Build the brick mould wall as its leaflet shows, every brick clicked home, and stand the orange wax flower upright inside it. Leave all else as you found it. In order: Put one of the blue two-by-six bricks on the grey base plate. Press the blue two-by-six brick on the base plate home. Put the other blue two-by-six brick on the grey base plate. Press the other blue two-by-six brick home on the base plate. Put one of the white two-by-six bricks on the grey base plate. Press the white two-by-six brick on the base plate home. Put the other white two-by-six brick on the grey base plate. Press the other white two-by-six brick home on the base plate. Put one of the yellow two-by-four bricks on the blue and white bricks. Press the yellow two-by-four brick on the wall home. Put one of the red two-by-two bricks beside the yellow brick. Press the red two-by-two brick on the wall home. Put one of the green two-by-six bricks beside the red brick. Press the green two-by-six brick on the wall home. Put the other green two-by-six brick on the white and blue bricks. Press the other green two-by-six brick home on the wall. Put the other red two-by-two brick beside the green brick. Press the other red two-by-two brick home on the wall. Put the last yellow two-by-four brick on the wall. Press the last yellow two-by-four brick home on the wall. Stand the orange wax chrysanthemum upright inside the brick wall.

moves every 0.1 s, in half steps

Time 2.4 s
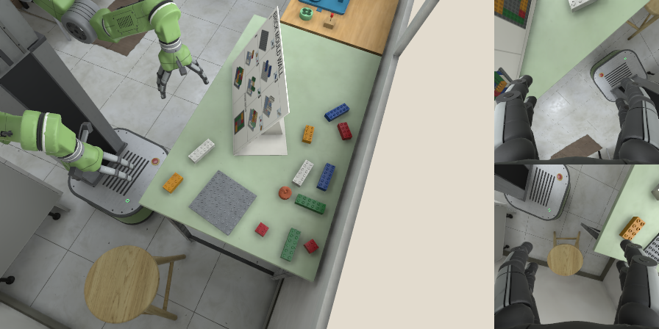C566 R404686329507600506600494496126t518426647i518574647m482574647r482426647e333650352 L454683407506600493408502460126t518574647i518426647m482426647r482574647e384650437

R498500501 L498498501
R498494501 L498494501
R498484501e500484500 L498484501e500486500
R498470501e500470500 L498470501e500472500
R498456501e502460499 L498456501e500460500
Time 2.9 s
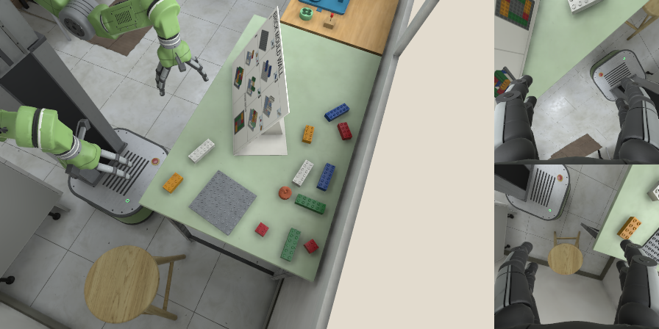C566 R404681329507600506600494496126t518426647i518574647m482574647r482426647e333647352 L454679407505600493408502460126t518574647i518426647m482426647r482574647e384647437

R498448501e502454499 L498450501e500452500
R498450501e500452500 L498452501e500452500
R498456501e500454500 L498454501e500456500
R497456499e500456500 L500454500e500456500
R497456499e500456500 L500454500e500456500
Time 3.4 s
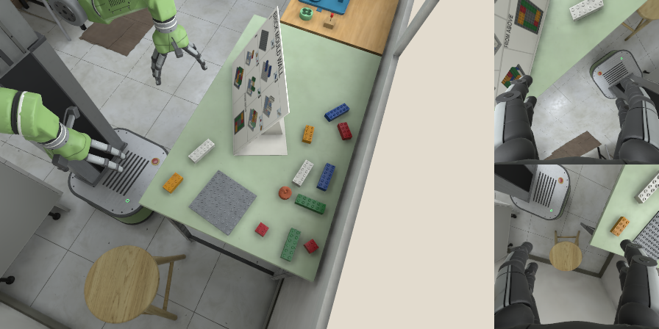C566 R404668329507600506600494496126t518426647i518574647m482574647r482426647e333634352 L454666407506600493408502460126t518574647i518426647m482426647r482574647e385634437

R500456500e500456500 L498454501e500456500
R498456501e500456500 L498456501e500456500
R498456501e500458500 L497458499e498458501
R498464501e500464500 L497464499e498464501
R498478501e497472499 L498476501e496472500
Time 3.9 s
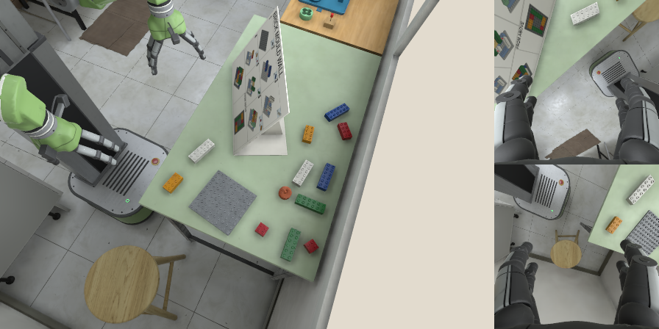C566 R404657329507600506600494496126t518426647i518574647m482574647r482426647e333623352 L454655407506600493408502460126t518574647i518426647m482426647r482574647e384623437

R498490501e498486501 Le498486501
hold
hold
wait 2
R497500499
R498502496498496501500
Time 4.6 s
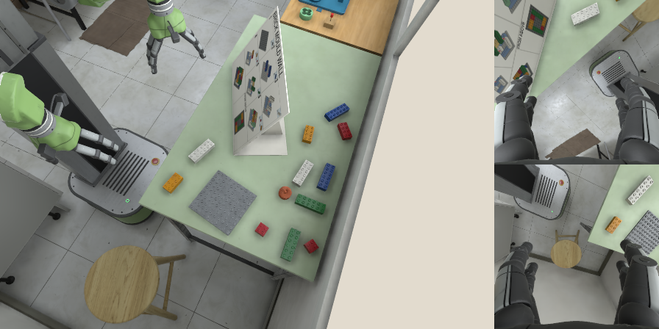C566 R404657329507600506600494496126t518426647i518574647m482574647r482426647e333621352 L454655407506600493408502460126t518574647i518426647m482426647r482574647e384621437

R497504490496492500500
R494508485492486502500
R491512480488482504500
R490516473487476505500
R488518465485470506500
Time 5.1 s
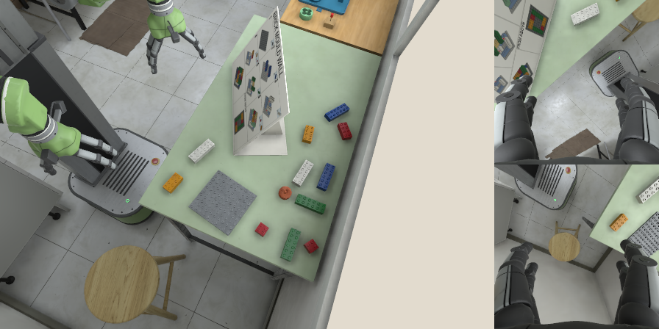C566 R403660324503600499599497511126t518426647i518574647m482574647r482426647e333621352 L454654407506600493408502460126t518574647i518426647m482426647r482574647e384621437

R487520459482466509500
R485522456480460513500
R482522450479456516500
R480522445476452519500
R478520442477446524500
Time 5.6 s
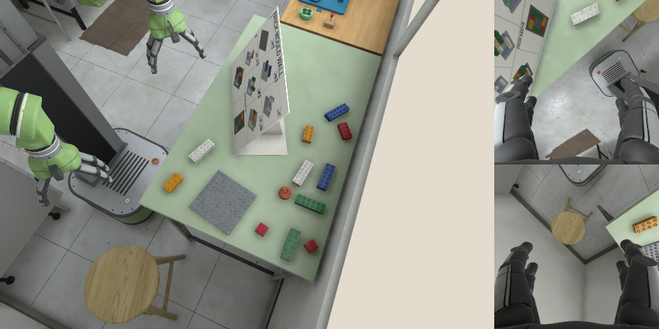C566 R398666310494598480587515547126t518426647i518574647m482574647r482426647e333621352 L454654407506600493408502460126t518574647i518426647m482426647r482574647e384621437

R476518438478440530500
R474516435478436535500
R475514432477434542500
R474510430478432548500
R473504424478428557500
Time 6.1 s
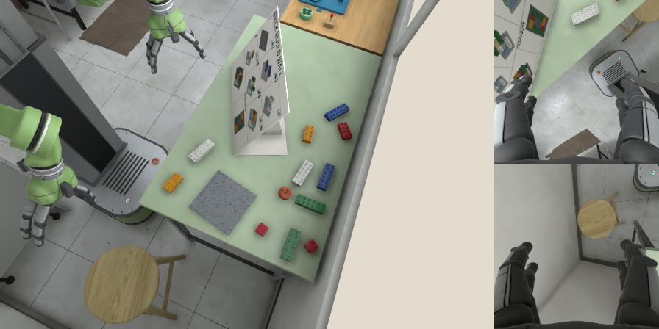C566 R392670291480587454534550580126t518426647i518574647m482574647r482426647e334620352 L454654407506600493408502460126t518574647i518426647m482426647r482574647e384621437

R471490404472424570500
R473462383458430577500
R484430373441446568500
R497404381431460549500
R512388400428468534500
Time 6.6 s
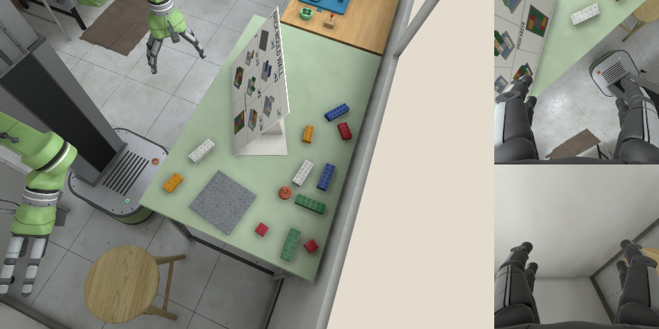C566 R387656260474542413455574549126t518426647i518574647m482574647r482426647e335623351 L454654407506600493408502460126t518574647i518426647m482426647r482574647e384621437

R528384421429468529500
R547390443432462530500
R561404465438458533500
R498498501500500500500
hold
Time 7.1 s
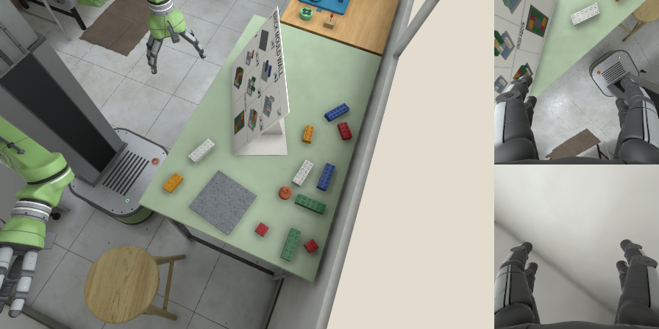C566 R395634246491498400433574505126t518426647i518574647m482574647r482426647e336627351 L454654407506600493408502460126t518574647i518426647m482426647r482574647e384621437

hold
hold
hold
hold
R500498500
R507492501496496502500
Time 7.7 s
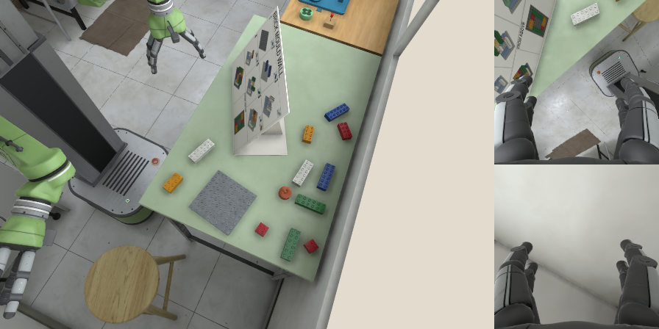C566 R393636247488503401436576510126t518426647i518574647m482574647r482426647e336626351 L454654407506600493408502460126t518574647i518426647m482426647r482574647e384621437

R518482499492492506500
R530470497490486510500
R544460497485480515500
R557452501480474522500
R571446505476470527500
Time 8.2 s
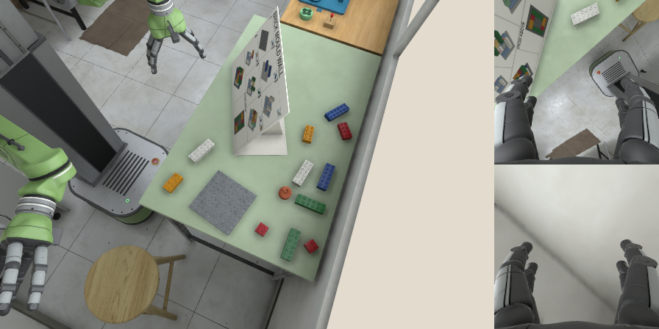C566 R406626247506489401425565488126t518426647i518574647m482574647r482426647e337627350 L454654407506600493408502460126t518574647i518426647m482426647r482574647e384621437

R584442512473466530500
R595442521469462535500
R602448534467458540500
R609456546466456546500
R612468556462456552500
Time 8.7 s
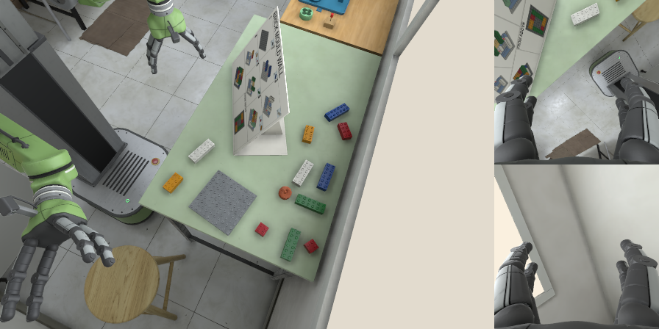C566 R435612255548472417420525446126t518426647i518574647m482574647r482426647e339627348 L454654407506600493408502460126t518574647i518426647m482426647r482574647e384621437

R609486564462456557500
R603504569461456559500
R592524573462458564500
R579544571461460566500
R565560565462464568500
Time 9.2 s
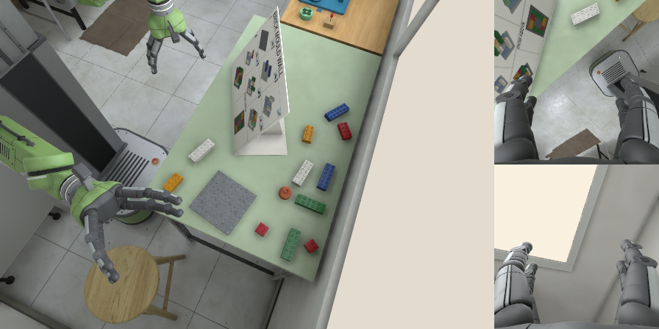C566 R462619274586488450450460423126t518426647i518574647m482574647r482426647e342629347 L454654407506600493408502460126t518574647i518426647m482426647r482574647e384621437

R545572555464468569500
R526580545467470570500e511500492
R508586532469474569500e511504492
R492586518471480568500e511506492 Le502498499
R479578507473484564500
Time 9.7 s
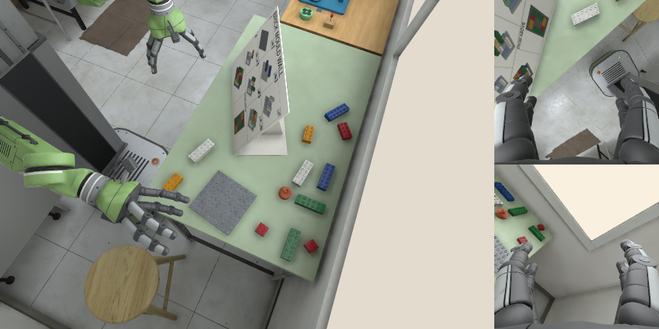C566 R466643283588533467505424436126t518426647i518574647m482574647r482426647e345630345 L454654407506600493408502460126t518574647i518426647m482426647r482574647e384621437

R468572499478486560500
R460562492479490554500
R455552488481494549500
R457542487484496543500
R461532487488496536500
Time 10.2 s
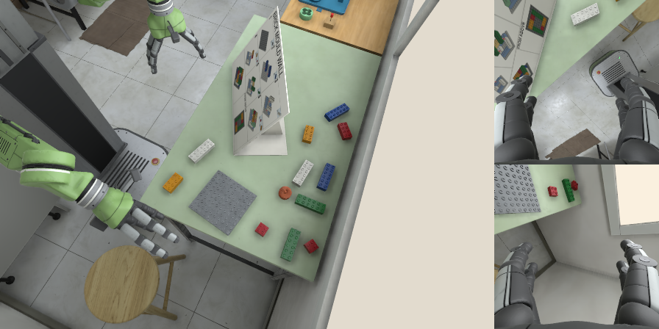C566 R455659281568564465545425451126t518426647i518574647m482574647r482426647e347628344 L454654407506600493408502460126t518574647i518426647m482426647r482574647e384621437

R468522487490498528500
R475514491494500519500
R484506495497500511500
R492502498498500505500
hold
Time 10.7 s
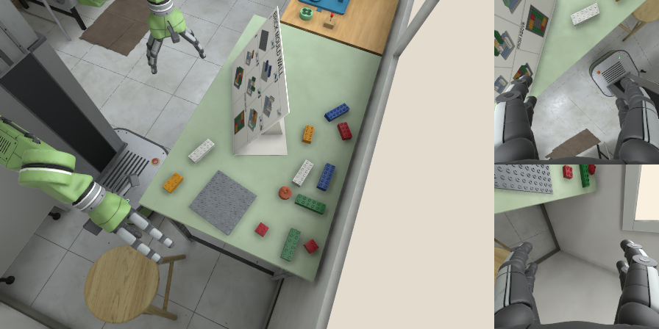C566 R450662278560571462555430455126t518426647i518574647m482574647r482426647e347626343 L454654407506600493408502460126t518574647i518426647m482426647r482574647e384621437

hold
hold
hold
R498496501
R496496502
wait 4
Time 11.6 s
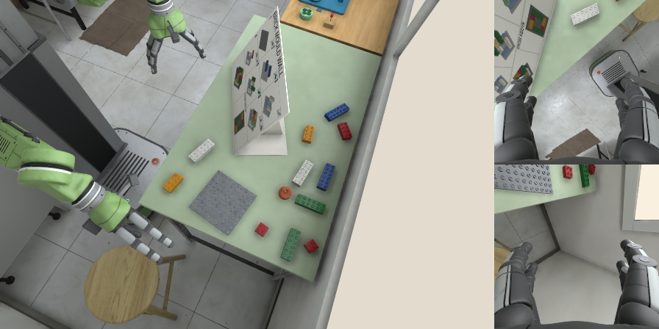C566 R450662279560571462555430455126t518426647i518574647m482574647r482426647e347626343 L454654407506600493408502460126t518574647i518426647m482426647r482574647e384621437

L499500503502502499500
L503500505503504496500
L506500508503506494500
L512502509507510492500
L516502512510512490500
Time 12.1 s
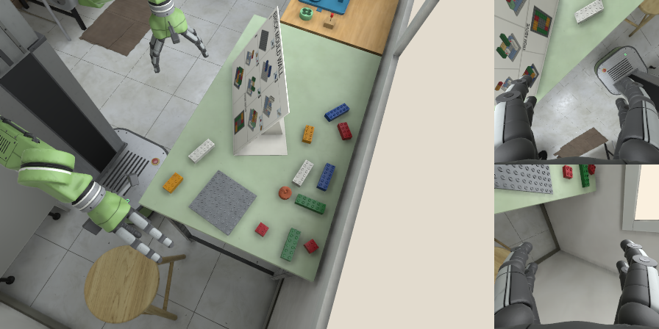C566 R450662279560571462555430455126t518426647i518574647m482574647r482426647e347626343 L457655409510599497406508466126t518574647i518426647m482426647r482574647e384622437

L521500514513516486500e498502501
L525498516516520483500e494500501
L530498518516522480500e494502501
L536496517520524478500e495504503
L540490515521528475500e493504504
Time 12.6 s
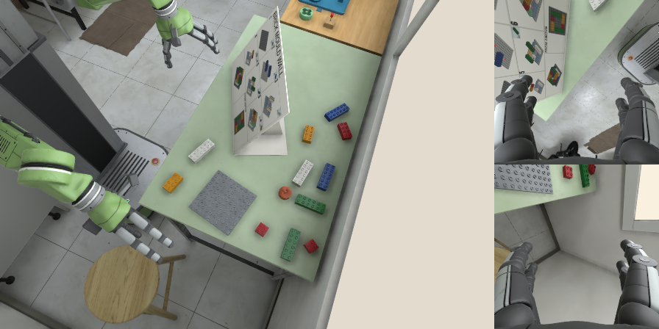C566 R450662279560571462555430455126t518426647i518574647m482574647r482426647e347626343 L466654413528596509405529489126t518574647i518426647m482426647r482574647e383622437

L545486512523530472500e491504505
L548480508525532471500
L551474502526536468500
L555466497528538464500e493510504
L555458489532540462500e491506505
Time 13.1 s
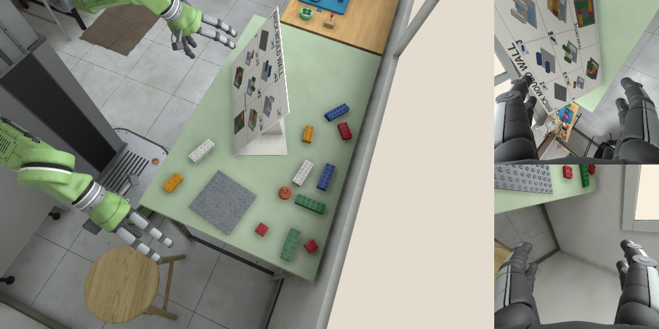C566 R450662279560571462555430455126t518426647i518574647m482574647r482426647e347626343 L482647414558580517420553529126t518574647i518426647m482426647r482574647e382624438

L555450480531540461500e489504506
L553442467532542458500e488508507
Re500500500 L547434457533544455500e490512507
L539426445535546452500e489512508
L529418432533548448500
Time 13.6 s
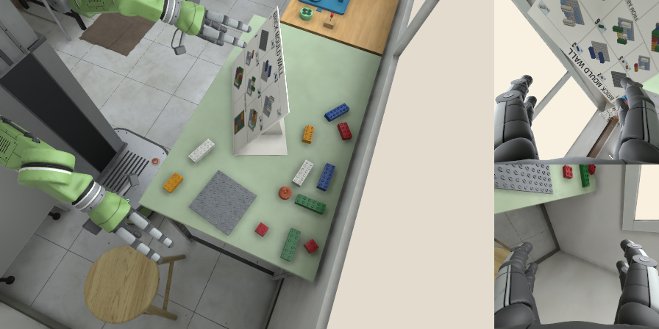C566 R450662279560571462555430455126t518426647i518574647m482574647r482426647e347627343 L496629402589545506465560572126t518574647i518426647m482426647r482574647e380626439

L517412423534548445500
L505408416535546443500e488506511
L493406415539544441500
L486406419541540437500
L482408424545534432500
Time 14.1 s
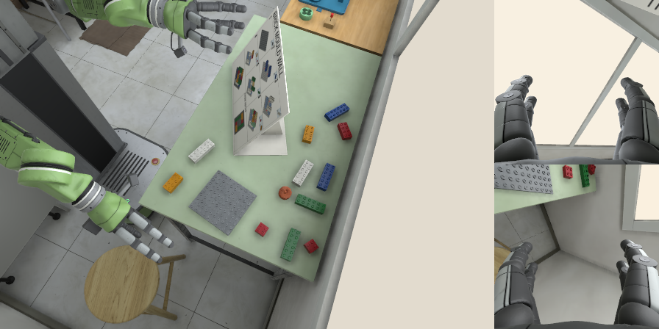C566 R450662279560571462555430455126t518426647i518574647m482574647r482426647e347626343 L496603379597496475525531592126t518574647i518426647m482426647r482574647e378628441

L477414428551530430500
L470426427555528429500
L460444426557526429500
L450460420557524429500
L442484418559526432500
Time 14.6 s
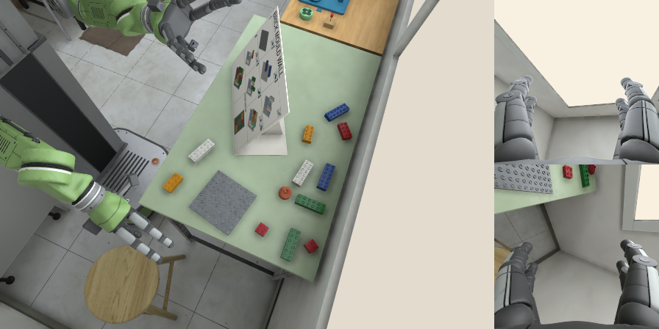C566 R450662279560571462555430455126t518426647i518574647m482574647r482426647e347626343 L485586357572462442543459580126t518574647i518426647m482426647r482574647e381630439

Re500498500 L435506417562528433500e513502491
L428530421560528434500e515510490
Re500498500 L429552427561530436500e517508489
L429562436561530436500
L429572445560530434500
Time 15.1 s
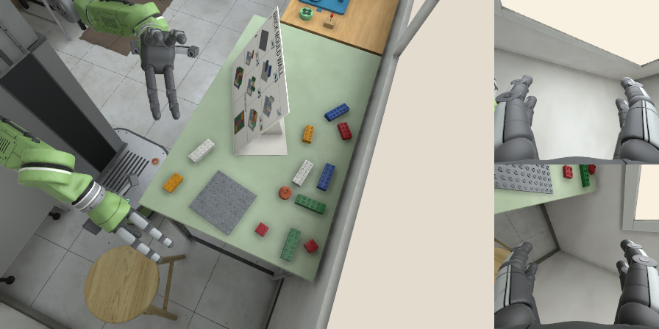C566 R450662279560571462555430455126t518426647i518574647m482574647r482426647e347626343 L465598336530474408515406532126t518574647i518426647m482426647r482574647e384631436

L433568456560532429500
L442564468560530422500
L456558478560528418500
L473554492560526418500
L492552506561524419500
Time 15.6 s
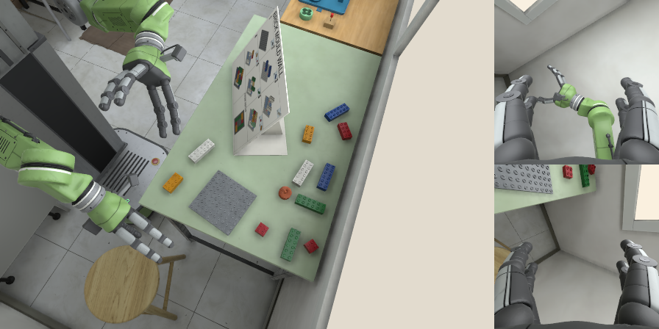C566 R450662278560571462555430455126t518426647i518574647m482574647r482426647e347625343 L453616329501519402446417483126t518574647i518426647m482426647r482574647e391630432

R499498503 L509550520559522423500
L522544533557520429500
L534538546557516437500
L542530552556514443500
L546520557552512449500
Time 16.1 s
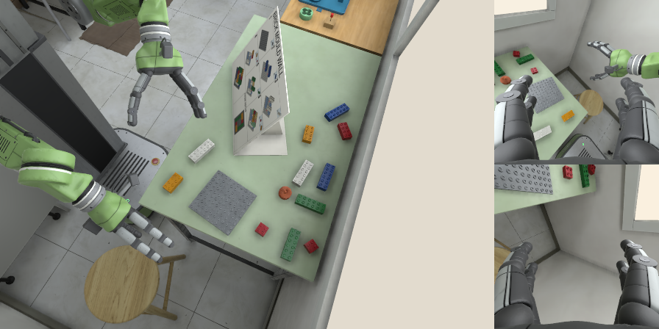C566 R450662279560571462555430455126t518426647i518574647m482574647r482426647e347625343 L462628340512563423408479468126t518574647i518426647m482426647r482574647e397625427

L547512561549508456500
L545504562547506461500
L542496561544504467500
L538490559539504472500
L534490554535502477500
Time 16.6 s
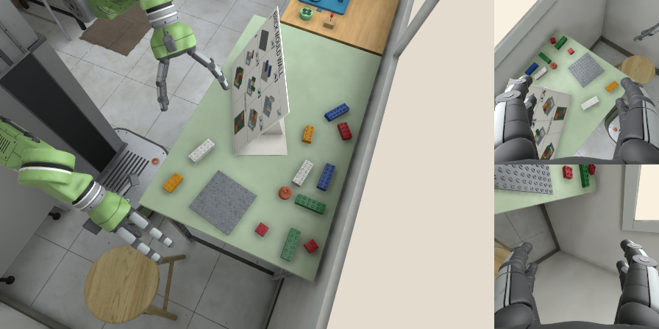C566 R450662279560571462555430455126t518426647i518574647m482574647r482426647e347625343 L474629357532581452406522474126t518574647i518426647m482426647r482574647e401621425

L528488548530500479500
L521486543525500484500
L516488534521500489500
L511490526516498491500
L507492517511498494500
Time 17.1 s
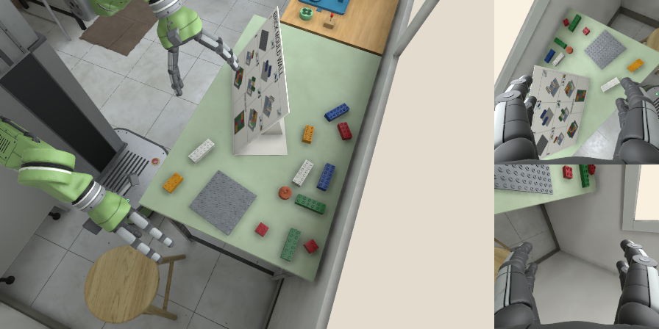C566 R450662279560571462555430455126t518426647i518574647m482574647r482426647e347625343 L480626367543585469410538480126t518574647i518426647m482426647r482574647e403619423

L501496511
hold
hold
L498498501
hold
hold
hold
L496498502
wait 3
B501501500
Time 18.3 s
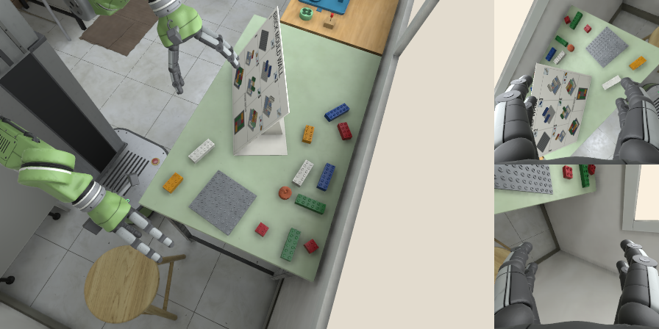C566 R450662279560571462555430455126t518426647i518574647m482574647r482426647e347625343 L480626368543585470410538480126t518574647i518426647m482426647r482574647e403618423

B503505498
B506512496
B509520493
B513528491
B517535488
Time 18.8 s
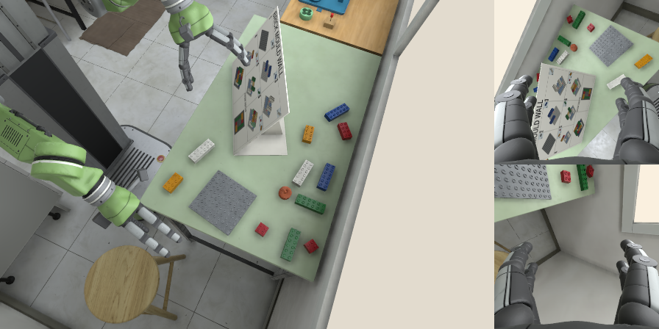C566 R455662282559571461554430453126t518426647i518574647m482574647r482426647e353625349 L488626371542585469410539482126t518574647i518426647m482426647r482574647e410618427

B521541486
B523546485
B525550483
B527554481
B529558480
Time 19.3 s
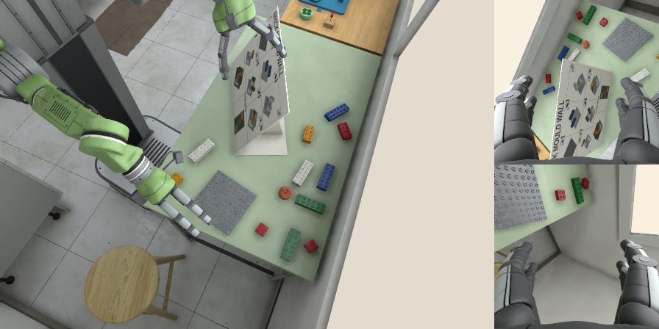C566 R472662293556571457551430450126t518426647i518574647m482574647r482426647e373625364 L510626379540585466408538488126t518574647i518426647m482426647r482574647e435618439

B531561480
B532563479
B532563478
B532563478
B531562479
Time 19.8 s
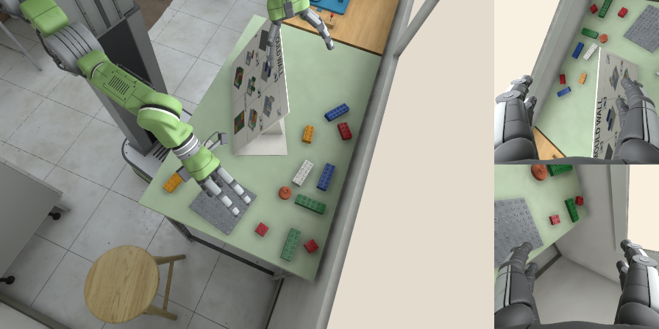C566 R495662305552571453547430446126t518426647i518574647m482574647r482426647e402625384 L540626388537585463408538495126t518574647i518426647m482426647r482574647e469618453

B530560480
B529558480
B527554481
B525550483
B522545485
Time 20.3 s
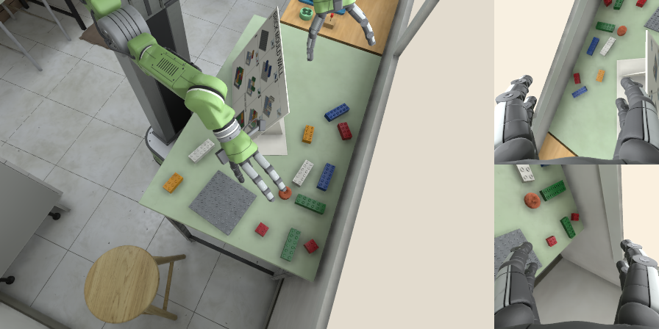C566 R515662313549571449543430443126t518426647i518574647m482574647r482426647e428625399 L566626393534585460408538502126t518574647i518426647m482426647r482574647e500618464

B519539487
B516533489
B513526491
B510520493
B506512496
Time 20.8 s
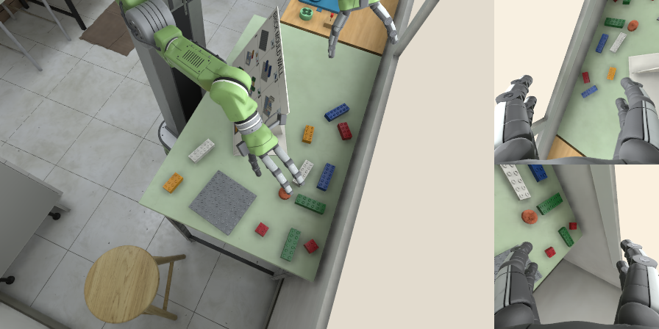C566 R525662317547571447541430442126t518426647i518574647m482574647r482426647e443625407 L579626395533585459408538505126t518574647i518426647m482426647r482574647e518618468

hold
hold
hold
R487502493500502500500t500506500i500495500m500495500r500506500 L498512501503504501500t500494500i500506500m500506500r500494500
R480508488501506502500t500511500i500489500m500489500r500511500 L509530504505510504500t500489500i500511500m500511500r500489500e510512497
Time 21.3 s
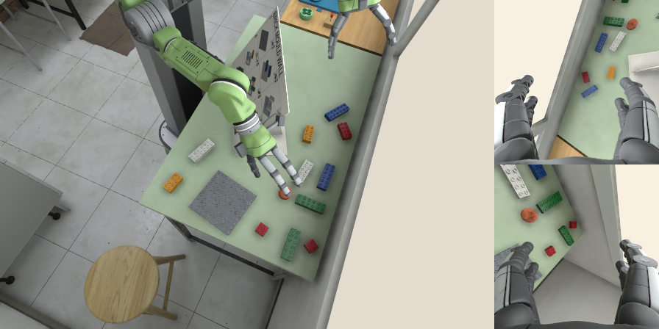C566 R523662316546571447540430441125t518429647i518571647m482571647r482430647e444626407 L578628394532586459408538508125t518571647i518430647m482430647r482570647e519619469

R467514477501510502500t500511500i500488500m500488500r500511500e501504497 L518556508508518507500t500489500i500512500m500512500r500488500e514518497
R450520466501514502500t500509500i500489500m500489500r500511500 L520578512514526509500t500491500i500511500m500511500r500489500
R433524456504518503500t500507500i500489500m500489500r500511500 L520590512516532509500t500493500i500511500m500511500r500489500
R424530452504520503500t500506500i500489500m500489500r500511500 L520600512519534510500t500494500i500511500m500511500r500489500
R421530450504520503500t500505500i500489500m500489500r500511500 L520602512520534507500t500495500i500511500m500511500r500489500
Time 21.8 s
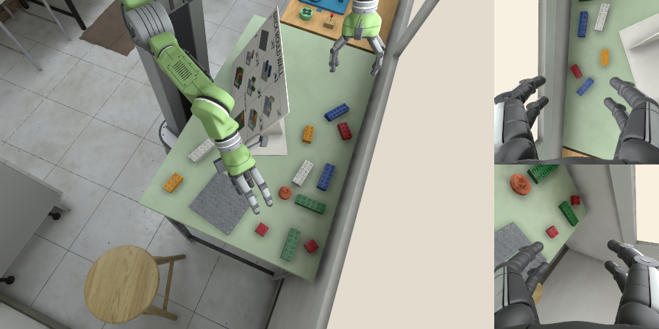C566 R507669305537573443532432434093t518444647i518553647m482553647r482447647e442627406 L584651397513593467411526537093t518556647i518447647m482447647r482553647e524623468

R421530447504522503500t500506500i500489500m500489500r500511500 L520602512520534507500t500494500i500511500m500511500r500489500
R425530449504522503500t500507500i500489500m500489500r500511500 L520602512521534505500t500493500i500511500m500511500r500489500
R430524454504518503500t500508500i500489500m500489500r500511500 L520602512520534503500t500492500i500511500m500511500r500489500
R440522464504516503500t500509500i500489500m500489500r500512500 L520604512520534503500t500491500i500512500m500512500r500488500
R453516471501514502500t500509500i500488500m500488500r500512500 L521602514521534500500t500491500i500512500m500512500r500488500
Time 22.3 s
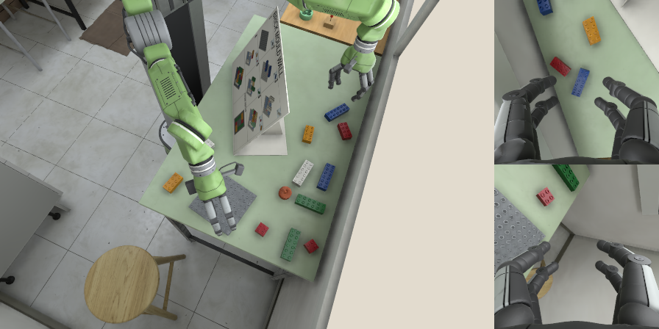C566 R488677292526576441521436427066t518455647i518537647m482537647r482464647e442628401 L589680400500599484427511568065t518545647i518464647m482464647r482536647e531628463

R466512480501510502500t500509500i500495500m500495500r500505500 L519600515520532499500t500491500i500505500m500505500r500495500
R480506488t500509500i500495500m500495500r500505500 L517594514519530497500t500491500i500505500m500505500r500495500
R491500496t500512500i500497500m500497500r500503500 L515580510516526496500t500488500
Rt500507499i500487497m500487497r500513497 L511566508512520496500t500493498i500513497m500513497r500487497
R499498503t500502500i500498500m500498500r500502500 L506546506507512496500t500498500i500502500m500502500r500498500
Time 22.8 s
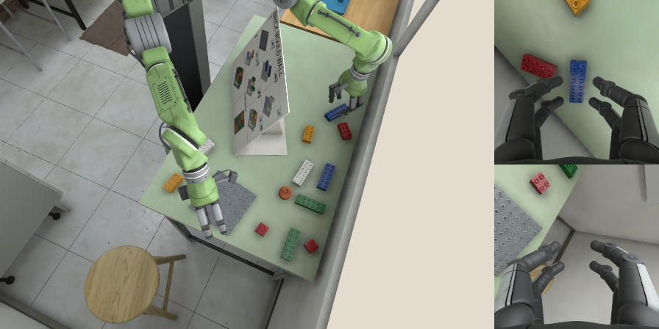C566 R485678289523577440519436426041t518469647i518526646m482526646r482474646e442628399 L594703403499600499446500584040t518531646i518474646m482474646r482525646e537631457

Rt500502500i500499500m500499500r500501500 L502528504504506498500t500499500i500501500m500501500r500499500
Ri500504501m500504501r500495501 L499512503t500498501i500495501m500495501r500505501
Lt500497500
R498498501500502500500r500498500 Li500498500m500498500r500502500
hold
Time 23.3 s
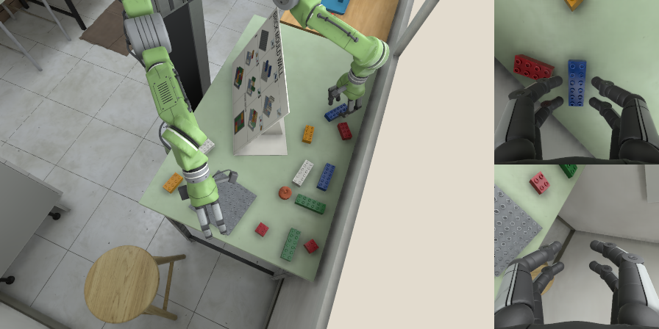C566 R485678289523577440519436425042t518471647i518528647m482528647r482471647e442628399 L594706404500600500447500585042t518529647i518471647m482471647r482529647e538631456

hold
hold
R499498503
L501498502
R500498504
L501498502
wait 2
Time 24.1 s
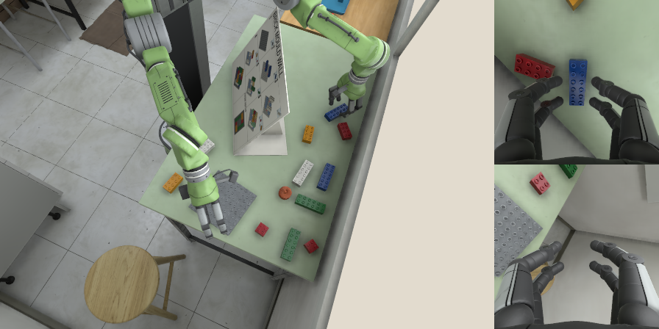C566 R485678289523577440519436425042t518471647i518528647m482528647r482471647e442628399 L594705404500600500447500585042t518529647i518471647m482471647r482529647e538631456

hold
Re501486497 L501508506e504486495
L505518509502502499500e507488496
L504524507
L500528504
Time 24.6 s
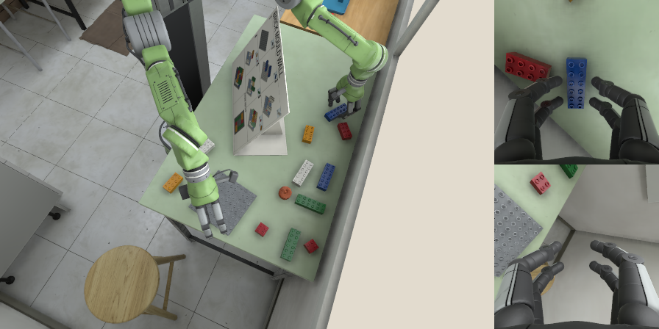C566 R485678289523577440519436425042t518471647i518528647m482528647r482471647e442627399 L595710404500600501448499585042t518529647i518471647m482471647r482529647e539630455

L501524502
L499522503t500497500i500503500m500503500r500497500
L499514503t500496499i500506499m500506499r500494499
L499508503t500486496i500519494m500519494r500481494
Lt500497499i500504499m500504499r500496499
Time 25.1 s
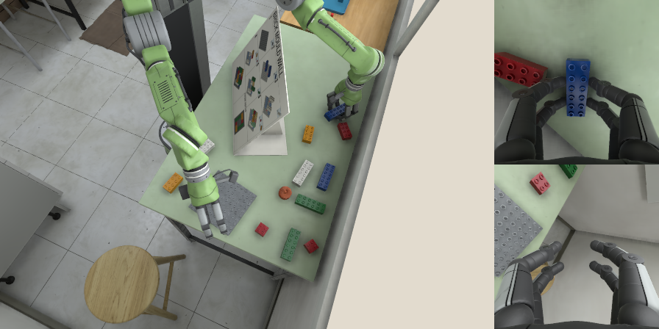C566 R485678289523577440519436425042t518471647i518528647m482528647r482471647e442627399 L595715405500600501448499585028t518522645i518479645m482478645r482522645e540630455

Lt500502501i500496501m500496501r500504501
Lt500504502i500494502m500495502r500505502
Lm500496502r500504502
Lt500498501i500501501m500501501r500499501
Lt500496499i500505499m500505499r500495499
Lt500485495i500520494m500521493r500479493
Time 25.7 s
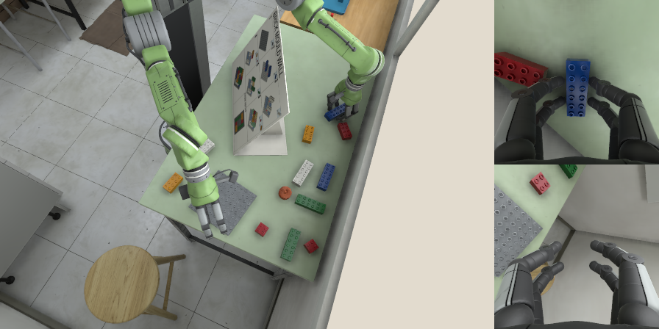C566 R485678289523577440519436425042t518471647i518528647m482528647r482471647e442627399 L595714405500600501448500585033t518524647i518475647m482475647r482525647e540630455

Lt500498500i500503500m500503500r500497500
Lt500491498i500511497m500512497r500488497
Lt500484494i500521492m500521492r500479492
L498496501t500483493i500524490m500524490r500476490
L498488501t500488495i500518493m500518493r500482493
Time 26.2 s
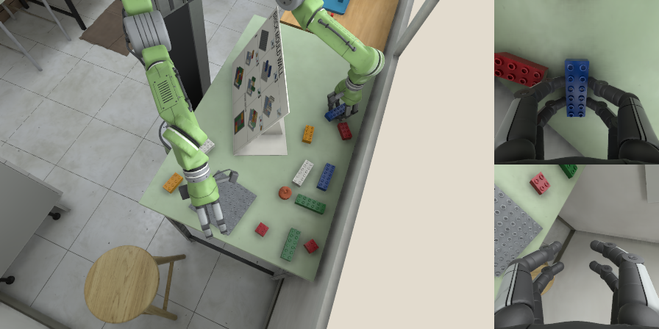C566 R485678289523577440519436425042t518471647i518528647m482528647r482471647e442627399 L595714405500600501448500585026t518520646i518479646m482479646r482521646e540630455

L496474500t500490497i500514495m500515495r500486495
L491454496t500492497i500512496m500513496r500488496
L484438488m500512496r500489496
L471430472i500511496m500511496
L458430459
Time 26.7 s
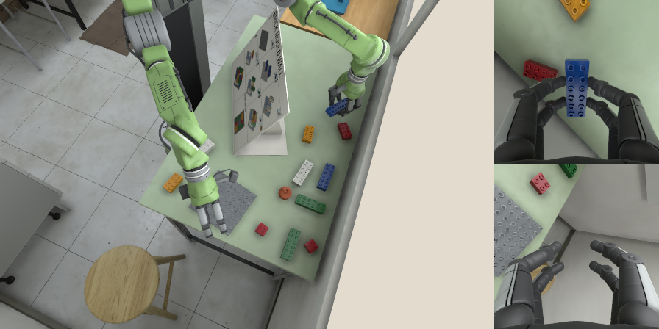C566 R485678289523577440519436425042t518471647i518528647m482528647r482471647e442627399 L591700400501600500448500585027t518521646i518478646m482479646r482521646e537628455

L450440450t500491497i500513496m500514496r500487496
L449452448t500489497i500516495m500516495r500485495
L456464456t500488496i500517494m500517494r500483494
L466472466
L476480477t500489496i500515495m500516494r500485495
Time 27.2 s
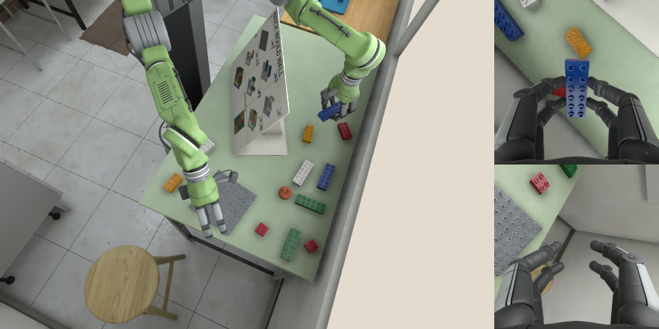C566 R485678289523577440519436425042t518471647i518528647m482528647r482471647e442627399 L579689388500600501448500585026t518521646i518478646m482479646r482521646e533624450

L484486488t500490496i500514495m500515495r500486495
L493492495
Lt500491497i500514496m500513496r500487496
Lt500490497i500515495m500515495r500485495
Lt500489496i500516494m500516494r500484494
B501500499
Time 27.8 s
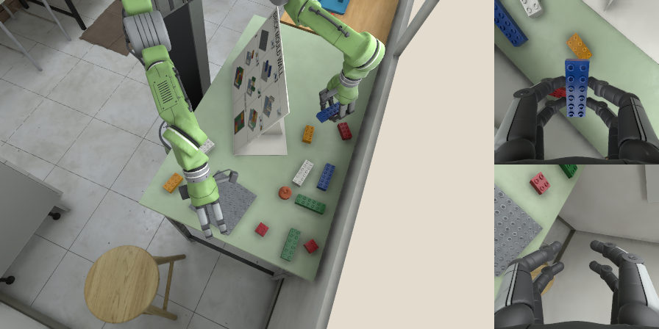C566 R485678289523577440519436425042t518471647i518528647m482528647r482471647e442627399 L578688386500600501448500585026t518521646i518479646m482479646r482521646e532623448

Li500516495r500484495 B502497491
B505490475
B508483459
B511477446
B513473437
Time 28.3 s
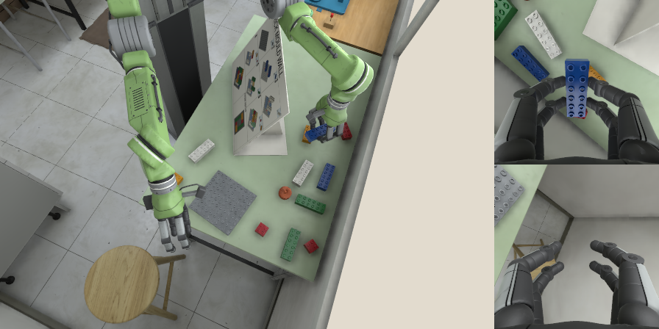C566 R458678279514577437509436424042t518471647i518528647m482528647r482471647e432627394 L564688362500600500460500592026t518521646i518479646m482479646r482521646e528623433

B514471433
B513473435
B511476442
B508481454
B506488470
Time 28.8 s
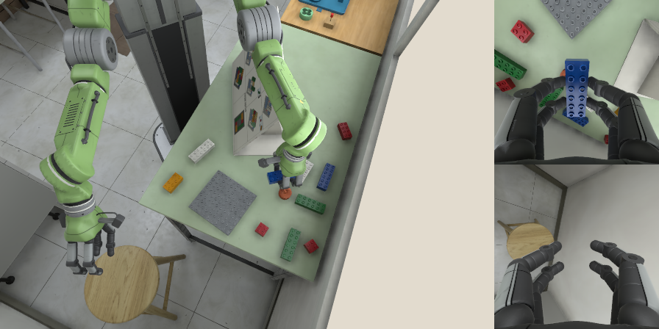C566 R412678268501577436492436423042t518471647i518528647m482528647r482471647e411627387 L533688327501600501481499598026t518521646i518479646m482479646r482521646e512623404

B503495487
hold
hold
hold
hold
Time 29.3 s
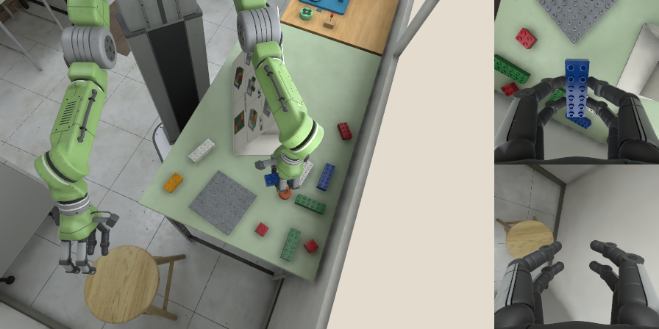C566 R411678269500577436491436424042t518471647i518528647m482528647r482471647e409627386 L532688326500600500482500598026t518521646i518479646m482479646r482521646e511623401

hold
hold
hold
hold
hold
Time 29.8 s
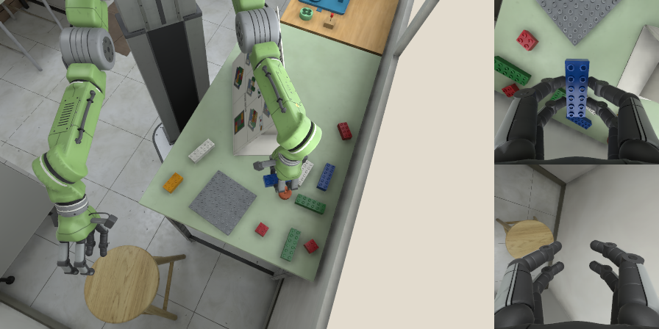C566 R410678268500577436491436424042t518471647i518528647m482528647r482471647e409627386 L531688326500600501482500598026t518521646i518479646m482479646r482521646e511623400

L488502504500494500500
L470506503500488500500
L446512504500478500500
L425518504500468500500
L410524505500462500500
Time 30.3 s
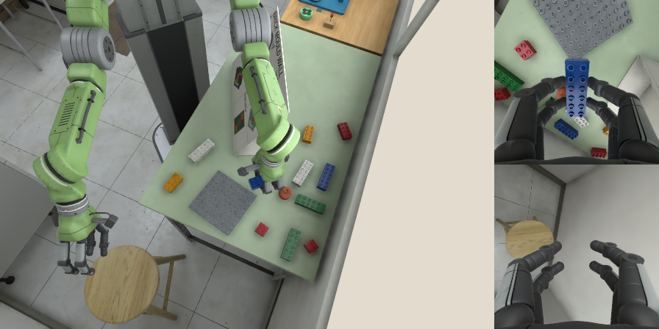C566 R410678268500577436491436424042t518471647i518528647m482528647r482471647e409627386 L518691326501600501463500593026t518521646i518479646m482479646r482521646e506624402

L401526506500458500500
L399528507500456500500
L399530507498456501500
L404534506498458501500
L411536507498462501500
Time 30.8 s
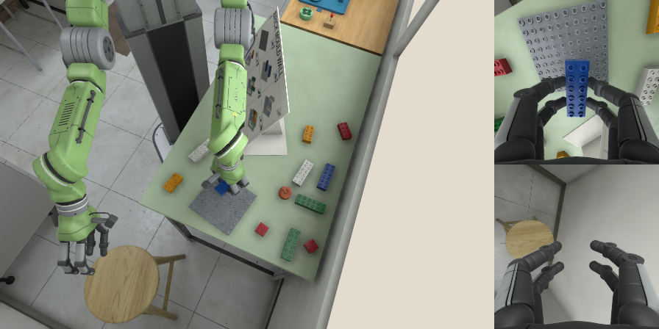C566 R410678268500577436491436424042t518471647i518528647m482528647r482471647e409627386 L491700328501600501429500571026t518521646i518479646m482479646r482521646e496625404

L428538505499468503500
L448538505499476503500
L471532504498486501500
L490522503
L497512504
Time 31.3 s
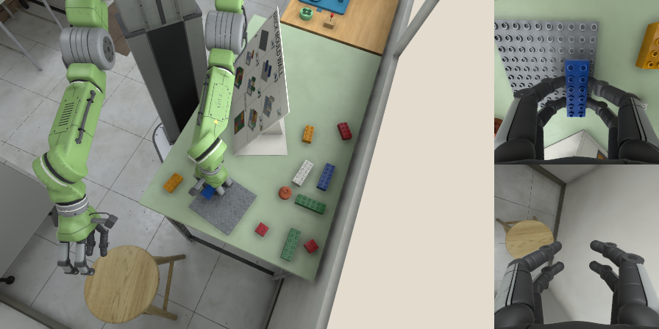C566 R410678268500577436491436424042t518471647i518528647m482528647r482471647e409627386 L481709328500600500419500559026t518521646i518479646m482479646r482521646e491626402

L501502502500500500500
L502498504
hold
Re501486497 L501500502e502486495
L500508500499500503500
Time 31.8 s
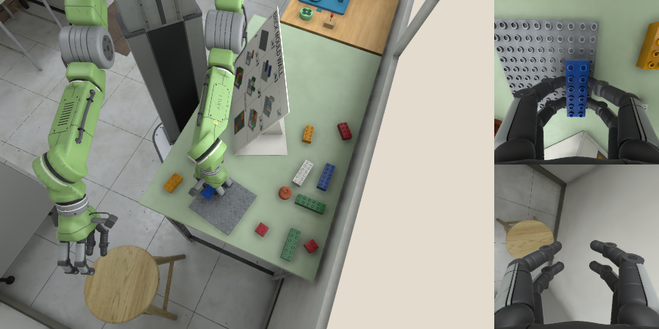C566 R410678268500577436491436424042t518471647i518528647m482528647r482471647e409626386 L481709328500600500419500559026t518521646i518479646m482479646r482521646e491626402

L502516499
L502518504
L501508502
L500506504
L500506504
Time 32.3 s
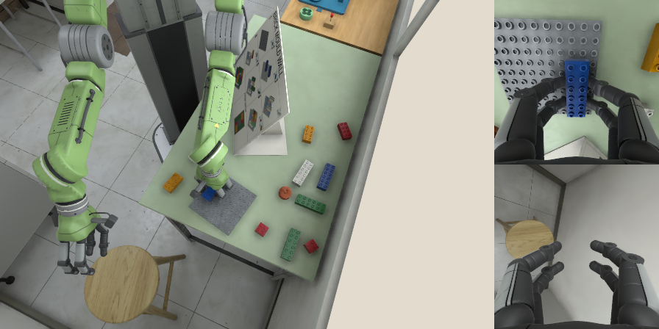C566 R410678268500577436491436424042t518471647i518528647m482528647r482471647e409625386 L481712328499600500419499559026t518521646i518479646m482479646r482521646e491625400

hold
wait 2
L500502504
L501498502t500491497i500512496m500512496r500488496
Lt500497499i500504499m500504499r500496499
Lt500501500i500499500m500499500r500501500
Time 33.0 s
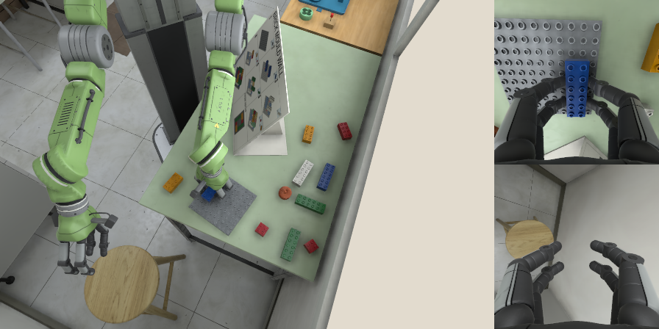C566 R410678268500577436491436424042t518471647i518528647m482528647r482471647e409625386 L481712327500600500419499559028t518522646i518478646m482478646r482522646e491625400

Lt500501500i500499500m500499500r500501500
Lt500502500i500498500m500498500r500502500
Lt500502500i500498500m500498500r500502500
Lt500505500i500495500m500496500r500505500
Lm500496500
Lt500504500
Lm500498500r500502500
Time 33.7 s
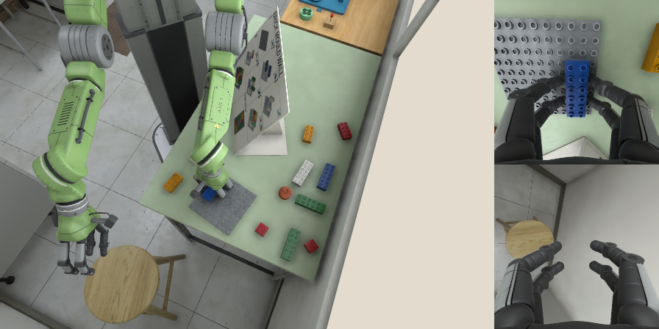C566 R410678268500577436491436424042t518471647i518528647m482528647r482471647e409625386 L481712327499600500419499559040t518528646i518472646m482473646r482528646e491625400

Li500499501m500498501
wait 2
L498480505
L493466508
L478468519
L469480526
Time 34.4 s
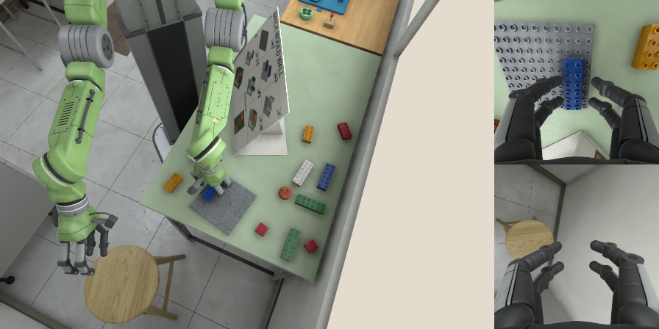C566 R410678268500577436491436424042t518471647i518528647m482528647r482471647e409625386 L479707329499600500419500559042t518529646i518471647m482471647r482529646e490625403

L476498522501498502500
L490514510
L498524505
L503528505
L505536509
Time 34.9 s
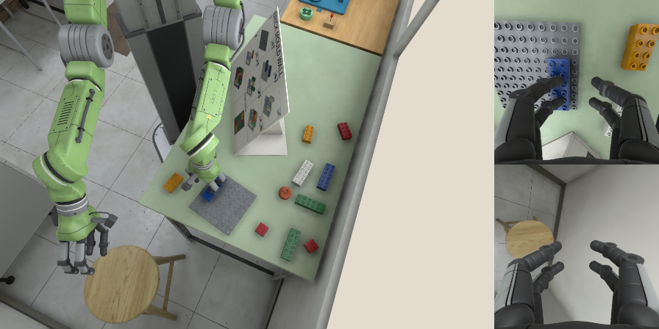C566 R410678268500577436491436424042t518471647i518528647m482528647r482471647e409625386 L475709332499600500419500558040t518529646i518473646m482473646r482529646e489626405

L506540511
L505542513i500496501m500495502
L503540514i500494502
Li500493502m500493504
Li500493503m500492505
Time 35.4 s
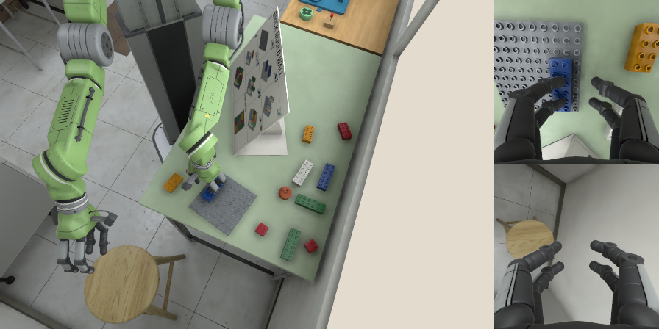C566 R410678269500576436491436424042t518471647i518528647m482528647r482471647e409625386 L476710331501600497419503558038t518529646i518475644m482475643r482529646e489626405

L502536512i500492503m500491505
L498522513i500491504m500490506
L494504510i500490504m500489506
L495488507
L498476505m500493503
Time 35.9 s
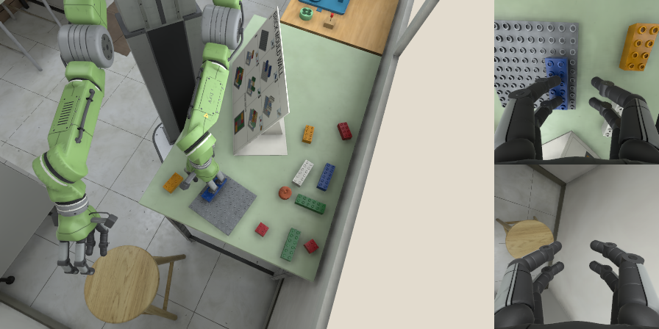C566 R410678268500577436491436424042t518471647i518528647m482528647r482471647e409625386 L474709332500600500419500558046t518529646i518467648m482468649r482529646e489626405

L510474502500500504500i500501500m500496501
L525478496497500504500i500504498m500503498
L551484484496498505500i500505498m500506497
L575488475493496504500m500506497
L591492471491496505500
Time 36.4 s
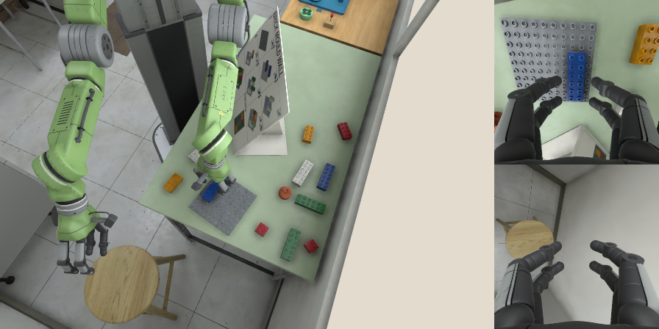C566 R410678269500577436491436424042t518471647i518528647m482528647r482471647e409625386 L484704329497600497418499557043t518529646i518470647m482470647r482529646e493625406

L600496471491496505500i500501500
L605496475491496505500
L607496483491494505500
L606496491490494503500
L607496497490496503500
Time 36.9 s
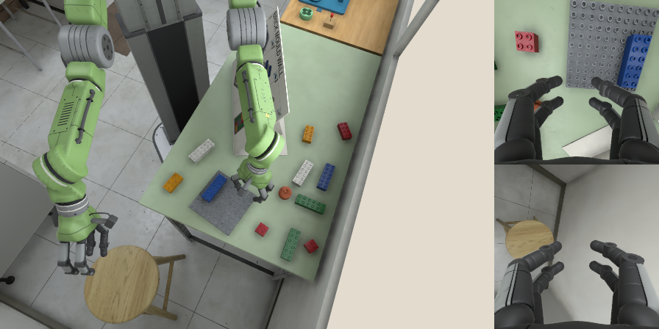C566 R410678268500577436491436424042t518471647i518528647m482528647r482471647e409625386 L513703322492599489415499553042t518529646i518471647m482471647r482529646e505624404

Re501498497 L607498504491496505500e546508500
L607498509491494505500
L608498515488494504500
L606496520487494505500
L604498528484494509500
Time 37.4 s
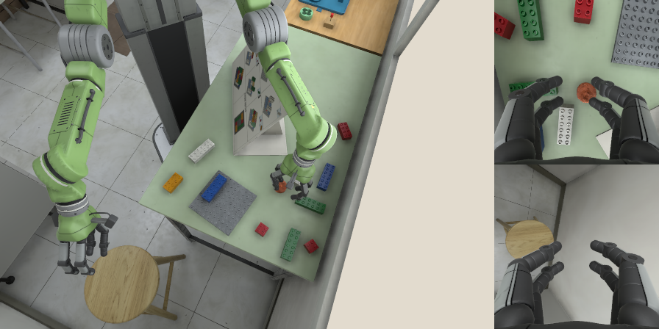C566 R410678268500577436491436424042t518471647i518528647m482528647r482471647e409625386 L542702324487597479413499549042t518529646i518471647m482471647r482529646e517626406

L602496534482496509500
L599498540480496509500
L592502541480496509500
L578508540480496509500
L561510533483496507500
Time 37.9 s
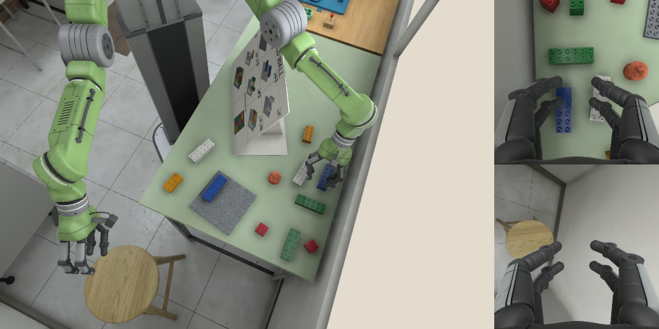C566 R410678268500577436491436424042t518471647i518528647m482528647r482471647e409625386 L567703333480590461411500546042t518529646i518471647m482471647r482529646e530627413

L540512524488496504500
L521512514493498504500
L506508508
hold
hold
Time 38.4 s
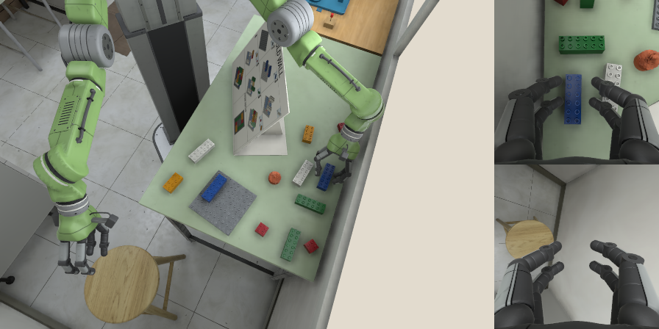C566 R410678268500577436491436424042t518471647i518528647m482528647r482471647e409625386 L573705336477587456411500545042t518529646i518471647m482471647r482529646e534628415

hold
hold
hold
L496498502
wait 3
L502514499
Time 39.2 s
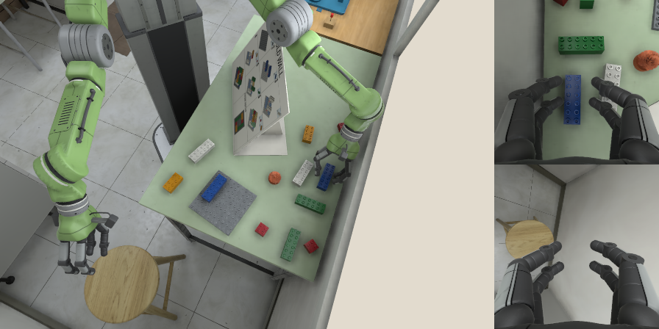C566 R410678268500577436491436424042t518471647i518528647m482528647r482471647e409625386 L573705336478587456411500545042t518529646i518471647m482471647r482529646e533628415

L504528495
L504530495497500499500
L504524498t500498500i500503500m500503500r500498500
L503514501t500497500i500506499m500506499r500495499
L501506502t500487497i500520494m500520494r500481495
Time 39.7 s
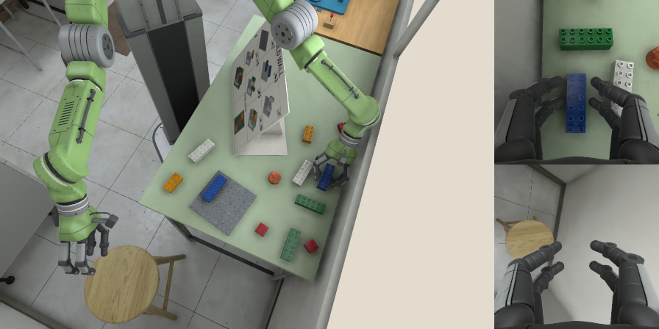C566 R410678268500577436491436424042t518471647i518528647m482528647r482471647e409625386 L574712335477586455411500545038t518527646i518473646m482473646r482527646e536628412

Lt500499500i500503500m500503500r500498500
Li500496502m500496502r500503502
Li500491503m500495502r500505502
Lt500502501i500495501m500496501
Lt500498501i500503500m500503500r500497500
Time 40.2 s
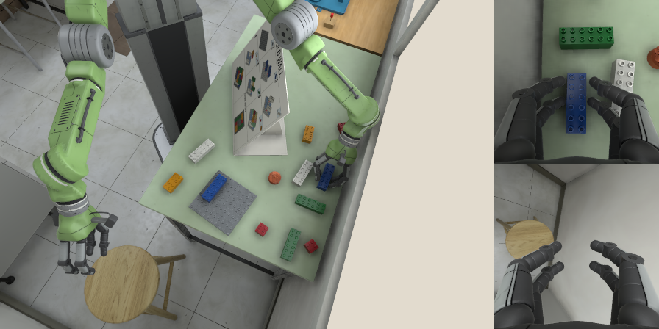C566 R410678268500577436491436424042t518471647i518528647m482528647r482471647e409625386 L574712335478586455411500545035t518526646i518475647m482474647r482526647e536628412

Lt500496501r500495500
Lt500497500i500505499m500506499r500494499
Lt500487496i500518494m500519494r500481494
L497496504t500499500i500500501m500502500r500499500
L494486506i500497501
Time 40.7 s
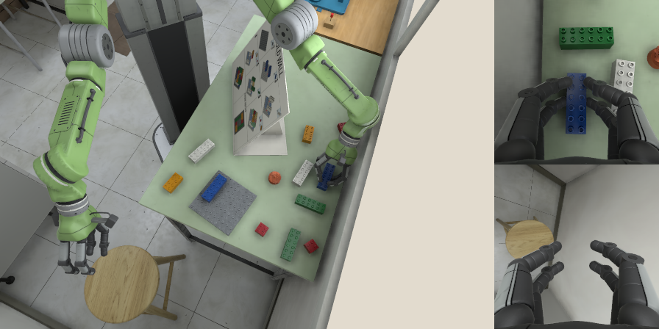C566 R410678268500577436491436424042t518471647i518528647m482528647r482471647e409625386 L574712335478586455411500545013t518516645i518487644m482478647r482522646e536628413

L489476506
L489470501502500499500r500498500
L486468494i500498500r500498499
L468462479507502496500m500502499r500497499
L448460462513504495500
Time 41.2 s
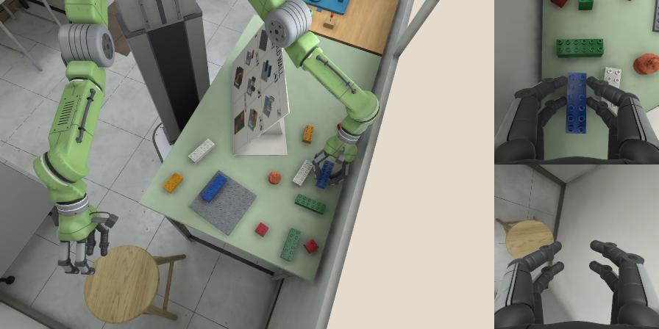C566 R410678269500577436491436424042t518471647i518528647m482528647r482471647e409625386 L570705334479588457411501545027t518522647i518479646m482477647r482523647e531628414

L428468450515506494500
L413480444514506492500r500497499
L407490445512506493500
L407496450509506495500m500503499
L407498454505506497500r500497499
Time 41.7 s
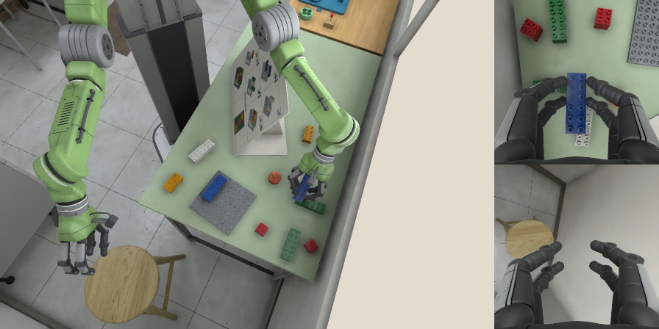C566 R410678268500577436491436424042t518471647i518528647m482528647r482471647e409625386 L547700319483594469413500550027t518522647i518478646m482477647r482522647e522624405

L405498458504506498500
L400498463500506500500r500496499
L401498467496506502500m500504499
L399498473493506504500
L399498477492506506500
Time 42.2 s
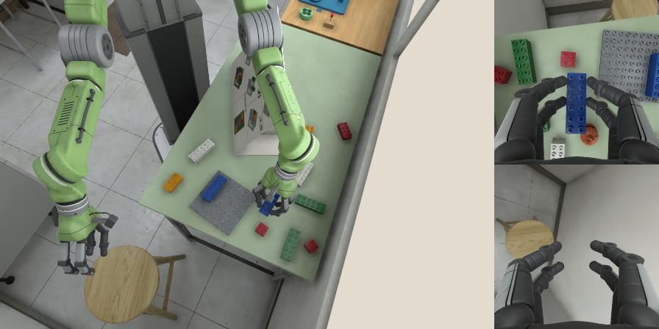C566 R410678268500577436491436424042t518471647i518528647m482528647r482471647e409625386 L520700309481593470416501554027t518522647i518478646m482478647r482522646e511624400

L401500481489506508500
L406504485485506510500
L419508493487504509500
L436510496489504508500m500505499
L459514499490502507500
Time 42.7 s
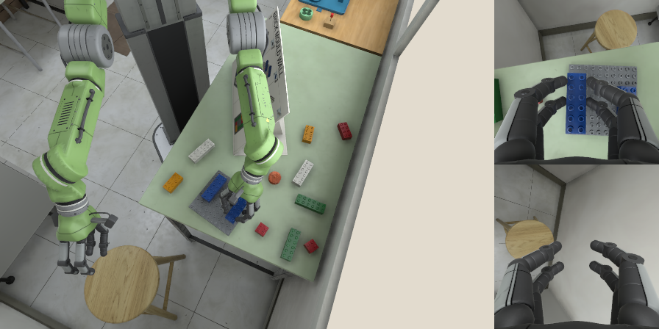C566 R410678268500577436491436424042t518471647i518528647m482528647r482471647e409625386 L497702304473588462419501558027t518522647i518478646m482478647r482522647e504627403

L479514502r500495499
L492508502
L498502501498502501500
Lm500505499
hold
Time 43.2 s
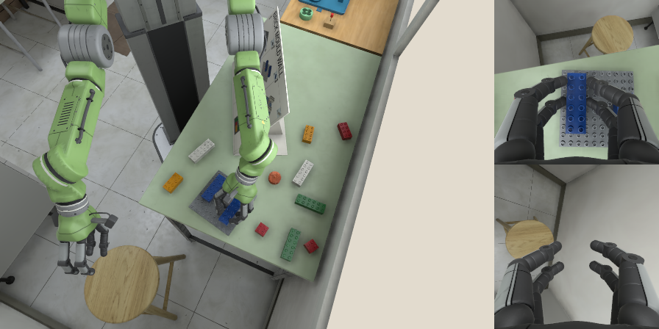C566 R410678268500577436491436424042t518471647i518528647m482528647r482471647e409625386 L493704304471587459419500559027t518522647i518478646m482478647r482522647e503629404

hold
hold
L502496504
Lm500506499
L502498504
Lr500494499
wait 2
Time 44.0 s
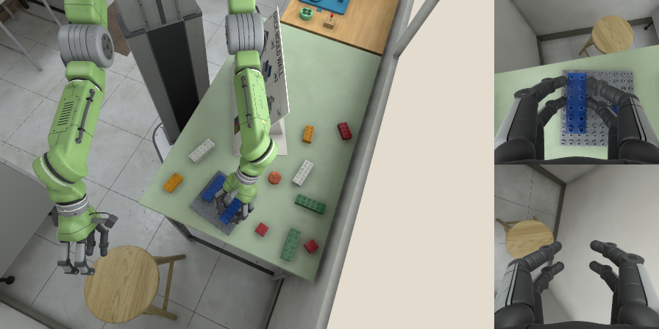C566 R410678268500577436491436424042t518471647i518528647m482528647r482471647e409625386 L494704304471587459419500559027t518522647i518478646m482478647r482522647e503629404

L499514503m500506498
L500528500
L500524500499498498500
L501514502
L500512504500500500500r500493498
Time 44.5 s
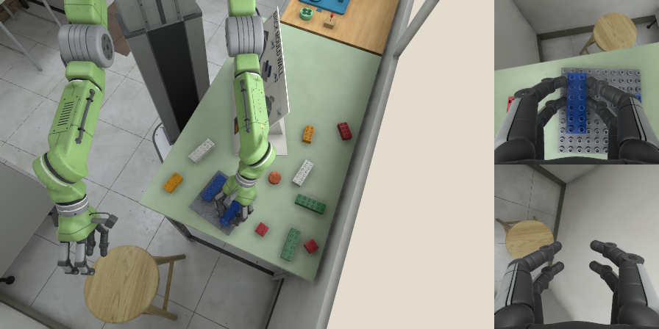C566 R410678268500577436491436424042t518471647i518528647m482528647r482471647e409625386 L494709304472587459419501558027t518522647i518478646m482478647r482522647e503630403

L499508503
L501506502
L500506504m500506498
L500506504
hold
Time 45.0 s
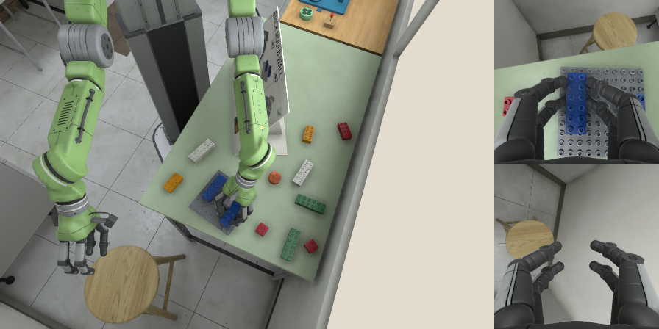C566 R410678268500577436491436424042t518471647i518528647m482528647r482471647e409625386 L494710304472587459419501558027t518522647i518478646m482478646r482522647e503630402

hold
L502500504
L502498504t500503500i500497501m500503499r500496499
Lt500507500i500493500m500497499r500502499
Li500493500m500496499r500503499
Lm500495499r500504499
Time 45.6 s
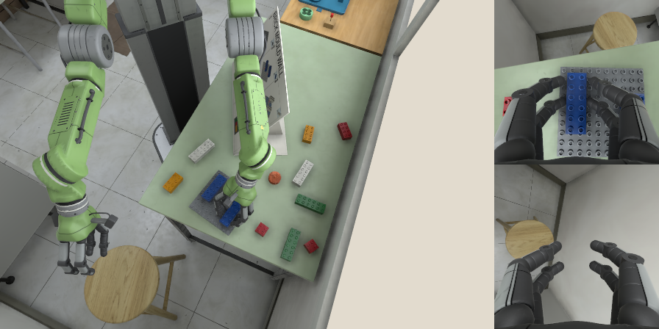C566 R410678268500577436491436424042t518471647i518528647m482528647r482471647e409625386 L494710304472587459419501558038t518527647i518473647m482476646r482523646e503630402

Lm500496500r500504500
Lm500496501r500504501
Lr500503501
hold
hold
L503480501r500501500
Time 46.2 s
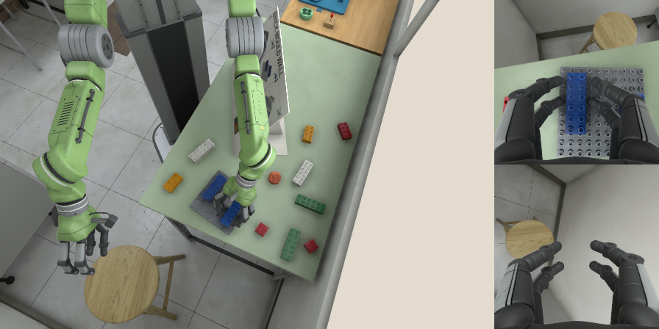C566 R410678268500577436491436424042t518471647i518528647m482528647r482471647e409625386 L494710304472587459419501558041t518528647i518471647m482471646r482528647e503630402

L507464496
L523468488
L536480483
L531496486498498501500
L513514495
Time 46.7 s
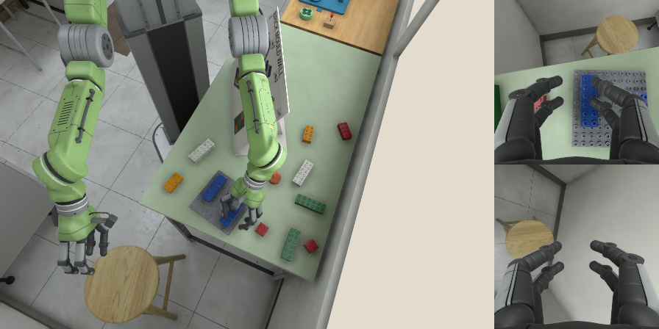C566 R410678268500577436491436424042t518471647i518528647m482528647r482471647e409625386 L499705301471586459419501558041t518528647i518471647m482471646r482529647e505627399

L502526504500500500500
L498528508
L495538516
L494544519
L498544517r500502503
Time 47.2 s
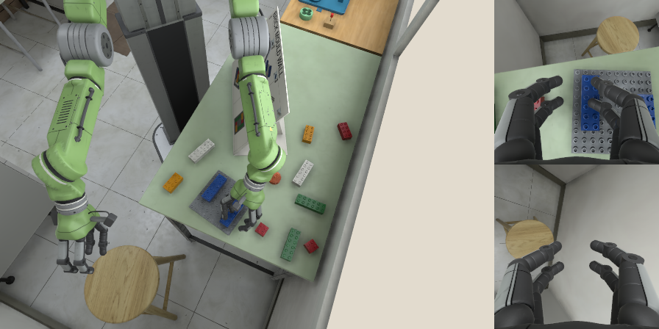C566 R410678269500576436491436424042t518471647i518528647m482528647r482471647e409625386 L499708300471586458418501558041t518528647i518471647m482471646r482526643e506627398

Lr500504505
Lr500506506
L502540517r500507506
Lr500508507
Lr500508507
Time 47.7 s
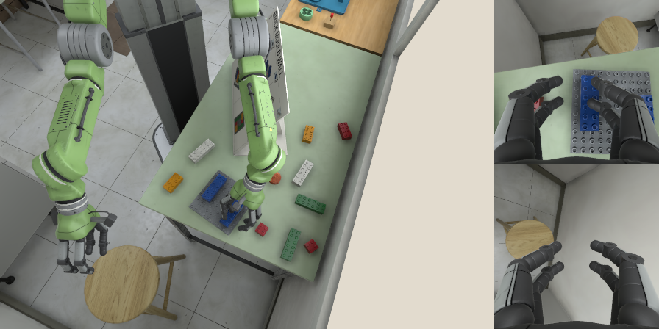C566 R410678269500577436491436424042t518471647i518528647m482528647r482471647e409625386 L499708301470586458418500557041t518528647i518471647m482471646r482526643e506627397

R504500500 L503538514r500509507
R515502503502496499500 L508526507r500510507
R532506508505492497500 L514510497r500510507
R555510518508488494500 L515494494r500509505
R572512529511482492500 L510480497r500506503
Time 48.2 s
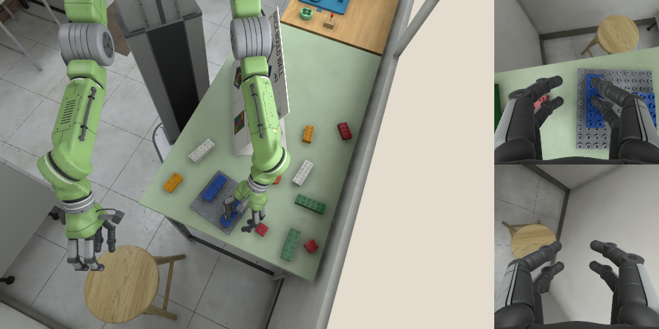C566 R417679271506579438494439421042t518471647i518528647m482528647r482471647e410625387 L501706299471587460418499558041t518528647i518471647m482471646r482534650e507626396

R584510541513478491500 L508470502496498497500r500502500
R586510551515476490500 L514460513495494496500r500495497
R586512558516474487500 L529450530497486495500r500493496e496518548
R584516564518472488500 L546438539496480493500
R582518567521472489500 L558434548497474490500
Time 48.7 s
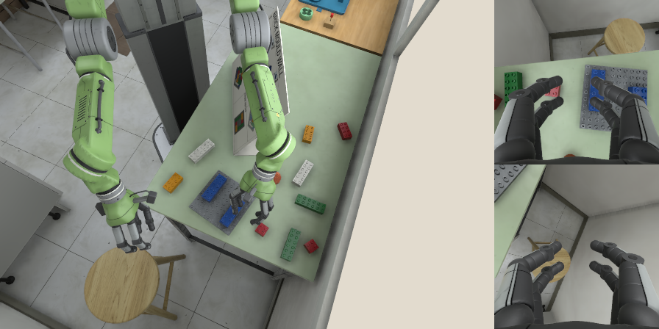C566 R440684285525585454507451413042t518471647i518528647m482528647r482471647e411623390 L508695304478587455413504550041t518528647i518471647m482471646r482530648e506628407

R578518569521472489500 L564434552497470490500r500499499
R574520574521470489500 L566434555499468489500
R568522579522468490500 L567434557501468488500
R559520584521470493500 L564434561501468488500
R553520590521470493500 L564434563501468488500
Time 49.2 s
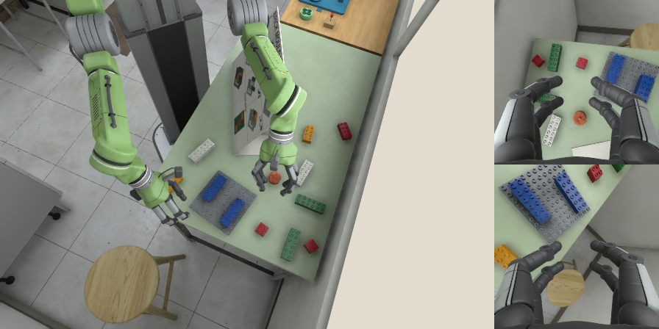C566 R460689305541589480528467410042t518471647i518528647m482528647r482471647e413622392 L526677318501587450404514523041t518528647i518471647m482471646r482529647e505628424

R546520594523470492500 L560434565501466488500e493496542
R539520597524470494500 L560436565502466487500e492496536
R532520598524470494500e499502512 L558436566502466487500
R526520599522472495500e499510514 L557436567502468487500
R517522604521472498500e497518520 L554436571505468488500
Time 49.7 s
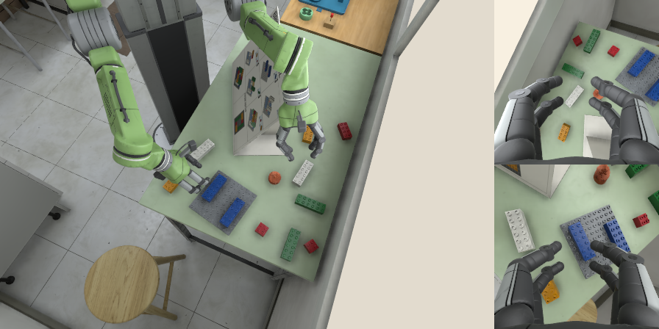C566 R470695332547588510551483415042t518471647i518528647m482528647r482471647e413623396 L543659336525586455403524493041t518528647i518471647m482471646r482529647e502626435

R513522604522472499500 L552434572505466488500
R507524603522474499500 L551436575505466488500
R503524598520476499500 L549436574506466490500e498492510
R498524585516480500500 L546436573508468489500e501496502
R497524567513484500500e498500505 L543440572508468489500e504504495
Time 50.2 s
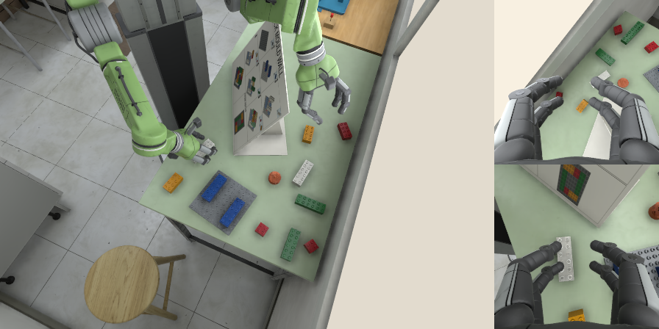C566 R472701359542584535569497427042t518471647i518528647m482528647r482471647e411625401 L557641356545584469412534467041t518528647i518471647m482471646r482529647e501623439

R496520543509490500500e497502504 L537448564507472492500e504498495
R497516524504494500500e499508503 L528456553505478493500
R498510513503498501500 L518470538504484495500
L511482526504490498500
L505490513504494498500
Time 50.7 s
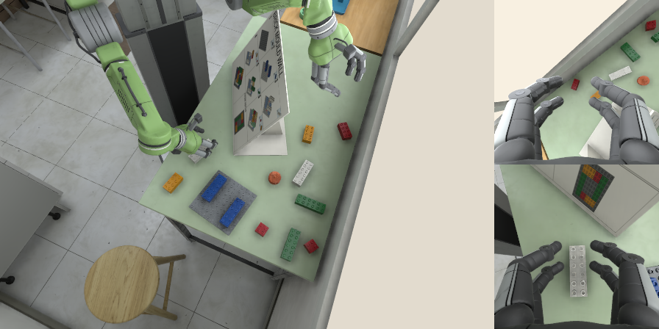C566 R472705366540582541572500431042t518471647i518528647m482528647r482471647e411625402 L564631369554582480421540453041t518528647i518471647m482471646r482529647e502621439

Le504516491
Le504518491
hold
hold
hold
hold
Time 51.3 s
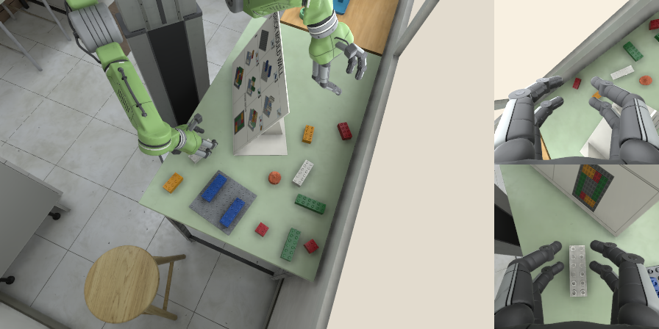C566 R472705366540582541572500431042t518471647i518528647m482528647r482471647e411625402 L564631369554582482422541452041t518528647i518471647m482471646r482529647e502623438

R498500501
R497500499
hold
hold
L496500502
hold
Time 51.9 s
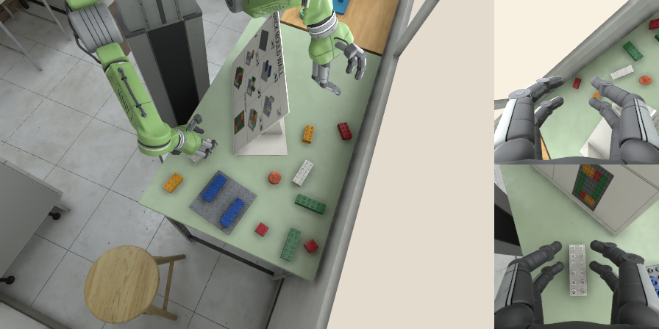C566 R471705365540582541572500431042t518471647i518528647m482528647r482471647e411626402 L564631369554582482422541452041t518528647i518471647m482471646r482529647e502622438

R498508501
R498522496 L499498503
R497530495
R498526496
R498520501t500502500i500498500m500498500r500502500
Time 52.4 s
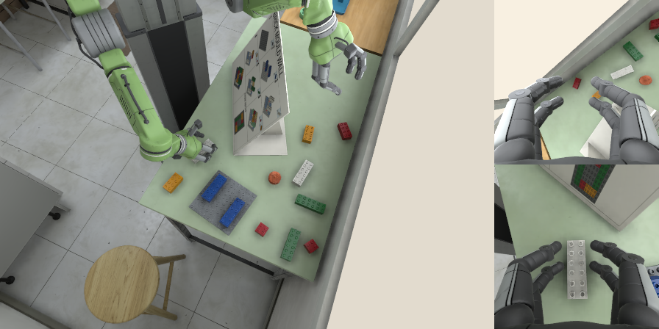C566 R471711364540582542572500431042t518471647i518528647m482528647r482471647e412628400 L564631369554582482422541452041t518528647i518471647m482471646r482529647e502622438

R499512503t500508498i500489497m500489497r500511497
Rt500503500i500498500m500498500r500502500
Rt500507498i500491498m500491498r500509498
Rt500498500i500504501m500504501r500497501
R500500500t500498501m500503501
Rm500504501r500496501
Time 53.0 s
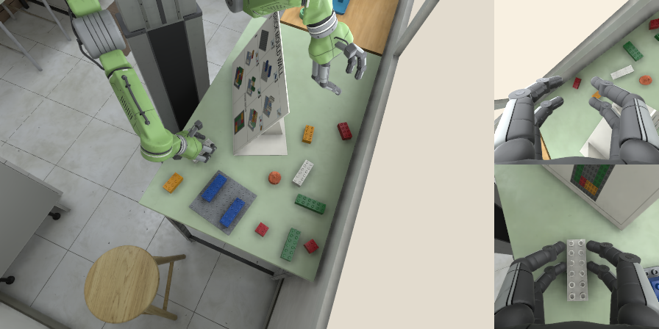C566 R471712364540582541572500431032t518475646i518524646m482524646r482475646e412629399 L564631369554582482422541452041t518528647i518471647m482471646r482529647e502622438

Rr500498501
Rt500504500i500496500m500496500r500504500
Rt500508497i500489497m500489497r500511497
Rt500503500i500499501m500498500r500502500
Rt500504499i500496499m500495499r500505499
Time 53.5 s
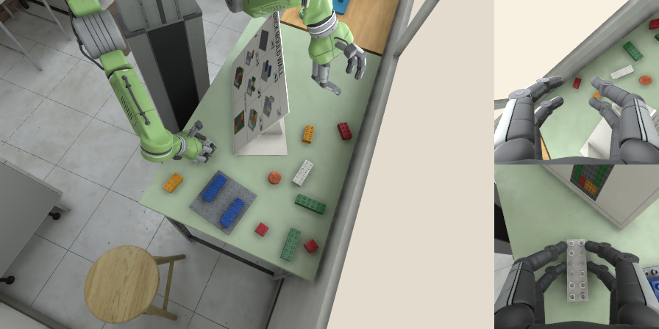C566 R471712364540582541572500431023t518480645i518519645m482522646r482478646e412629399 L564631369554582482422541452041t518528647i518471647m482471646r482529647e502622438

R498492501t500512496i500485494m500481493r500519493
R499478498t500521491i500471487m500469486r500532486
R502464490500508500500t500496502i500504502m500500501r500500501
R505450475500522500500
R506448456500534500500
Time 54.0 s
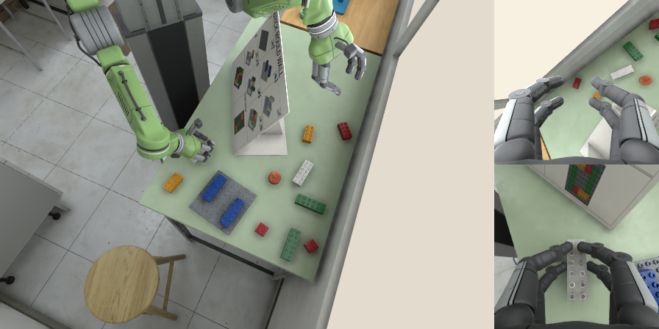C566 R472705361543582538567500425014t518484645i518513644m482523647r482477647e411626401 L564631369554582482422541452041t518528647i518471647m482471646r482529647e502622438

R510460442500544500500t500495501
R512478437500550500500i500503501
R511490433499552498500r500502500
R511496433499552498500
R512498434500550500500m500498499r500503499
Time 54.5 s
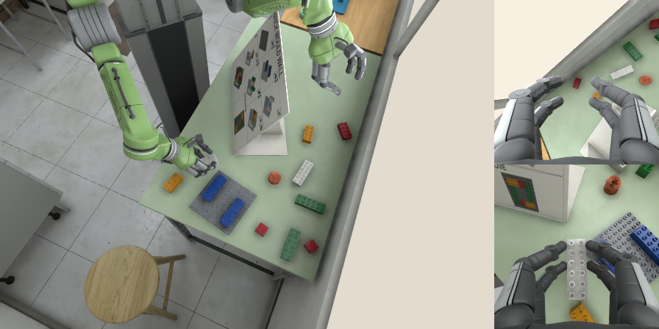C566 R475699343556582516527500404026t518479646i518521647m482523647r482477647e411624400 L564631369554582482422541452041t518528647i518471647m482471646r482529647e502622438

R511498435498552501500
R510498434498552501500m500497499
R510498434497552499500
R510500434497552499500r500503499
R509502436498552501500
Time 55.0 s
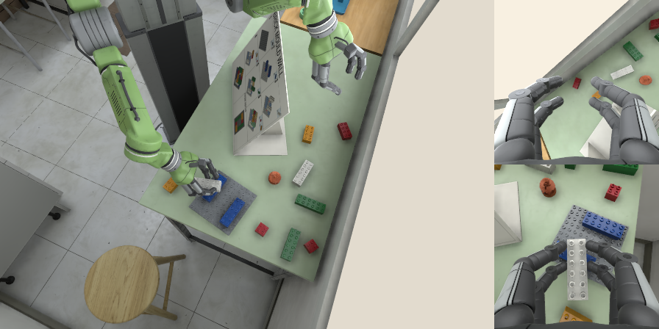C566 R478699324557582488480500402027t518479646i518521647m482523647r482478647e412625398 L564631369554582482422541452041t518528647i518471647m482471646r482529647e502622438

R512504437500550500500m500496499
R509508445500544500500
R507510453498538501500
R504514466498528501500r500503499
R503516480498516501500m500496499
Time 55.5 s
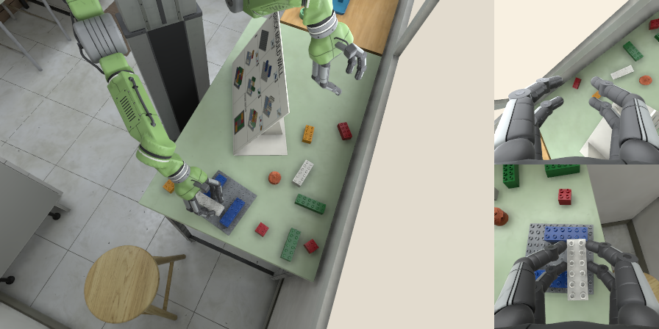C566 R481701309548582469445501417027t518479646i518521647m482523647r482478647e415626393 L564631369554582482422541452041t518528647i518471647m482471646r482529647e502623438

R501512493498508501500m500495499
hold
Rr500504499
hold
hold
R497504499502500504500
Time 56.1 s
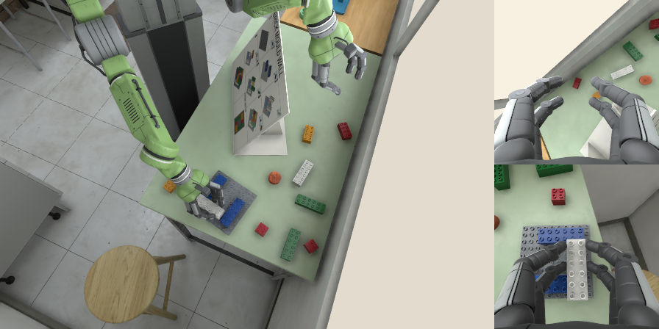C566 R481703308547582466442500419027t518479646i518521647m482522647r482477647e416626392 L564631369554582482422541452041t518528647i518471647m482471646r482529647e502622438

R496508497503502505500r500505499
R497512499503502505500m500495499
R498516501
R501518502
R501516502r500505499
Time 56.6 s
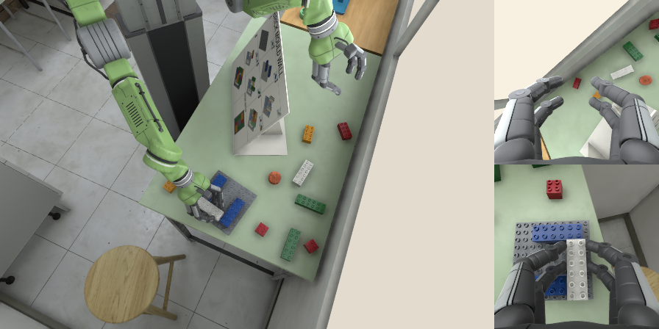C566 R480707307544584468441500419027t518479646i518521647m482522647r482478647e417627390 L564631369554582482422541452041t518528647i518471647m482471646r482529647e502623438

R502510504m500495498
R504506503r500506499
R502506504
R499506503
R498506501
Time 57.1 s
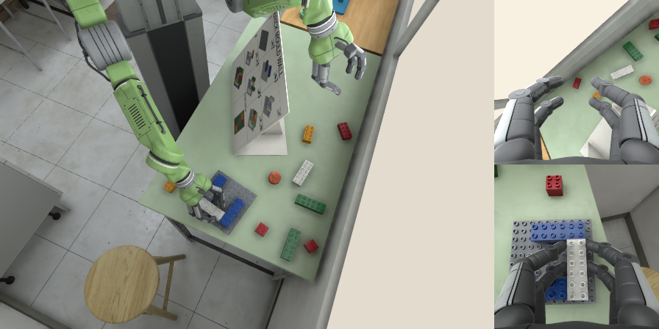C566 R481710307544584468441500419027t518479646i518521647m482522646r482478647e418628390 L564631369554582482422541452041t518528647i518471647m482471646r482529647e502623438

R498506501r500506498
hold
Rm500494499
hold
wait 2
R498498501t500497500i500504500m500498499r500503499
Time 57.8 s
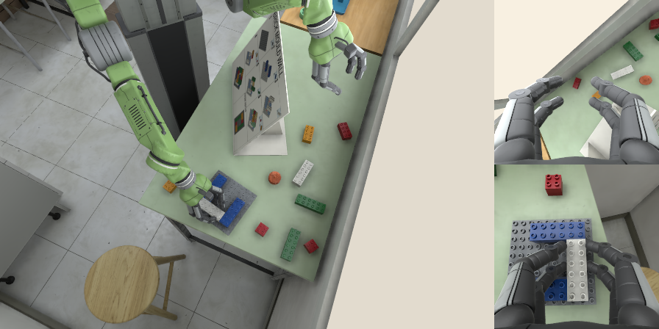C566 R481710307544584468441500419027t518478646i518521647m482522646r482478646e418628389 L564631369554582482422541452041t518528647i518471647m482471646r482529647e502623438

Rt500492500i500508500m500503500r500497499
Rt500493500m500504500r500496499
Rm500505500r500495499
Rm500505500r500496500
Rr500497501
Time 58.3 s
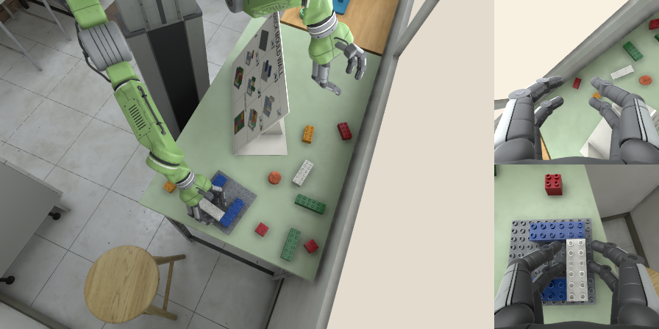C566 R481710307544584468441500419042t518471646i518529647m482527646r482473645e418628389 L564631369554582482422541452041t518528647i518471647m482471646r482529647e502623438

Rr500498501
hold
hold
R497482499
R493466495
R478468480
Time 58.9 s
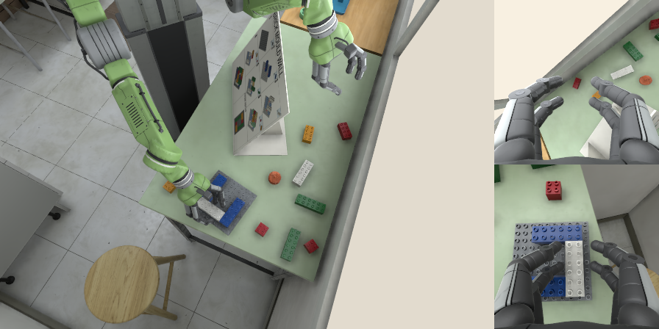C566 R480706306544584468441499419042t518471646i518529647m482529646r482471646e417627390 L564631369554582482422541452041t518528647i518471647m482471646r482529647e502622438

R467480468
R475496475
R488514491
R496524500500500500500
R499528507
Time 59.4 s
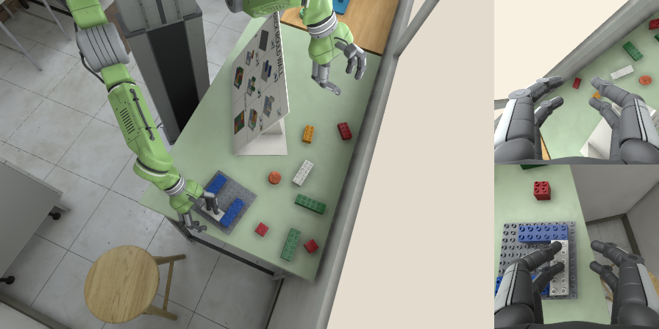C566 R476706301544584468441500419042t518471646i518529647m482529646r482473645e417627387 L564631369554582482422541452041t518528647i518471647m482471646r482529647e502622438

R499536514
R496542518r500497502
R494542514r500495504
Rr500493505
R491540512r500492506 L499500494500500500500
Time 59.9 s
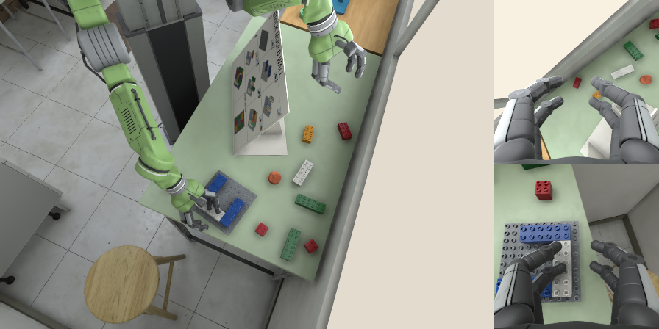C566 R477707302545583467441501419042t518471646i518529647m482529646r482475643e418628387 L564631370554582482422541452041t518528647i518471647m482471646r482529647e502622438

Rr500491506
R490536510r500490507
R488522499r500489507
R487506489r500489507
R489492488r500490505
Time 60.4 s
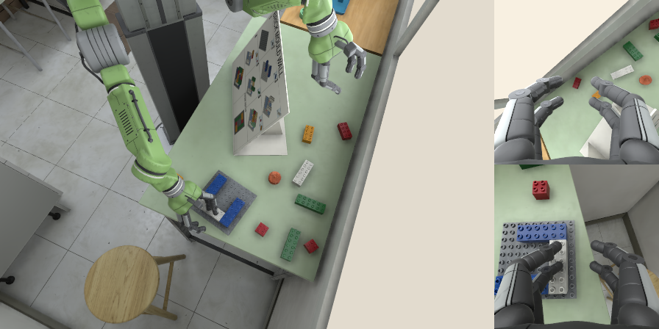C566 R475706300544584469441501419042t518471646i518529647m482529646r482467649e417627386 L564631370554582482422541452041t518528647i518471647m482471646r482529647e502623438

R494478492
R498468496r500498501
R497464504r500505497
R501450511r500507496
R504436516
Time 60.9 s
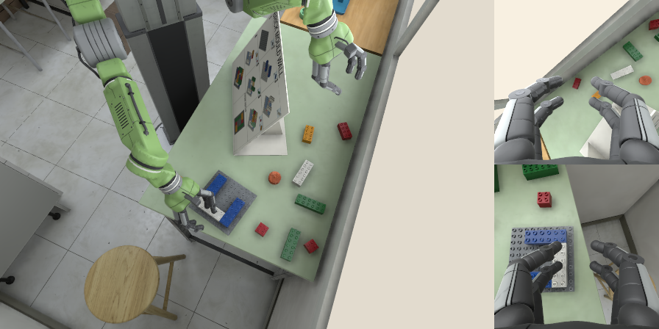C566 R475696300544584468441500419042t518471646i518529647m482529646r482469648e416624388 L564631369554582482422541452041t518528647i518471647m482471646r482529647e502623438

R504434516r500503498
R504444516
R504462512
R503476505
R500488504
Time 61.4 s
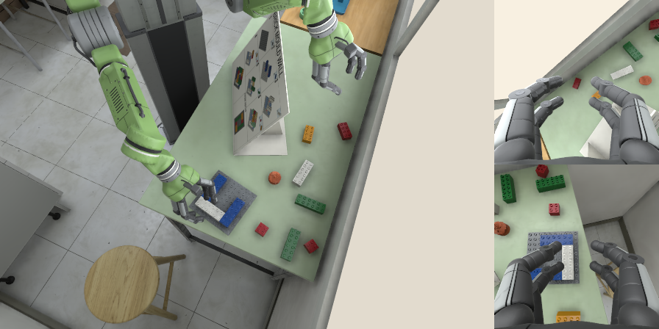C566 R476685303544584468441499419042t518471646i518529647m482529646r482471646e415620392 L564631369554582482422541452041t518528647i518471647m482471646r482529647e502623438

hold
hold
hold
B502499504
B506495514
B512490530
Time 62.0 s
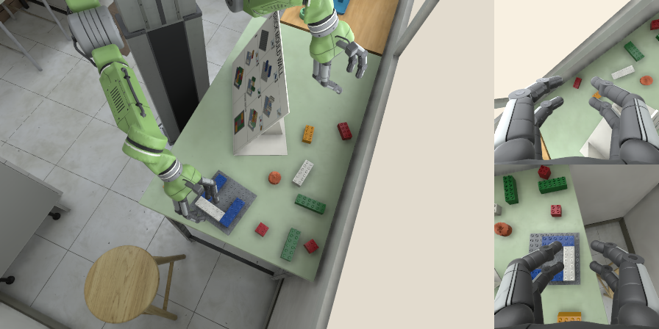C566 R478684303544584468443499418042t518471646i518529647m482529646r482471646e416620390 L565631371555582483423541451041t518528647i518471647m482471646r482529647e502623438

B519486545
B525483556
B529480564
B531479569
B531479571
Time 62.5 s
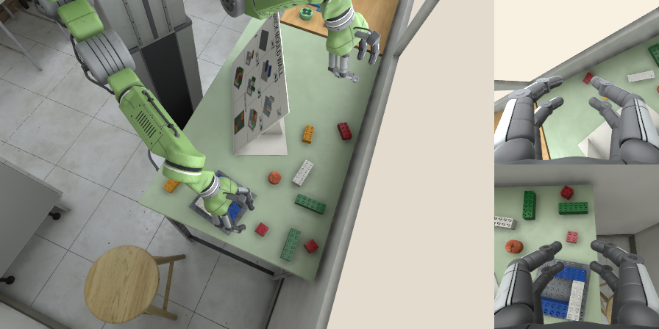C566 R505685297550584479461500408042t518471646i518529647m482529646r482471646e426620369 L576631381557582495435541436041t518528647i518471647m482471646r482529647e501623434

B530480568
B526482561
B522485551
B516489538
B510493523
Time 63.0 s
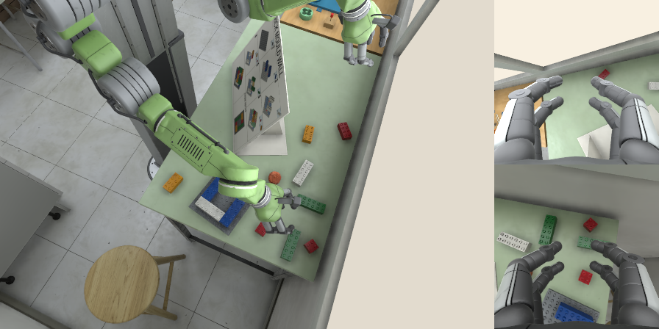C566 R534685297553584490482500402042t518471646i518529647m482529646r482471646e441620351 L586631394557582507450541424041t518528647i518471647m482471646r482529647e500623431

hold
hold
hold
hold
hold
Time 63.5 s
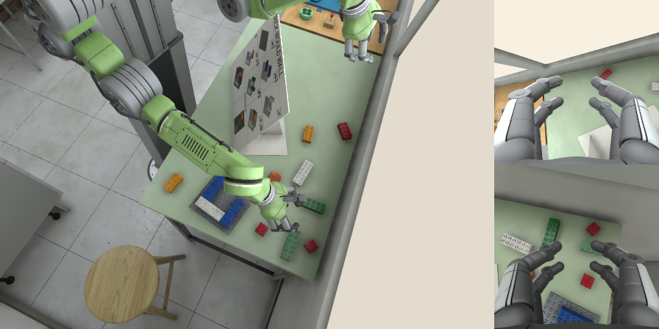C566 R536684298554584490483499401042t518471646i518529647m482529646r482471646e442620350 L586631396557582508452541423041t518528647i518471647m482471646r482529647e500623430

hold
hold
hold
hold
hold
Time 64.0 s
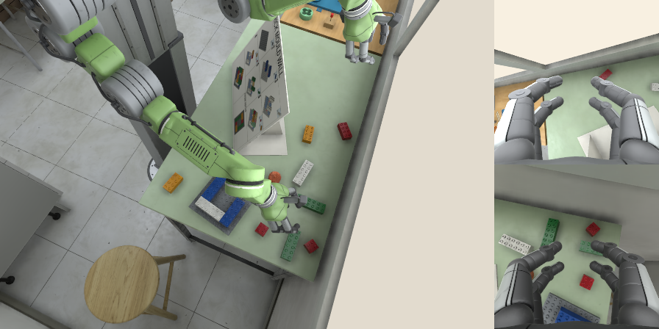C566 R536685297554584491483500401042t518471646i518529647m482529646r482471646e442620350 L586631395557582508451541423041t518528647i518471647m482471646r482529647e500623430

R498504501e502508499 L498506501e502506499
R500520500e502522499 L498520501e502520499
R500534500e502534499 L500532500e502534499
R498536501e500536500 L500536500e502538499
R498526501e500530500 L498528501e500530500
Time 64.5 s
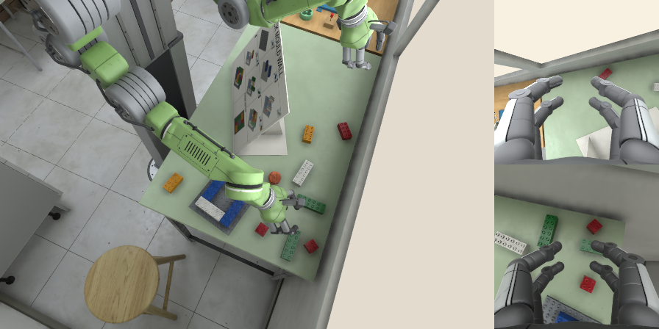C566 R536691297554584491483500401042t518471646i518529647m482529646r482471646e442626350 L586637395557582508451541423041t518528647i518471647m482471646r482529647e500629430

Le500514500
hold
hold
R498502501
hold
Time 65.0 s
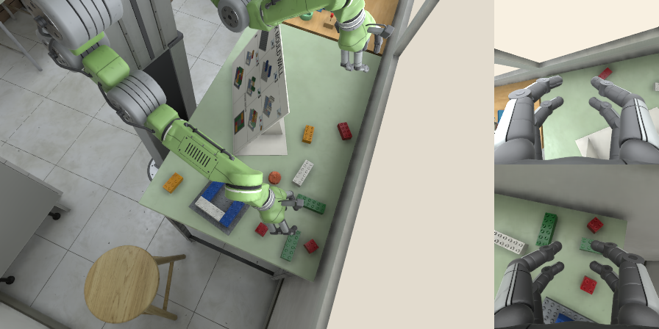C566 R536693297554584490483500401042t518471646i518529647m482529646r482471646e442628350 L586639396557582508451541423041t518528647i518471647m482471646r482529647e500630430

R499500503
R503500510500494500500 L498500501
R509502520500486500500e504510498
R515506537499474498500
R524508553501462497500
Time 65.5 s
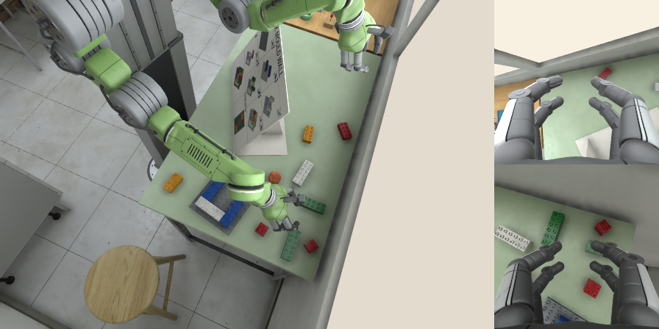C566 R538694302555584496494499400042t518471646i518529647m482529646r482471646e443629350 L586639396557582508451541423041t518528647i518471647m482471646r482529647e501631430

R531508563501454497500
R532512569501450497500
R533512571502448499500
R533512571502448499500
R533512571501448497500
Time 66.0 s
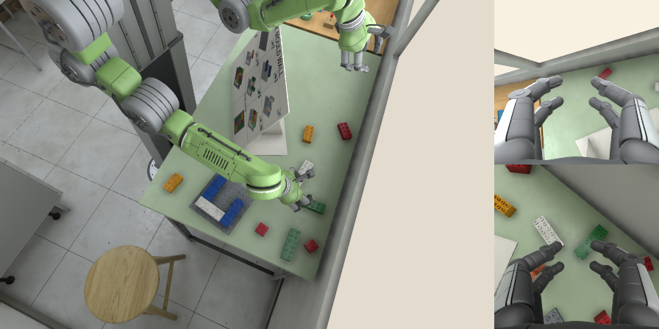C566 R547697321551583522539500408042t518471646i518529647m482529646r482471646e450631347 L586639396557582508451541423041t518528647i518471647m482471646r482529647e501631430

R531512570501448497500
R531514570502448499500
R531516565502452499500
R525518555502460499500
R518518542502468499500
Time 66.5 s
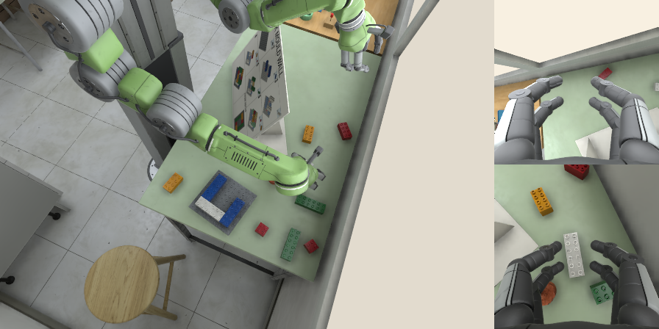C566 R556702339537582543576500435042t518471646i518529647m482529646r482471646e464631344 L586639396557582508451541423041t518528647i518471647m482471646r482529647e500631430

R511518528502478499500
R504516516502488499500
R499508507
R499502503
hold
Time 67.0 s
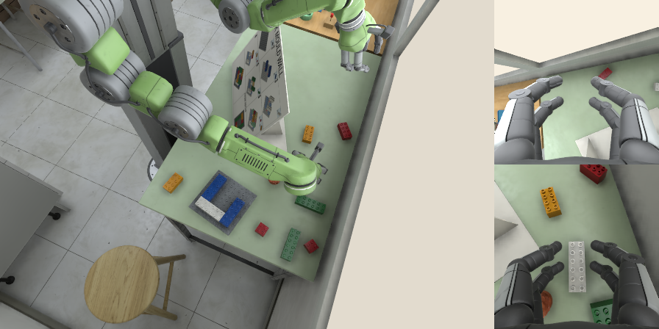C566 R557705343533582548582500443042t518471646i518529647m482529646r482471646e469631343 L586639396557582508451541423041t518528647i518471647m482471646r482529647e500631430

hold
R497512499498500501500
R499524498
R499528498
R497522499t500503500i500497500m500498500r500502500
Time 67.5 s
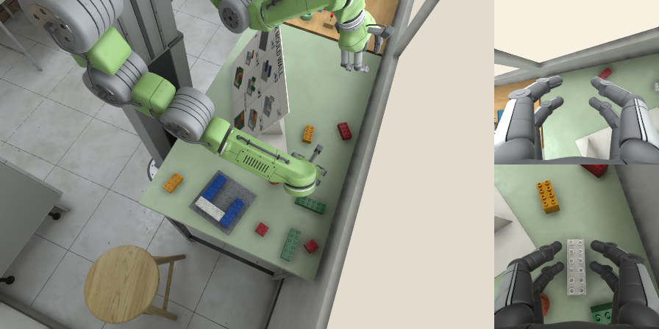C566 R557710343532582547582500443042t518471646i518529647m482529646r482471646e470632342 L586639396557582508451541423041t518528647i518471647m482471646r482529647e500631430

R497514499t500504499i500493498m500494499r500506499
R498506501t500513496i500480494m500481495r500519495
R498502501t500502500i500497500m500498500r500502500
Rt500498501i500504501m500503501r500497501
Ri500510503m500505502r500495502
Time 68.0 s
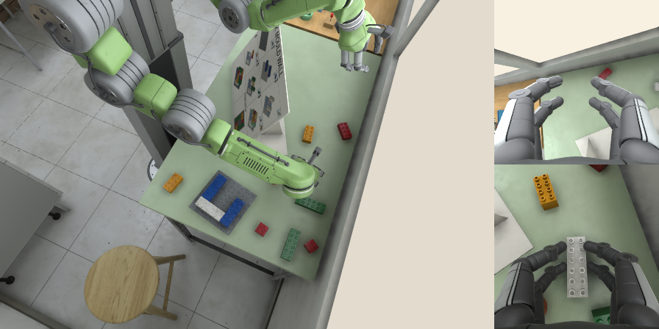C566 R557712343532582547582500443027t518477646i518520645m482524646r482476646e471633342 L586639396557582508451541423041t518528647i518471647m482471646r482529647e500631430

Rt500497501
Rt500502501i500498501m500498501r500502501
Rt500503500i500495499m500495499r500506499
Rt500513496i500480494m500480493r500520493
Rt500503499i500497499m500496499r500504499
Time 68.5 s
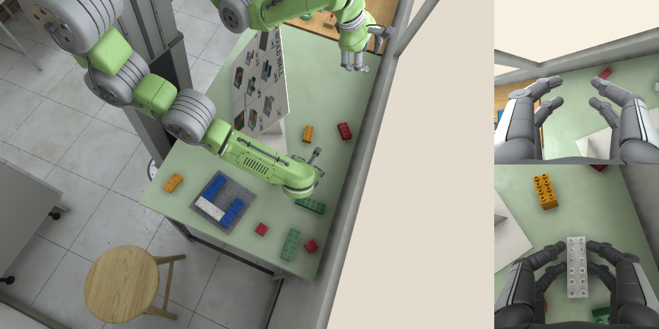C566 R557712343532582547582500443024t518479646i518519645m482522646r482478646e471633342 L586639396557582508451541423041t518528647i518471647m482471646r482529647e500631430

R498496501t500510496i500486495m500483494r500517494
R496484500t500495502i500508503m500500501r500500501
R490468498500504500500
R476452493500520500500
R455444488500536500500
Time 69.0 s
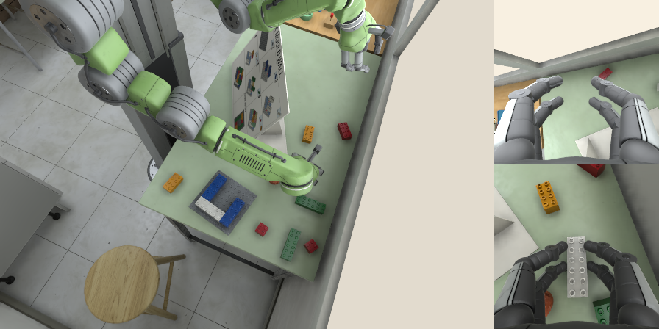C566 R555706342535582545578500438024t518479646i518520646m482523647r482477647e465632344 L587639396557582508451541423041t518528647i518471647m482471646r482529647e500631430

R439456483499546498500m500498500
R432474480501552497500
R431488478502556499500m500497499e402504541
R433496477501556502500i500501500r500502499
R433500477500556500500r500503499
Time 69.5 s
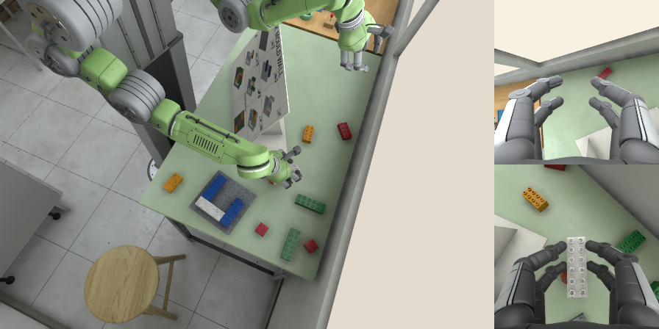C566 R538699336552582523541500409026t518478646i518521646m482522647r482477647e438632355 L586639396557582508451541423041t518528647i518471647m482471646r482529647e501631430

R433500477500556500500
R430500479500554500500m500497499
R430500479500554500500
R430500479499556498500r500504499
R430500479497556499500
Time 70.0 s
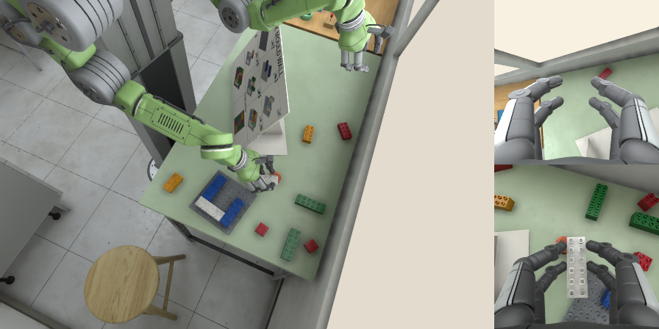C566 R520699329557582494490500401027t518478646i518522646m482522647r482477647e417629366 L586639396557582508451541423041t518528647i518471647m482471646r482529647e501631430

R430504479498556501500
R434504479500552500500
R442508481500546500500r500504499
R453512484498538501500m500496499
R468516490498526501500m500496500r500505499
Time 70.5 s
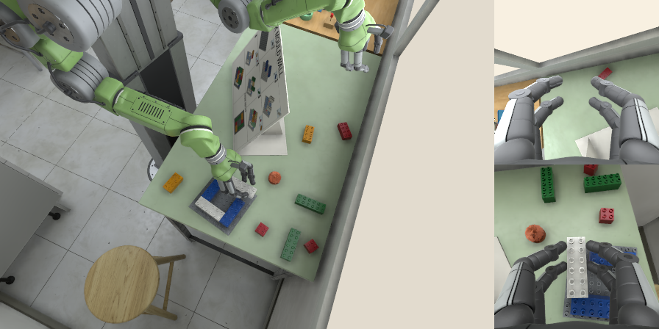C566 R504700323549582470448500415027t518478646i518522646m482522647r482478647e403635370 L586639396557582508451541423041t518528647i518471647m482471646r482529647e501631430

R479518495500516500500
R490512498
Rm500495499
hold
Rm500495498
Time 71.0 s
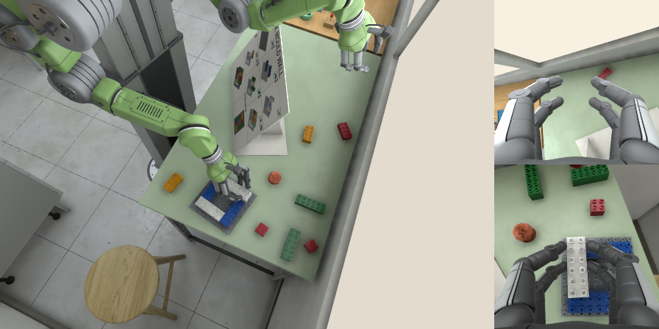C566 R501703322547582466442500419027t518478646i518522646m482522647r482478647e401635371 L586639396557582508451541423041t518528647i518471647m482471646r482529647e501631430

R500498500498500501500
R500498504497504499500m500495498
R500500509496506497500
R501504506
R499508503m500495498
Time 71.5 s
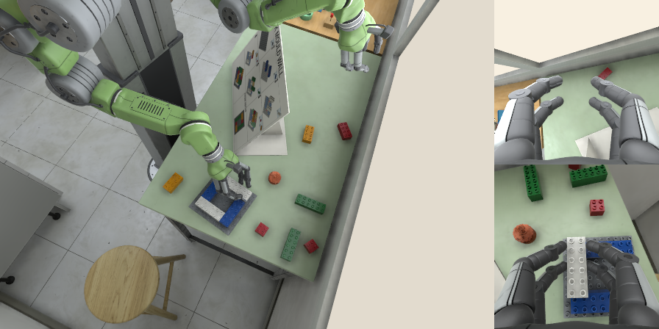C566 R501703323547580463439499420027t518478646i518522646m482522647r482478647e400635369 L586639396557582508451541423041t518528647i518471647m482471646r482529647e501631430

R499512503r500505498
R498516501
R498518501
R497518499m500494499r500506499
R497512499
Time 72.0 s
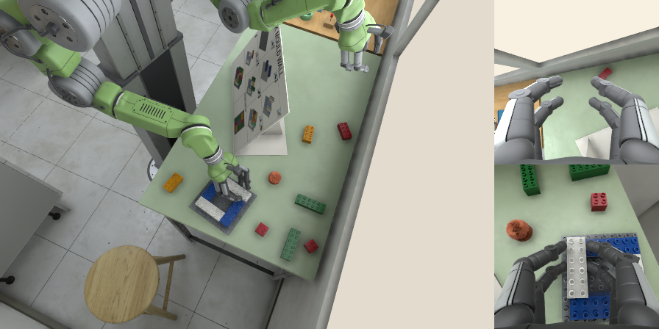C566 R501708323547580464440499420027t518478646i518522646m482522646r482478647e401637369 L586639396557582508451541423041t518528647i518471647m482471646r482529647e501631430

R496508500
R494506501
R496506502
R498506501
R498506501r500506498
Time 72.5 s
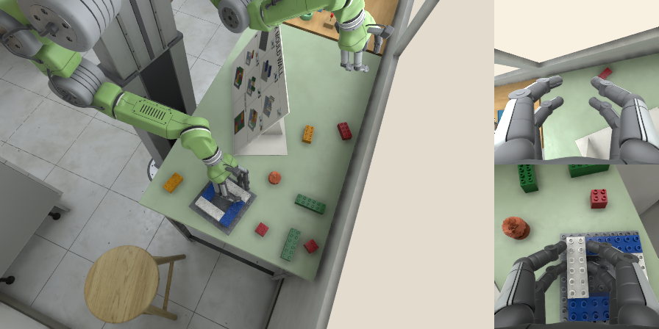C566 R501710323547580464440499420027t518478646i518522646m482522647r482478647e401637369 L586639396557582508451541423041t518528647i518471647m482471646r482529647e501631430

hold
R498504501
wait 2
R498502501
R500500500t500497500i500503500m500497499r500502499
Rt500493500i500507500m500502499r500497499
Rt500493500m500503499r500496499
Rm500504499r500495500
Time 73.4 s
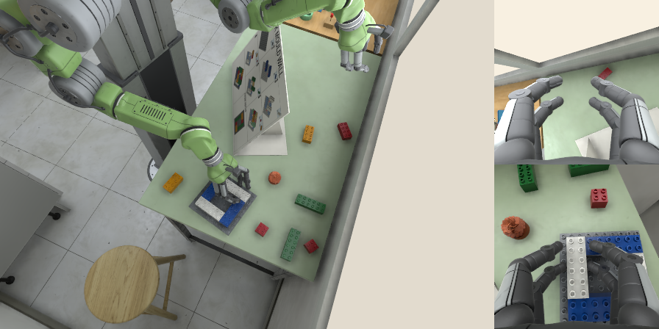C566 R501710323547581464440499420040t518472646i518527646m482524646r482476645e401637369 L586639396557582508451541423041t518528647i518471647m482471646r482529647e501631430

R498498501m500504500r500495501
Rm500504501
hold
hold
R502482504m500501500e493508499 Le500498500
R504466507
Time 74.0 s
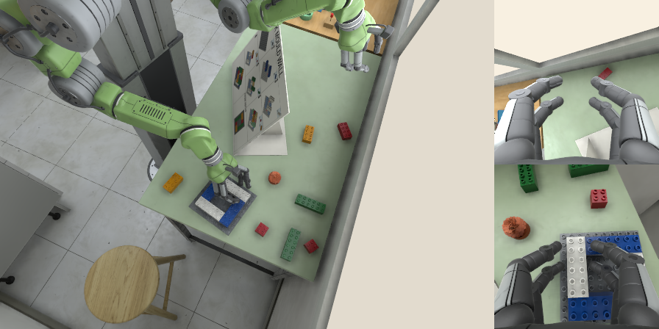C566 R501708323547580464440499420042t518471646i518529646m482528647r482472646e400638369 L586639396557582508451541423041t518528647i518471647m482471646r482529647e500631430

R512468518
R521480527
R519498522499500503500
R507514510
R499524503500500500500
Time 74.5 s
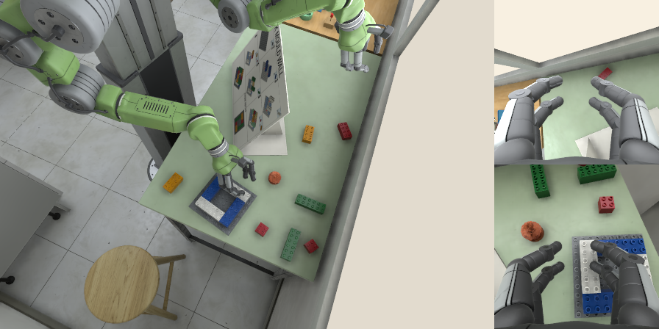C566 R504705328546581463439498420042t518471646i518529646m482529647r482472646e401639364 L586639396557582508451541423041t518528647i518471647m482471646r482529647e500631430

R494528501
R487536500
R484542500
R484540500m500502503
Rm500503504
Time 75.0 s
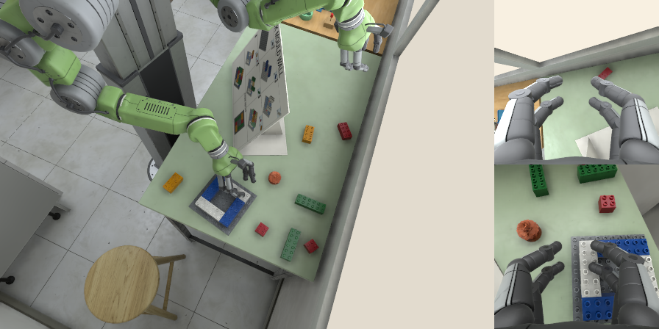C566 R504707327547579461440497420042t518471646i518529646m482526643r482472646e402639364 L586639396557582508452541423041t518528647i518471647m482471646r482529647e500631430

Rm500504505
R484538504m500505506
Rm500506506
R486536503m500507506
R495522507m500507506
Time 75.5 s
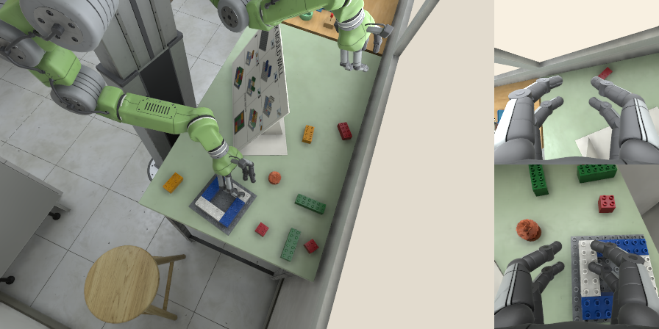C566 R504707327546580461440496420042t518471646i518529646m482526644r482472646e402639364 L586639396557582508452541423041t518528647i518471647m482471646r482529647e500631430

R505506513m500508506e498514496 Le500498500
R507490512m500507505
R507478510505500497500
R514474506503494496500m500501500
R523480506500486496500m500496497
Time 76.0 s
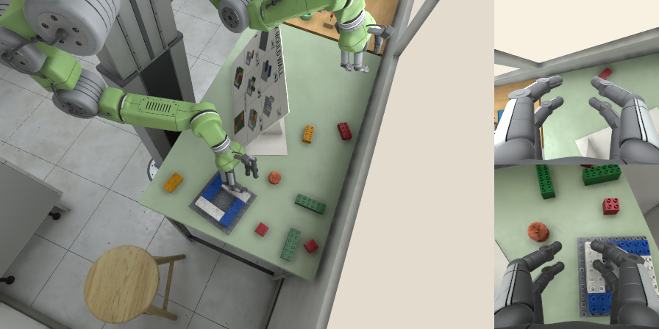C566 R507703330547581464441498419042t518471646i518529646m482534651r482472646e402640363 L586639395557582508451541423041t518528647i518471647m482471646r482529647e500631430

R541488510500474496500m500495496
R558492514499462494500m500496497
R569494518499454494500
R572496520499450494500
R572498525499448494500
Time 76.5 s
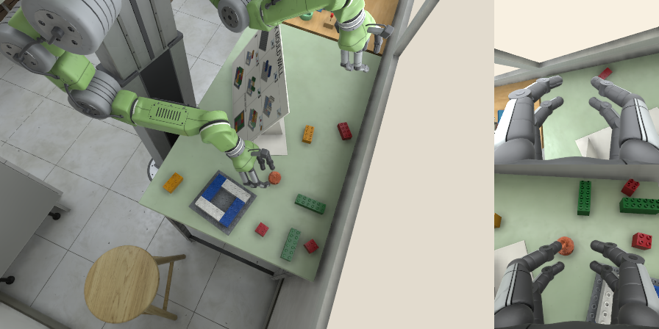C566 R523701334560578482473499404042t518471646i518529646m482529647r482472646e411644364 L586639396557582508451541423041t518528647i518471647m482471646r482529647e500631430

R568500529499446494500
R564498534501446493500
R561498538501448493500
R560498540502448492500
R556500545503446494500
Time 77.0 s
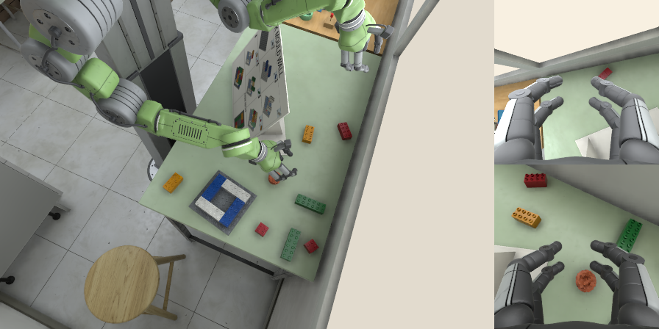C566 R541701344566574513521499402042t518471646i518529646m482529647r482472646e427648360 L586639396557582508451541423041t518528647i518471647m482471646r482529647e500631430

R552500547503446494500
R550498550503446494500
R547498554504446495500
R543500559504448495500
R540500562506448494500
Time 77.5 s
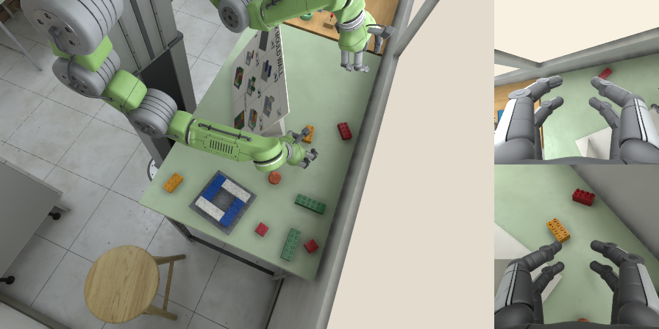C566 R555701359555570546565499424042t518471646i518529646m482529647r482472646e447648354 L586639396557582508451541423041t518528647i518471647m482471646r482529647e500631430

R537500564507446496500
R533500566505448497500
R531504565505452497500
R525508559504458500500
R518510550504466500500
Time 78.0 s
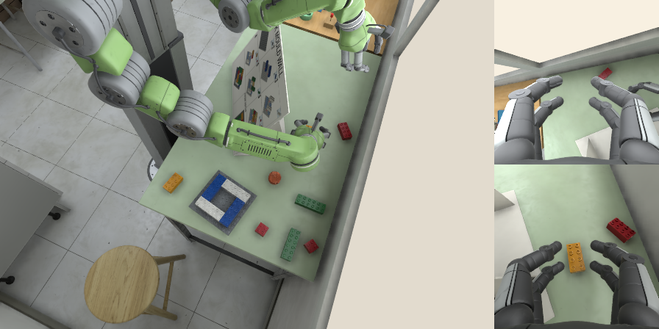C566 R564702376530565569592500460042t518471646i518529646m482529647r482472646e471643350 L586639396557582508451541423041t518528647i518471647m482471646r482529647e500631430

R509512534502478499500
R503514519502488499500
R499508507
R496502502500498500500
hold
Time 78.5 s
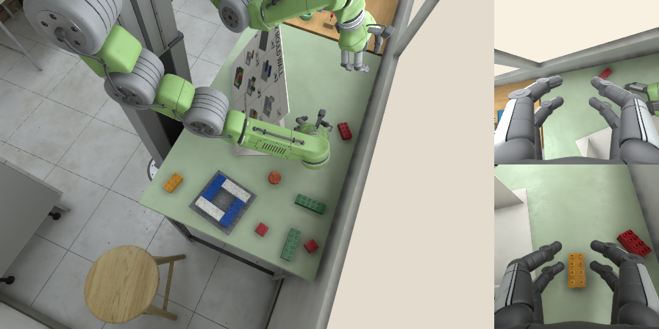C566 R565705382522564573596500472042t518471646i518529646m482529647r482472646e479640350 L586639396557582508451541423041t518528647i518471647m482471646r482529647e500631430

R497498499
R497500499e506484499 Le496490502
R497512499
R499522498
R497526499500502500500
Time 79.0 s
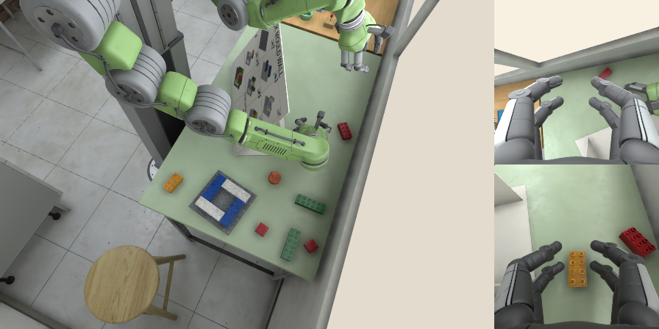C566 R565708381521564574596500472042t518471646i518529646m482529647r482472646e481638349 L586639396557582508451541423041t518528647i518471647m482471646r482529647e500629431

R499520498t500502500i500497500m500497500r500502500
R497516499t500504500i500494499m500494499r500506499
R497508499t500513496i500481494m500480494r500520494
Rt500502500i500497500m500497500r500503500
Rt500498501i500504501m500504501r500496501
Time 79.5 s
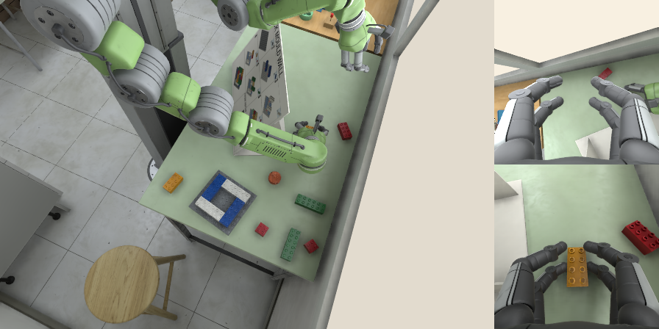C566 R565711381522564573596500471021t518480644i518517643m482522645r482478645e482638349 L586639396557582508451541423041t518528647i518471647m482471646r482529647e500629431

R498498501r500495502
Rm500504501r500496501
Rt500502500i500498500m500498500r500502500
Rt500504499i500495499m500494499r500506498
Rt500514495i500481494m500480493r500520493
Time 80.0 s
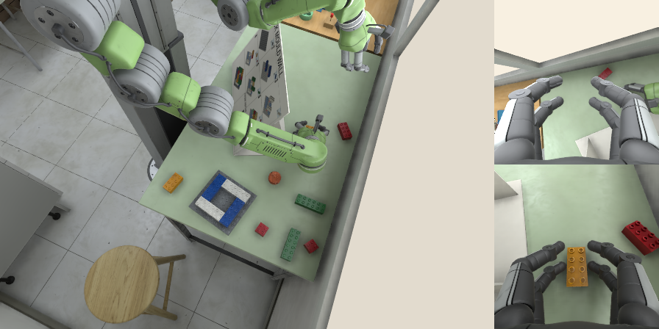C566 R565711381522564573596500471031t518476646i518523646m482524646r482476646e482638349 L586639396557582508451541423041t518528647i518471647m482471646r482529647e500629431

Rt500502500i500499501m500497500r500502500
Rt500507498i500490497m500486496r500513496
Rt500512495i500482492m500473489r500526489
R497496499t500496502i500506502m500500501r500501501
R495484498
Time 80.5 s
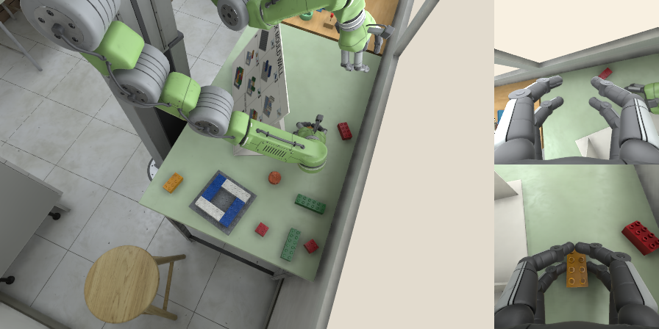C566 R565711381522564573596500471000t518490642i518505640m482521646r482478646e482638349 L586639396557582508451541423041t518528647i518471647m482471646r482529647e500629431

R490470494i500516506
R474454477500504500500t500496501
R457446457500506500500r500502500
R438456440500508500500
R427470428502510499500m500498499
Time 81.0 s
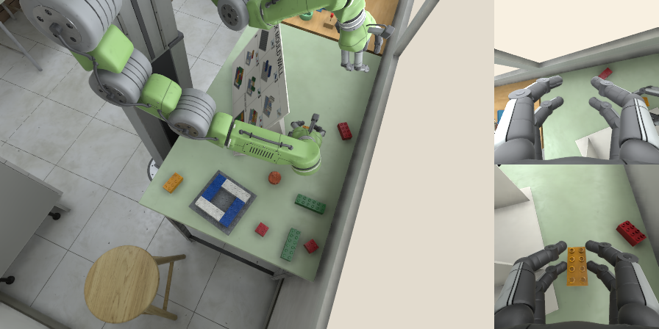C566 R557700373526565572594500467027t518478647i518521646m482523647r482477647e468641348 L586639396557582508451541423041t518528647i518471647m482471646r482529647e500629431

R423486424502512499500r500503499
R422494422500512500500
R422498422501510502500m500498499
R420500423501510502500m500497499
R420502423500512500500
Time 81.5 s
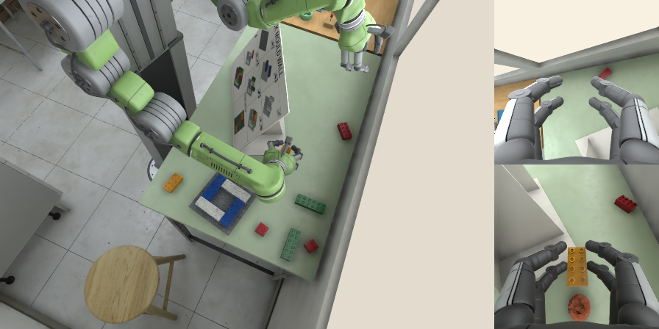C566 R536698351534565569590500456027t518478647i518521646m482523647r482478647e450643348 L586639396557582508451541423041t518528647i518471647m482471646r482529647e500629431

R422502422500512500500r500503499
R422500422501510502500m500496499e468504499
R422502422501510502500
R423502424500510500500
R425502427500510500500
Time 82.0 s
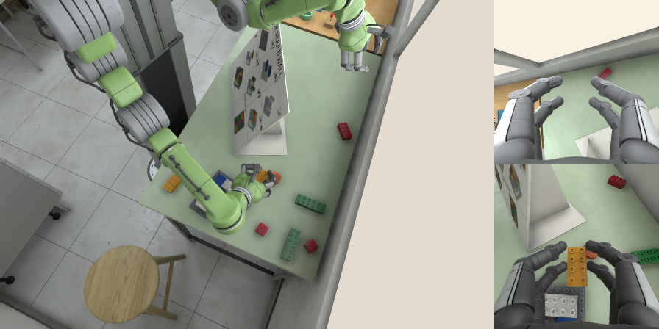C566 R516698330541564565585499447027t518478647i518521646m482523647r482478647e441644347 L586639396557582508451541423041t518528647i518471647m482471646r482529647e500630430

R434506436500510500500m500496499
R447508447500508500500m500495499
R463508465r500504499
R478508480499502503500
R491506491
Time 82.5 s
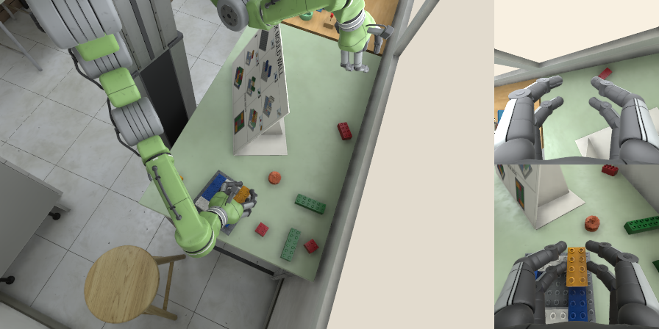C566 R503700318545564562581500441027t518478647i518521646m482522647r482478647e439643345 L586639395557582508451541423041t518528647i518471647m482471646r482529647e500630430

hold
R498500501
hold
hold
R501506502501500497500r500505498
R502512504m500495499
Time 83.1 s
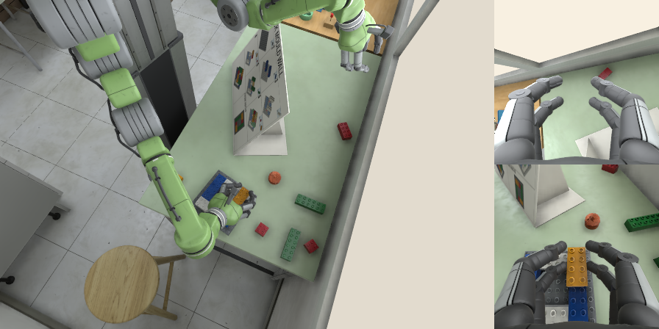C566 R503701317545564562581500441027t518478647i518521646m482522647r482478647e439644344 L586639396557582508451541423041t518528647i518471647m482471646r482529647e500630430

R499512503502500499500
R499506503r500505499
R499504503m500494499
R499506503
R498506501
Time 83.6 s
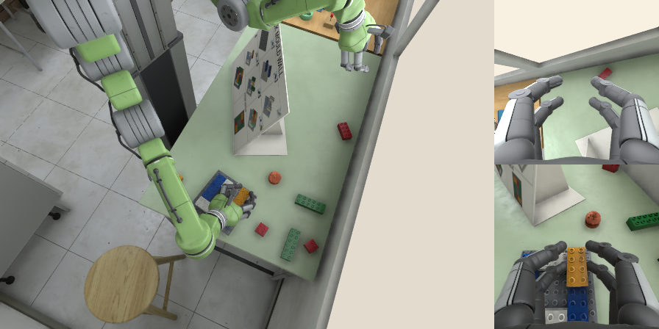C566 R503704318545563563581500441027t518478647i518521646m482522647r482478647e439644344 L586639396557582508451541423041t518528647i518471647m482471646r482529647e500630430

R498506501
Rr500506499
hold
R499502503
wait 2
R498500501
R498498501t500497500i500503500m500497499r500503499
Rt500493500i500508500m500503499r500498499
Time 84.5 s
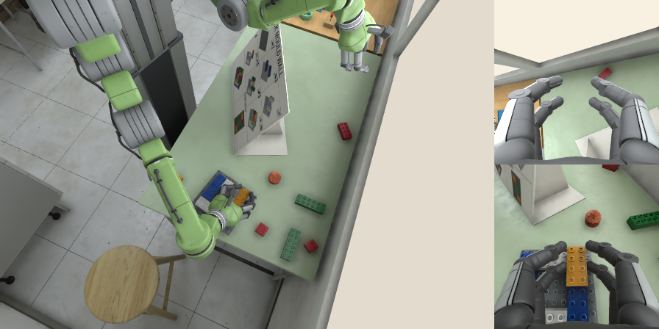C566 R503704318545563563581500441028t518478647i518522646m482522647r482478647e439645344 L586639396557582508451541423041t518528647i518471647m482471646r482529647e500630430

Rt500493500m500504499r500497499
Rm500505499r500496499
Rm500505500r500495500
hold
Rr500497501
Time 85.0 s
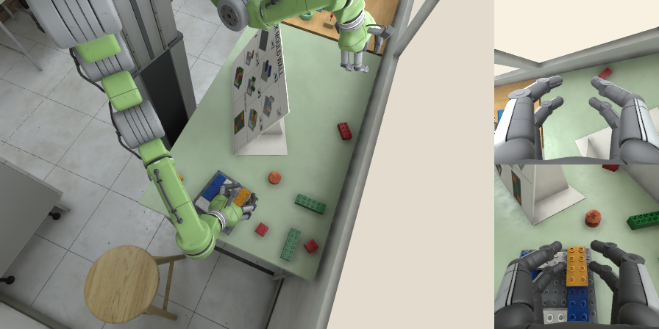C566 R503704318545563563581500441042t518471647i518529646m482528646r482473646e439645344 L586639395557582508451541423041t518528647i518471647m482471646r482529647e500630430

hold
hold
R502482499
R507466496
R520468487
R532480476
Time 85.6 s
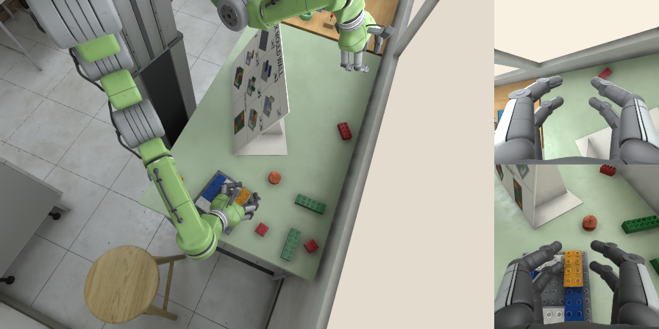C566 R506699316545563563581500441042t518471647i518529646m482528646r482471647e440643342 L586639396557582508451541423041t518528647i518471647m482471646r482529647e500630430

R525496480
R511512492
R499524503
R493530508
R490530510
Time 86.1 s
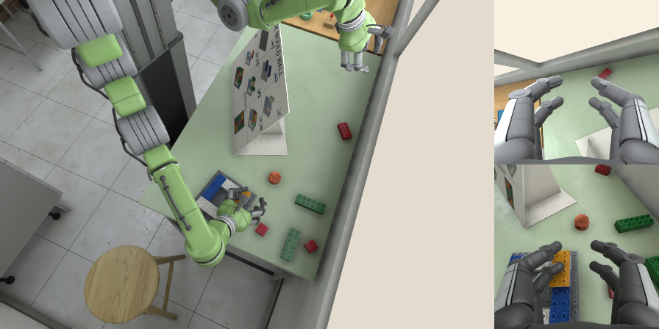C566 R509701313546563563581500441042t518471647i518529646m482528646r482471646e443643338 L586639396557582508451541423041t518528647i518471647m482471646r482529647e500630430

R489536513
R490536510
Rr500496503
Rr500494504
Rr500493505
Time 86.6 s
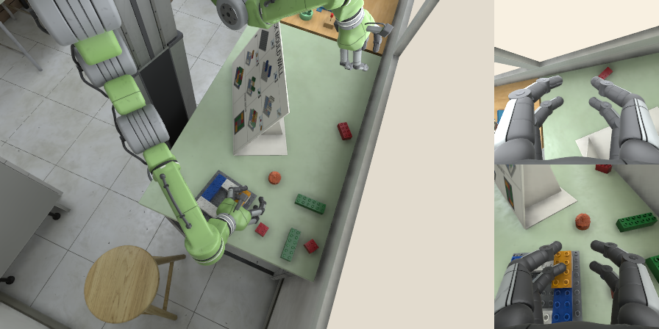C566 R509702314545564562580501441042t518471647i518529646m482528646r482475643e443643338 L586639397557582508452541423041t518528647i518471647m482471646r482529647e500630431

R492532506r500492505
R499520498r500492506
R507504492r500491506
R509488491
R509476495r500498502
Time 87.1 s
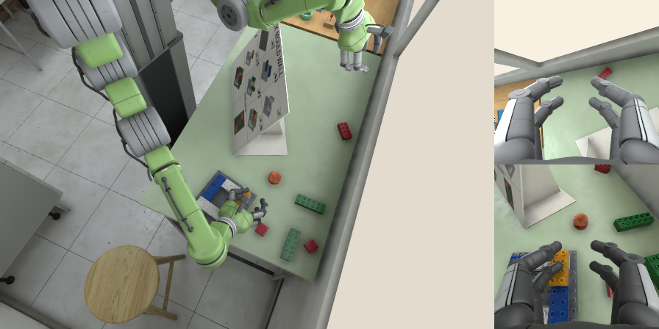C566 R510701312544564563581502441042t518471647i518529646m482528646r482467649e444642337 L586639395557582508451541423041t518528647i518471647m482471646r482529647e500630430

R512476496498508496500t500501500i500499500m500500501r500504498
R511486494496516497500
R518494491497528499500m500499500r500504498
R529496482496540502500
R538500477496548502500
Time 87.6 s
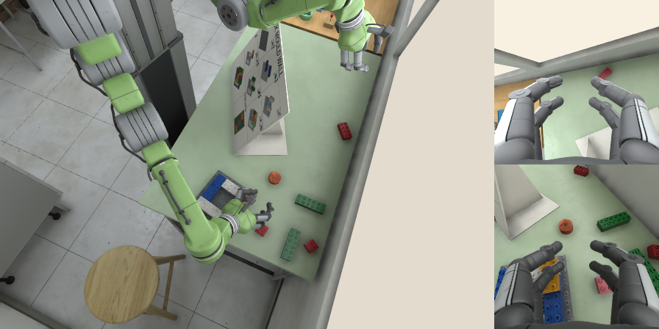C566 R516698309556565551567500426040t518472647i518528646m482528647r482472647e441643341 L586639396557582508451541423041t518528647i518471647m482471646r482529647e500630430

R540500474497552504500
R540500474497554504500
R541498476497554504500
R541498476497554504500
R543498475497554504500
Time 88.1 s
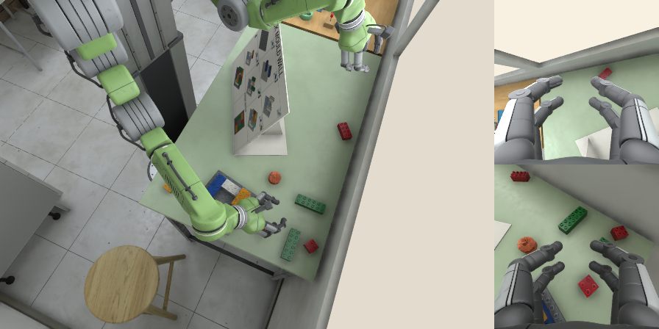C566 R528698301571568519525501403040t518472647i518528646m482528646r482472647e438645350 L586639396557582508451541423041t518528647i518471647m482471646r482529647e500630430

R542500473498554505500
R542500473498556505500
R542498473498556505500
R540498474500554504500
R542498473500554504500
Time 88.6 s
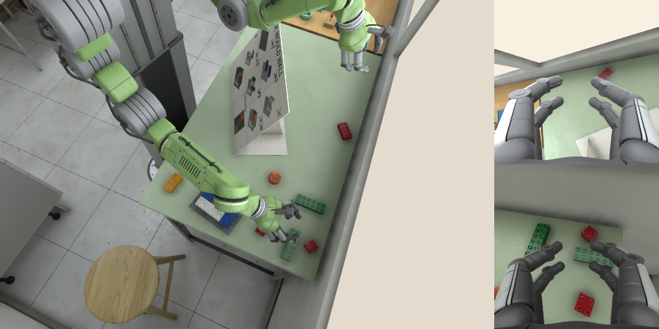C566 R539698292567572483475501403040t518472647i518528646m482528646r482472647e439644352 L586639396557582508451541423041t518528647i518471647m482471646r482529647e500630430

R542498473500554504500
R544498472502554504500
R542500473502554504500
R540504474502554504500
R539508475502552504500
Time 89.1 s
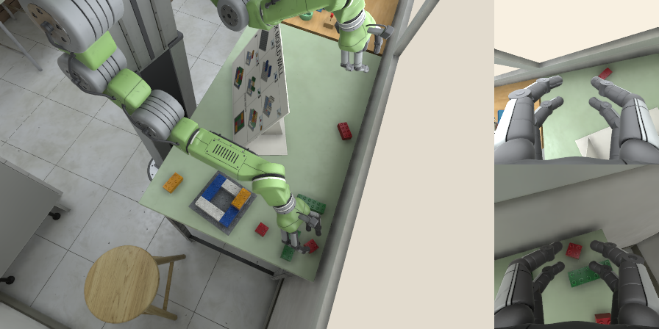C566 R551699283549575455432501427040t518472647i518528646m482528646r482472647e452641347 L586639396557582508451541423041t518528647i518471647m482471646r482529647e500630430

R533514478502544504500
R525520482501534502500
R515522490501522502500
R504520495500512500500
R500512500
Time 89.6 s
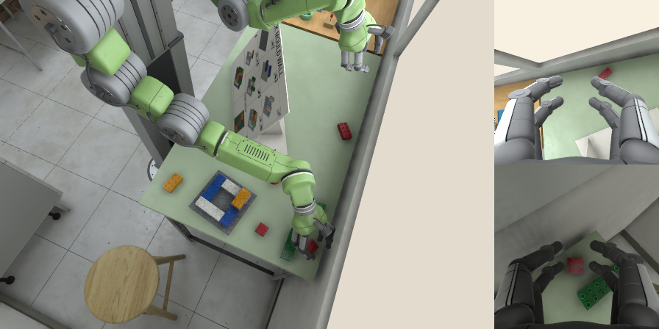C566 R557704278533576444414500449040t518472647i518528646m482528646r482472647e466639343 L586639396557582508451541423041t518528647i518471647m482471646r482529647e500630431

hold
hold
hold
R499512498501498502500
R500526496
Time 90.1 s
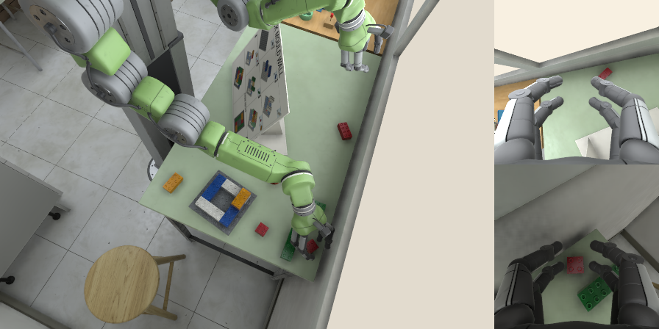C566 R557706278533576445414500448040t518472647i518528646m482528646r482472647e467639343 L586639396557582508451541423041t518528647i518471647m482471646r482529647e500630431

R498528496502498499500
R499522498t500502500i500498500m500498500r500502500
R498514501t500505499i500492499m500493499r500508498
R500506500t500502500i500498500m500499500r500502500
Rt500506499i500491498m500491498r500509498
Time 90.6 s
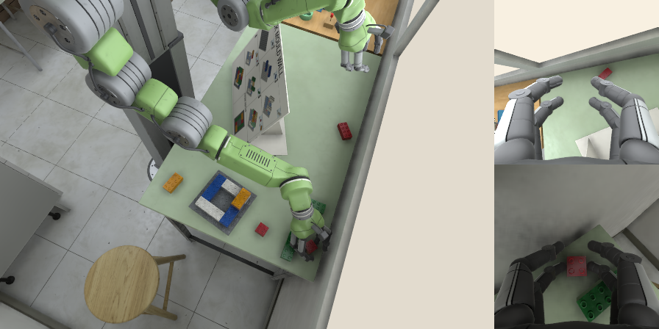C566 R557712278534577446415500448032t518475646i518524646m482524646r482477646e468640342 L586639396557582508451541423041t518528647i518471647m482471646r482529647e500630431

Rt500499501i500502501m500502501r500497501
hold
Ri500505501m500504501
Rt500503500i500498500m500498500r500502500
Rt500505498i500493498m500493498r500506498
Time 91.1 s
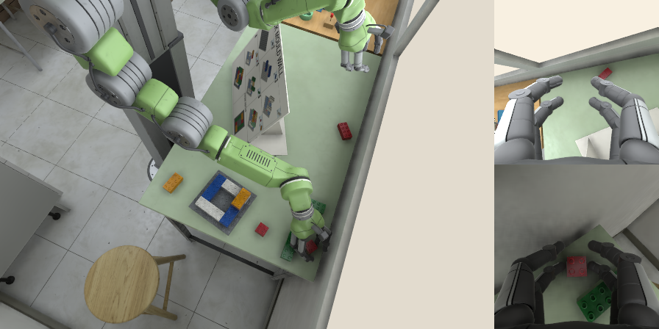C566 R557712278534577446415501448032t518476647i518524647m482525647r482475647e468640342 L586639396557582508451541423041t518528647i518471647m482471646r482529647e500630431

Rt500514495i500479493m500480493r500520493
Rt500501500i500499500m500499500r500501500
Rt500507498i500491497m500487496r500513496
R495488503t500494503i500509504m500500501r500500501
R491476505r500501501
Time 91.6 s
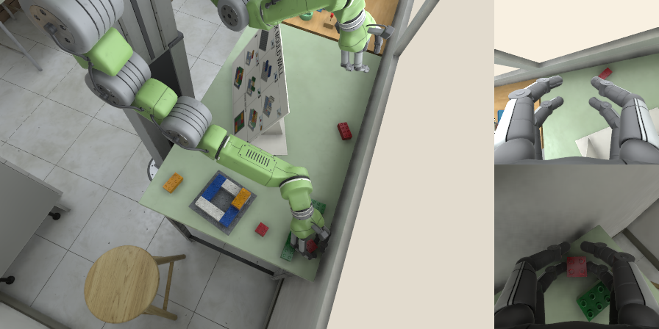C566 R557710278534577446415501448017t518482645i518516645m482522646r482477646e468640342 L586639396557582508451541423041t518528647i518471647m482471646r482529647e500630431

R490468503500498500500m500500501
R490464503500494500500
R480452509498482501500r500502500e460506510
R463446515500468500500i500501500m500498500r500502500e435512519
R451458522500456500500r500503500
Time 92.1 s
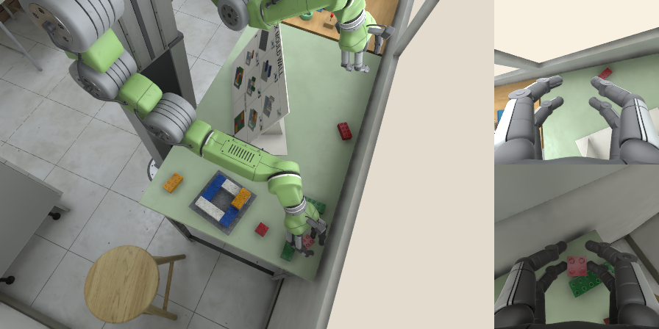C566 R551698281543577452425500434026t518479647i518521647m482523647r482477647e458641346 L586639396557582508451541423041t518528647i518471647m482471646r482529647e500629431

R444474523500448500500
R441488525500444500500m500497499r500503499
R443494524500444500500
R443500526500446500500
R443500526500446500500m500496499
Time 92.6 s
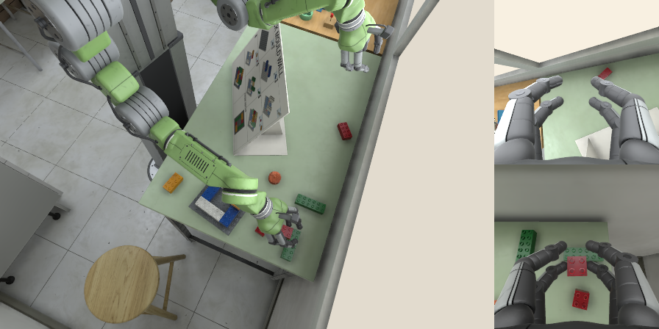C566 R536696288560577479467500406027t518479647i518521647m482523647r482478647e440643351 L586639396557582508451541423041t518528647i518471647m482471646r482529647e500629431

R443500526500446500500r500503499
R443500526502446499500
R442500527502444499500
R442500527500444500500m500496499
R442502527500444500500m500496498r500504498
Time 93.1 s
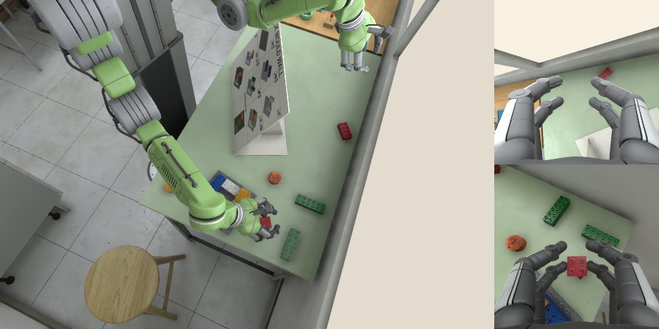C566 R521696296564577510517499401027t518479647i518521647m482522647r482478647e436643352 L586639396557582508451541423041t518528647i518471647m482471646r482529647e500629431

R441502525503444501500
R441500525503446501500m500496498
R441500525501446502500
R442502527501446502500m500495499
R443504526501446502500
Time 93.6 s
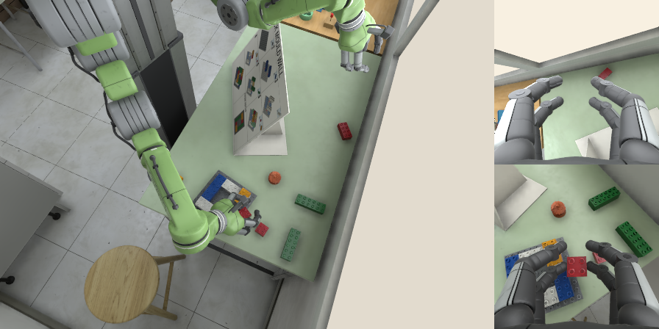C566 R505696304551576540562499422027t518479647i518521647m482522646r482478646e437641347 L586639395557582508451541423041t518528647i518471647m482471646r482529647e500629431

R451506522501454502500
R459506517501462502500r500505499
R471508513501474502500
R481508508501484502500
R491504505501492502500
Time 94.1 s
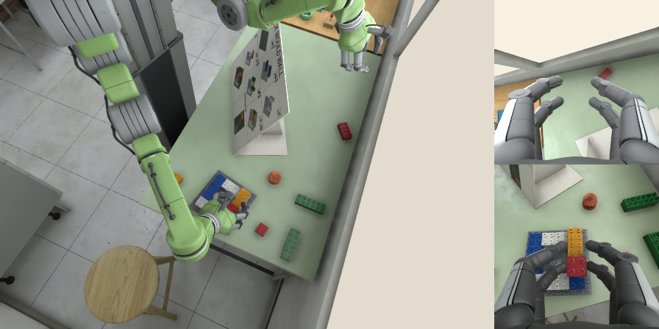C566 R497698308538577552581500441027t518479647i518521647m482522646r482478646e438639344 L586639395557582508451541423041t518528647i518471647m482471646r482529647e500629431

hold
Rm500495499
hold
Rr500506500
R497502504
R499506507
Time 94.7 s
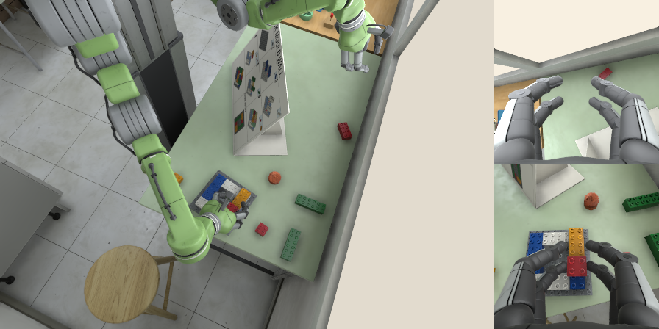C566 R497699308537577552581501441027t518479647i518521647m482522647r482478647e439639343 L586639395557582508451541423041t518528647i518471647m482471646r482529647e500629431

R500512504499500498500m500494499
R499518503r500506498
R499518503
R499516503
R501510502
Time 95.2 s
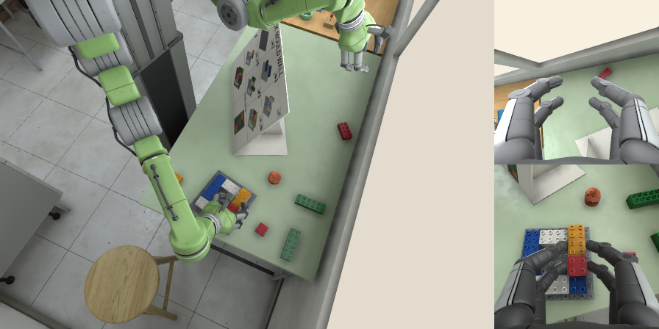C566 R497703309538576552581500441027t518479647i518521647m482522647r482478647e439641344 L586639395557582508451541423041t518528647i518471647m482471646r482529647e500629431

R502506504r500506498
R500506504
R497506504
R498506501m500493498r500505498
R498506501
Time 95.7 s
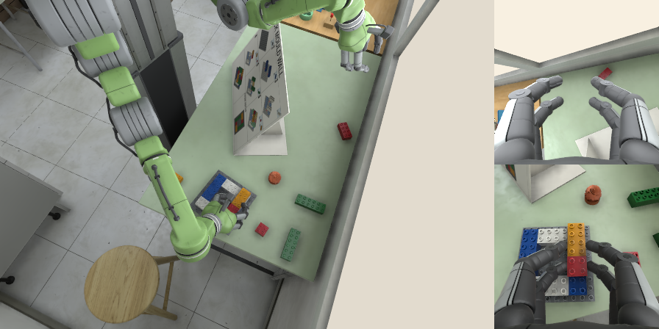C566 R497705309538577552581500441027t518479647i518521647m482522647r482478647e439642344 L586639396557582508451541423041t518528647i518471647m482471646r482529647e500629431

Rm500493498
R499504503r500506498
hold
R497502504
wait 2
R498500501t500497500i500503500m500496499r500504499
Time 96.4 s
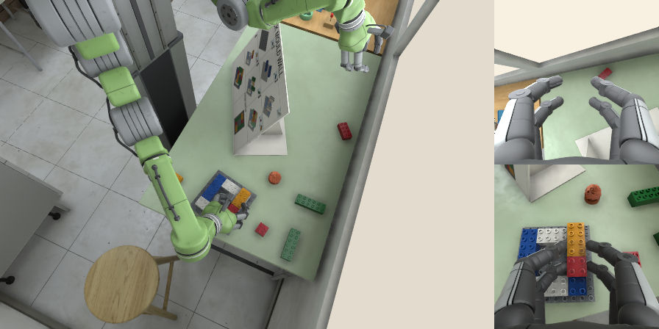C566 R497705309538577552581500441027t518479647i518521647m482522646r482478646e439642344 L586639396557582508451541423041t518528647i518471647m482471646r482529647e500629431

Rt500492500i500508500m500502499r500498499
Rm500503499r500497499
Rm500504499r500496499
R498498501m500504500r500495501
Rm500504501
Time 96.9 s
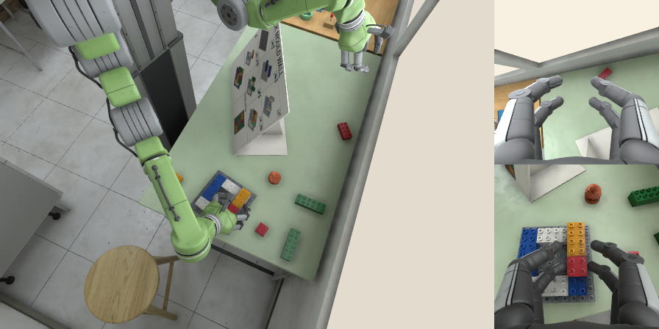C566 R497705309538577552581500441042t518471647i518529647m482525646r482474645e439642344 L586639395557582508451541423041t518528647i518471647m482471646r482529647e500629431

Rm500503501r500497501
Rm500502501
hold
Rm500501500
hold
R501496502
R503482501
R505468497
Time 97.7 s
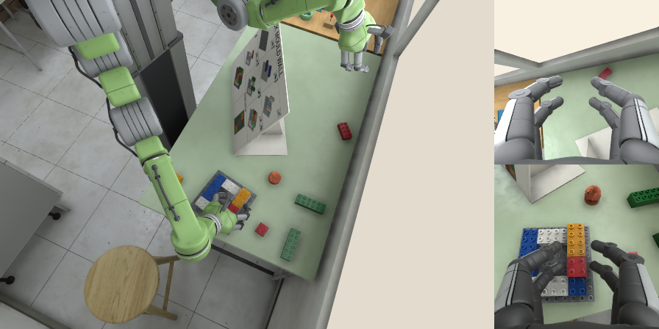C566 R497704309538577552581500441043t518471647i518529647m482529647r482471646e439641344 L586639395557582508451541423041t518528647i518471647m482471646r482529647e500629431

R519468485
R531478474
R525496480
R511512492
R498524501500500500500
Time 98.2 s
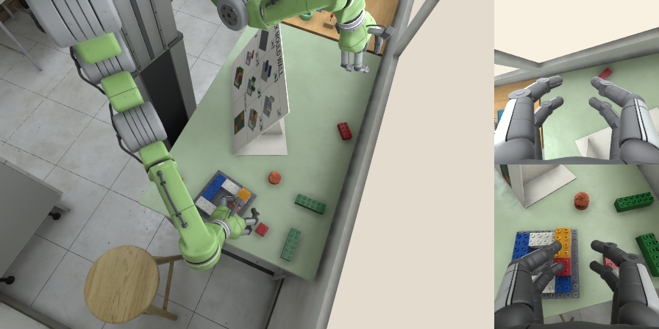C566 R503700304538577552581500441043t518471647i518529647m482529647r482471646e442639338 L586639395557582508451541423041t518528647i518471647m482471646r482529647e500629431

R493528508
R491526509
R490532510r500499502
R492532506
Rr500494505
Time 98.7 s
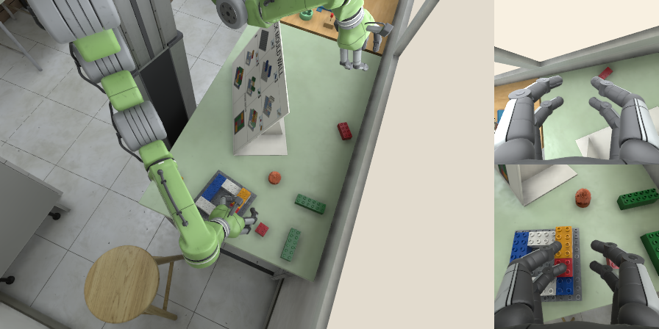C566 R502702306538577552581500441043t518471647i518529647m482529647r482476642e442640338 L586639397557582507452541423041t518528647i518471647m482471646r482529647e500629431

Rr500493506
Rr500492507
R495528503r500491508
R501518497r500490508
R509506491r500489507
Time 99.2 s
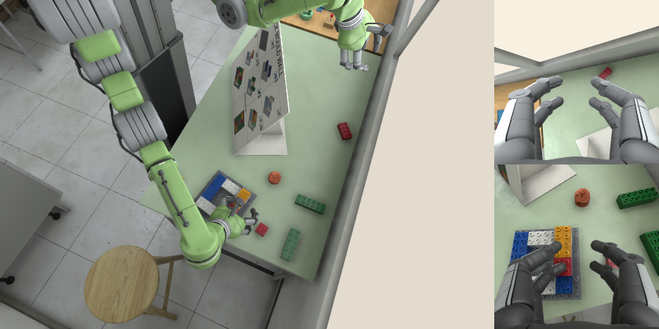C566 R503702305537577552580501441043t518471647i518529647m482529647r482474646e443640337 L586639397557582508452541423041t518528647i518471647m482471646r482529647e500629431

R510492493e502502499
R510480497r500492503e499502503
R516478496493498499500r500496501
R525486491487496505500r500504498
R545494483478492514500r500507496
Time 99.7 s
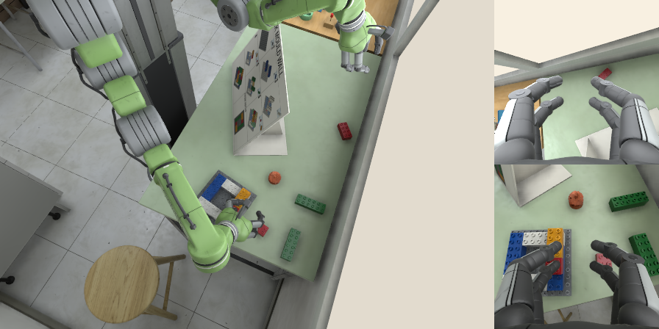C566 R507699302535580549582500442043t518471647i518529647m482529647r482465650e445639336 L586639395557582508451541423041t518528647i518471647m482471646r482529647e500629430

R568498470470490521500
R587502463462486523500
R594506459458486523500
R594508459455486522500
R587512463455486522500
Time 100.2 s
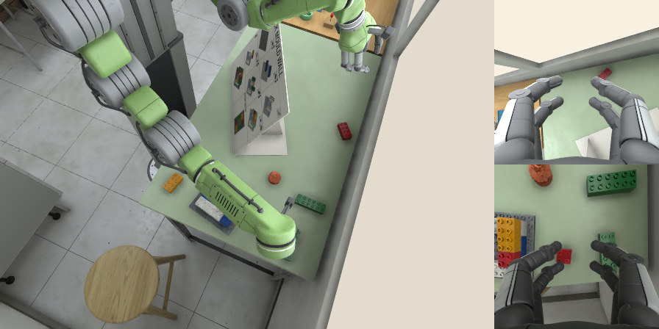C566 R529701291511597522588501453043t518471647i518529647m482529647r482471647e464635329 L586639395557582508451541423041t518528647i518471647m482471646r482529647e500629431

R572518468461488516500
R551522477470492512500
R529524487482496505500
R511522494491498500500
R499514498496498500500
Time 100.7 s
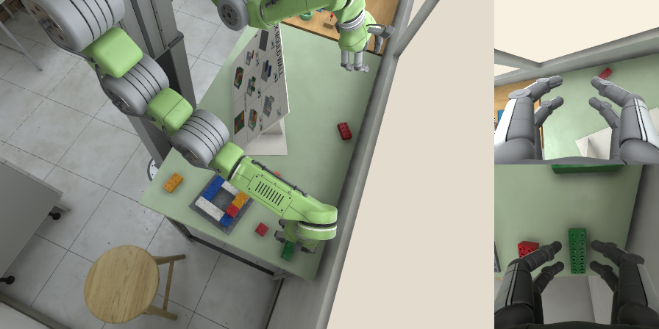C566 R541706285500600501591500459043t518471647i518529647m482529647r482471647e478631327 L586639396557582508451541423041t518528647i518471647m482471646r482529647e499629431

R497504499
hold
hold
R501514502500502500500
R503530501
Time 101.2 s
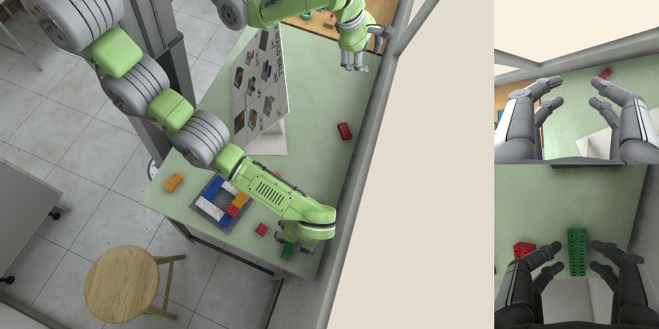C566 R542709285500600500591500459043t518471647i518529647m482529647r482471647e478631327 L586639396557582508451541423041t518528647i518471647m482471646r482529647e499629431

R503530501
R498524501t500503500i500497500m500497500r500503500
R498514501t500507498i500490498m500491498r500509498
R498506501t500503500i500497500m500498500r500502500
Rt500508498i500489497m500490497r500510497
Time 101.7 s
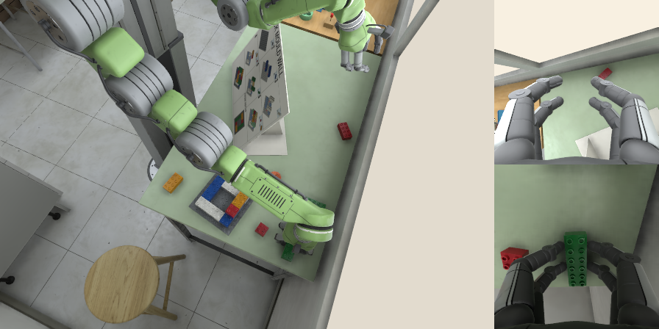C566 R542714284500600500591500459032t518475646i518524646m482524646r482476646e480631326 L586639396557582508451541423041t518528647i518471647m482471646r482529647e499629431

R496500502t500498501i500503501m500502501r500498501
hold
Rm500504502r500496502
Rt500503500i500498500m500499500r500502500
Rt500504499i500493499m500494499r500506499
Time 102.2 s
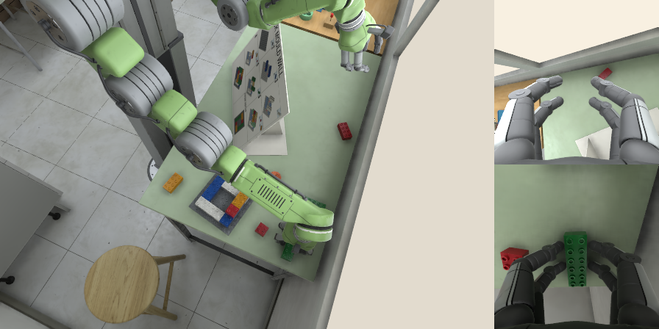C566 R542714284500600500591500459033t518476647i518525647m482525647r482475647e480632326 L586639396557582508451541423041t518528647i518471647m482471646r482529647e499629431

Rt500514495i500479493m500480493r500521493
Rt500502499i500497499m500497499r500503499
Rt500509497i500488496m500489496r500512496
Rt500515495i500479492m500479492r500522492
Rt500520493i500472488m500473489r500528488
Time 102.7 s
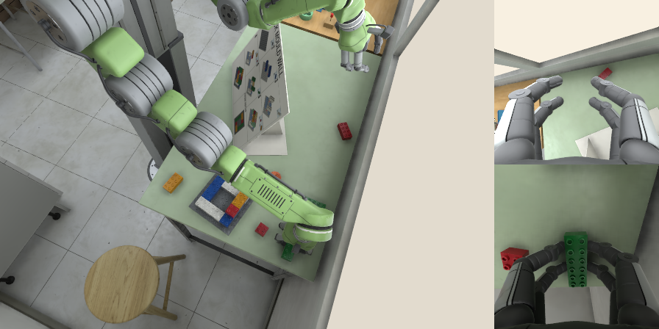C566 R542714284500600500591500459026t518479646i518521646m482521646r482479646e480632326 L586639396557582508451541423041t518528647i518471647m482471646r482529647e499629431

R498488501i500473488
R496474502t500517493i500475489m500475490r500525489
R494454506t500515495i500477491m500478492r500522492
R489436508t500513495i500479492m500480493r500520492
R477424517t500513496i500481493m500481494r500519493
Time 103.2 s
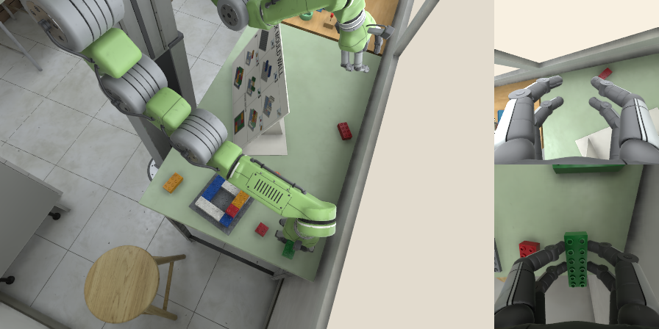C566 R541703286500600499591499459026t518479646i518521646m482521646r482479646e477631328 L586639396557582508451541423041t518528647i518471647m482471646r482529647e499629431

R464420526t500512496i500482494m500482494r500517494
R455428535t500511496m500483494e459508529
R450442538i500483494m500484494r500516494
R453458534t500510497i500484495m500485495r500515495
R461468530
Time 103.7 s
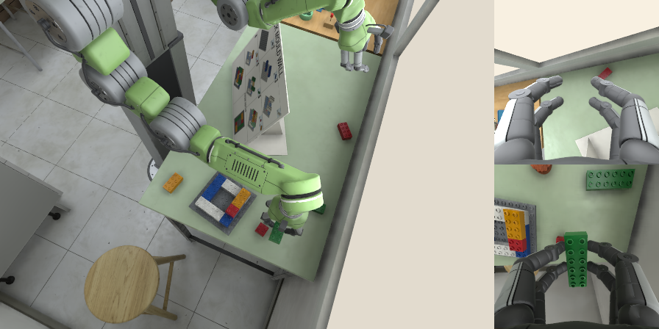C566 R529687294501600499591499459026t518479646i518521646m482521646r482479646e465633336 L586639396557582508451541423041t518528647i518471647m482471646r482529647e499629431

R473478521i500485495
R483486511r500514496
R491494505t500509497i500486495m500486496
Rm500487496r500513495
Ri500487495
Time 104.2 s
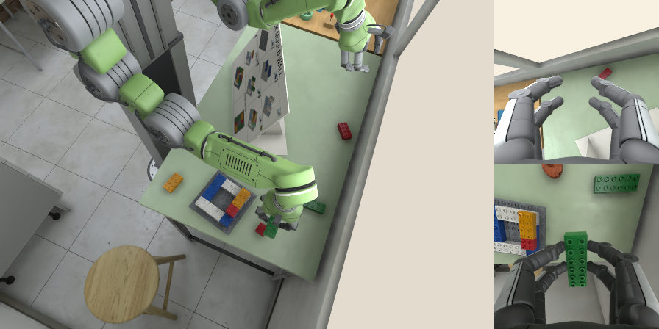C566 R526685297500600500591500459027t518479646i518521646m482522646r482479646e462633339 L586639396557582508451541423041t518528647i518471647m482471646r482529647e500629431

Rm500488496
Rm500487496r500513496 B499499499
B495495493
Rt500510497i500485495m500485495r500515495 B487486483
B478475471
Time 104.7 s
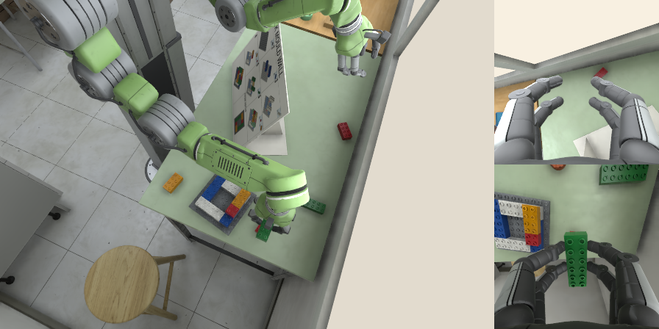C566 R519685294499600500590501456026t518479646i518521646m482521646r482479646e457633338 L582640391556582506448540424041t518528647i518471647m482471646r482529647e496629429

B469466460
B462460452
B458457448
B458456447
Rm500486496r500514496 B459458448
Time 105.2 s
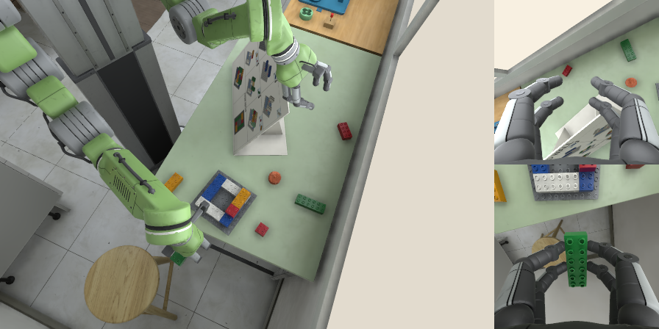C566 R462685278500600500580500440026t518479646i518521646m482521646r482479646e414633334 L542638361557582495436541435041t518528647i518471647m482471646r482529647e470629416

R507500505500500500500 B463461452
B469468460
B478476470
Rt500509497i500487496m500487496 B487486482
hold
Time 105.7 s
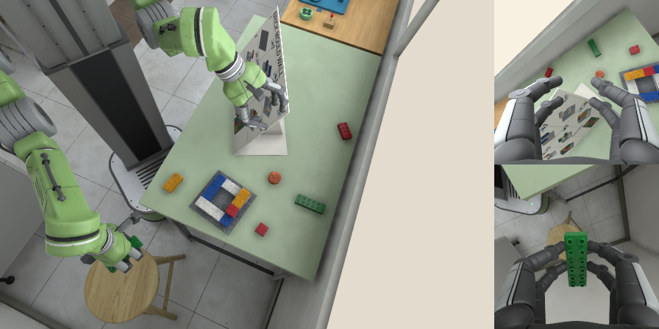C566 R428685275501600500572499431027t518479646i518521646m482521646r482479646e383633335 L517638348557582489429541443041t518529647i518471647m482471646r482529647e449629410

Ri500488496m500488496r500513495
hold
hold
hold
Ri500486496m500487496
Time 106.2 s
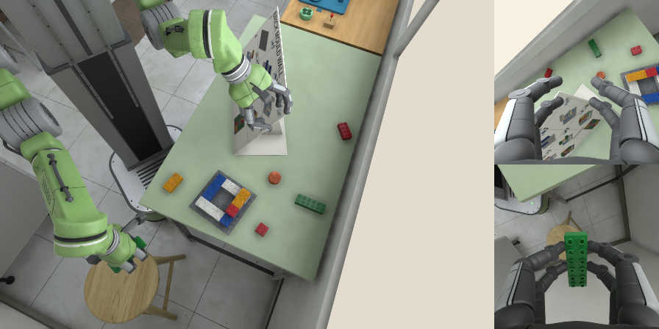C566 R430685275500600500572500431027t518479646i518521646m482522646r482479646e383633336 L520639348556582489429541443041t518528647i518471647m482471646r482529647e449629410

hold
R498498501
hold
hold
R508500507500494500500
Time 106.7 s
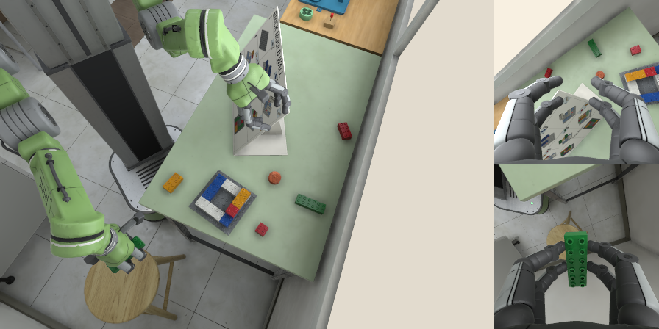C566 R430685275500600500573500431027t518479646i518521646m482522646r482479646e383633335 L519639348556582489429541443041t518528647i518471647m482471646r482529647e449629410

R514502513500486500500
R525506521500474500500
R537508530500462500500
R546510534499456498500
R551512536499452498500
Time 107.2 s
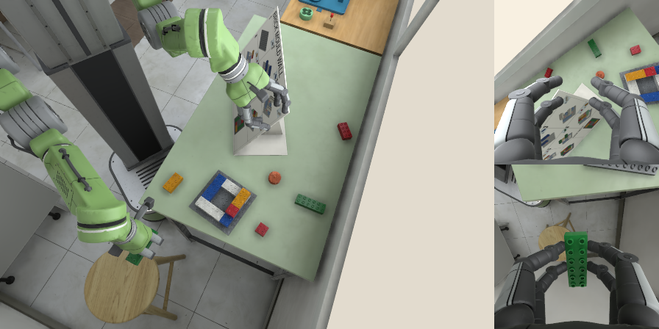C566 R440687282501600500590500457027t518479646i518521646m482522646r482479646e386634337 L519639348556582489429541443041t518528647i518471647m482471646r482529647e449629410

R554512537500448500500
R554514537500450500500
R551514536499450498500
R551512536499448498500
R550510534500450500500
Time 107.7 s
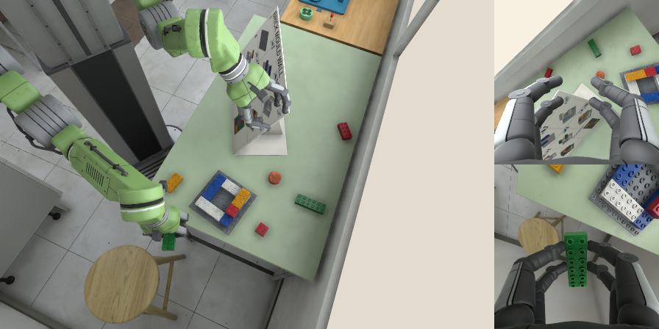C566 R455691291500600500600500505027t518479646i518521646m482522646r482479646e393635339 L519639348556582489429541443041t518528647i518471647m482471646r482529647e449629410

R550512534500450500500
R552514533499450498500
R553514531499450498500
R553512531502450499500
R550512530502450499500
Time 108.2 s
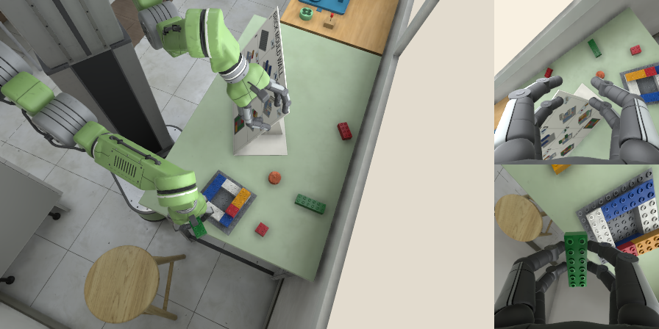C566 R469695300500600500587500550027t518479646i518521646m482522646r482479646e402634339 L519639348556582489429541443041t518528647i518471647m482471646r482529647e449629410

R549512528499450498500
R548514526499454498500
R542512523499460498500
R533512519499468498500
R520512512499478498500
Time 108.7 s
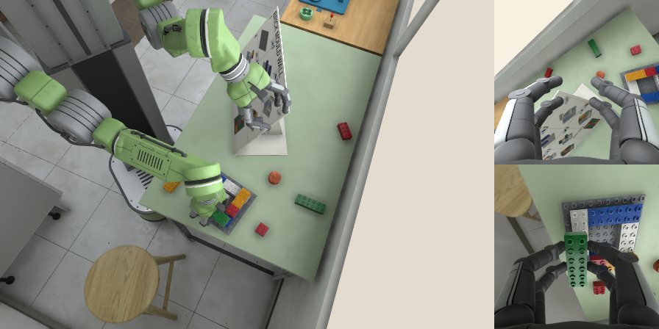C566 R481699305500600500562500578027t518479646i518521646m482522646r482479646e411632340 L520639348556582489429541443041t518528647i518471647m482471646r482529647e449629410

R511510508500486500500
R505504504
hold
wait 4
R496498500
hold
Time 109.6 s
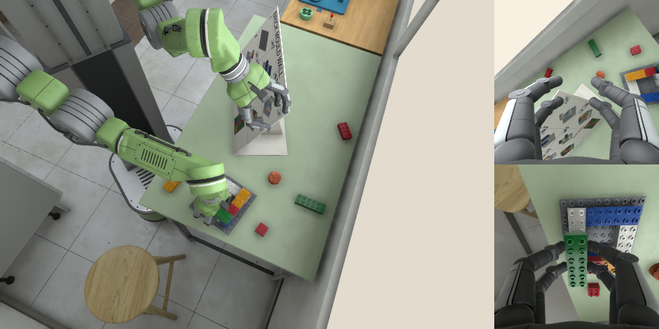C566 R482701306500600500559500581027t518479646i518521646m482522646r482479646e413631340 L519639348556582489429541443041t518528647i518471647m482471646r482529647e449629410

R497498499
hold
hold
R496512502
R495524503502500499500
R497524504
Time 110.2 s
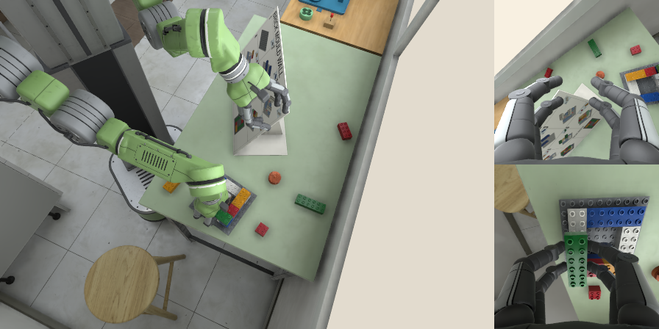C566 R482703306500600500559500581027t518479646i518521646m482522646r482479646e413632340 L519639348556582489429541443041t518528647i518471647m482471646r482529647e449629410

R499518503
R499512503
R499506503
R497504504
R496504502
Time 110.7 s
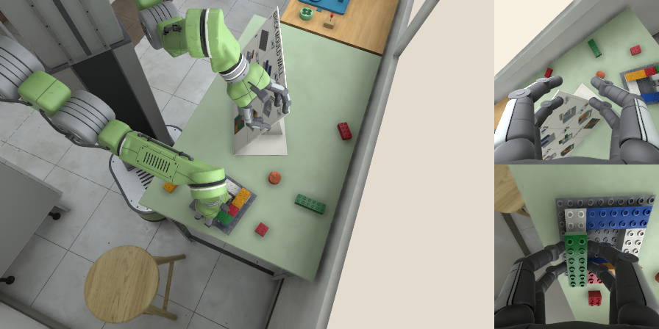C566 R482707307500600501559499581027t518479646i518521646m482522646r482479646e413632340 L519639348556582489429541443041t518528647i518471647m482471646r482529647e449629410

R496506502
R497506499
hold
hold
R496504502
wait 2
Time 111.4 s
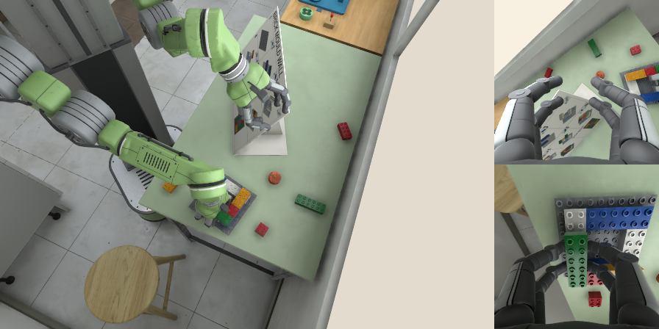C566 R482707307501600500559499581026t518479646i518521646m482522646r482479646e413632339 L519639348556582489429541443041t518528647i518471647m482471646r482529647e449629410

R496500502
R496498502t500507498i500489497m500489497r500510498
Rt500502499i500496499m500496499r500504499
Rt500499500i500501500m500501500r500499500
Rt500499500i500501500
Rt500498500i500502500m500502500r500499500
Rt500498500i500502500m500502500r500498500
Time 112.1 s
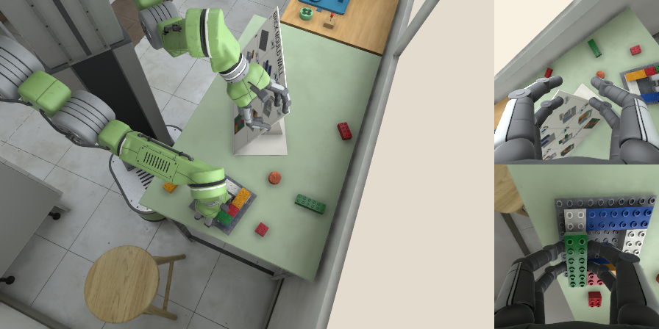C566 R482707307500600501559499581031t518476646i518523647m482524646r482477646e413632340 L519639348556582489429541443041t518528647i518471647m482471646r482529647e449629410

Rt500495500i500506500m500505500r500495500
Ri500505500r500495500
hold
Rm500502500
hold
hold
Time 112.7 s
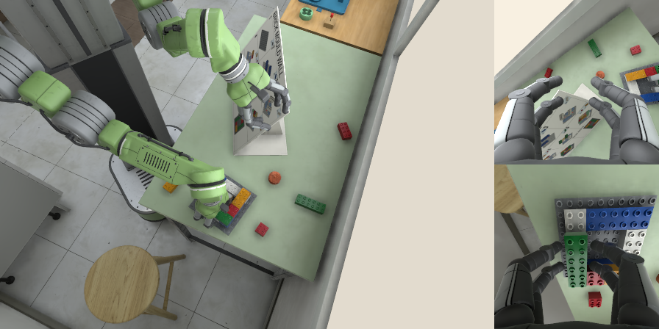C566 R482707307500600501559499581041t518472646i518529647m482529646r482472646e413632340 L519639348556582489429541443041t518528647i518471647m482471646r482529647e449629410

R496480497
R494464492r500499500
R490466473
R485482460
R489498467
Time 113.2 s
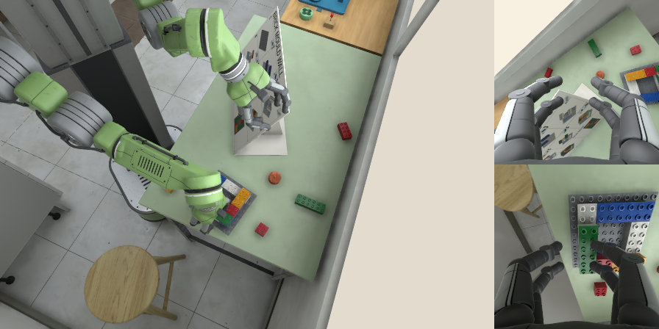C566 R480702300500600501559499581041t518472646i518529647m482529646r482471646e412631337 L519639348556582489429541443041t518528647i518471647m482471646r482529647e449629410

R492514486
R495522498
R493528504
R490534507m500501501
R490540507i500503501
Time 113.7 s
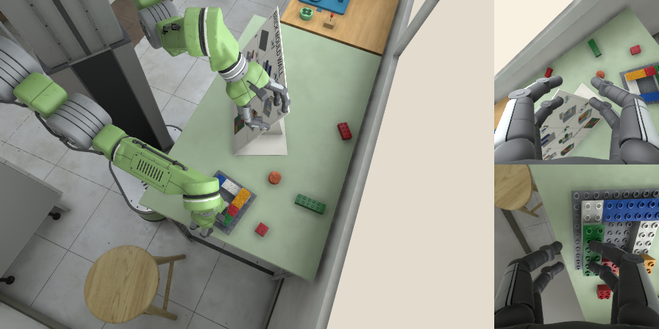C566 R480705300502600501559498581037t518472646i518525644m482525645r482471646e413631336 L519639349556582488429541443041t518528647i518471647m482471646r482529647e449629410

R489540508m500504502
Ri500507503
Ri500508504m500507503
Ri500509504m500508503
R487534505i500510505m500509504 L503502496
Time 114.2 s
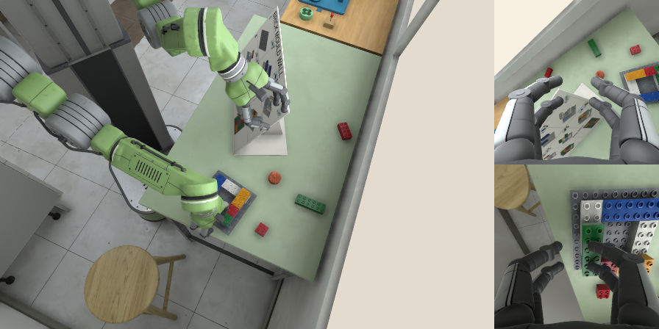C566 R480705300504600502559496581037t518472646i518525644m482525645r482471646e412631336 L519639349556582488429541443041t518528647i518471647m482471646r482529647e449629410

R488520499i500511505m500510504 L510510493498498501500e503508494
R491504496i500511505m500510504 L517520486496496502500e509516486
R493488495i500510504m500509503 L528536476493492504500e514518483
R492474498 L538550468488488504500e517518482
R486468499496502497500m500501500 L546562464484486504500e521518480
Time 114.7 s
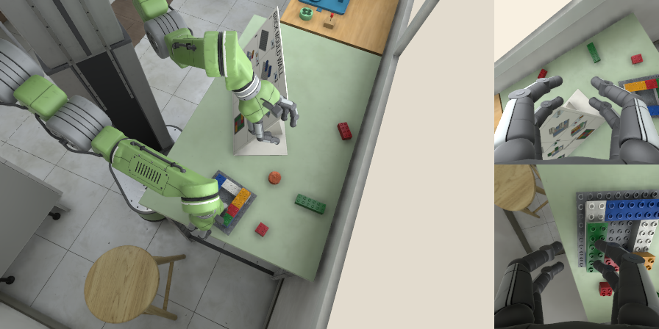C566 R479701298501600501559498581048t518472646i518536649m482535649r482471646e412631336 L527649342555583488432535435041t518528647i518471647m482471646r482529647e452633406

R475468495494506494500i500496498m500495498 L547568461482486505500e523518479
R452466487490510485500i500493497m500494498e439540521 L549570460481486503500e525518475
R430460479486514478500e411556532 L550572457483486502500e527518474
R411456470481518474500e446532518 L550574457482486501500e527520474
R405454467478520471500e393548546 L549574456480484501500e514510488
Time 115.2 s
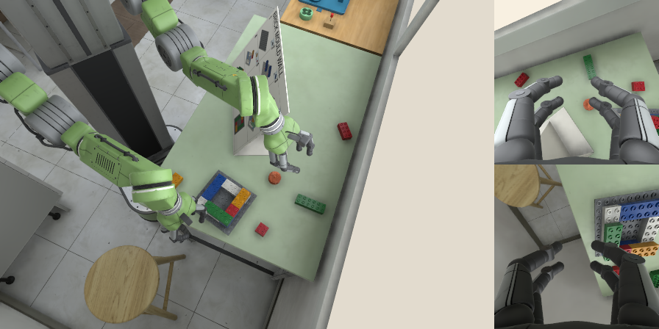C566 R464690292518598488568497573042t518472646i518530647m482530647r482471646e393641343 L541668330553583482441521422041t518528647i518471647m482471646r482529647e459637400

R401456467474520469500 L550576457480484501500
R400456470475520470500 L551574459482486501500
R407454466474522473500 L550574457481486499500
R411460469473522476500 L549578460483486498500
R423464471477518478500 L545578462483486498500
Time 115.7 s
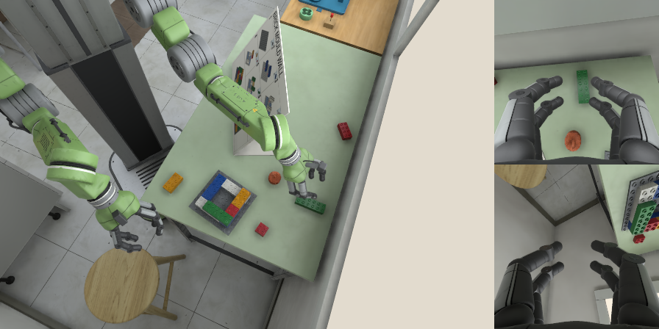C566 R439679283537584461580493560042t518472646i518530647m482530647r482471646e367651359 L555689319555580477453508412041t518528647i518471647m482471646r482529647e468639391

R438472477479514482500 L540576465485488497500
R455482483484510488500 L531568474486490496500
R472488490490506494500 L522554481489492497500
R486492496 L512538489
R493498499497502499500 L504526495
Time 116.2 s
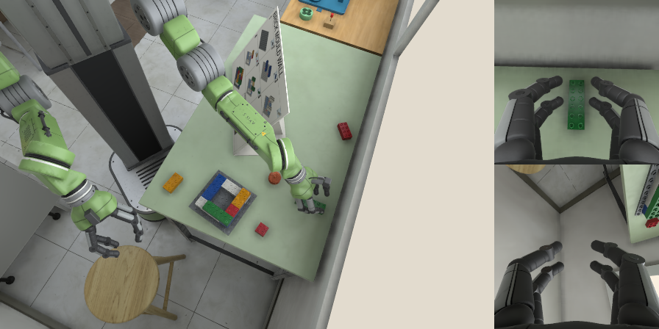C566 R431674279541576450582492556042t518472646i518530647m482530647r482471646e359652367 L562704313558577475459501409041t518528647i518471647m482471646r482529647e474639385

hold
hold
L498498501
hold
hold
hold
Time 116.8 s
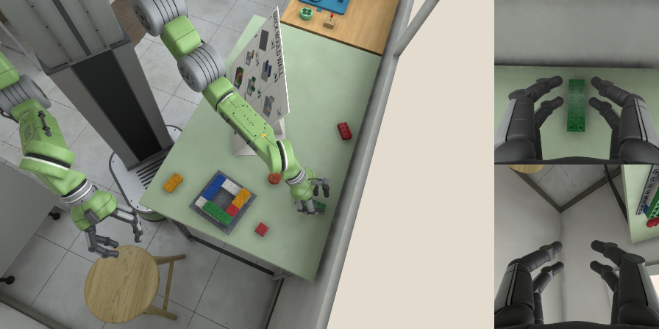C566 R430675279541576450583492556042t518472646i518530647m482530647r482471646e359652367 L562705313559577475459501409041t518528647i518471647m482471646r482529647e475639384

R501500502
hold
L498498501
R498500501
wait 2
L496510502497500499500
L495522503
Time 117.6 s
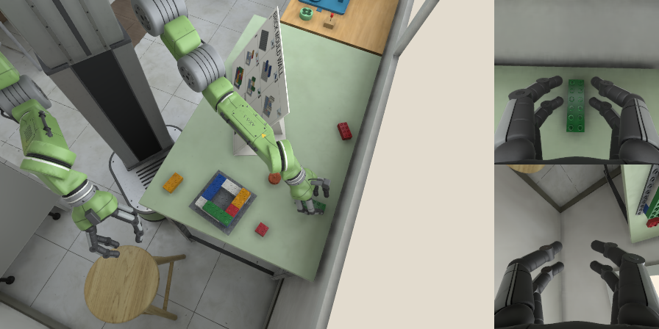C566 R431675279541576450583492556042t518472646i518530647m482530647r482471646e359652367 L562706313559577474459500409041t518528647i518471647m482471646r482529647e475640384

L496526505497500499500
L498522501t500498500i500503500m500502500r500497500
L498514501t500496499i500505499m500505499r500495499
L498506501t500488497i500515496m500515496r500484496
Lt500498500i500502500m500501500r500498500
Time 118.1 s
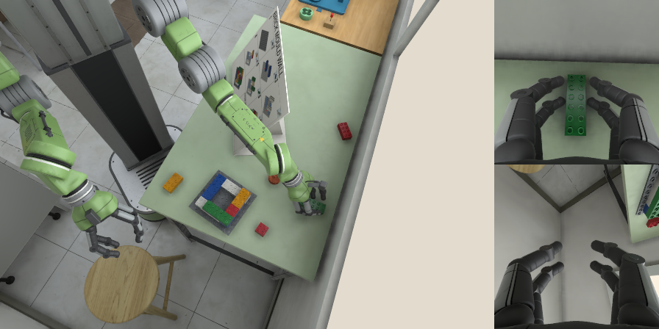C566 R431675279541576450583492556042t518472646i518530647m482530647r482471646e359652367 L562712313559576473459500409031t518524646i518477645m482476645r482523646e475641384

Lt500502501i500497501r500503501
Lm500496502r500505501
hold
Lt500497500i500502500m500502500r500498500
Lt500496499i500504499m500505499r500495499
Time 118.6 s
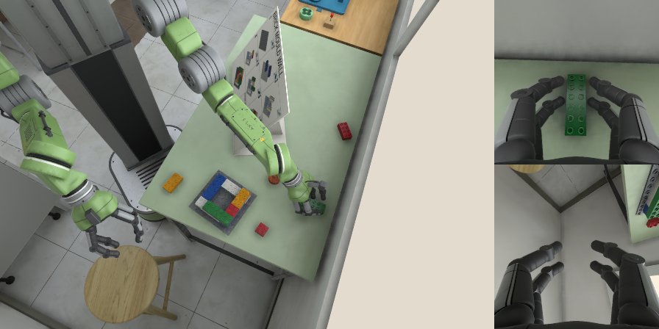C566 R431675279541576450583492556042t518472646i518530647m482530647r482471646e359652367 L562712313559576473459500409034t518525647i518475646m482474647r482526646e475641384

Lt500486496i500519494m500519494r500481494
Lt500499500i500502500m500503500r500497500
Lt500492497i500511497m500513496r500487496
L496486502t500506502i500493503m500500501r500500501
L492470502
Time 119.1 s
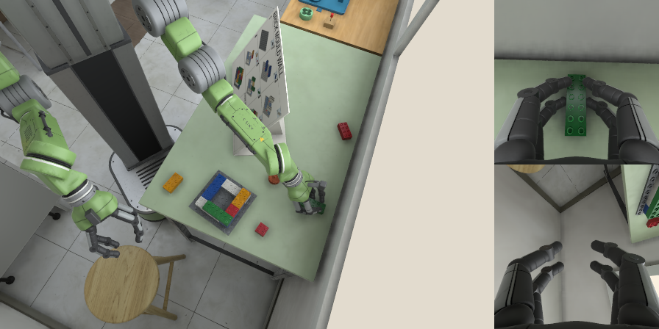C566 R431675279541576450583492556042t518472646i518530647m482530647r482471646e359652367 L562711313559576473459499409014t518516644i518486644m482478646r482522646e475641384

L476452506500502500500m500501501r500500501
L458440511500504500500t500502501
L434444517500506500500e449518541
L411458520500506500500m500503499r500498500e441522550
L401476523500508500500e436522555
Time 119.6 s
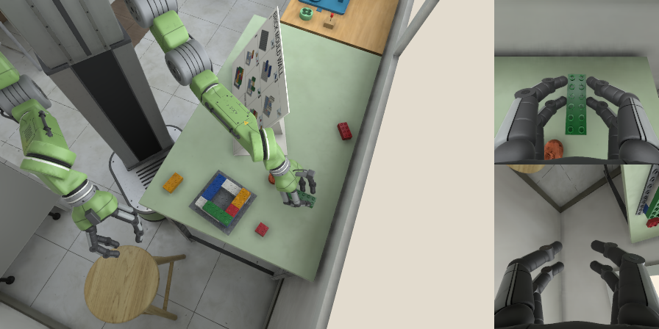C566 R431675279541576450583492556042t518472646i518530647m482530647r482471646e359652367 L548698316558576471456499410027t518522647i518479646m482477647r482523647e463644394

Re501502497 L400486524500508500500r500497500
L397496524500508500500r500497499
L397500524500508500500
L397500524500510500500r500496499
L398500525503510501500m500503499
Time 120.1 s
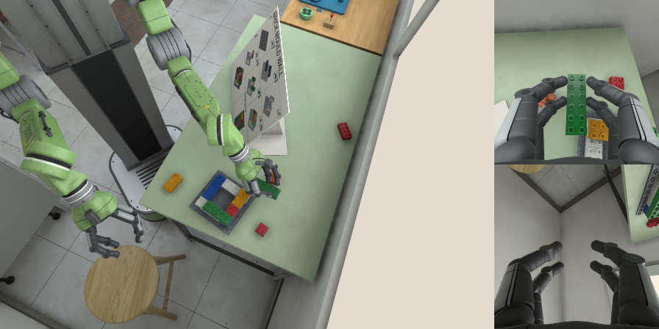C566 R431675279541576450583492556042t518472646i518530647m482530647r482471646e359652367 L520696322555576466448499414027t518522647i518479646m482478647r482523647e448648411

L400502524501508502500r500496499
L404504524500508500500
L419504518500508500500
L436504516m500504499
L454506511500504500500r500496498
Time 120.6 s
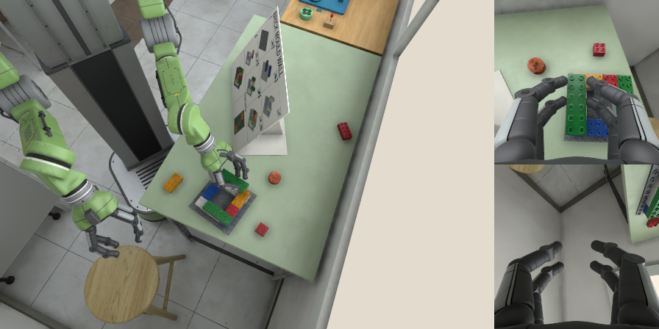C566 R431675279541576450583492556042t518472646i518530647m482530647r482471646e359652367 L497697327553576463443500418027t518522647i518479646m482478647r482522647e442648424

L472506506
L487504505
Lr500496499
hold
Lm500505498
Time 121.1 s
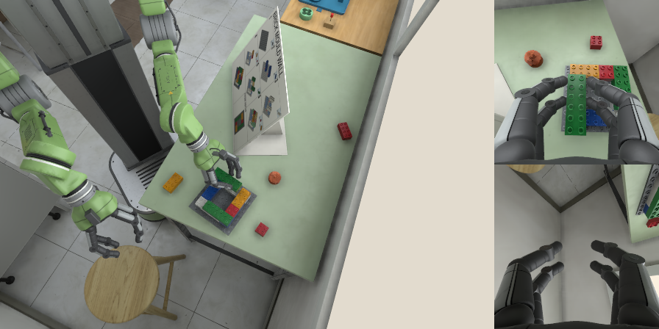C566 R431675279541576450583492556042t518472646i518530647m482530647r482471646e359652367 L494698328553576462442500419027t518522647i518479646m482478647r482522646e441647427

L500500500
L499504498501500502500r500495499
L501508497
L500512500
L500516500m500505499
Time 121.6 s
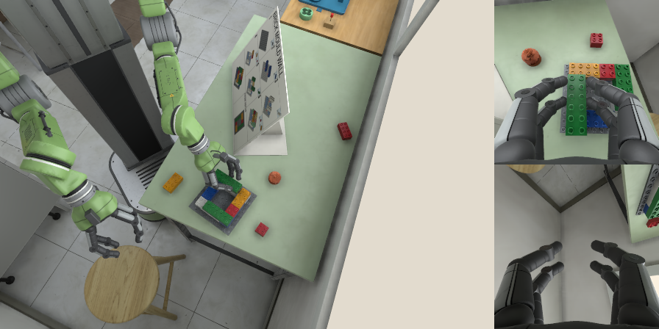C566 R431675279541576450583492556042t518472646i518530647m482530647r482471646e359652367 L494700328552577463442500419027t518522647i518479646m482478646r482522646e441648426

L500518500
L501516502
L501512502r500494499
L500506500m500505499
L500504500
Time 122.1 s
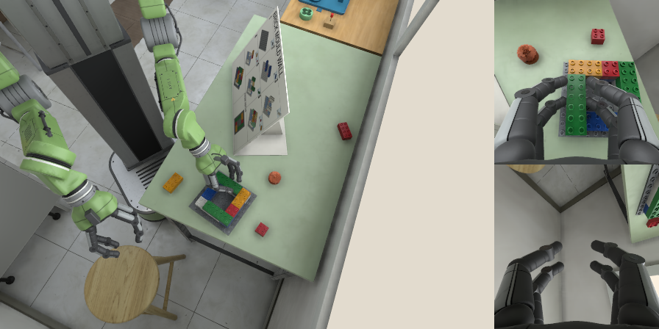C566 R431675279541576450583492556042t518472646i518530647m482530647r482471646e359652367 L494704327552577463442500419027t518522647i518479646m482478647r482522647e442649425

L499506503
L499506503m500506499
L499506503
L499506503
hold
hold
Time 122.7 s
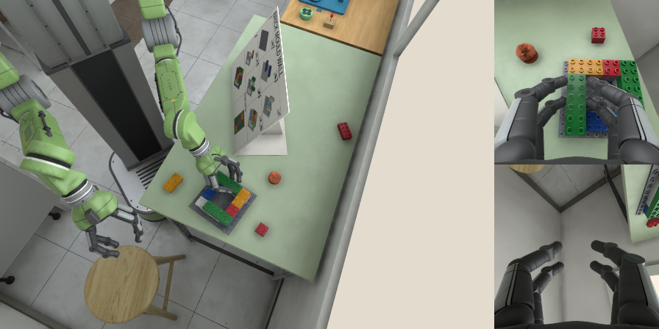C566 R431675279541576450583492556042t518472646i518530647m482530647r482471646e359652367 L494705327552577462442500419027t518522647i518479646m482478647r482521647e442649425

L498502501
L500498500t500503500i500497500m500504499r500497499
Lt500507500i500492500m500498499r500503499
Lm500497499r500505499
Lm500496499r500506499
Lm500496500r500505500
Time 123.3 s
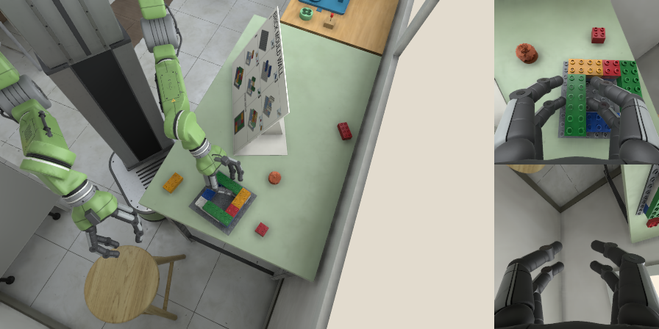C566 R431675279541576450583492556042t518472646i518530647m482530647r482471646e359652367 L494705327552577463442500419040t518528647i518472646m482475646r482525646e442649425

Lm500496501
Lr500502501
hold
hold
L500482504
L503466510
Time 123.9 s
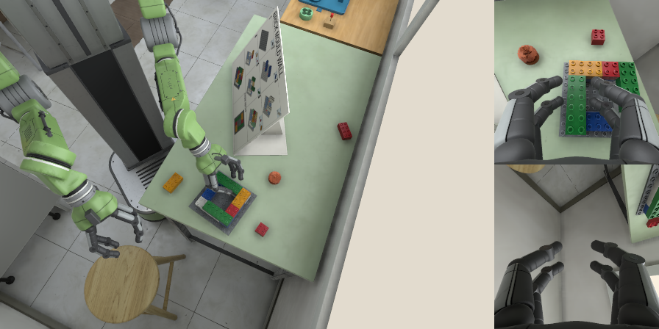C566 R431675279541576450583492556042t518472646i518530647m482530647r482471646e359652367 L494702328552577462442500419042t518529647i518471646m482471647r482529647e441649425

L515468524
L523482535
L517498527
L508514514
L501526506
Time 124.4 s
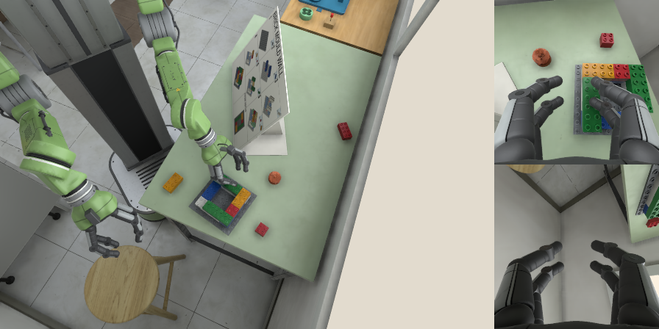C566 R431675279541576450583492556042t518472646i518530647m482530647r482471646e359652367 L498701333552577462442499419042t518529647i518471646m482471647r482529646e440647429

L497530504
L494538506
L493542508503500501500
L495542512r500504503
Lr500507504
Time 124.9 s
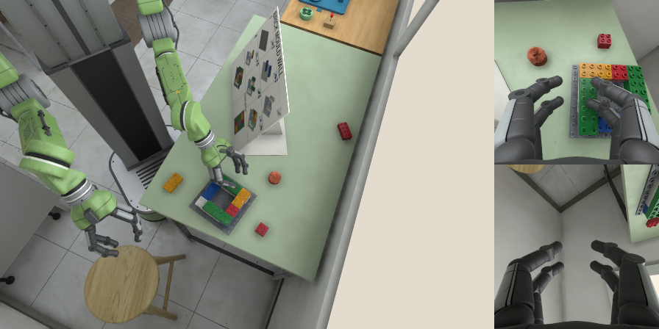C566 R430675279541576450583492556042t518472646i518530647m482530647r482471646e359652367 L498703332552575459442496419042t518529647i518471646m482471647r482524643e440648429

Lr500508505
Lr500510506
L498538517r500511506
L503524519r500512506
L509508520r500513506
L511492517r500511505
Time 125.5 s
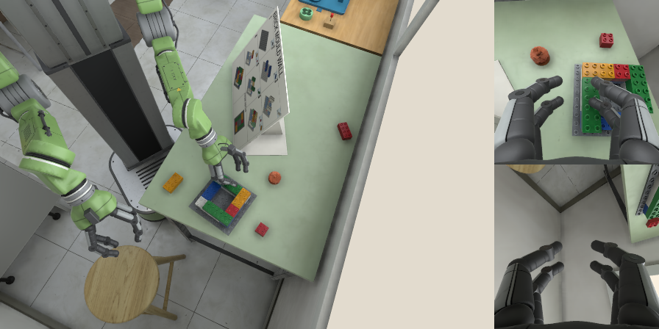C566 R430675279541576450583492556042t518472646i518530647m482530647r482471646e359652367 L498702334551576460442497419042t518529647i518471646m482471647r482530647e439648430

L509480509
L510478493r500502500
L512486480502500499500r500494497
L521496459503500501500r500492497
L530498438504500503500
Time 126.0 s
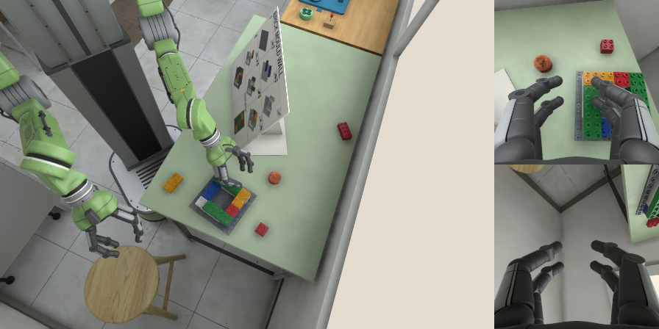C566 R431675279541576450583492556042t518472646i518530647m482530647r482471646e359652367 L502699330551577463442499419042t518529647i518471646m482471647r482532648e441648425

L540498422504500503500r500497499
L544500413504500503500
L545500410503502505500
L546500412503502505500
L542506418
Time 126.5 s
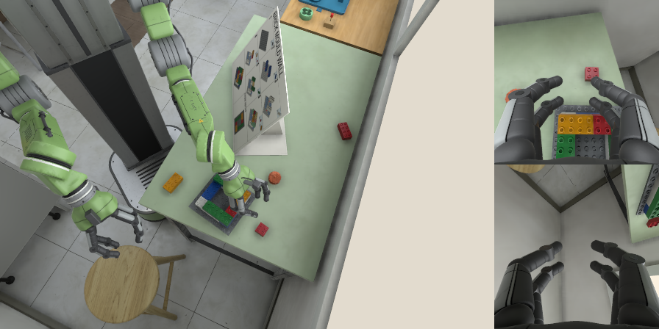C566 R431675279541576450583492556042t518472646i518530647m482530647r482471646e359652367 L514699307548581466441500419042t518529647i518471646m482471647r482529647e452646399

L538510423502500504500
L531516436
L523520454501502502500
L512524475
L504520491
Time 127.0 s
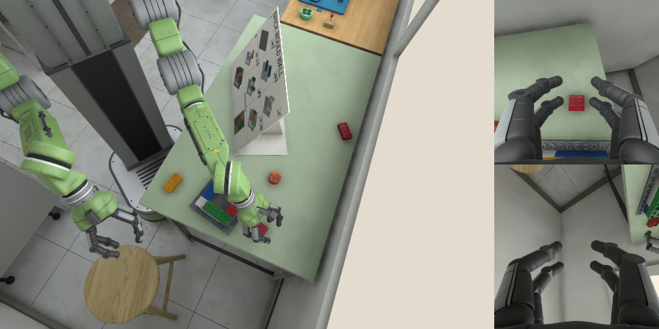C566 R431675279541576450583492556042t518472646i518530647m482530647r482471646e359652367 L522704291546582467441501419042t518529647i518471646m482471647r482529647e461641381

L500510500
L499502503
hold
hold
L499512503
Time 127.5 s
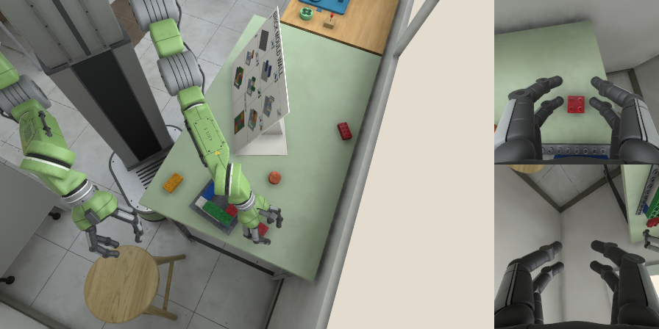C566 R431675279541576450583492556042t518472646i518530647m482530647r482471646e359652367 L522706291546582467441500419042t518529647i518471646m482471647r482529647e461641381

L497522504
L497526504
L498520501t500497500i500502500m500503500r500497500
L499514503t500496499i500505499m500506499r500494499
L499508503t500489497i500515496m500516496r500484496
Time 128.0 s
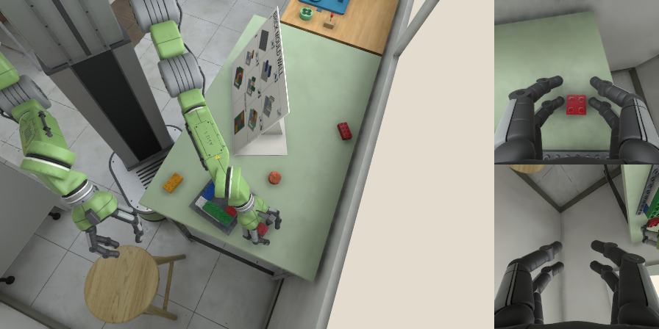C566 R431675279541576450583492556042t518472646i518530647m482530647r482471646e359652367 L522712291546582467441501419038t518526647i518473646m482474647r482527647e461642380

Lt500498500i500502500m500502500r500498500
Lt500502501i500498501m500497501r500503501
Lm500495501r500504501
hold
Lt500497500i500502501m500503500r500497500
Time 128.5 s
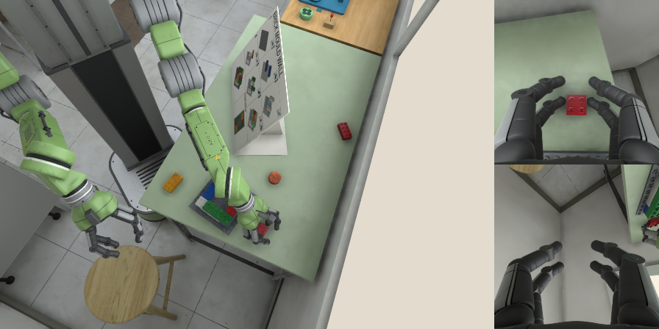C566 R431675279541576450583492556042t518472646i518530647m482530647r482471646e359652367 L522712291546582467441500419034t518525647i518475646m482474647r482526647e461642380

Lt500496499i500505499m500506499r500494499
Lt500486495i500519493m500521493r500480493
Lt500499500i500502500m500502500r500498500
L498496501t500492497i500512496m500515495r500485495
L496484502t500506503i500492504m500500501r500500501
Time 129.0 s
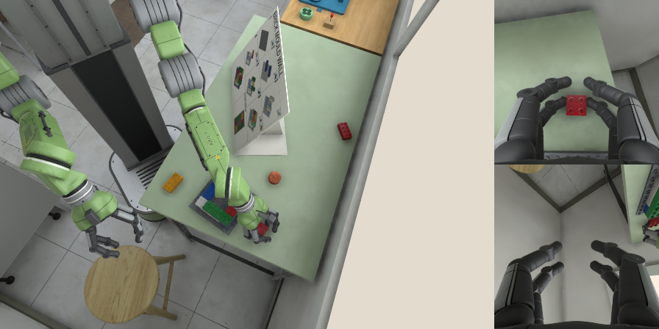C566 R431675279541576450583492556042t518472646i518530647m482530647r482471646e359652367 L522712291546582467441500419017t518517645i518485644m482478646r482522646e461642380

L496466505498504501500
L484446513498516501500
L472434524500530500500i500496501
L461446532500542500500r500498500
L453464539500552500500m500502500
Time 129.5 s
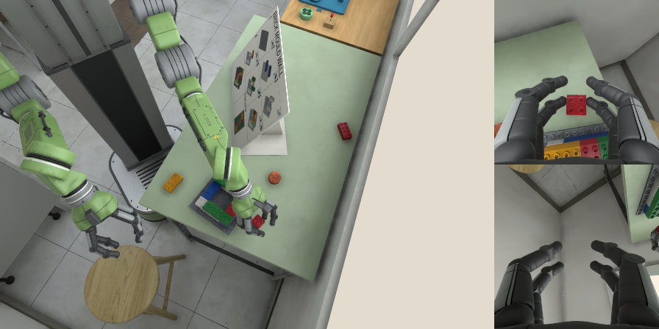C566 R431675279541576450583492556042t518472646i518530647m482530647r482471646e359652367 L516699295538582457426500433027t518522647i518479647m482477647r482523647e457643391

L449482541500556500500
L449492541500556500500m500503499r500497499
L448498539500556500500
L448500539500556500500
L449500541500556500500m500503499
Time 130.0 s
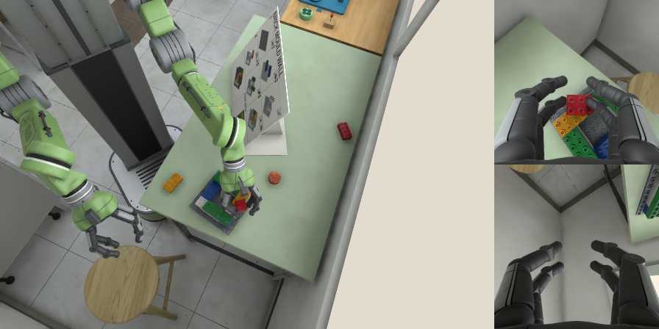C566 R431675279541576450583492556042t518472646i518530647m482530647r482471646e359652367 L502697305513582444402500478027t518522647i518478647m482477647r482522647e452646405

L448500542500556500500r500497499
L448500542501556502500
L449500541501556502500
L450502543501556502500m500504499
L451502540500554500500r500496499
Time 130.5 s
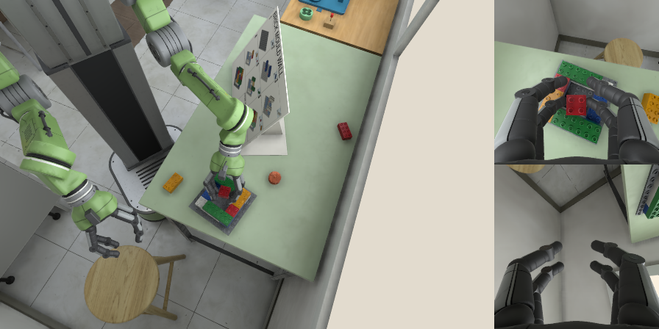C566 R431675279541576450583492556042t518472646i518530647m482530647r482471646e359652367 L487697316484582445404500529027t518522647i518478647m482478647r482522647e450646411

L458504536498548501500
L464506531501540502500
L476506522501528502500
L484506513501516502500
L490506507501508502500m500505499
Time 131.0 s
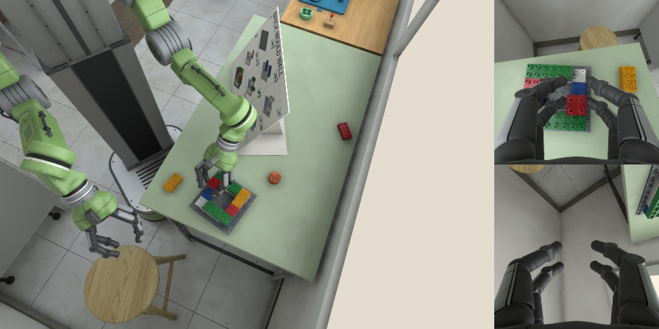C566 R431675279541576450583492556042t518472646i518530647m482530647r482471646e359652367 L479698323467582453418500558027t518522647i518478647m482478647r482522647e449646412

hold
Lr500495499
hold
Lm500505498r500495498
L498512501
L498522501r500495498
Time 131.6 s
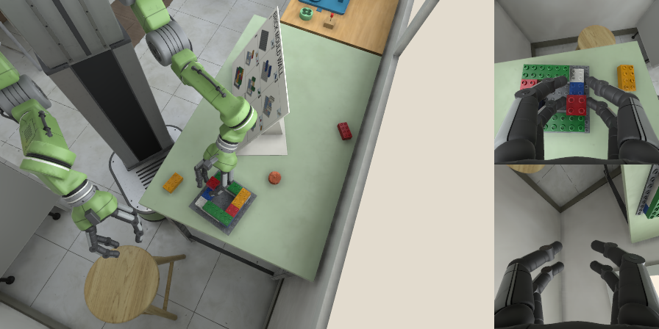C566 R431675279541576450583492556042t518472646i518530647m482530647r482471646e359652367 L478700324466582454419500559027t518522647i518478647m482478647r482522646e450646411

L498522501
L499518503
L500512504r500494499
L502506504
L501504502
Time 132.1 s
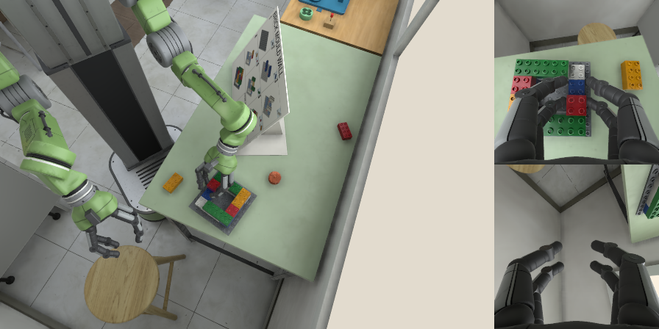C566 R431675279541576450583492556042t518472646i518530647m482530647r482471646e359652367 L478704324466582454419499559027t518522647i518478647m482478646r482522647e450647411

L499506503
L497506504
L498506501
L498504501m500506499
hold
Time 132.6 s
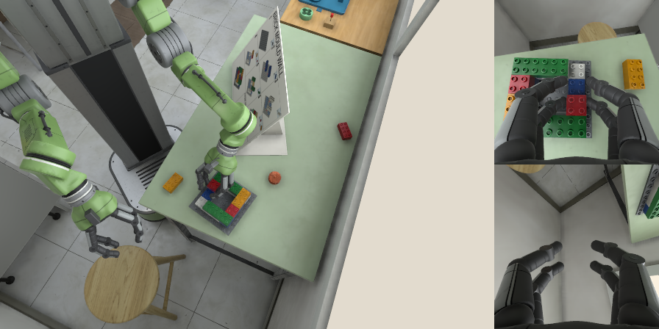C566 R431675279541576450583492556042t518472646i518530647m482530647r482471646e359652367 L478705324466582453419500559027t518522647i518478647m482478646r482522647e450647411

L499502503
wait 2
L499500503
L498498501t500502500i500498500m500503500r500496499
Lt500507500i500493500m500497500r500502499
Lm500496500r500503499
Lm500495499r500504499
Lm500495500r500504500
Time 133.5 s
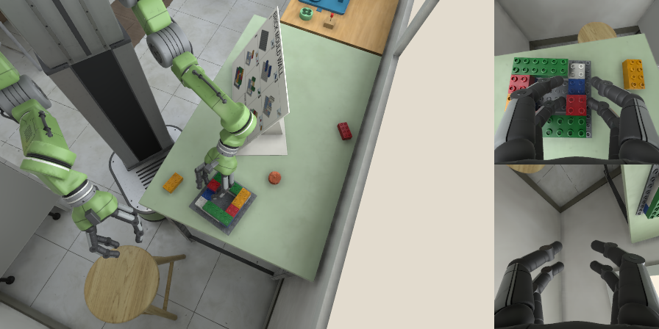C566 R431675279541576450583492556042t518472646i518530647m482530647r482471646e359652367 L478705324466582454419499559040t518528647i518472647m482475647r482525646e450647411

Lr500504501
Lr500503501
hold
hold
L497482504
L493466508
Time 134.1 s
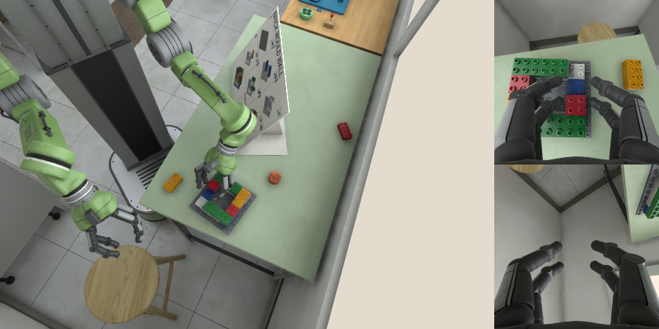C566 R431675279541576450583492556042t518472646i518530647m482530647r482471646e359652367 L478704324466582453419500559041t518529647i518471647m482472647r482528647e449647412

L482466521e482498521
L471480534e472502533
L476498527e479502525
L489514513e491504509
L497524504
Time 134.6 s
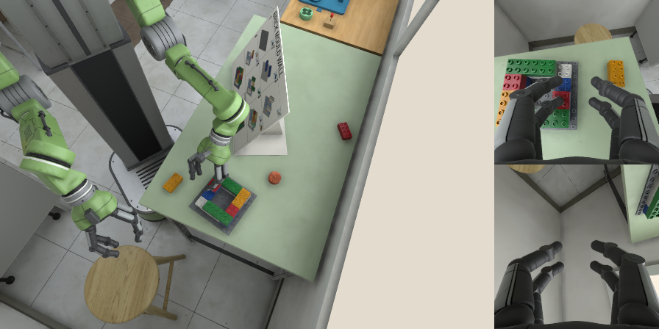C566 R431675279541576450583492556042t518472646i518530647m482530647r482471646e359652367 L473701330466582453419500558041t518529647i518471647m482471647r482528647e445647417

L500528500
L499528503500500500500
L495532507m500496502
L494532510m500494503
Lm500493504
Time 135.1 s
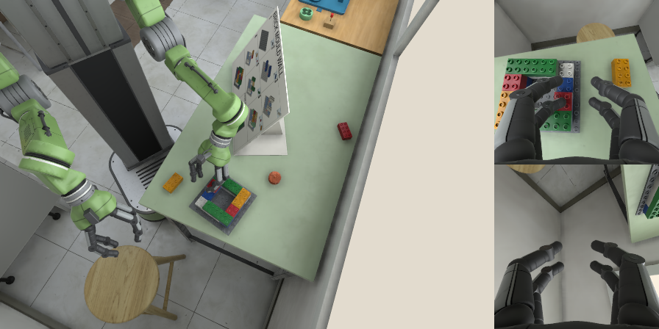C566 R430675279541576450583492556042t518472646i518530647m482530647r482471646e359652367 L474703329468581451419503558041t518529647i518471647m482475643r482528647e445648417

Lm500492505
Lm500491506
L496528509m500490506
L491518509m500489506
L488506511m500487506
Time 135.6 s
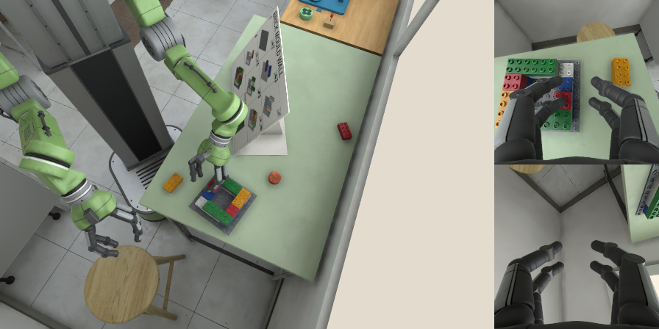C566 R430675279541576450583492556042t518472646i518530647m482530647r482471646e359652367 L474702329469582452419503558041t518529647i518471647m482474645r482528647e444648418

L489490508
L489478506m500491503
L485480501m500496501
L472490503m500505498
L450496504m500507497
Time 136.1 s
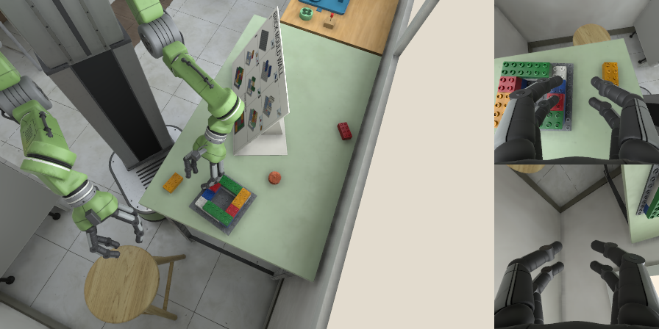C566 R431675279541576450583492556042t518472646i518530647m482530647r482471646e359652367 L470699331466582453419500558041t518529647i518471647m482464650r482528647e442646420

L432496505500502500500m500507497
L420502507
L417510506
L432520505
L454528504500502500500
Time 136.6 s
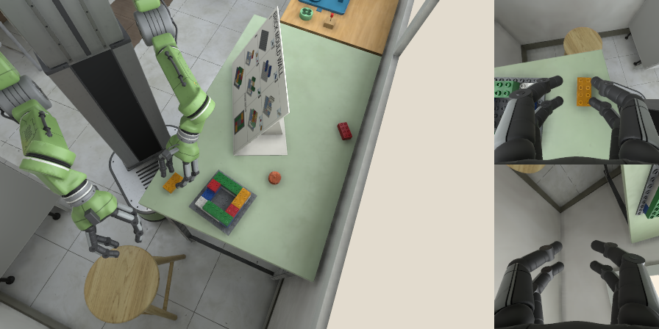C566 R431675279541576450583492556042t518472646i518530647m482530647r482471646e359652367 L450701332467582454419500559041t518529647i518471647m482471647r482528647e438646430

L477526503
L489520501
L496510502
L499504503
hold
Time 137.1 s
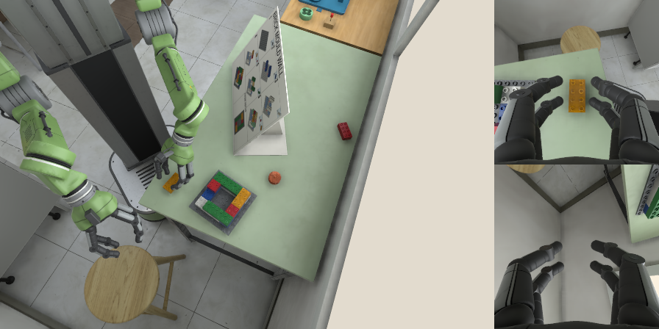C566 R431675279541576450583492556042t518472646i518530647m482530647r482471646e359652367 L447706332466582454420500560041t518529647i518471647m482471647r482528647e438647431

hold
L498512501
L496524502501498502500
L496528502
L499524503t500497500i500503500m500503500r500498500
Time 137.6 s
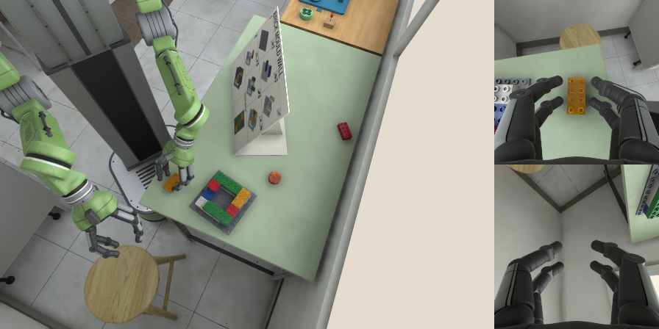C566 R431675279541576450583492556042t518472646i518530647m482530647r482471646e359652367 L446710332466582454419499559041t518529647i518471647m482471647r482528647e438647431

L501516502t500494498i500508498m500508498r500493498
Lt500498500i500502500m500502500r500498500
L498502501m500501500
hold
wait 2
Lt500498500i500501500m500501500r500499500
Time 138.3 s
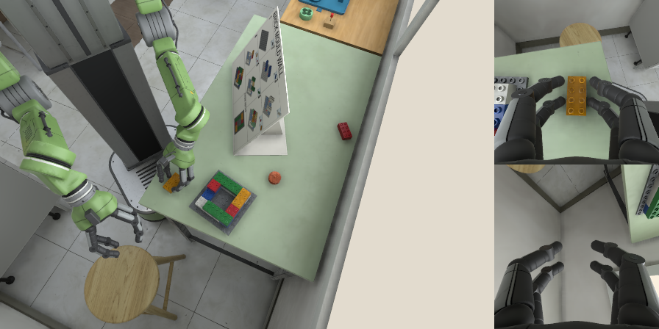C566 R431675279541576450583492556042t518472646i518530647m482530647r482471646e359652367 L446712332466582454419499559036t518526647i518474647m482475646r482526647e438648431

Lt500491498i500512497m500512497r500488497
Lt500497500i500503500m500502500r500498500
Lt500494498i500508498m500507498r500492498
Lt500487495i500518493m500521492r500479492
Lt500501501i500498501m500501501r500499501
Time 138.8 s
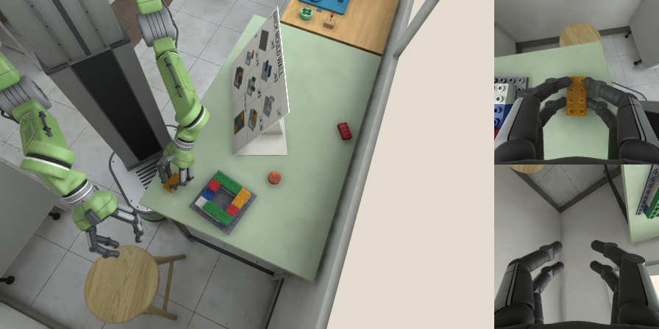C566 R431675279541576450583492556042t518472646i518530647m482530647r482471646e359652367 L446712332466582454419499559008t518513643i518489643m482479646r482521646e438648431

L500492500t500505502m500500501r500500501
L500482500m500500501
L506464499
L514446492r500498500
L532440483m500502500
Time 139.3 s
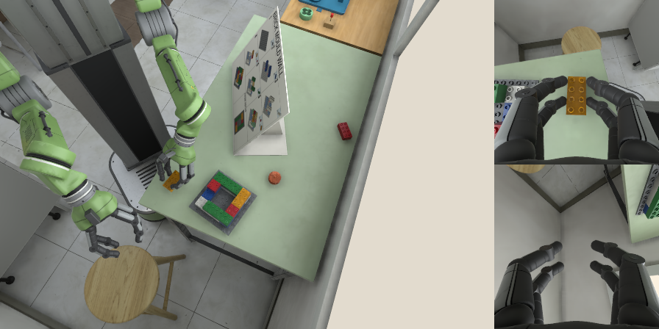C566 R431675279541576450583492556042t518472646i518530647m482530647r482471646e359652367 L449703331466582454419499559027t518522646i518479647m482477647r482523647e438647430

L556448470r500497500
L571464459m500503500r500497499
L578484456m500503499
L571498459
L558502469499498498500
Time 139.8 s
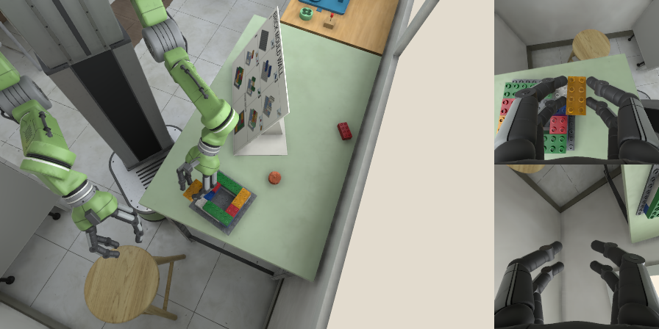C566 R431675279541576450583492556042t518472646i518530647m482530647r482471646e359652367 L468697320465582454419499559027t518522647i518478647m482477647r482522647e446646414

L541504480m500503499r500497499
R497498504 L526506489
L512506493m500504499
hold
Lr500496499
hold
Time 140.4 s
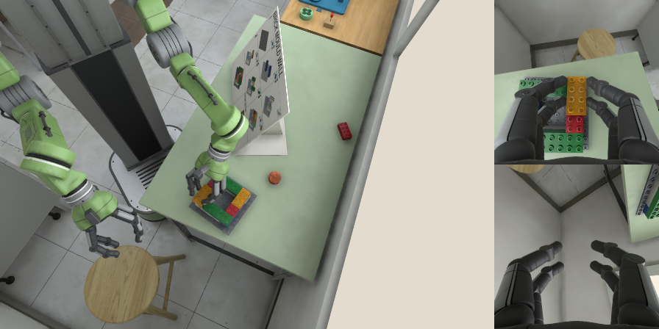C566 R431675279541576450583492556042t518472646i518530647m482530647r482471646e359652367 L473699317466582454419500558027t518522647i518478647m482478647r482522647e450646409

hold
L500510504496500502500m500504498
L501518506494498506500m500505498
L500520504
L502516504496500502500
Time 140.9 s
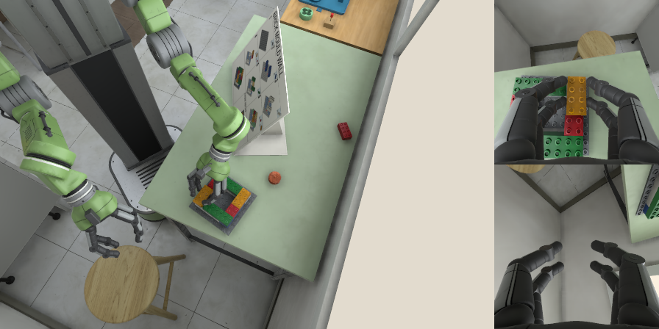C566 R431675279541576450583492556042t518472646i518530647m482530647r482471646e359652367 L473702318465580451418499558027t518522647i518478647m482478646r482522647e450647410

L504512503r500495498
L504508503500500500500
L501506502
L499506503m500505499
L499506503
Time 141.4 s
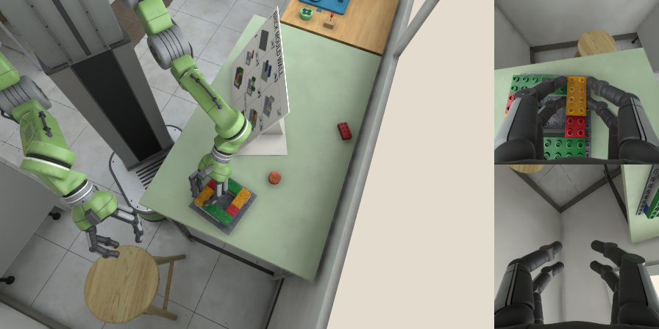C566 R431675279541576450583492556042t518472646i518530647m482530647r482471646e359652367 L474705318464579451419499558027t518522647i518478647m482478646r482522646e450648410

L499506503r500495499
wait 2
L498500501
L498498501t500503500i500497500m500502500r500498500
Lt500507500i500493500m500497500r500503500
Lt500507500i500493500m500495500r500504500
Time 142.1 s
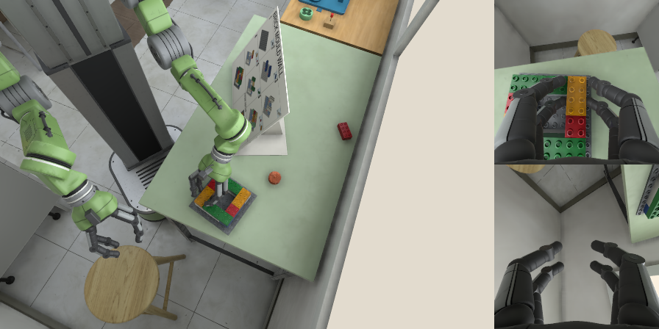C566 R431675279541576450583492556042t518472646i518530647m482530647r482471646e359652367 L474705318464580451419499558035t518526647i518475647m482477647r482523646e450648410

Lm500495500r500505500
Lm500495500r500505500
hold
hold
hold
L496482502
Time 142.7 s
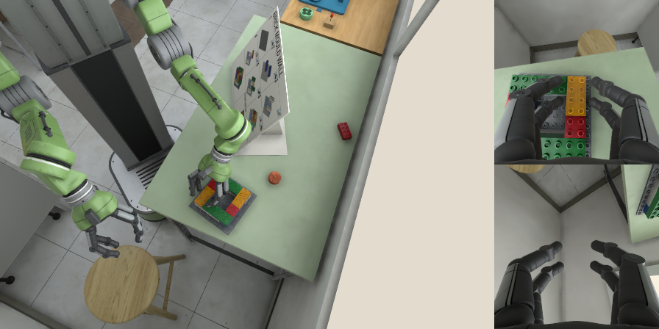C566 R431675279541576450583492556042t518472646i518530647m482530647r482471646e359652367 L474705318464580451419499558042t518529647i518471647m482471647r482529646e450648410

L491466505
L472468511
L457482514
L465500512498500501500
L483514507
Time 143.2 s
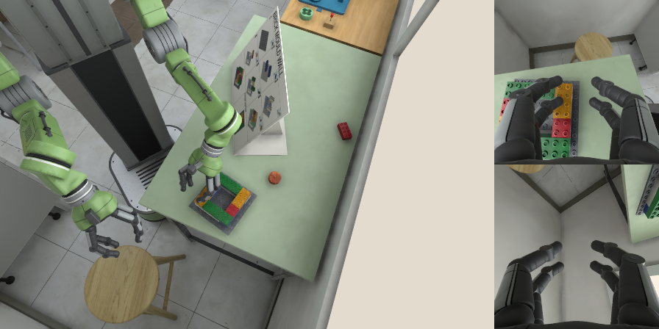C566 R431675279541576450583492556042t518472646i518530647m482530647r482471646e359652367 L467700320465579451418500558042t518529647i518471647m482471647r482529646e446647415

L496524505
L501528502
L498536505
L498536508m500497502
L495536512m500495504
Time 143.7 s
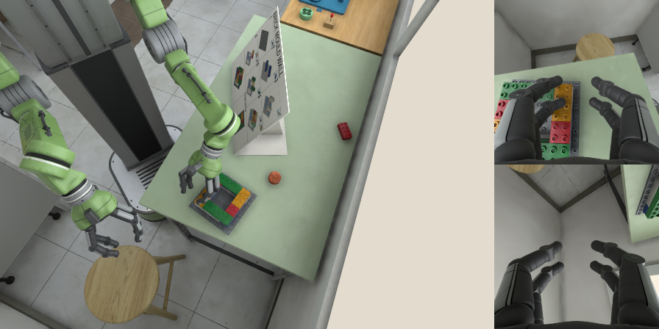C566 R430675279541576450583492556042t518472646i518530647m482530647r482471646e359652367 L467703319466578448418502558042t518529647i518471647m482475643r482529646e446648415

L495536512m500494505
Lm500493505
Lm500491506
L495532512m500490506
L491520512m500489506
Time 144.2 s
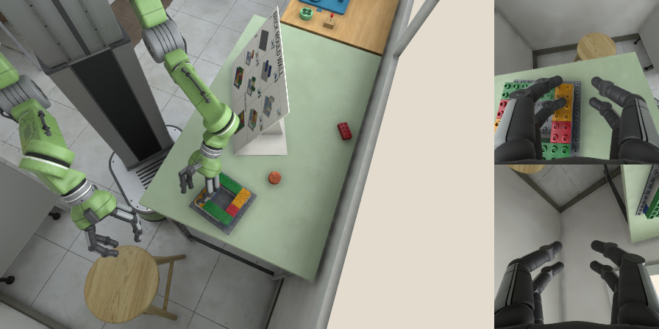C566 R430675279541576450583492556042t518472646i518530647m482530647r482471646e359652367 L467703319467579448419504558042t518529647i518471647m482476644r482529646e446648415

L487506514m500488506
L488492511m500489505
Re500498500 L492480506505500504500t500498500i500502500m500498501r500498500e499500503
L507480505505500502500t500495499i500507498m500512497r500494499
L525488509507498496500t500489498i500516496m500523493r500485497
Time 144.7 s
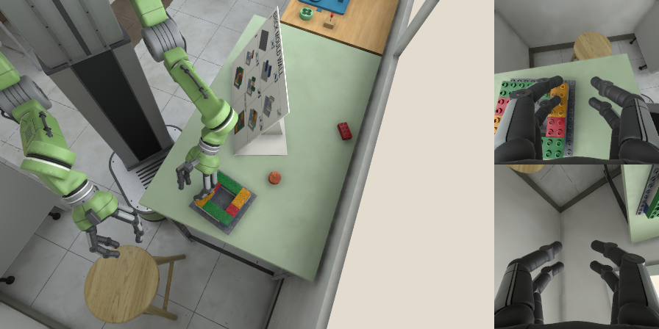C566 R431675279541576450583492556042t518472646i518530647m482530647r482471646e359652367 L466699321465580451418500558038t518527646i518473647m482469649r482527646e445647416

L552496513511496492500t500500501i500500501m500504498r500500501
L577500517518496488500t500503501i500495501r500504501
L595500521524496485500i500492502
L601500523525494484500
L604502524527492483500r500501500
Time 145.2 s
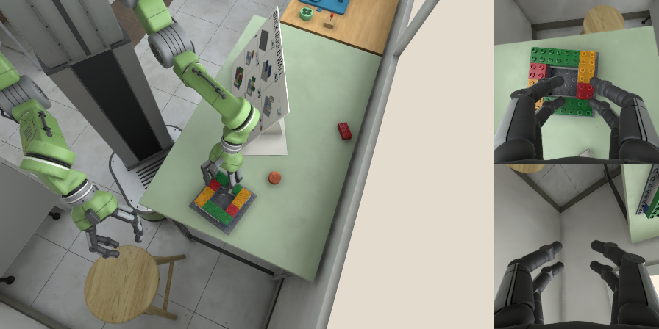C566 R431675279541576450583492556042t518472646i518530647m482530647r482471646e359652367 L488699326476590465416499554037t518527647i518474647m482474647r482527647e453645408

L604502524526494481500
L604502524526494481500
L604502524527494483500
L603506522525494484500
L597510520525494484500
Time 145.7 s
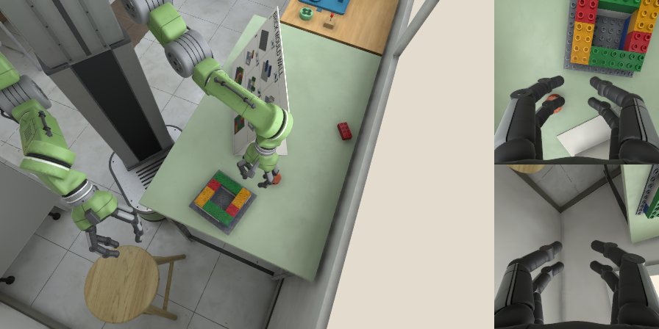C566 R431675279541576450583492556042t518472646i518530647m482530647r482471646e359652367 L517701333491599487413499549038t518527647i518473647m482473647r482527647e467639395

L583514519522494486500
L565516515517496489500
L540518510511498492500
L519516506506498494500
L506510503
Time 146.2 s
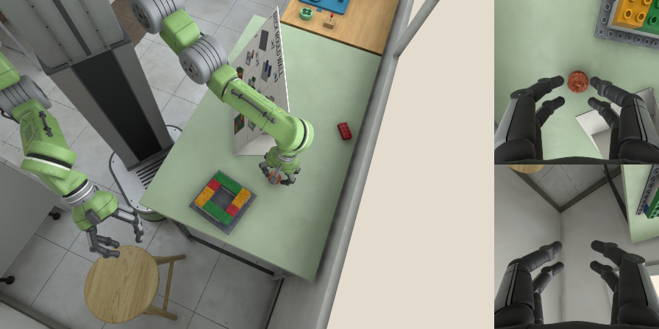C566 R431675279541576450583492556042t518472646i518530647m482530647r482471646e359652367 L532705337499600501411499546038t518527647i518473647m482473647r482527647e476637389

hold
hold
hold
L495512503499500498500t500498500i500502500m500502500r500498500
L489522506t500494498i500508498m500507498r500493498
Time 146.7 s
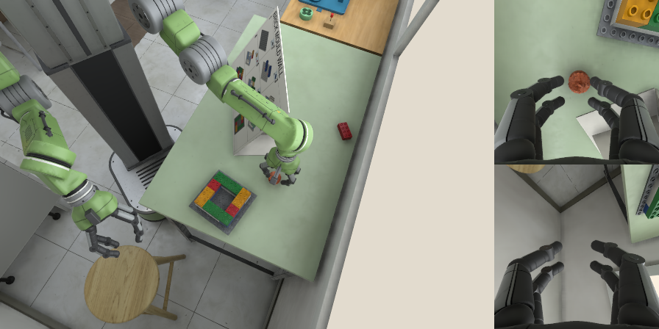C566 R431675279541576450583492556042t518472646i518530647m482530647r482471646e359652367 L532707337500600500411500546037t518527647i518473647m482473647r482527647e476637389

L491526505499500498500t500498500i500502500m500502500r500498500
L496522502t500495499i500507499m500507499r500493499
L498514501t500487496i500518494m500518494r500482494
L498508501t500499500i500502500m500502500r500498500
Li500496502m500496502r500504502
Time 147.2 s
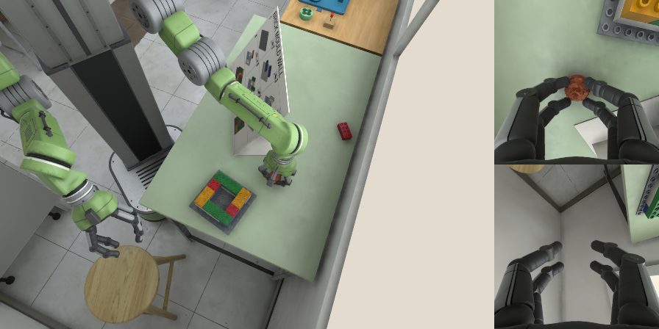C566 R431675279541576450583492556042t518472646i518530647m482530647r482471646e359652367 L532712337501600500411501546019t519518645i518483645m482484644r482518645e475639389

Lt500505502i500494502m500493502r500505502
Lt500504502i500495501r500505502
Lt500501501i500497501m500498501
Lt500498500i500503500m500503500r500497500
Lt500494500i500505500m500505500r500494500
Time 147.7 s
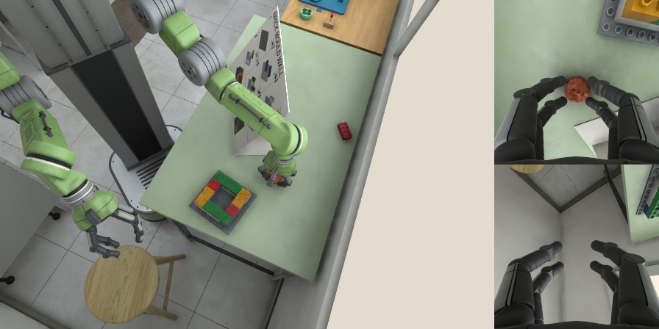C566 R431675279541576450583492556042t518472646i518530647m482530647r482471646e359652367 L532713337501600500411501546030t519522647i518477647m482478647r482523647e475639389

Lt500494500i500506500m500506500
Lt500494500i500501500m500505500r500499500
Lt500497498i500506498m500504498r500495498
Lt500494497i500511496m500509496r500490496
Lt500491496i500516494m500514494r500484494
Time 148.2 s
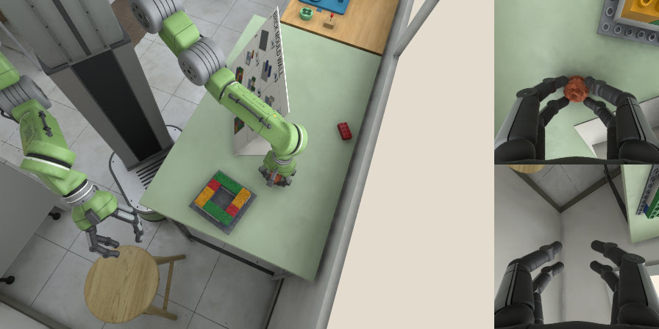C566 R431675279541576450583492556042t518472646i518530647m482530647r482471646e359652367 L531712337501600500411501546022t519518647i518480647m482481646r482519647e475639389

Lr500486495
Li500514495
L498492501
L496486502m500512496
L496478502
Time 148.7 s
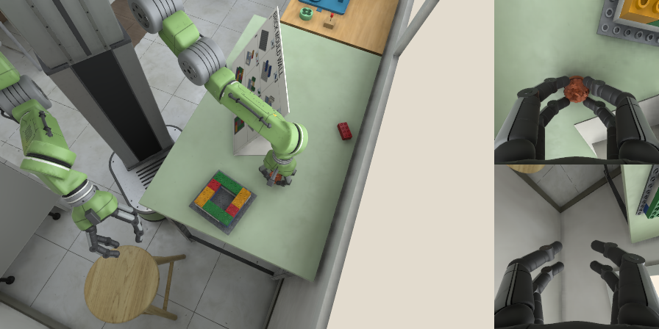C566 R431675279541576450583492556042t518472646i518530647m482530647r482471646e359652367 L531711337501600500411501546018t519516646i518482646m482482646r482519646e475639390

L493470499
L479452491500502500500
Re502498499 L458444482500504500500e479496500
L434450470500508500500e470498498
Re501500497 L417464463501510502500e464496497
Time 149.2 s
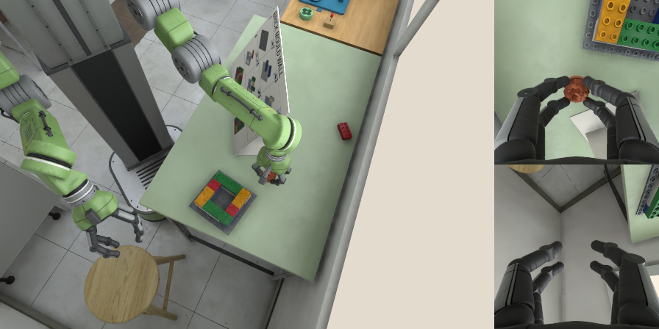C566 R431675279541576450583492556042t518472646i518530647m482530647r482471646e359652367 L523700333501600500413501549018t519516646i518482646m482482646r482519646e470638390

L408480459501510502500e463498495
L404492456501508502500e463504495
L407498457500508500500
L411502461500510500500
L426500467499508503500
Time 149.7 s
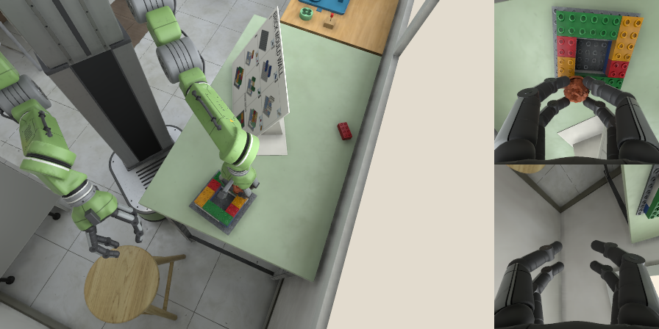C566 R431675279541576450583492556042t518472646i518530647m482530647r482471646e359652367 L498697322502600500417501556018t519516646i518482646m482482646r482519646e460638389

L439504476499506503500
L459504483
L476506490500502500500
L488502495
hold
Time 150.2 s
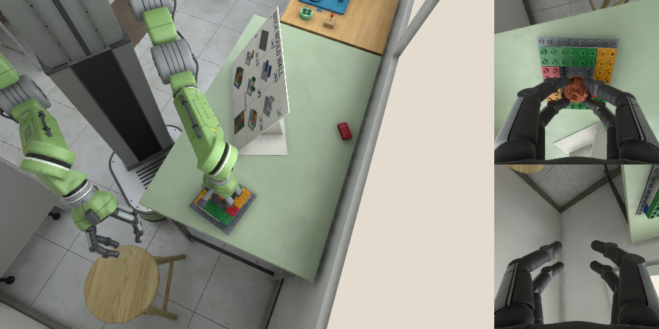C566 R431675279541576450583492556042t518472646i518530647m482530647r482471646e359652367 L488699317501600500419501559018t519516646i518482646m482482646r482519646e457638388

hold
hold
hold
L502508504498500501500
L502518504499500503500
L500526504
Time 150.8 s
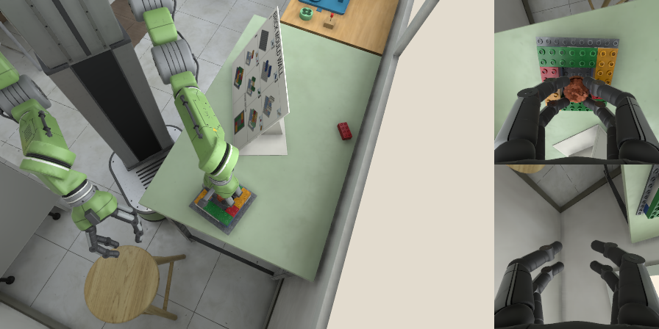C566 R431675279541576450583492556042t518472646i518530647m482530647r482471646e359652367 L488701317500600500419500559018t519516646i518482646m482482646r482519646e457639388

L499528503
L499526503
L499520503
L498514501
L501510502
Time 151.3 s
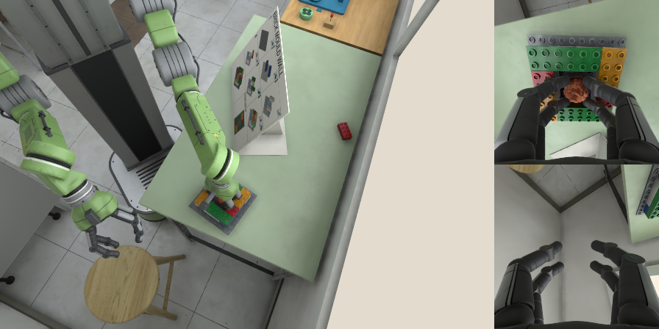C566 R431675279541576450583492556042t518472646i518530647m482530647r482471646e359652367 L488707318500600500419500559018t519516646i518482646m482482646r482519646e457641388

hold
L499502503
hold
hold
L499500503t499495498i500511496m500510497r500488496
L497496504t499499499i500505498m500504498r500494498
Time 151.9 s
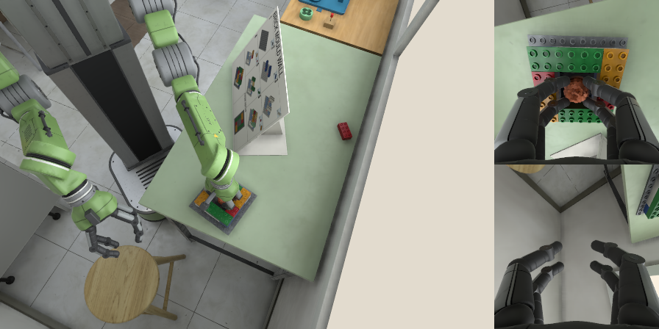C566 R431675279541576450583492556042t518472646i518530647m482530647r482471646e359652367 L489707317500600500419500559018t519516646i518482646m482482646r482519646e457641388

L499494503t499505500i500498500m500498500r500501500
L499492503t500506500i500495500m500495500r500504500
Lt500506501i500495500m500495501r500504500
Li500496500r500503500
Lt500501500i500499500m500499500r500501500
hold
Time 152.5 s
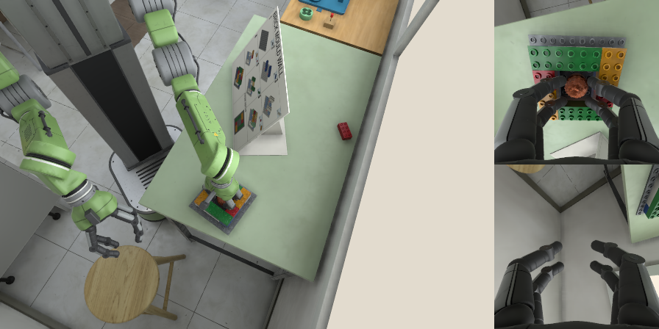C566 R431675279541576450583492556042t518472646i518530647m482530647r482471646e359652367 L488706318500600500419500559030t519523646i518477646m482477646r482522647e457640388

L500498500t500499500
L498490501
L498478501
L499466503
L499458503t500503500i500497500m500497500r500503500
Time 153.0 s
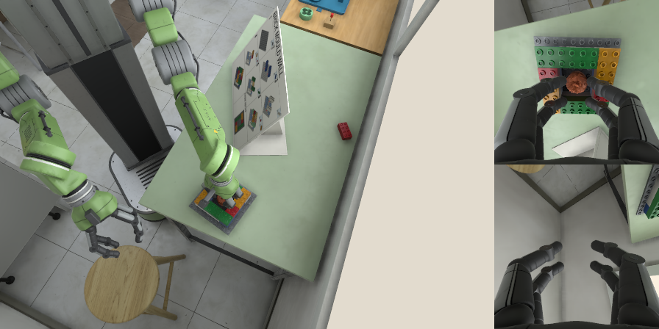C566 R431675279541576450583492556042t518472646i518530647m482530647r482471646e359652367 L488701318500600500419500559029t519522646i518477646m482477646r482522647e457639388

L496464509496500497500t500509500i500491500m500491500r500509500
L492470515491500496500t500514500i500486500m500486500r500514500
L487460530482500492500t500517500i500483500m500483500r500517500
L483444541473500487500i500487500m500487500r500513500
L479434550469500485500t500507500
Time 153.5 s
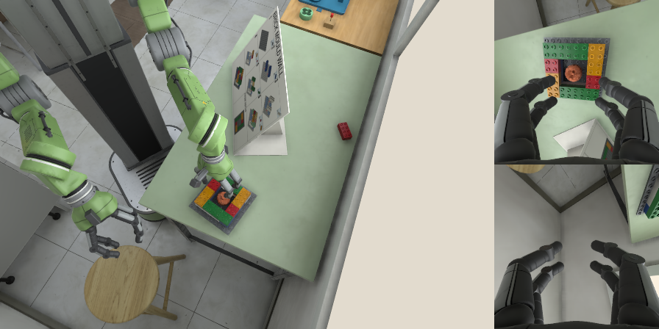C566 R431675279541576450583492556042t518472646i518530647m482530647r482471646e359652367 L486689324508598483420516558066t519541647i518459647m482459646r482540647e451640401

Re502498499 L478430553469500485500e457516598
L481436544471500488500
L485450535476500490500r500501500
L490466524485500492500
L494480514491500496500
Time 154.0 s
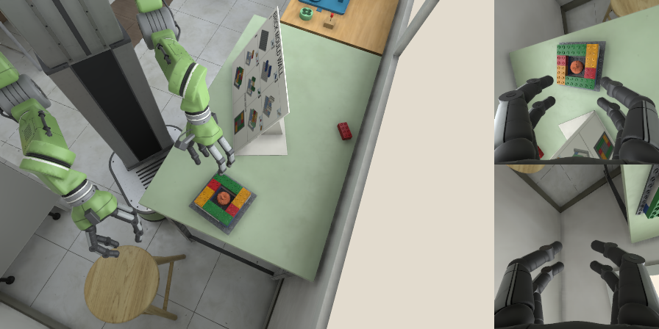C566 R431675279541576450583492556042t518472646i518530647m482530647r482471646e359652367 L482675333517591463422536552069t519543647i518457647m482458646r482543647e442642422

L497490506
hold
hold
L499500503
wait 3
L499502503
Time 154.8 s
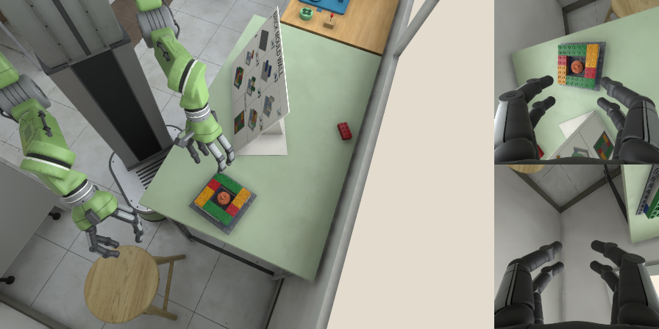C566 R431675279541576450583492556042t518472646i518530647m482530647r482471646e359652367 L482675333517591462422536552069t519543647i518457647m482458646r482543647e441642424

hold
hold
hold
hold
hold
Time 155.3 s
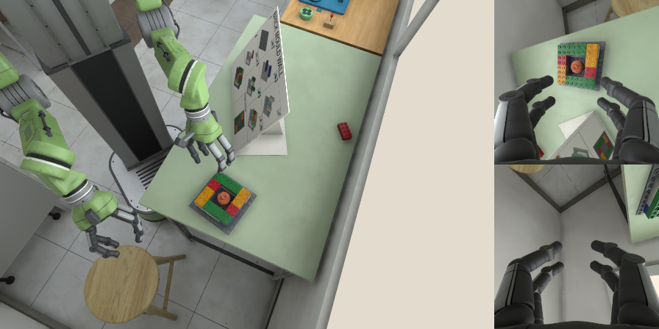C566 R431675279541576450583492556042t518472646i518530647m482530647r482471646e359652367 L482675334517591462422536552069t519543647i518457647m482458646r482543647e441642424

hold
hold
hold
hold
hold
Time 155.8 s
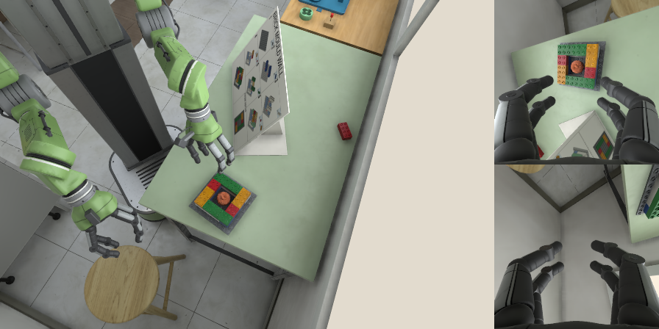C566 R431675279541576450583492556042t518472646i518530647m482530647r482471646e359652367 L482675334517591462422536552069t519543647i518457647m482458646r482543647e441642424

done
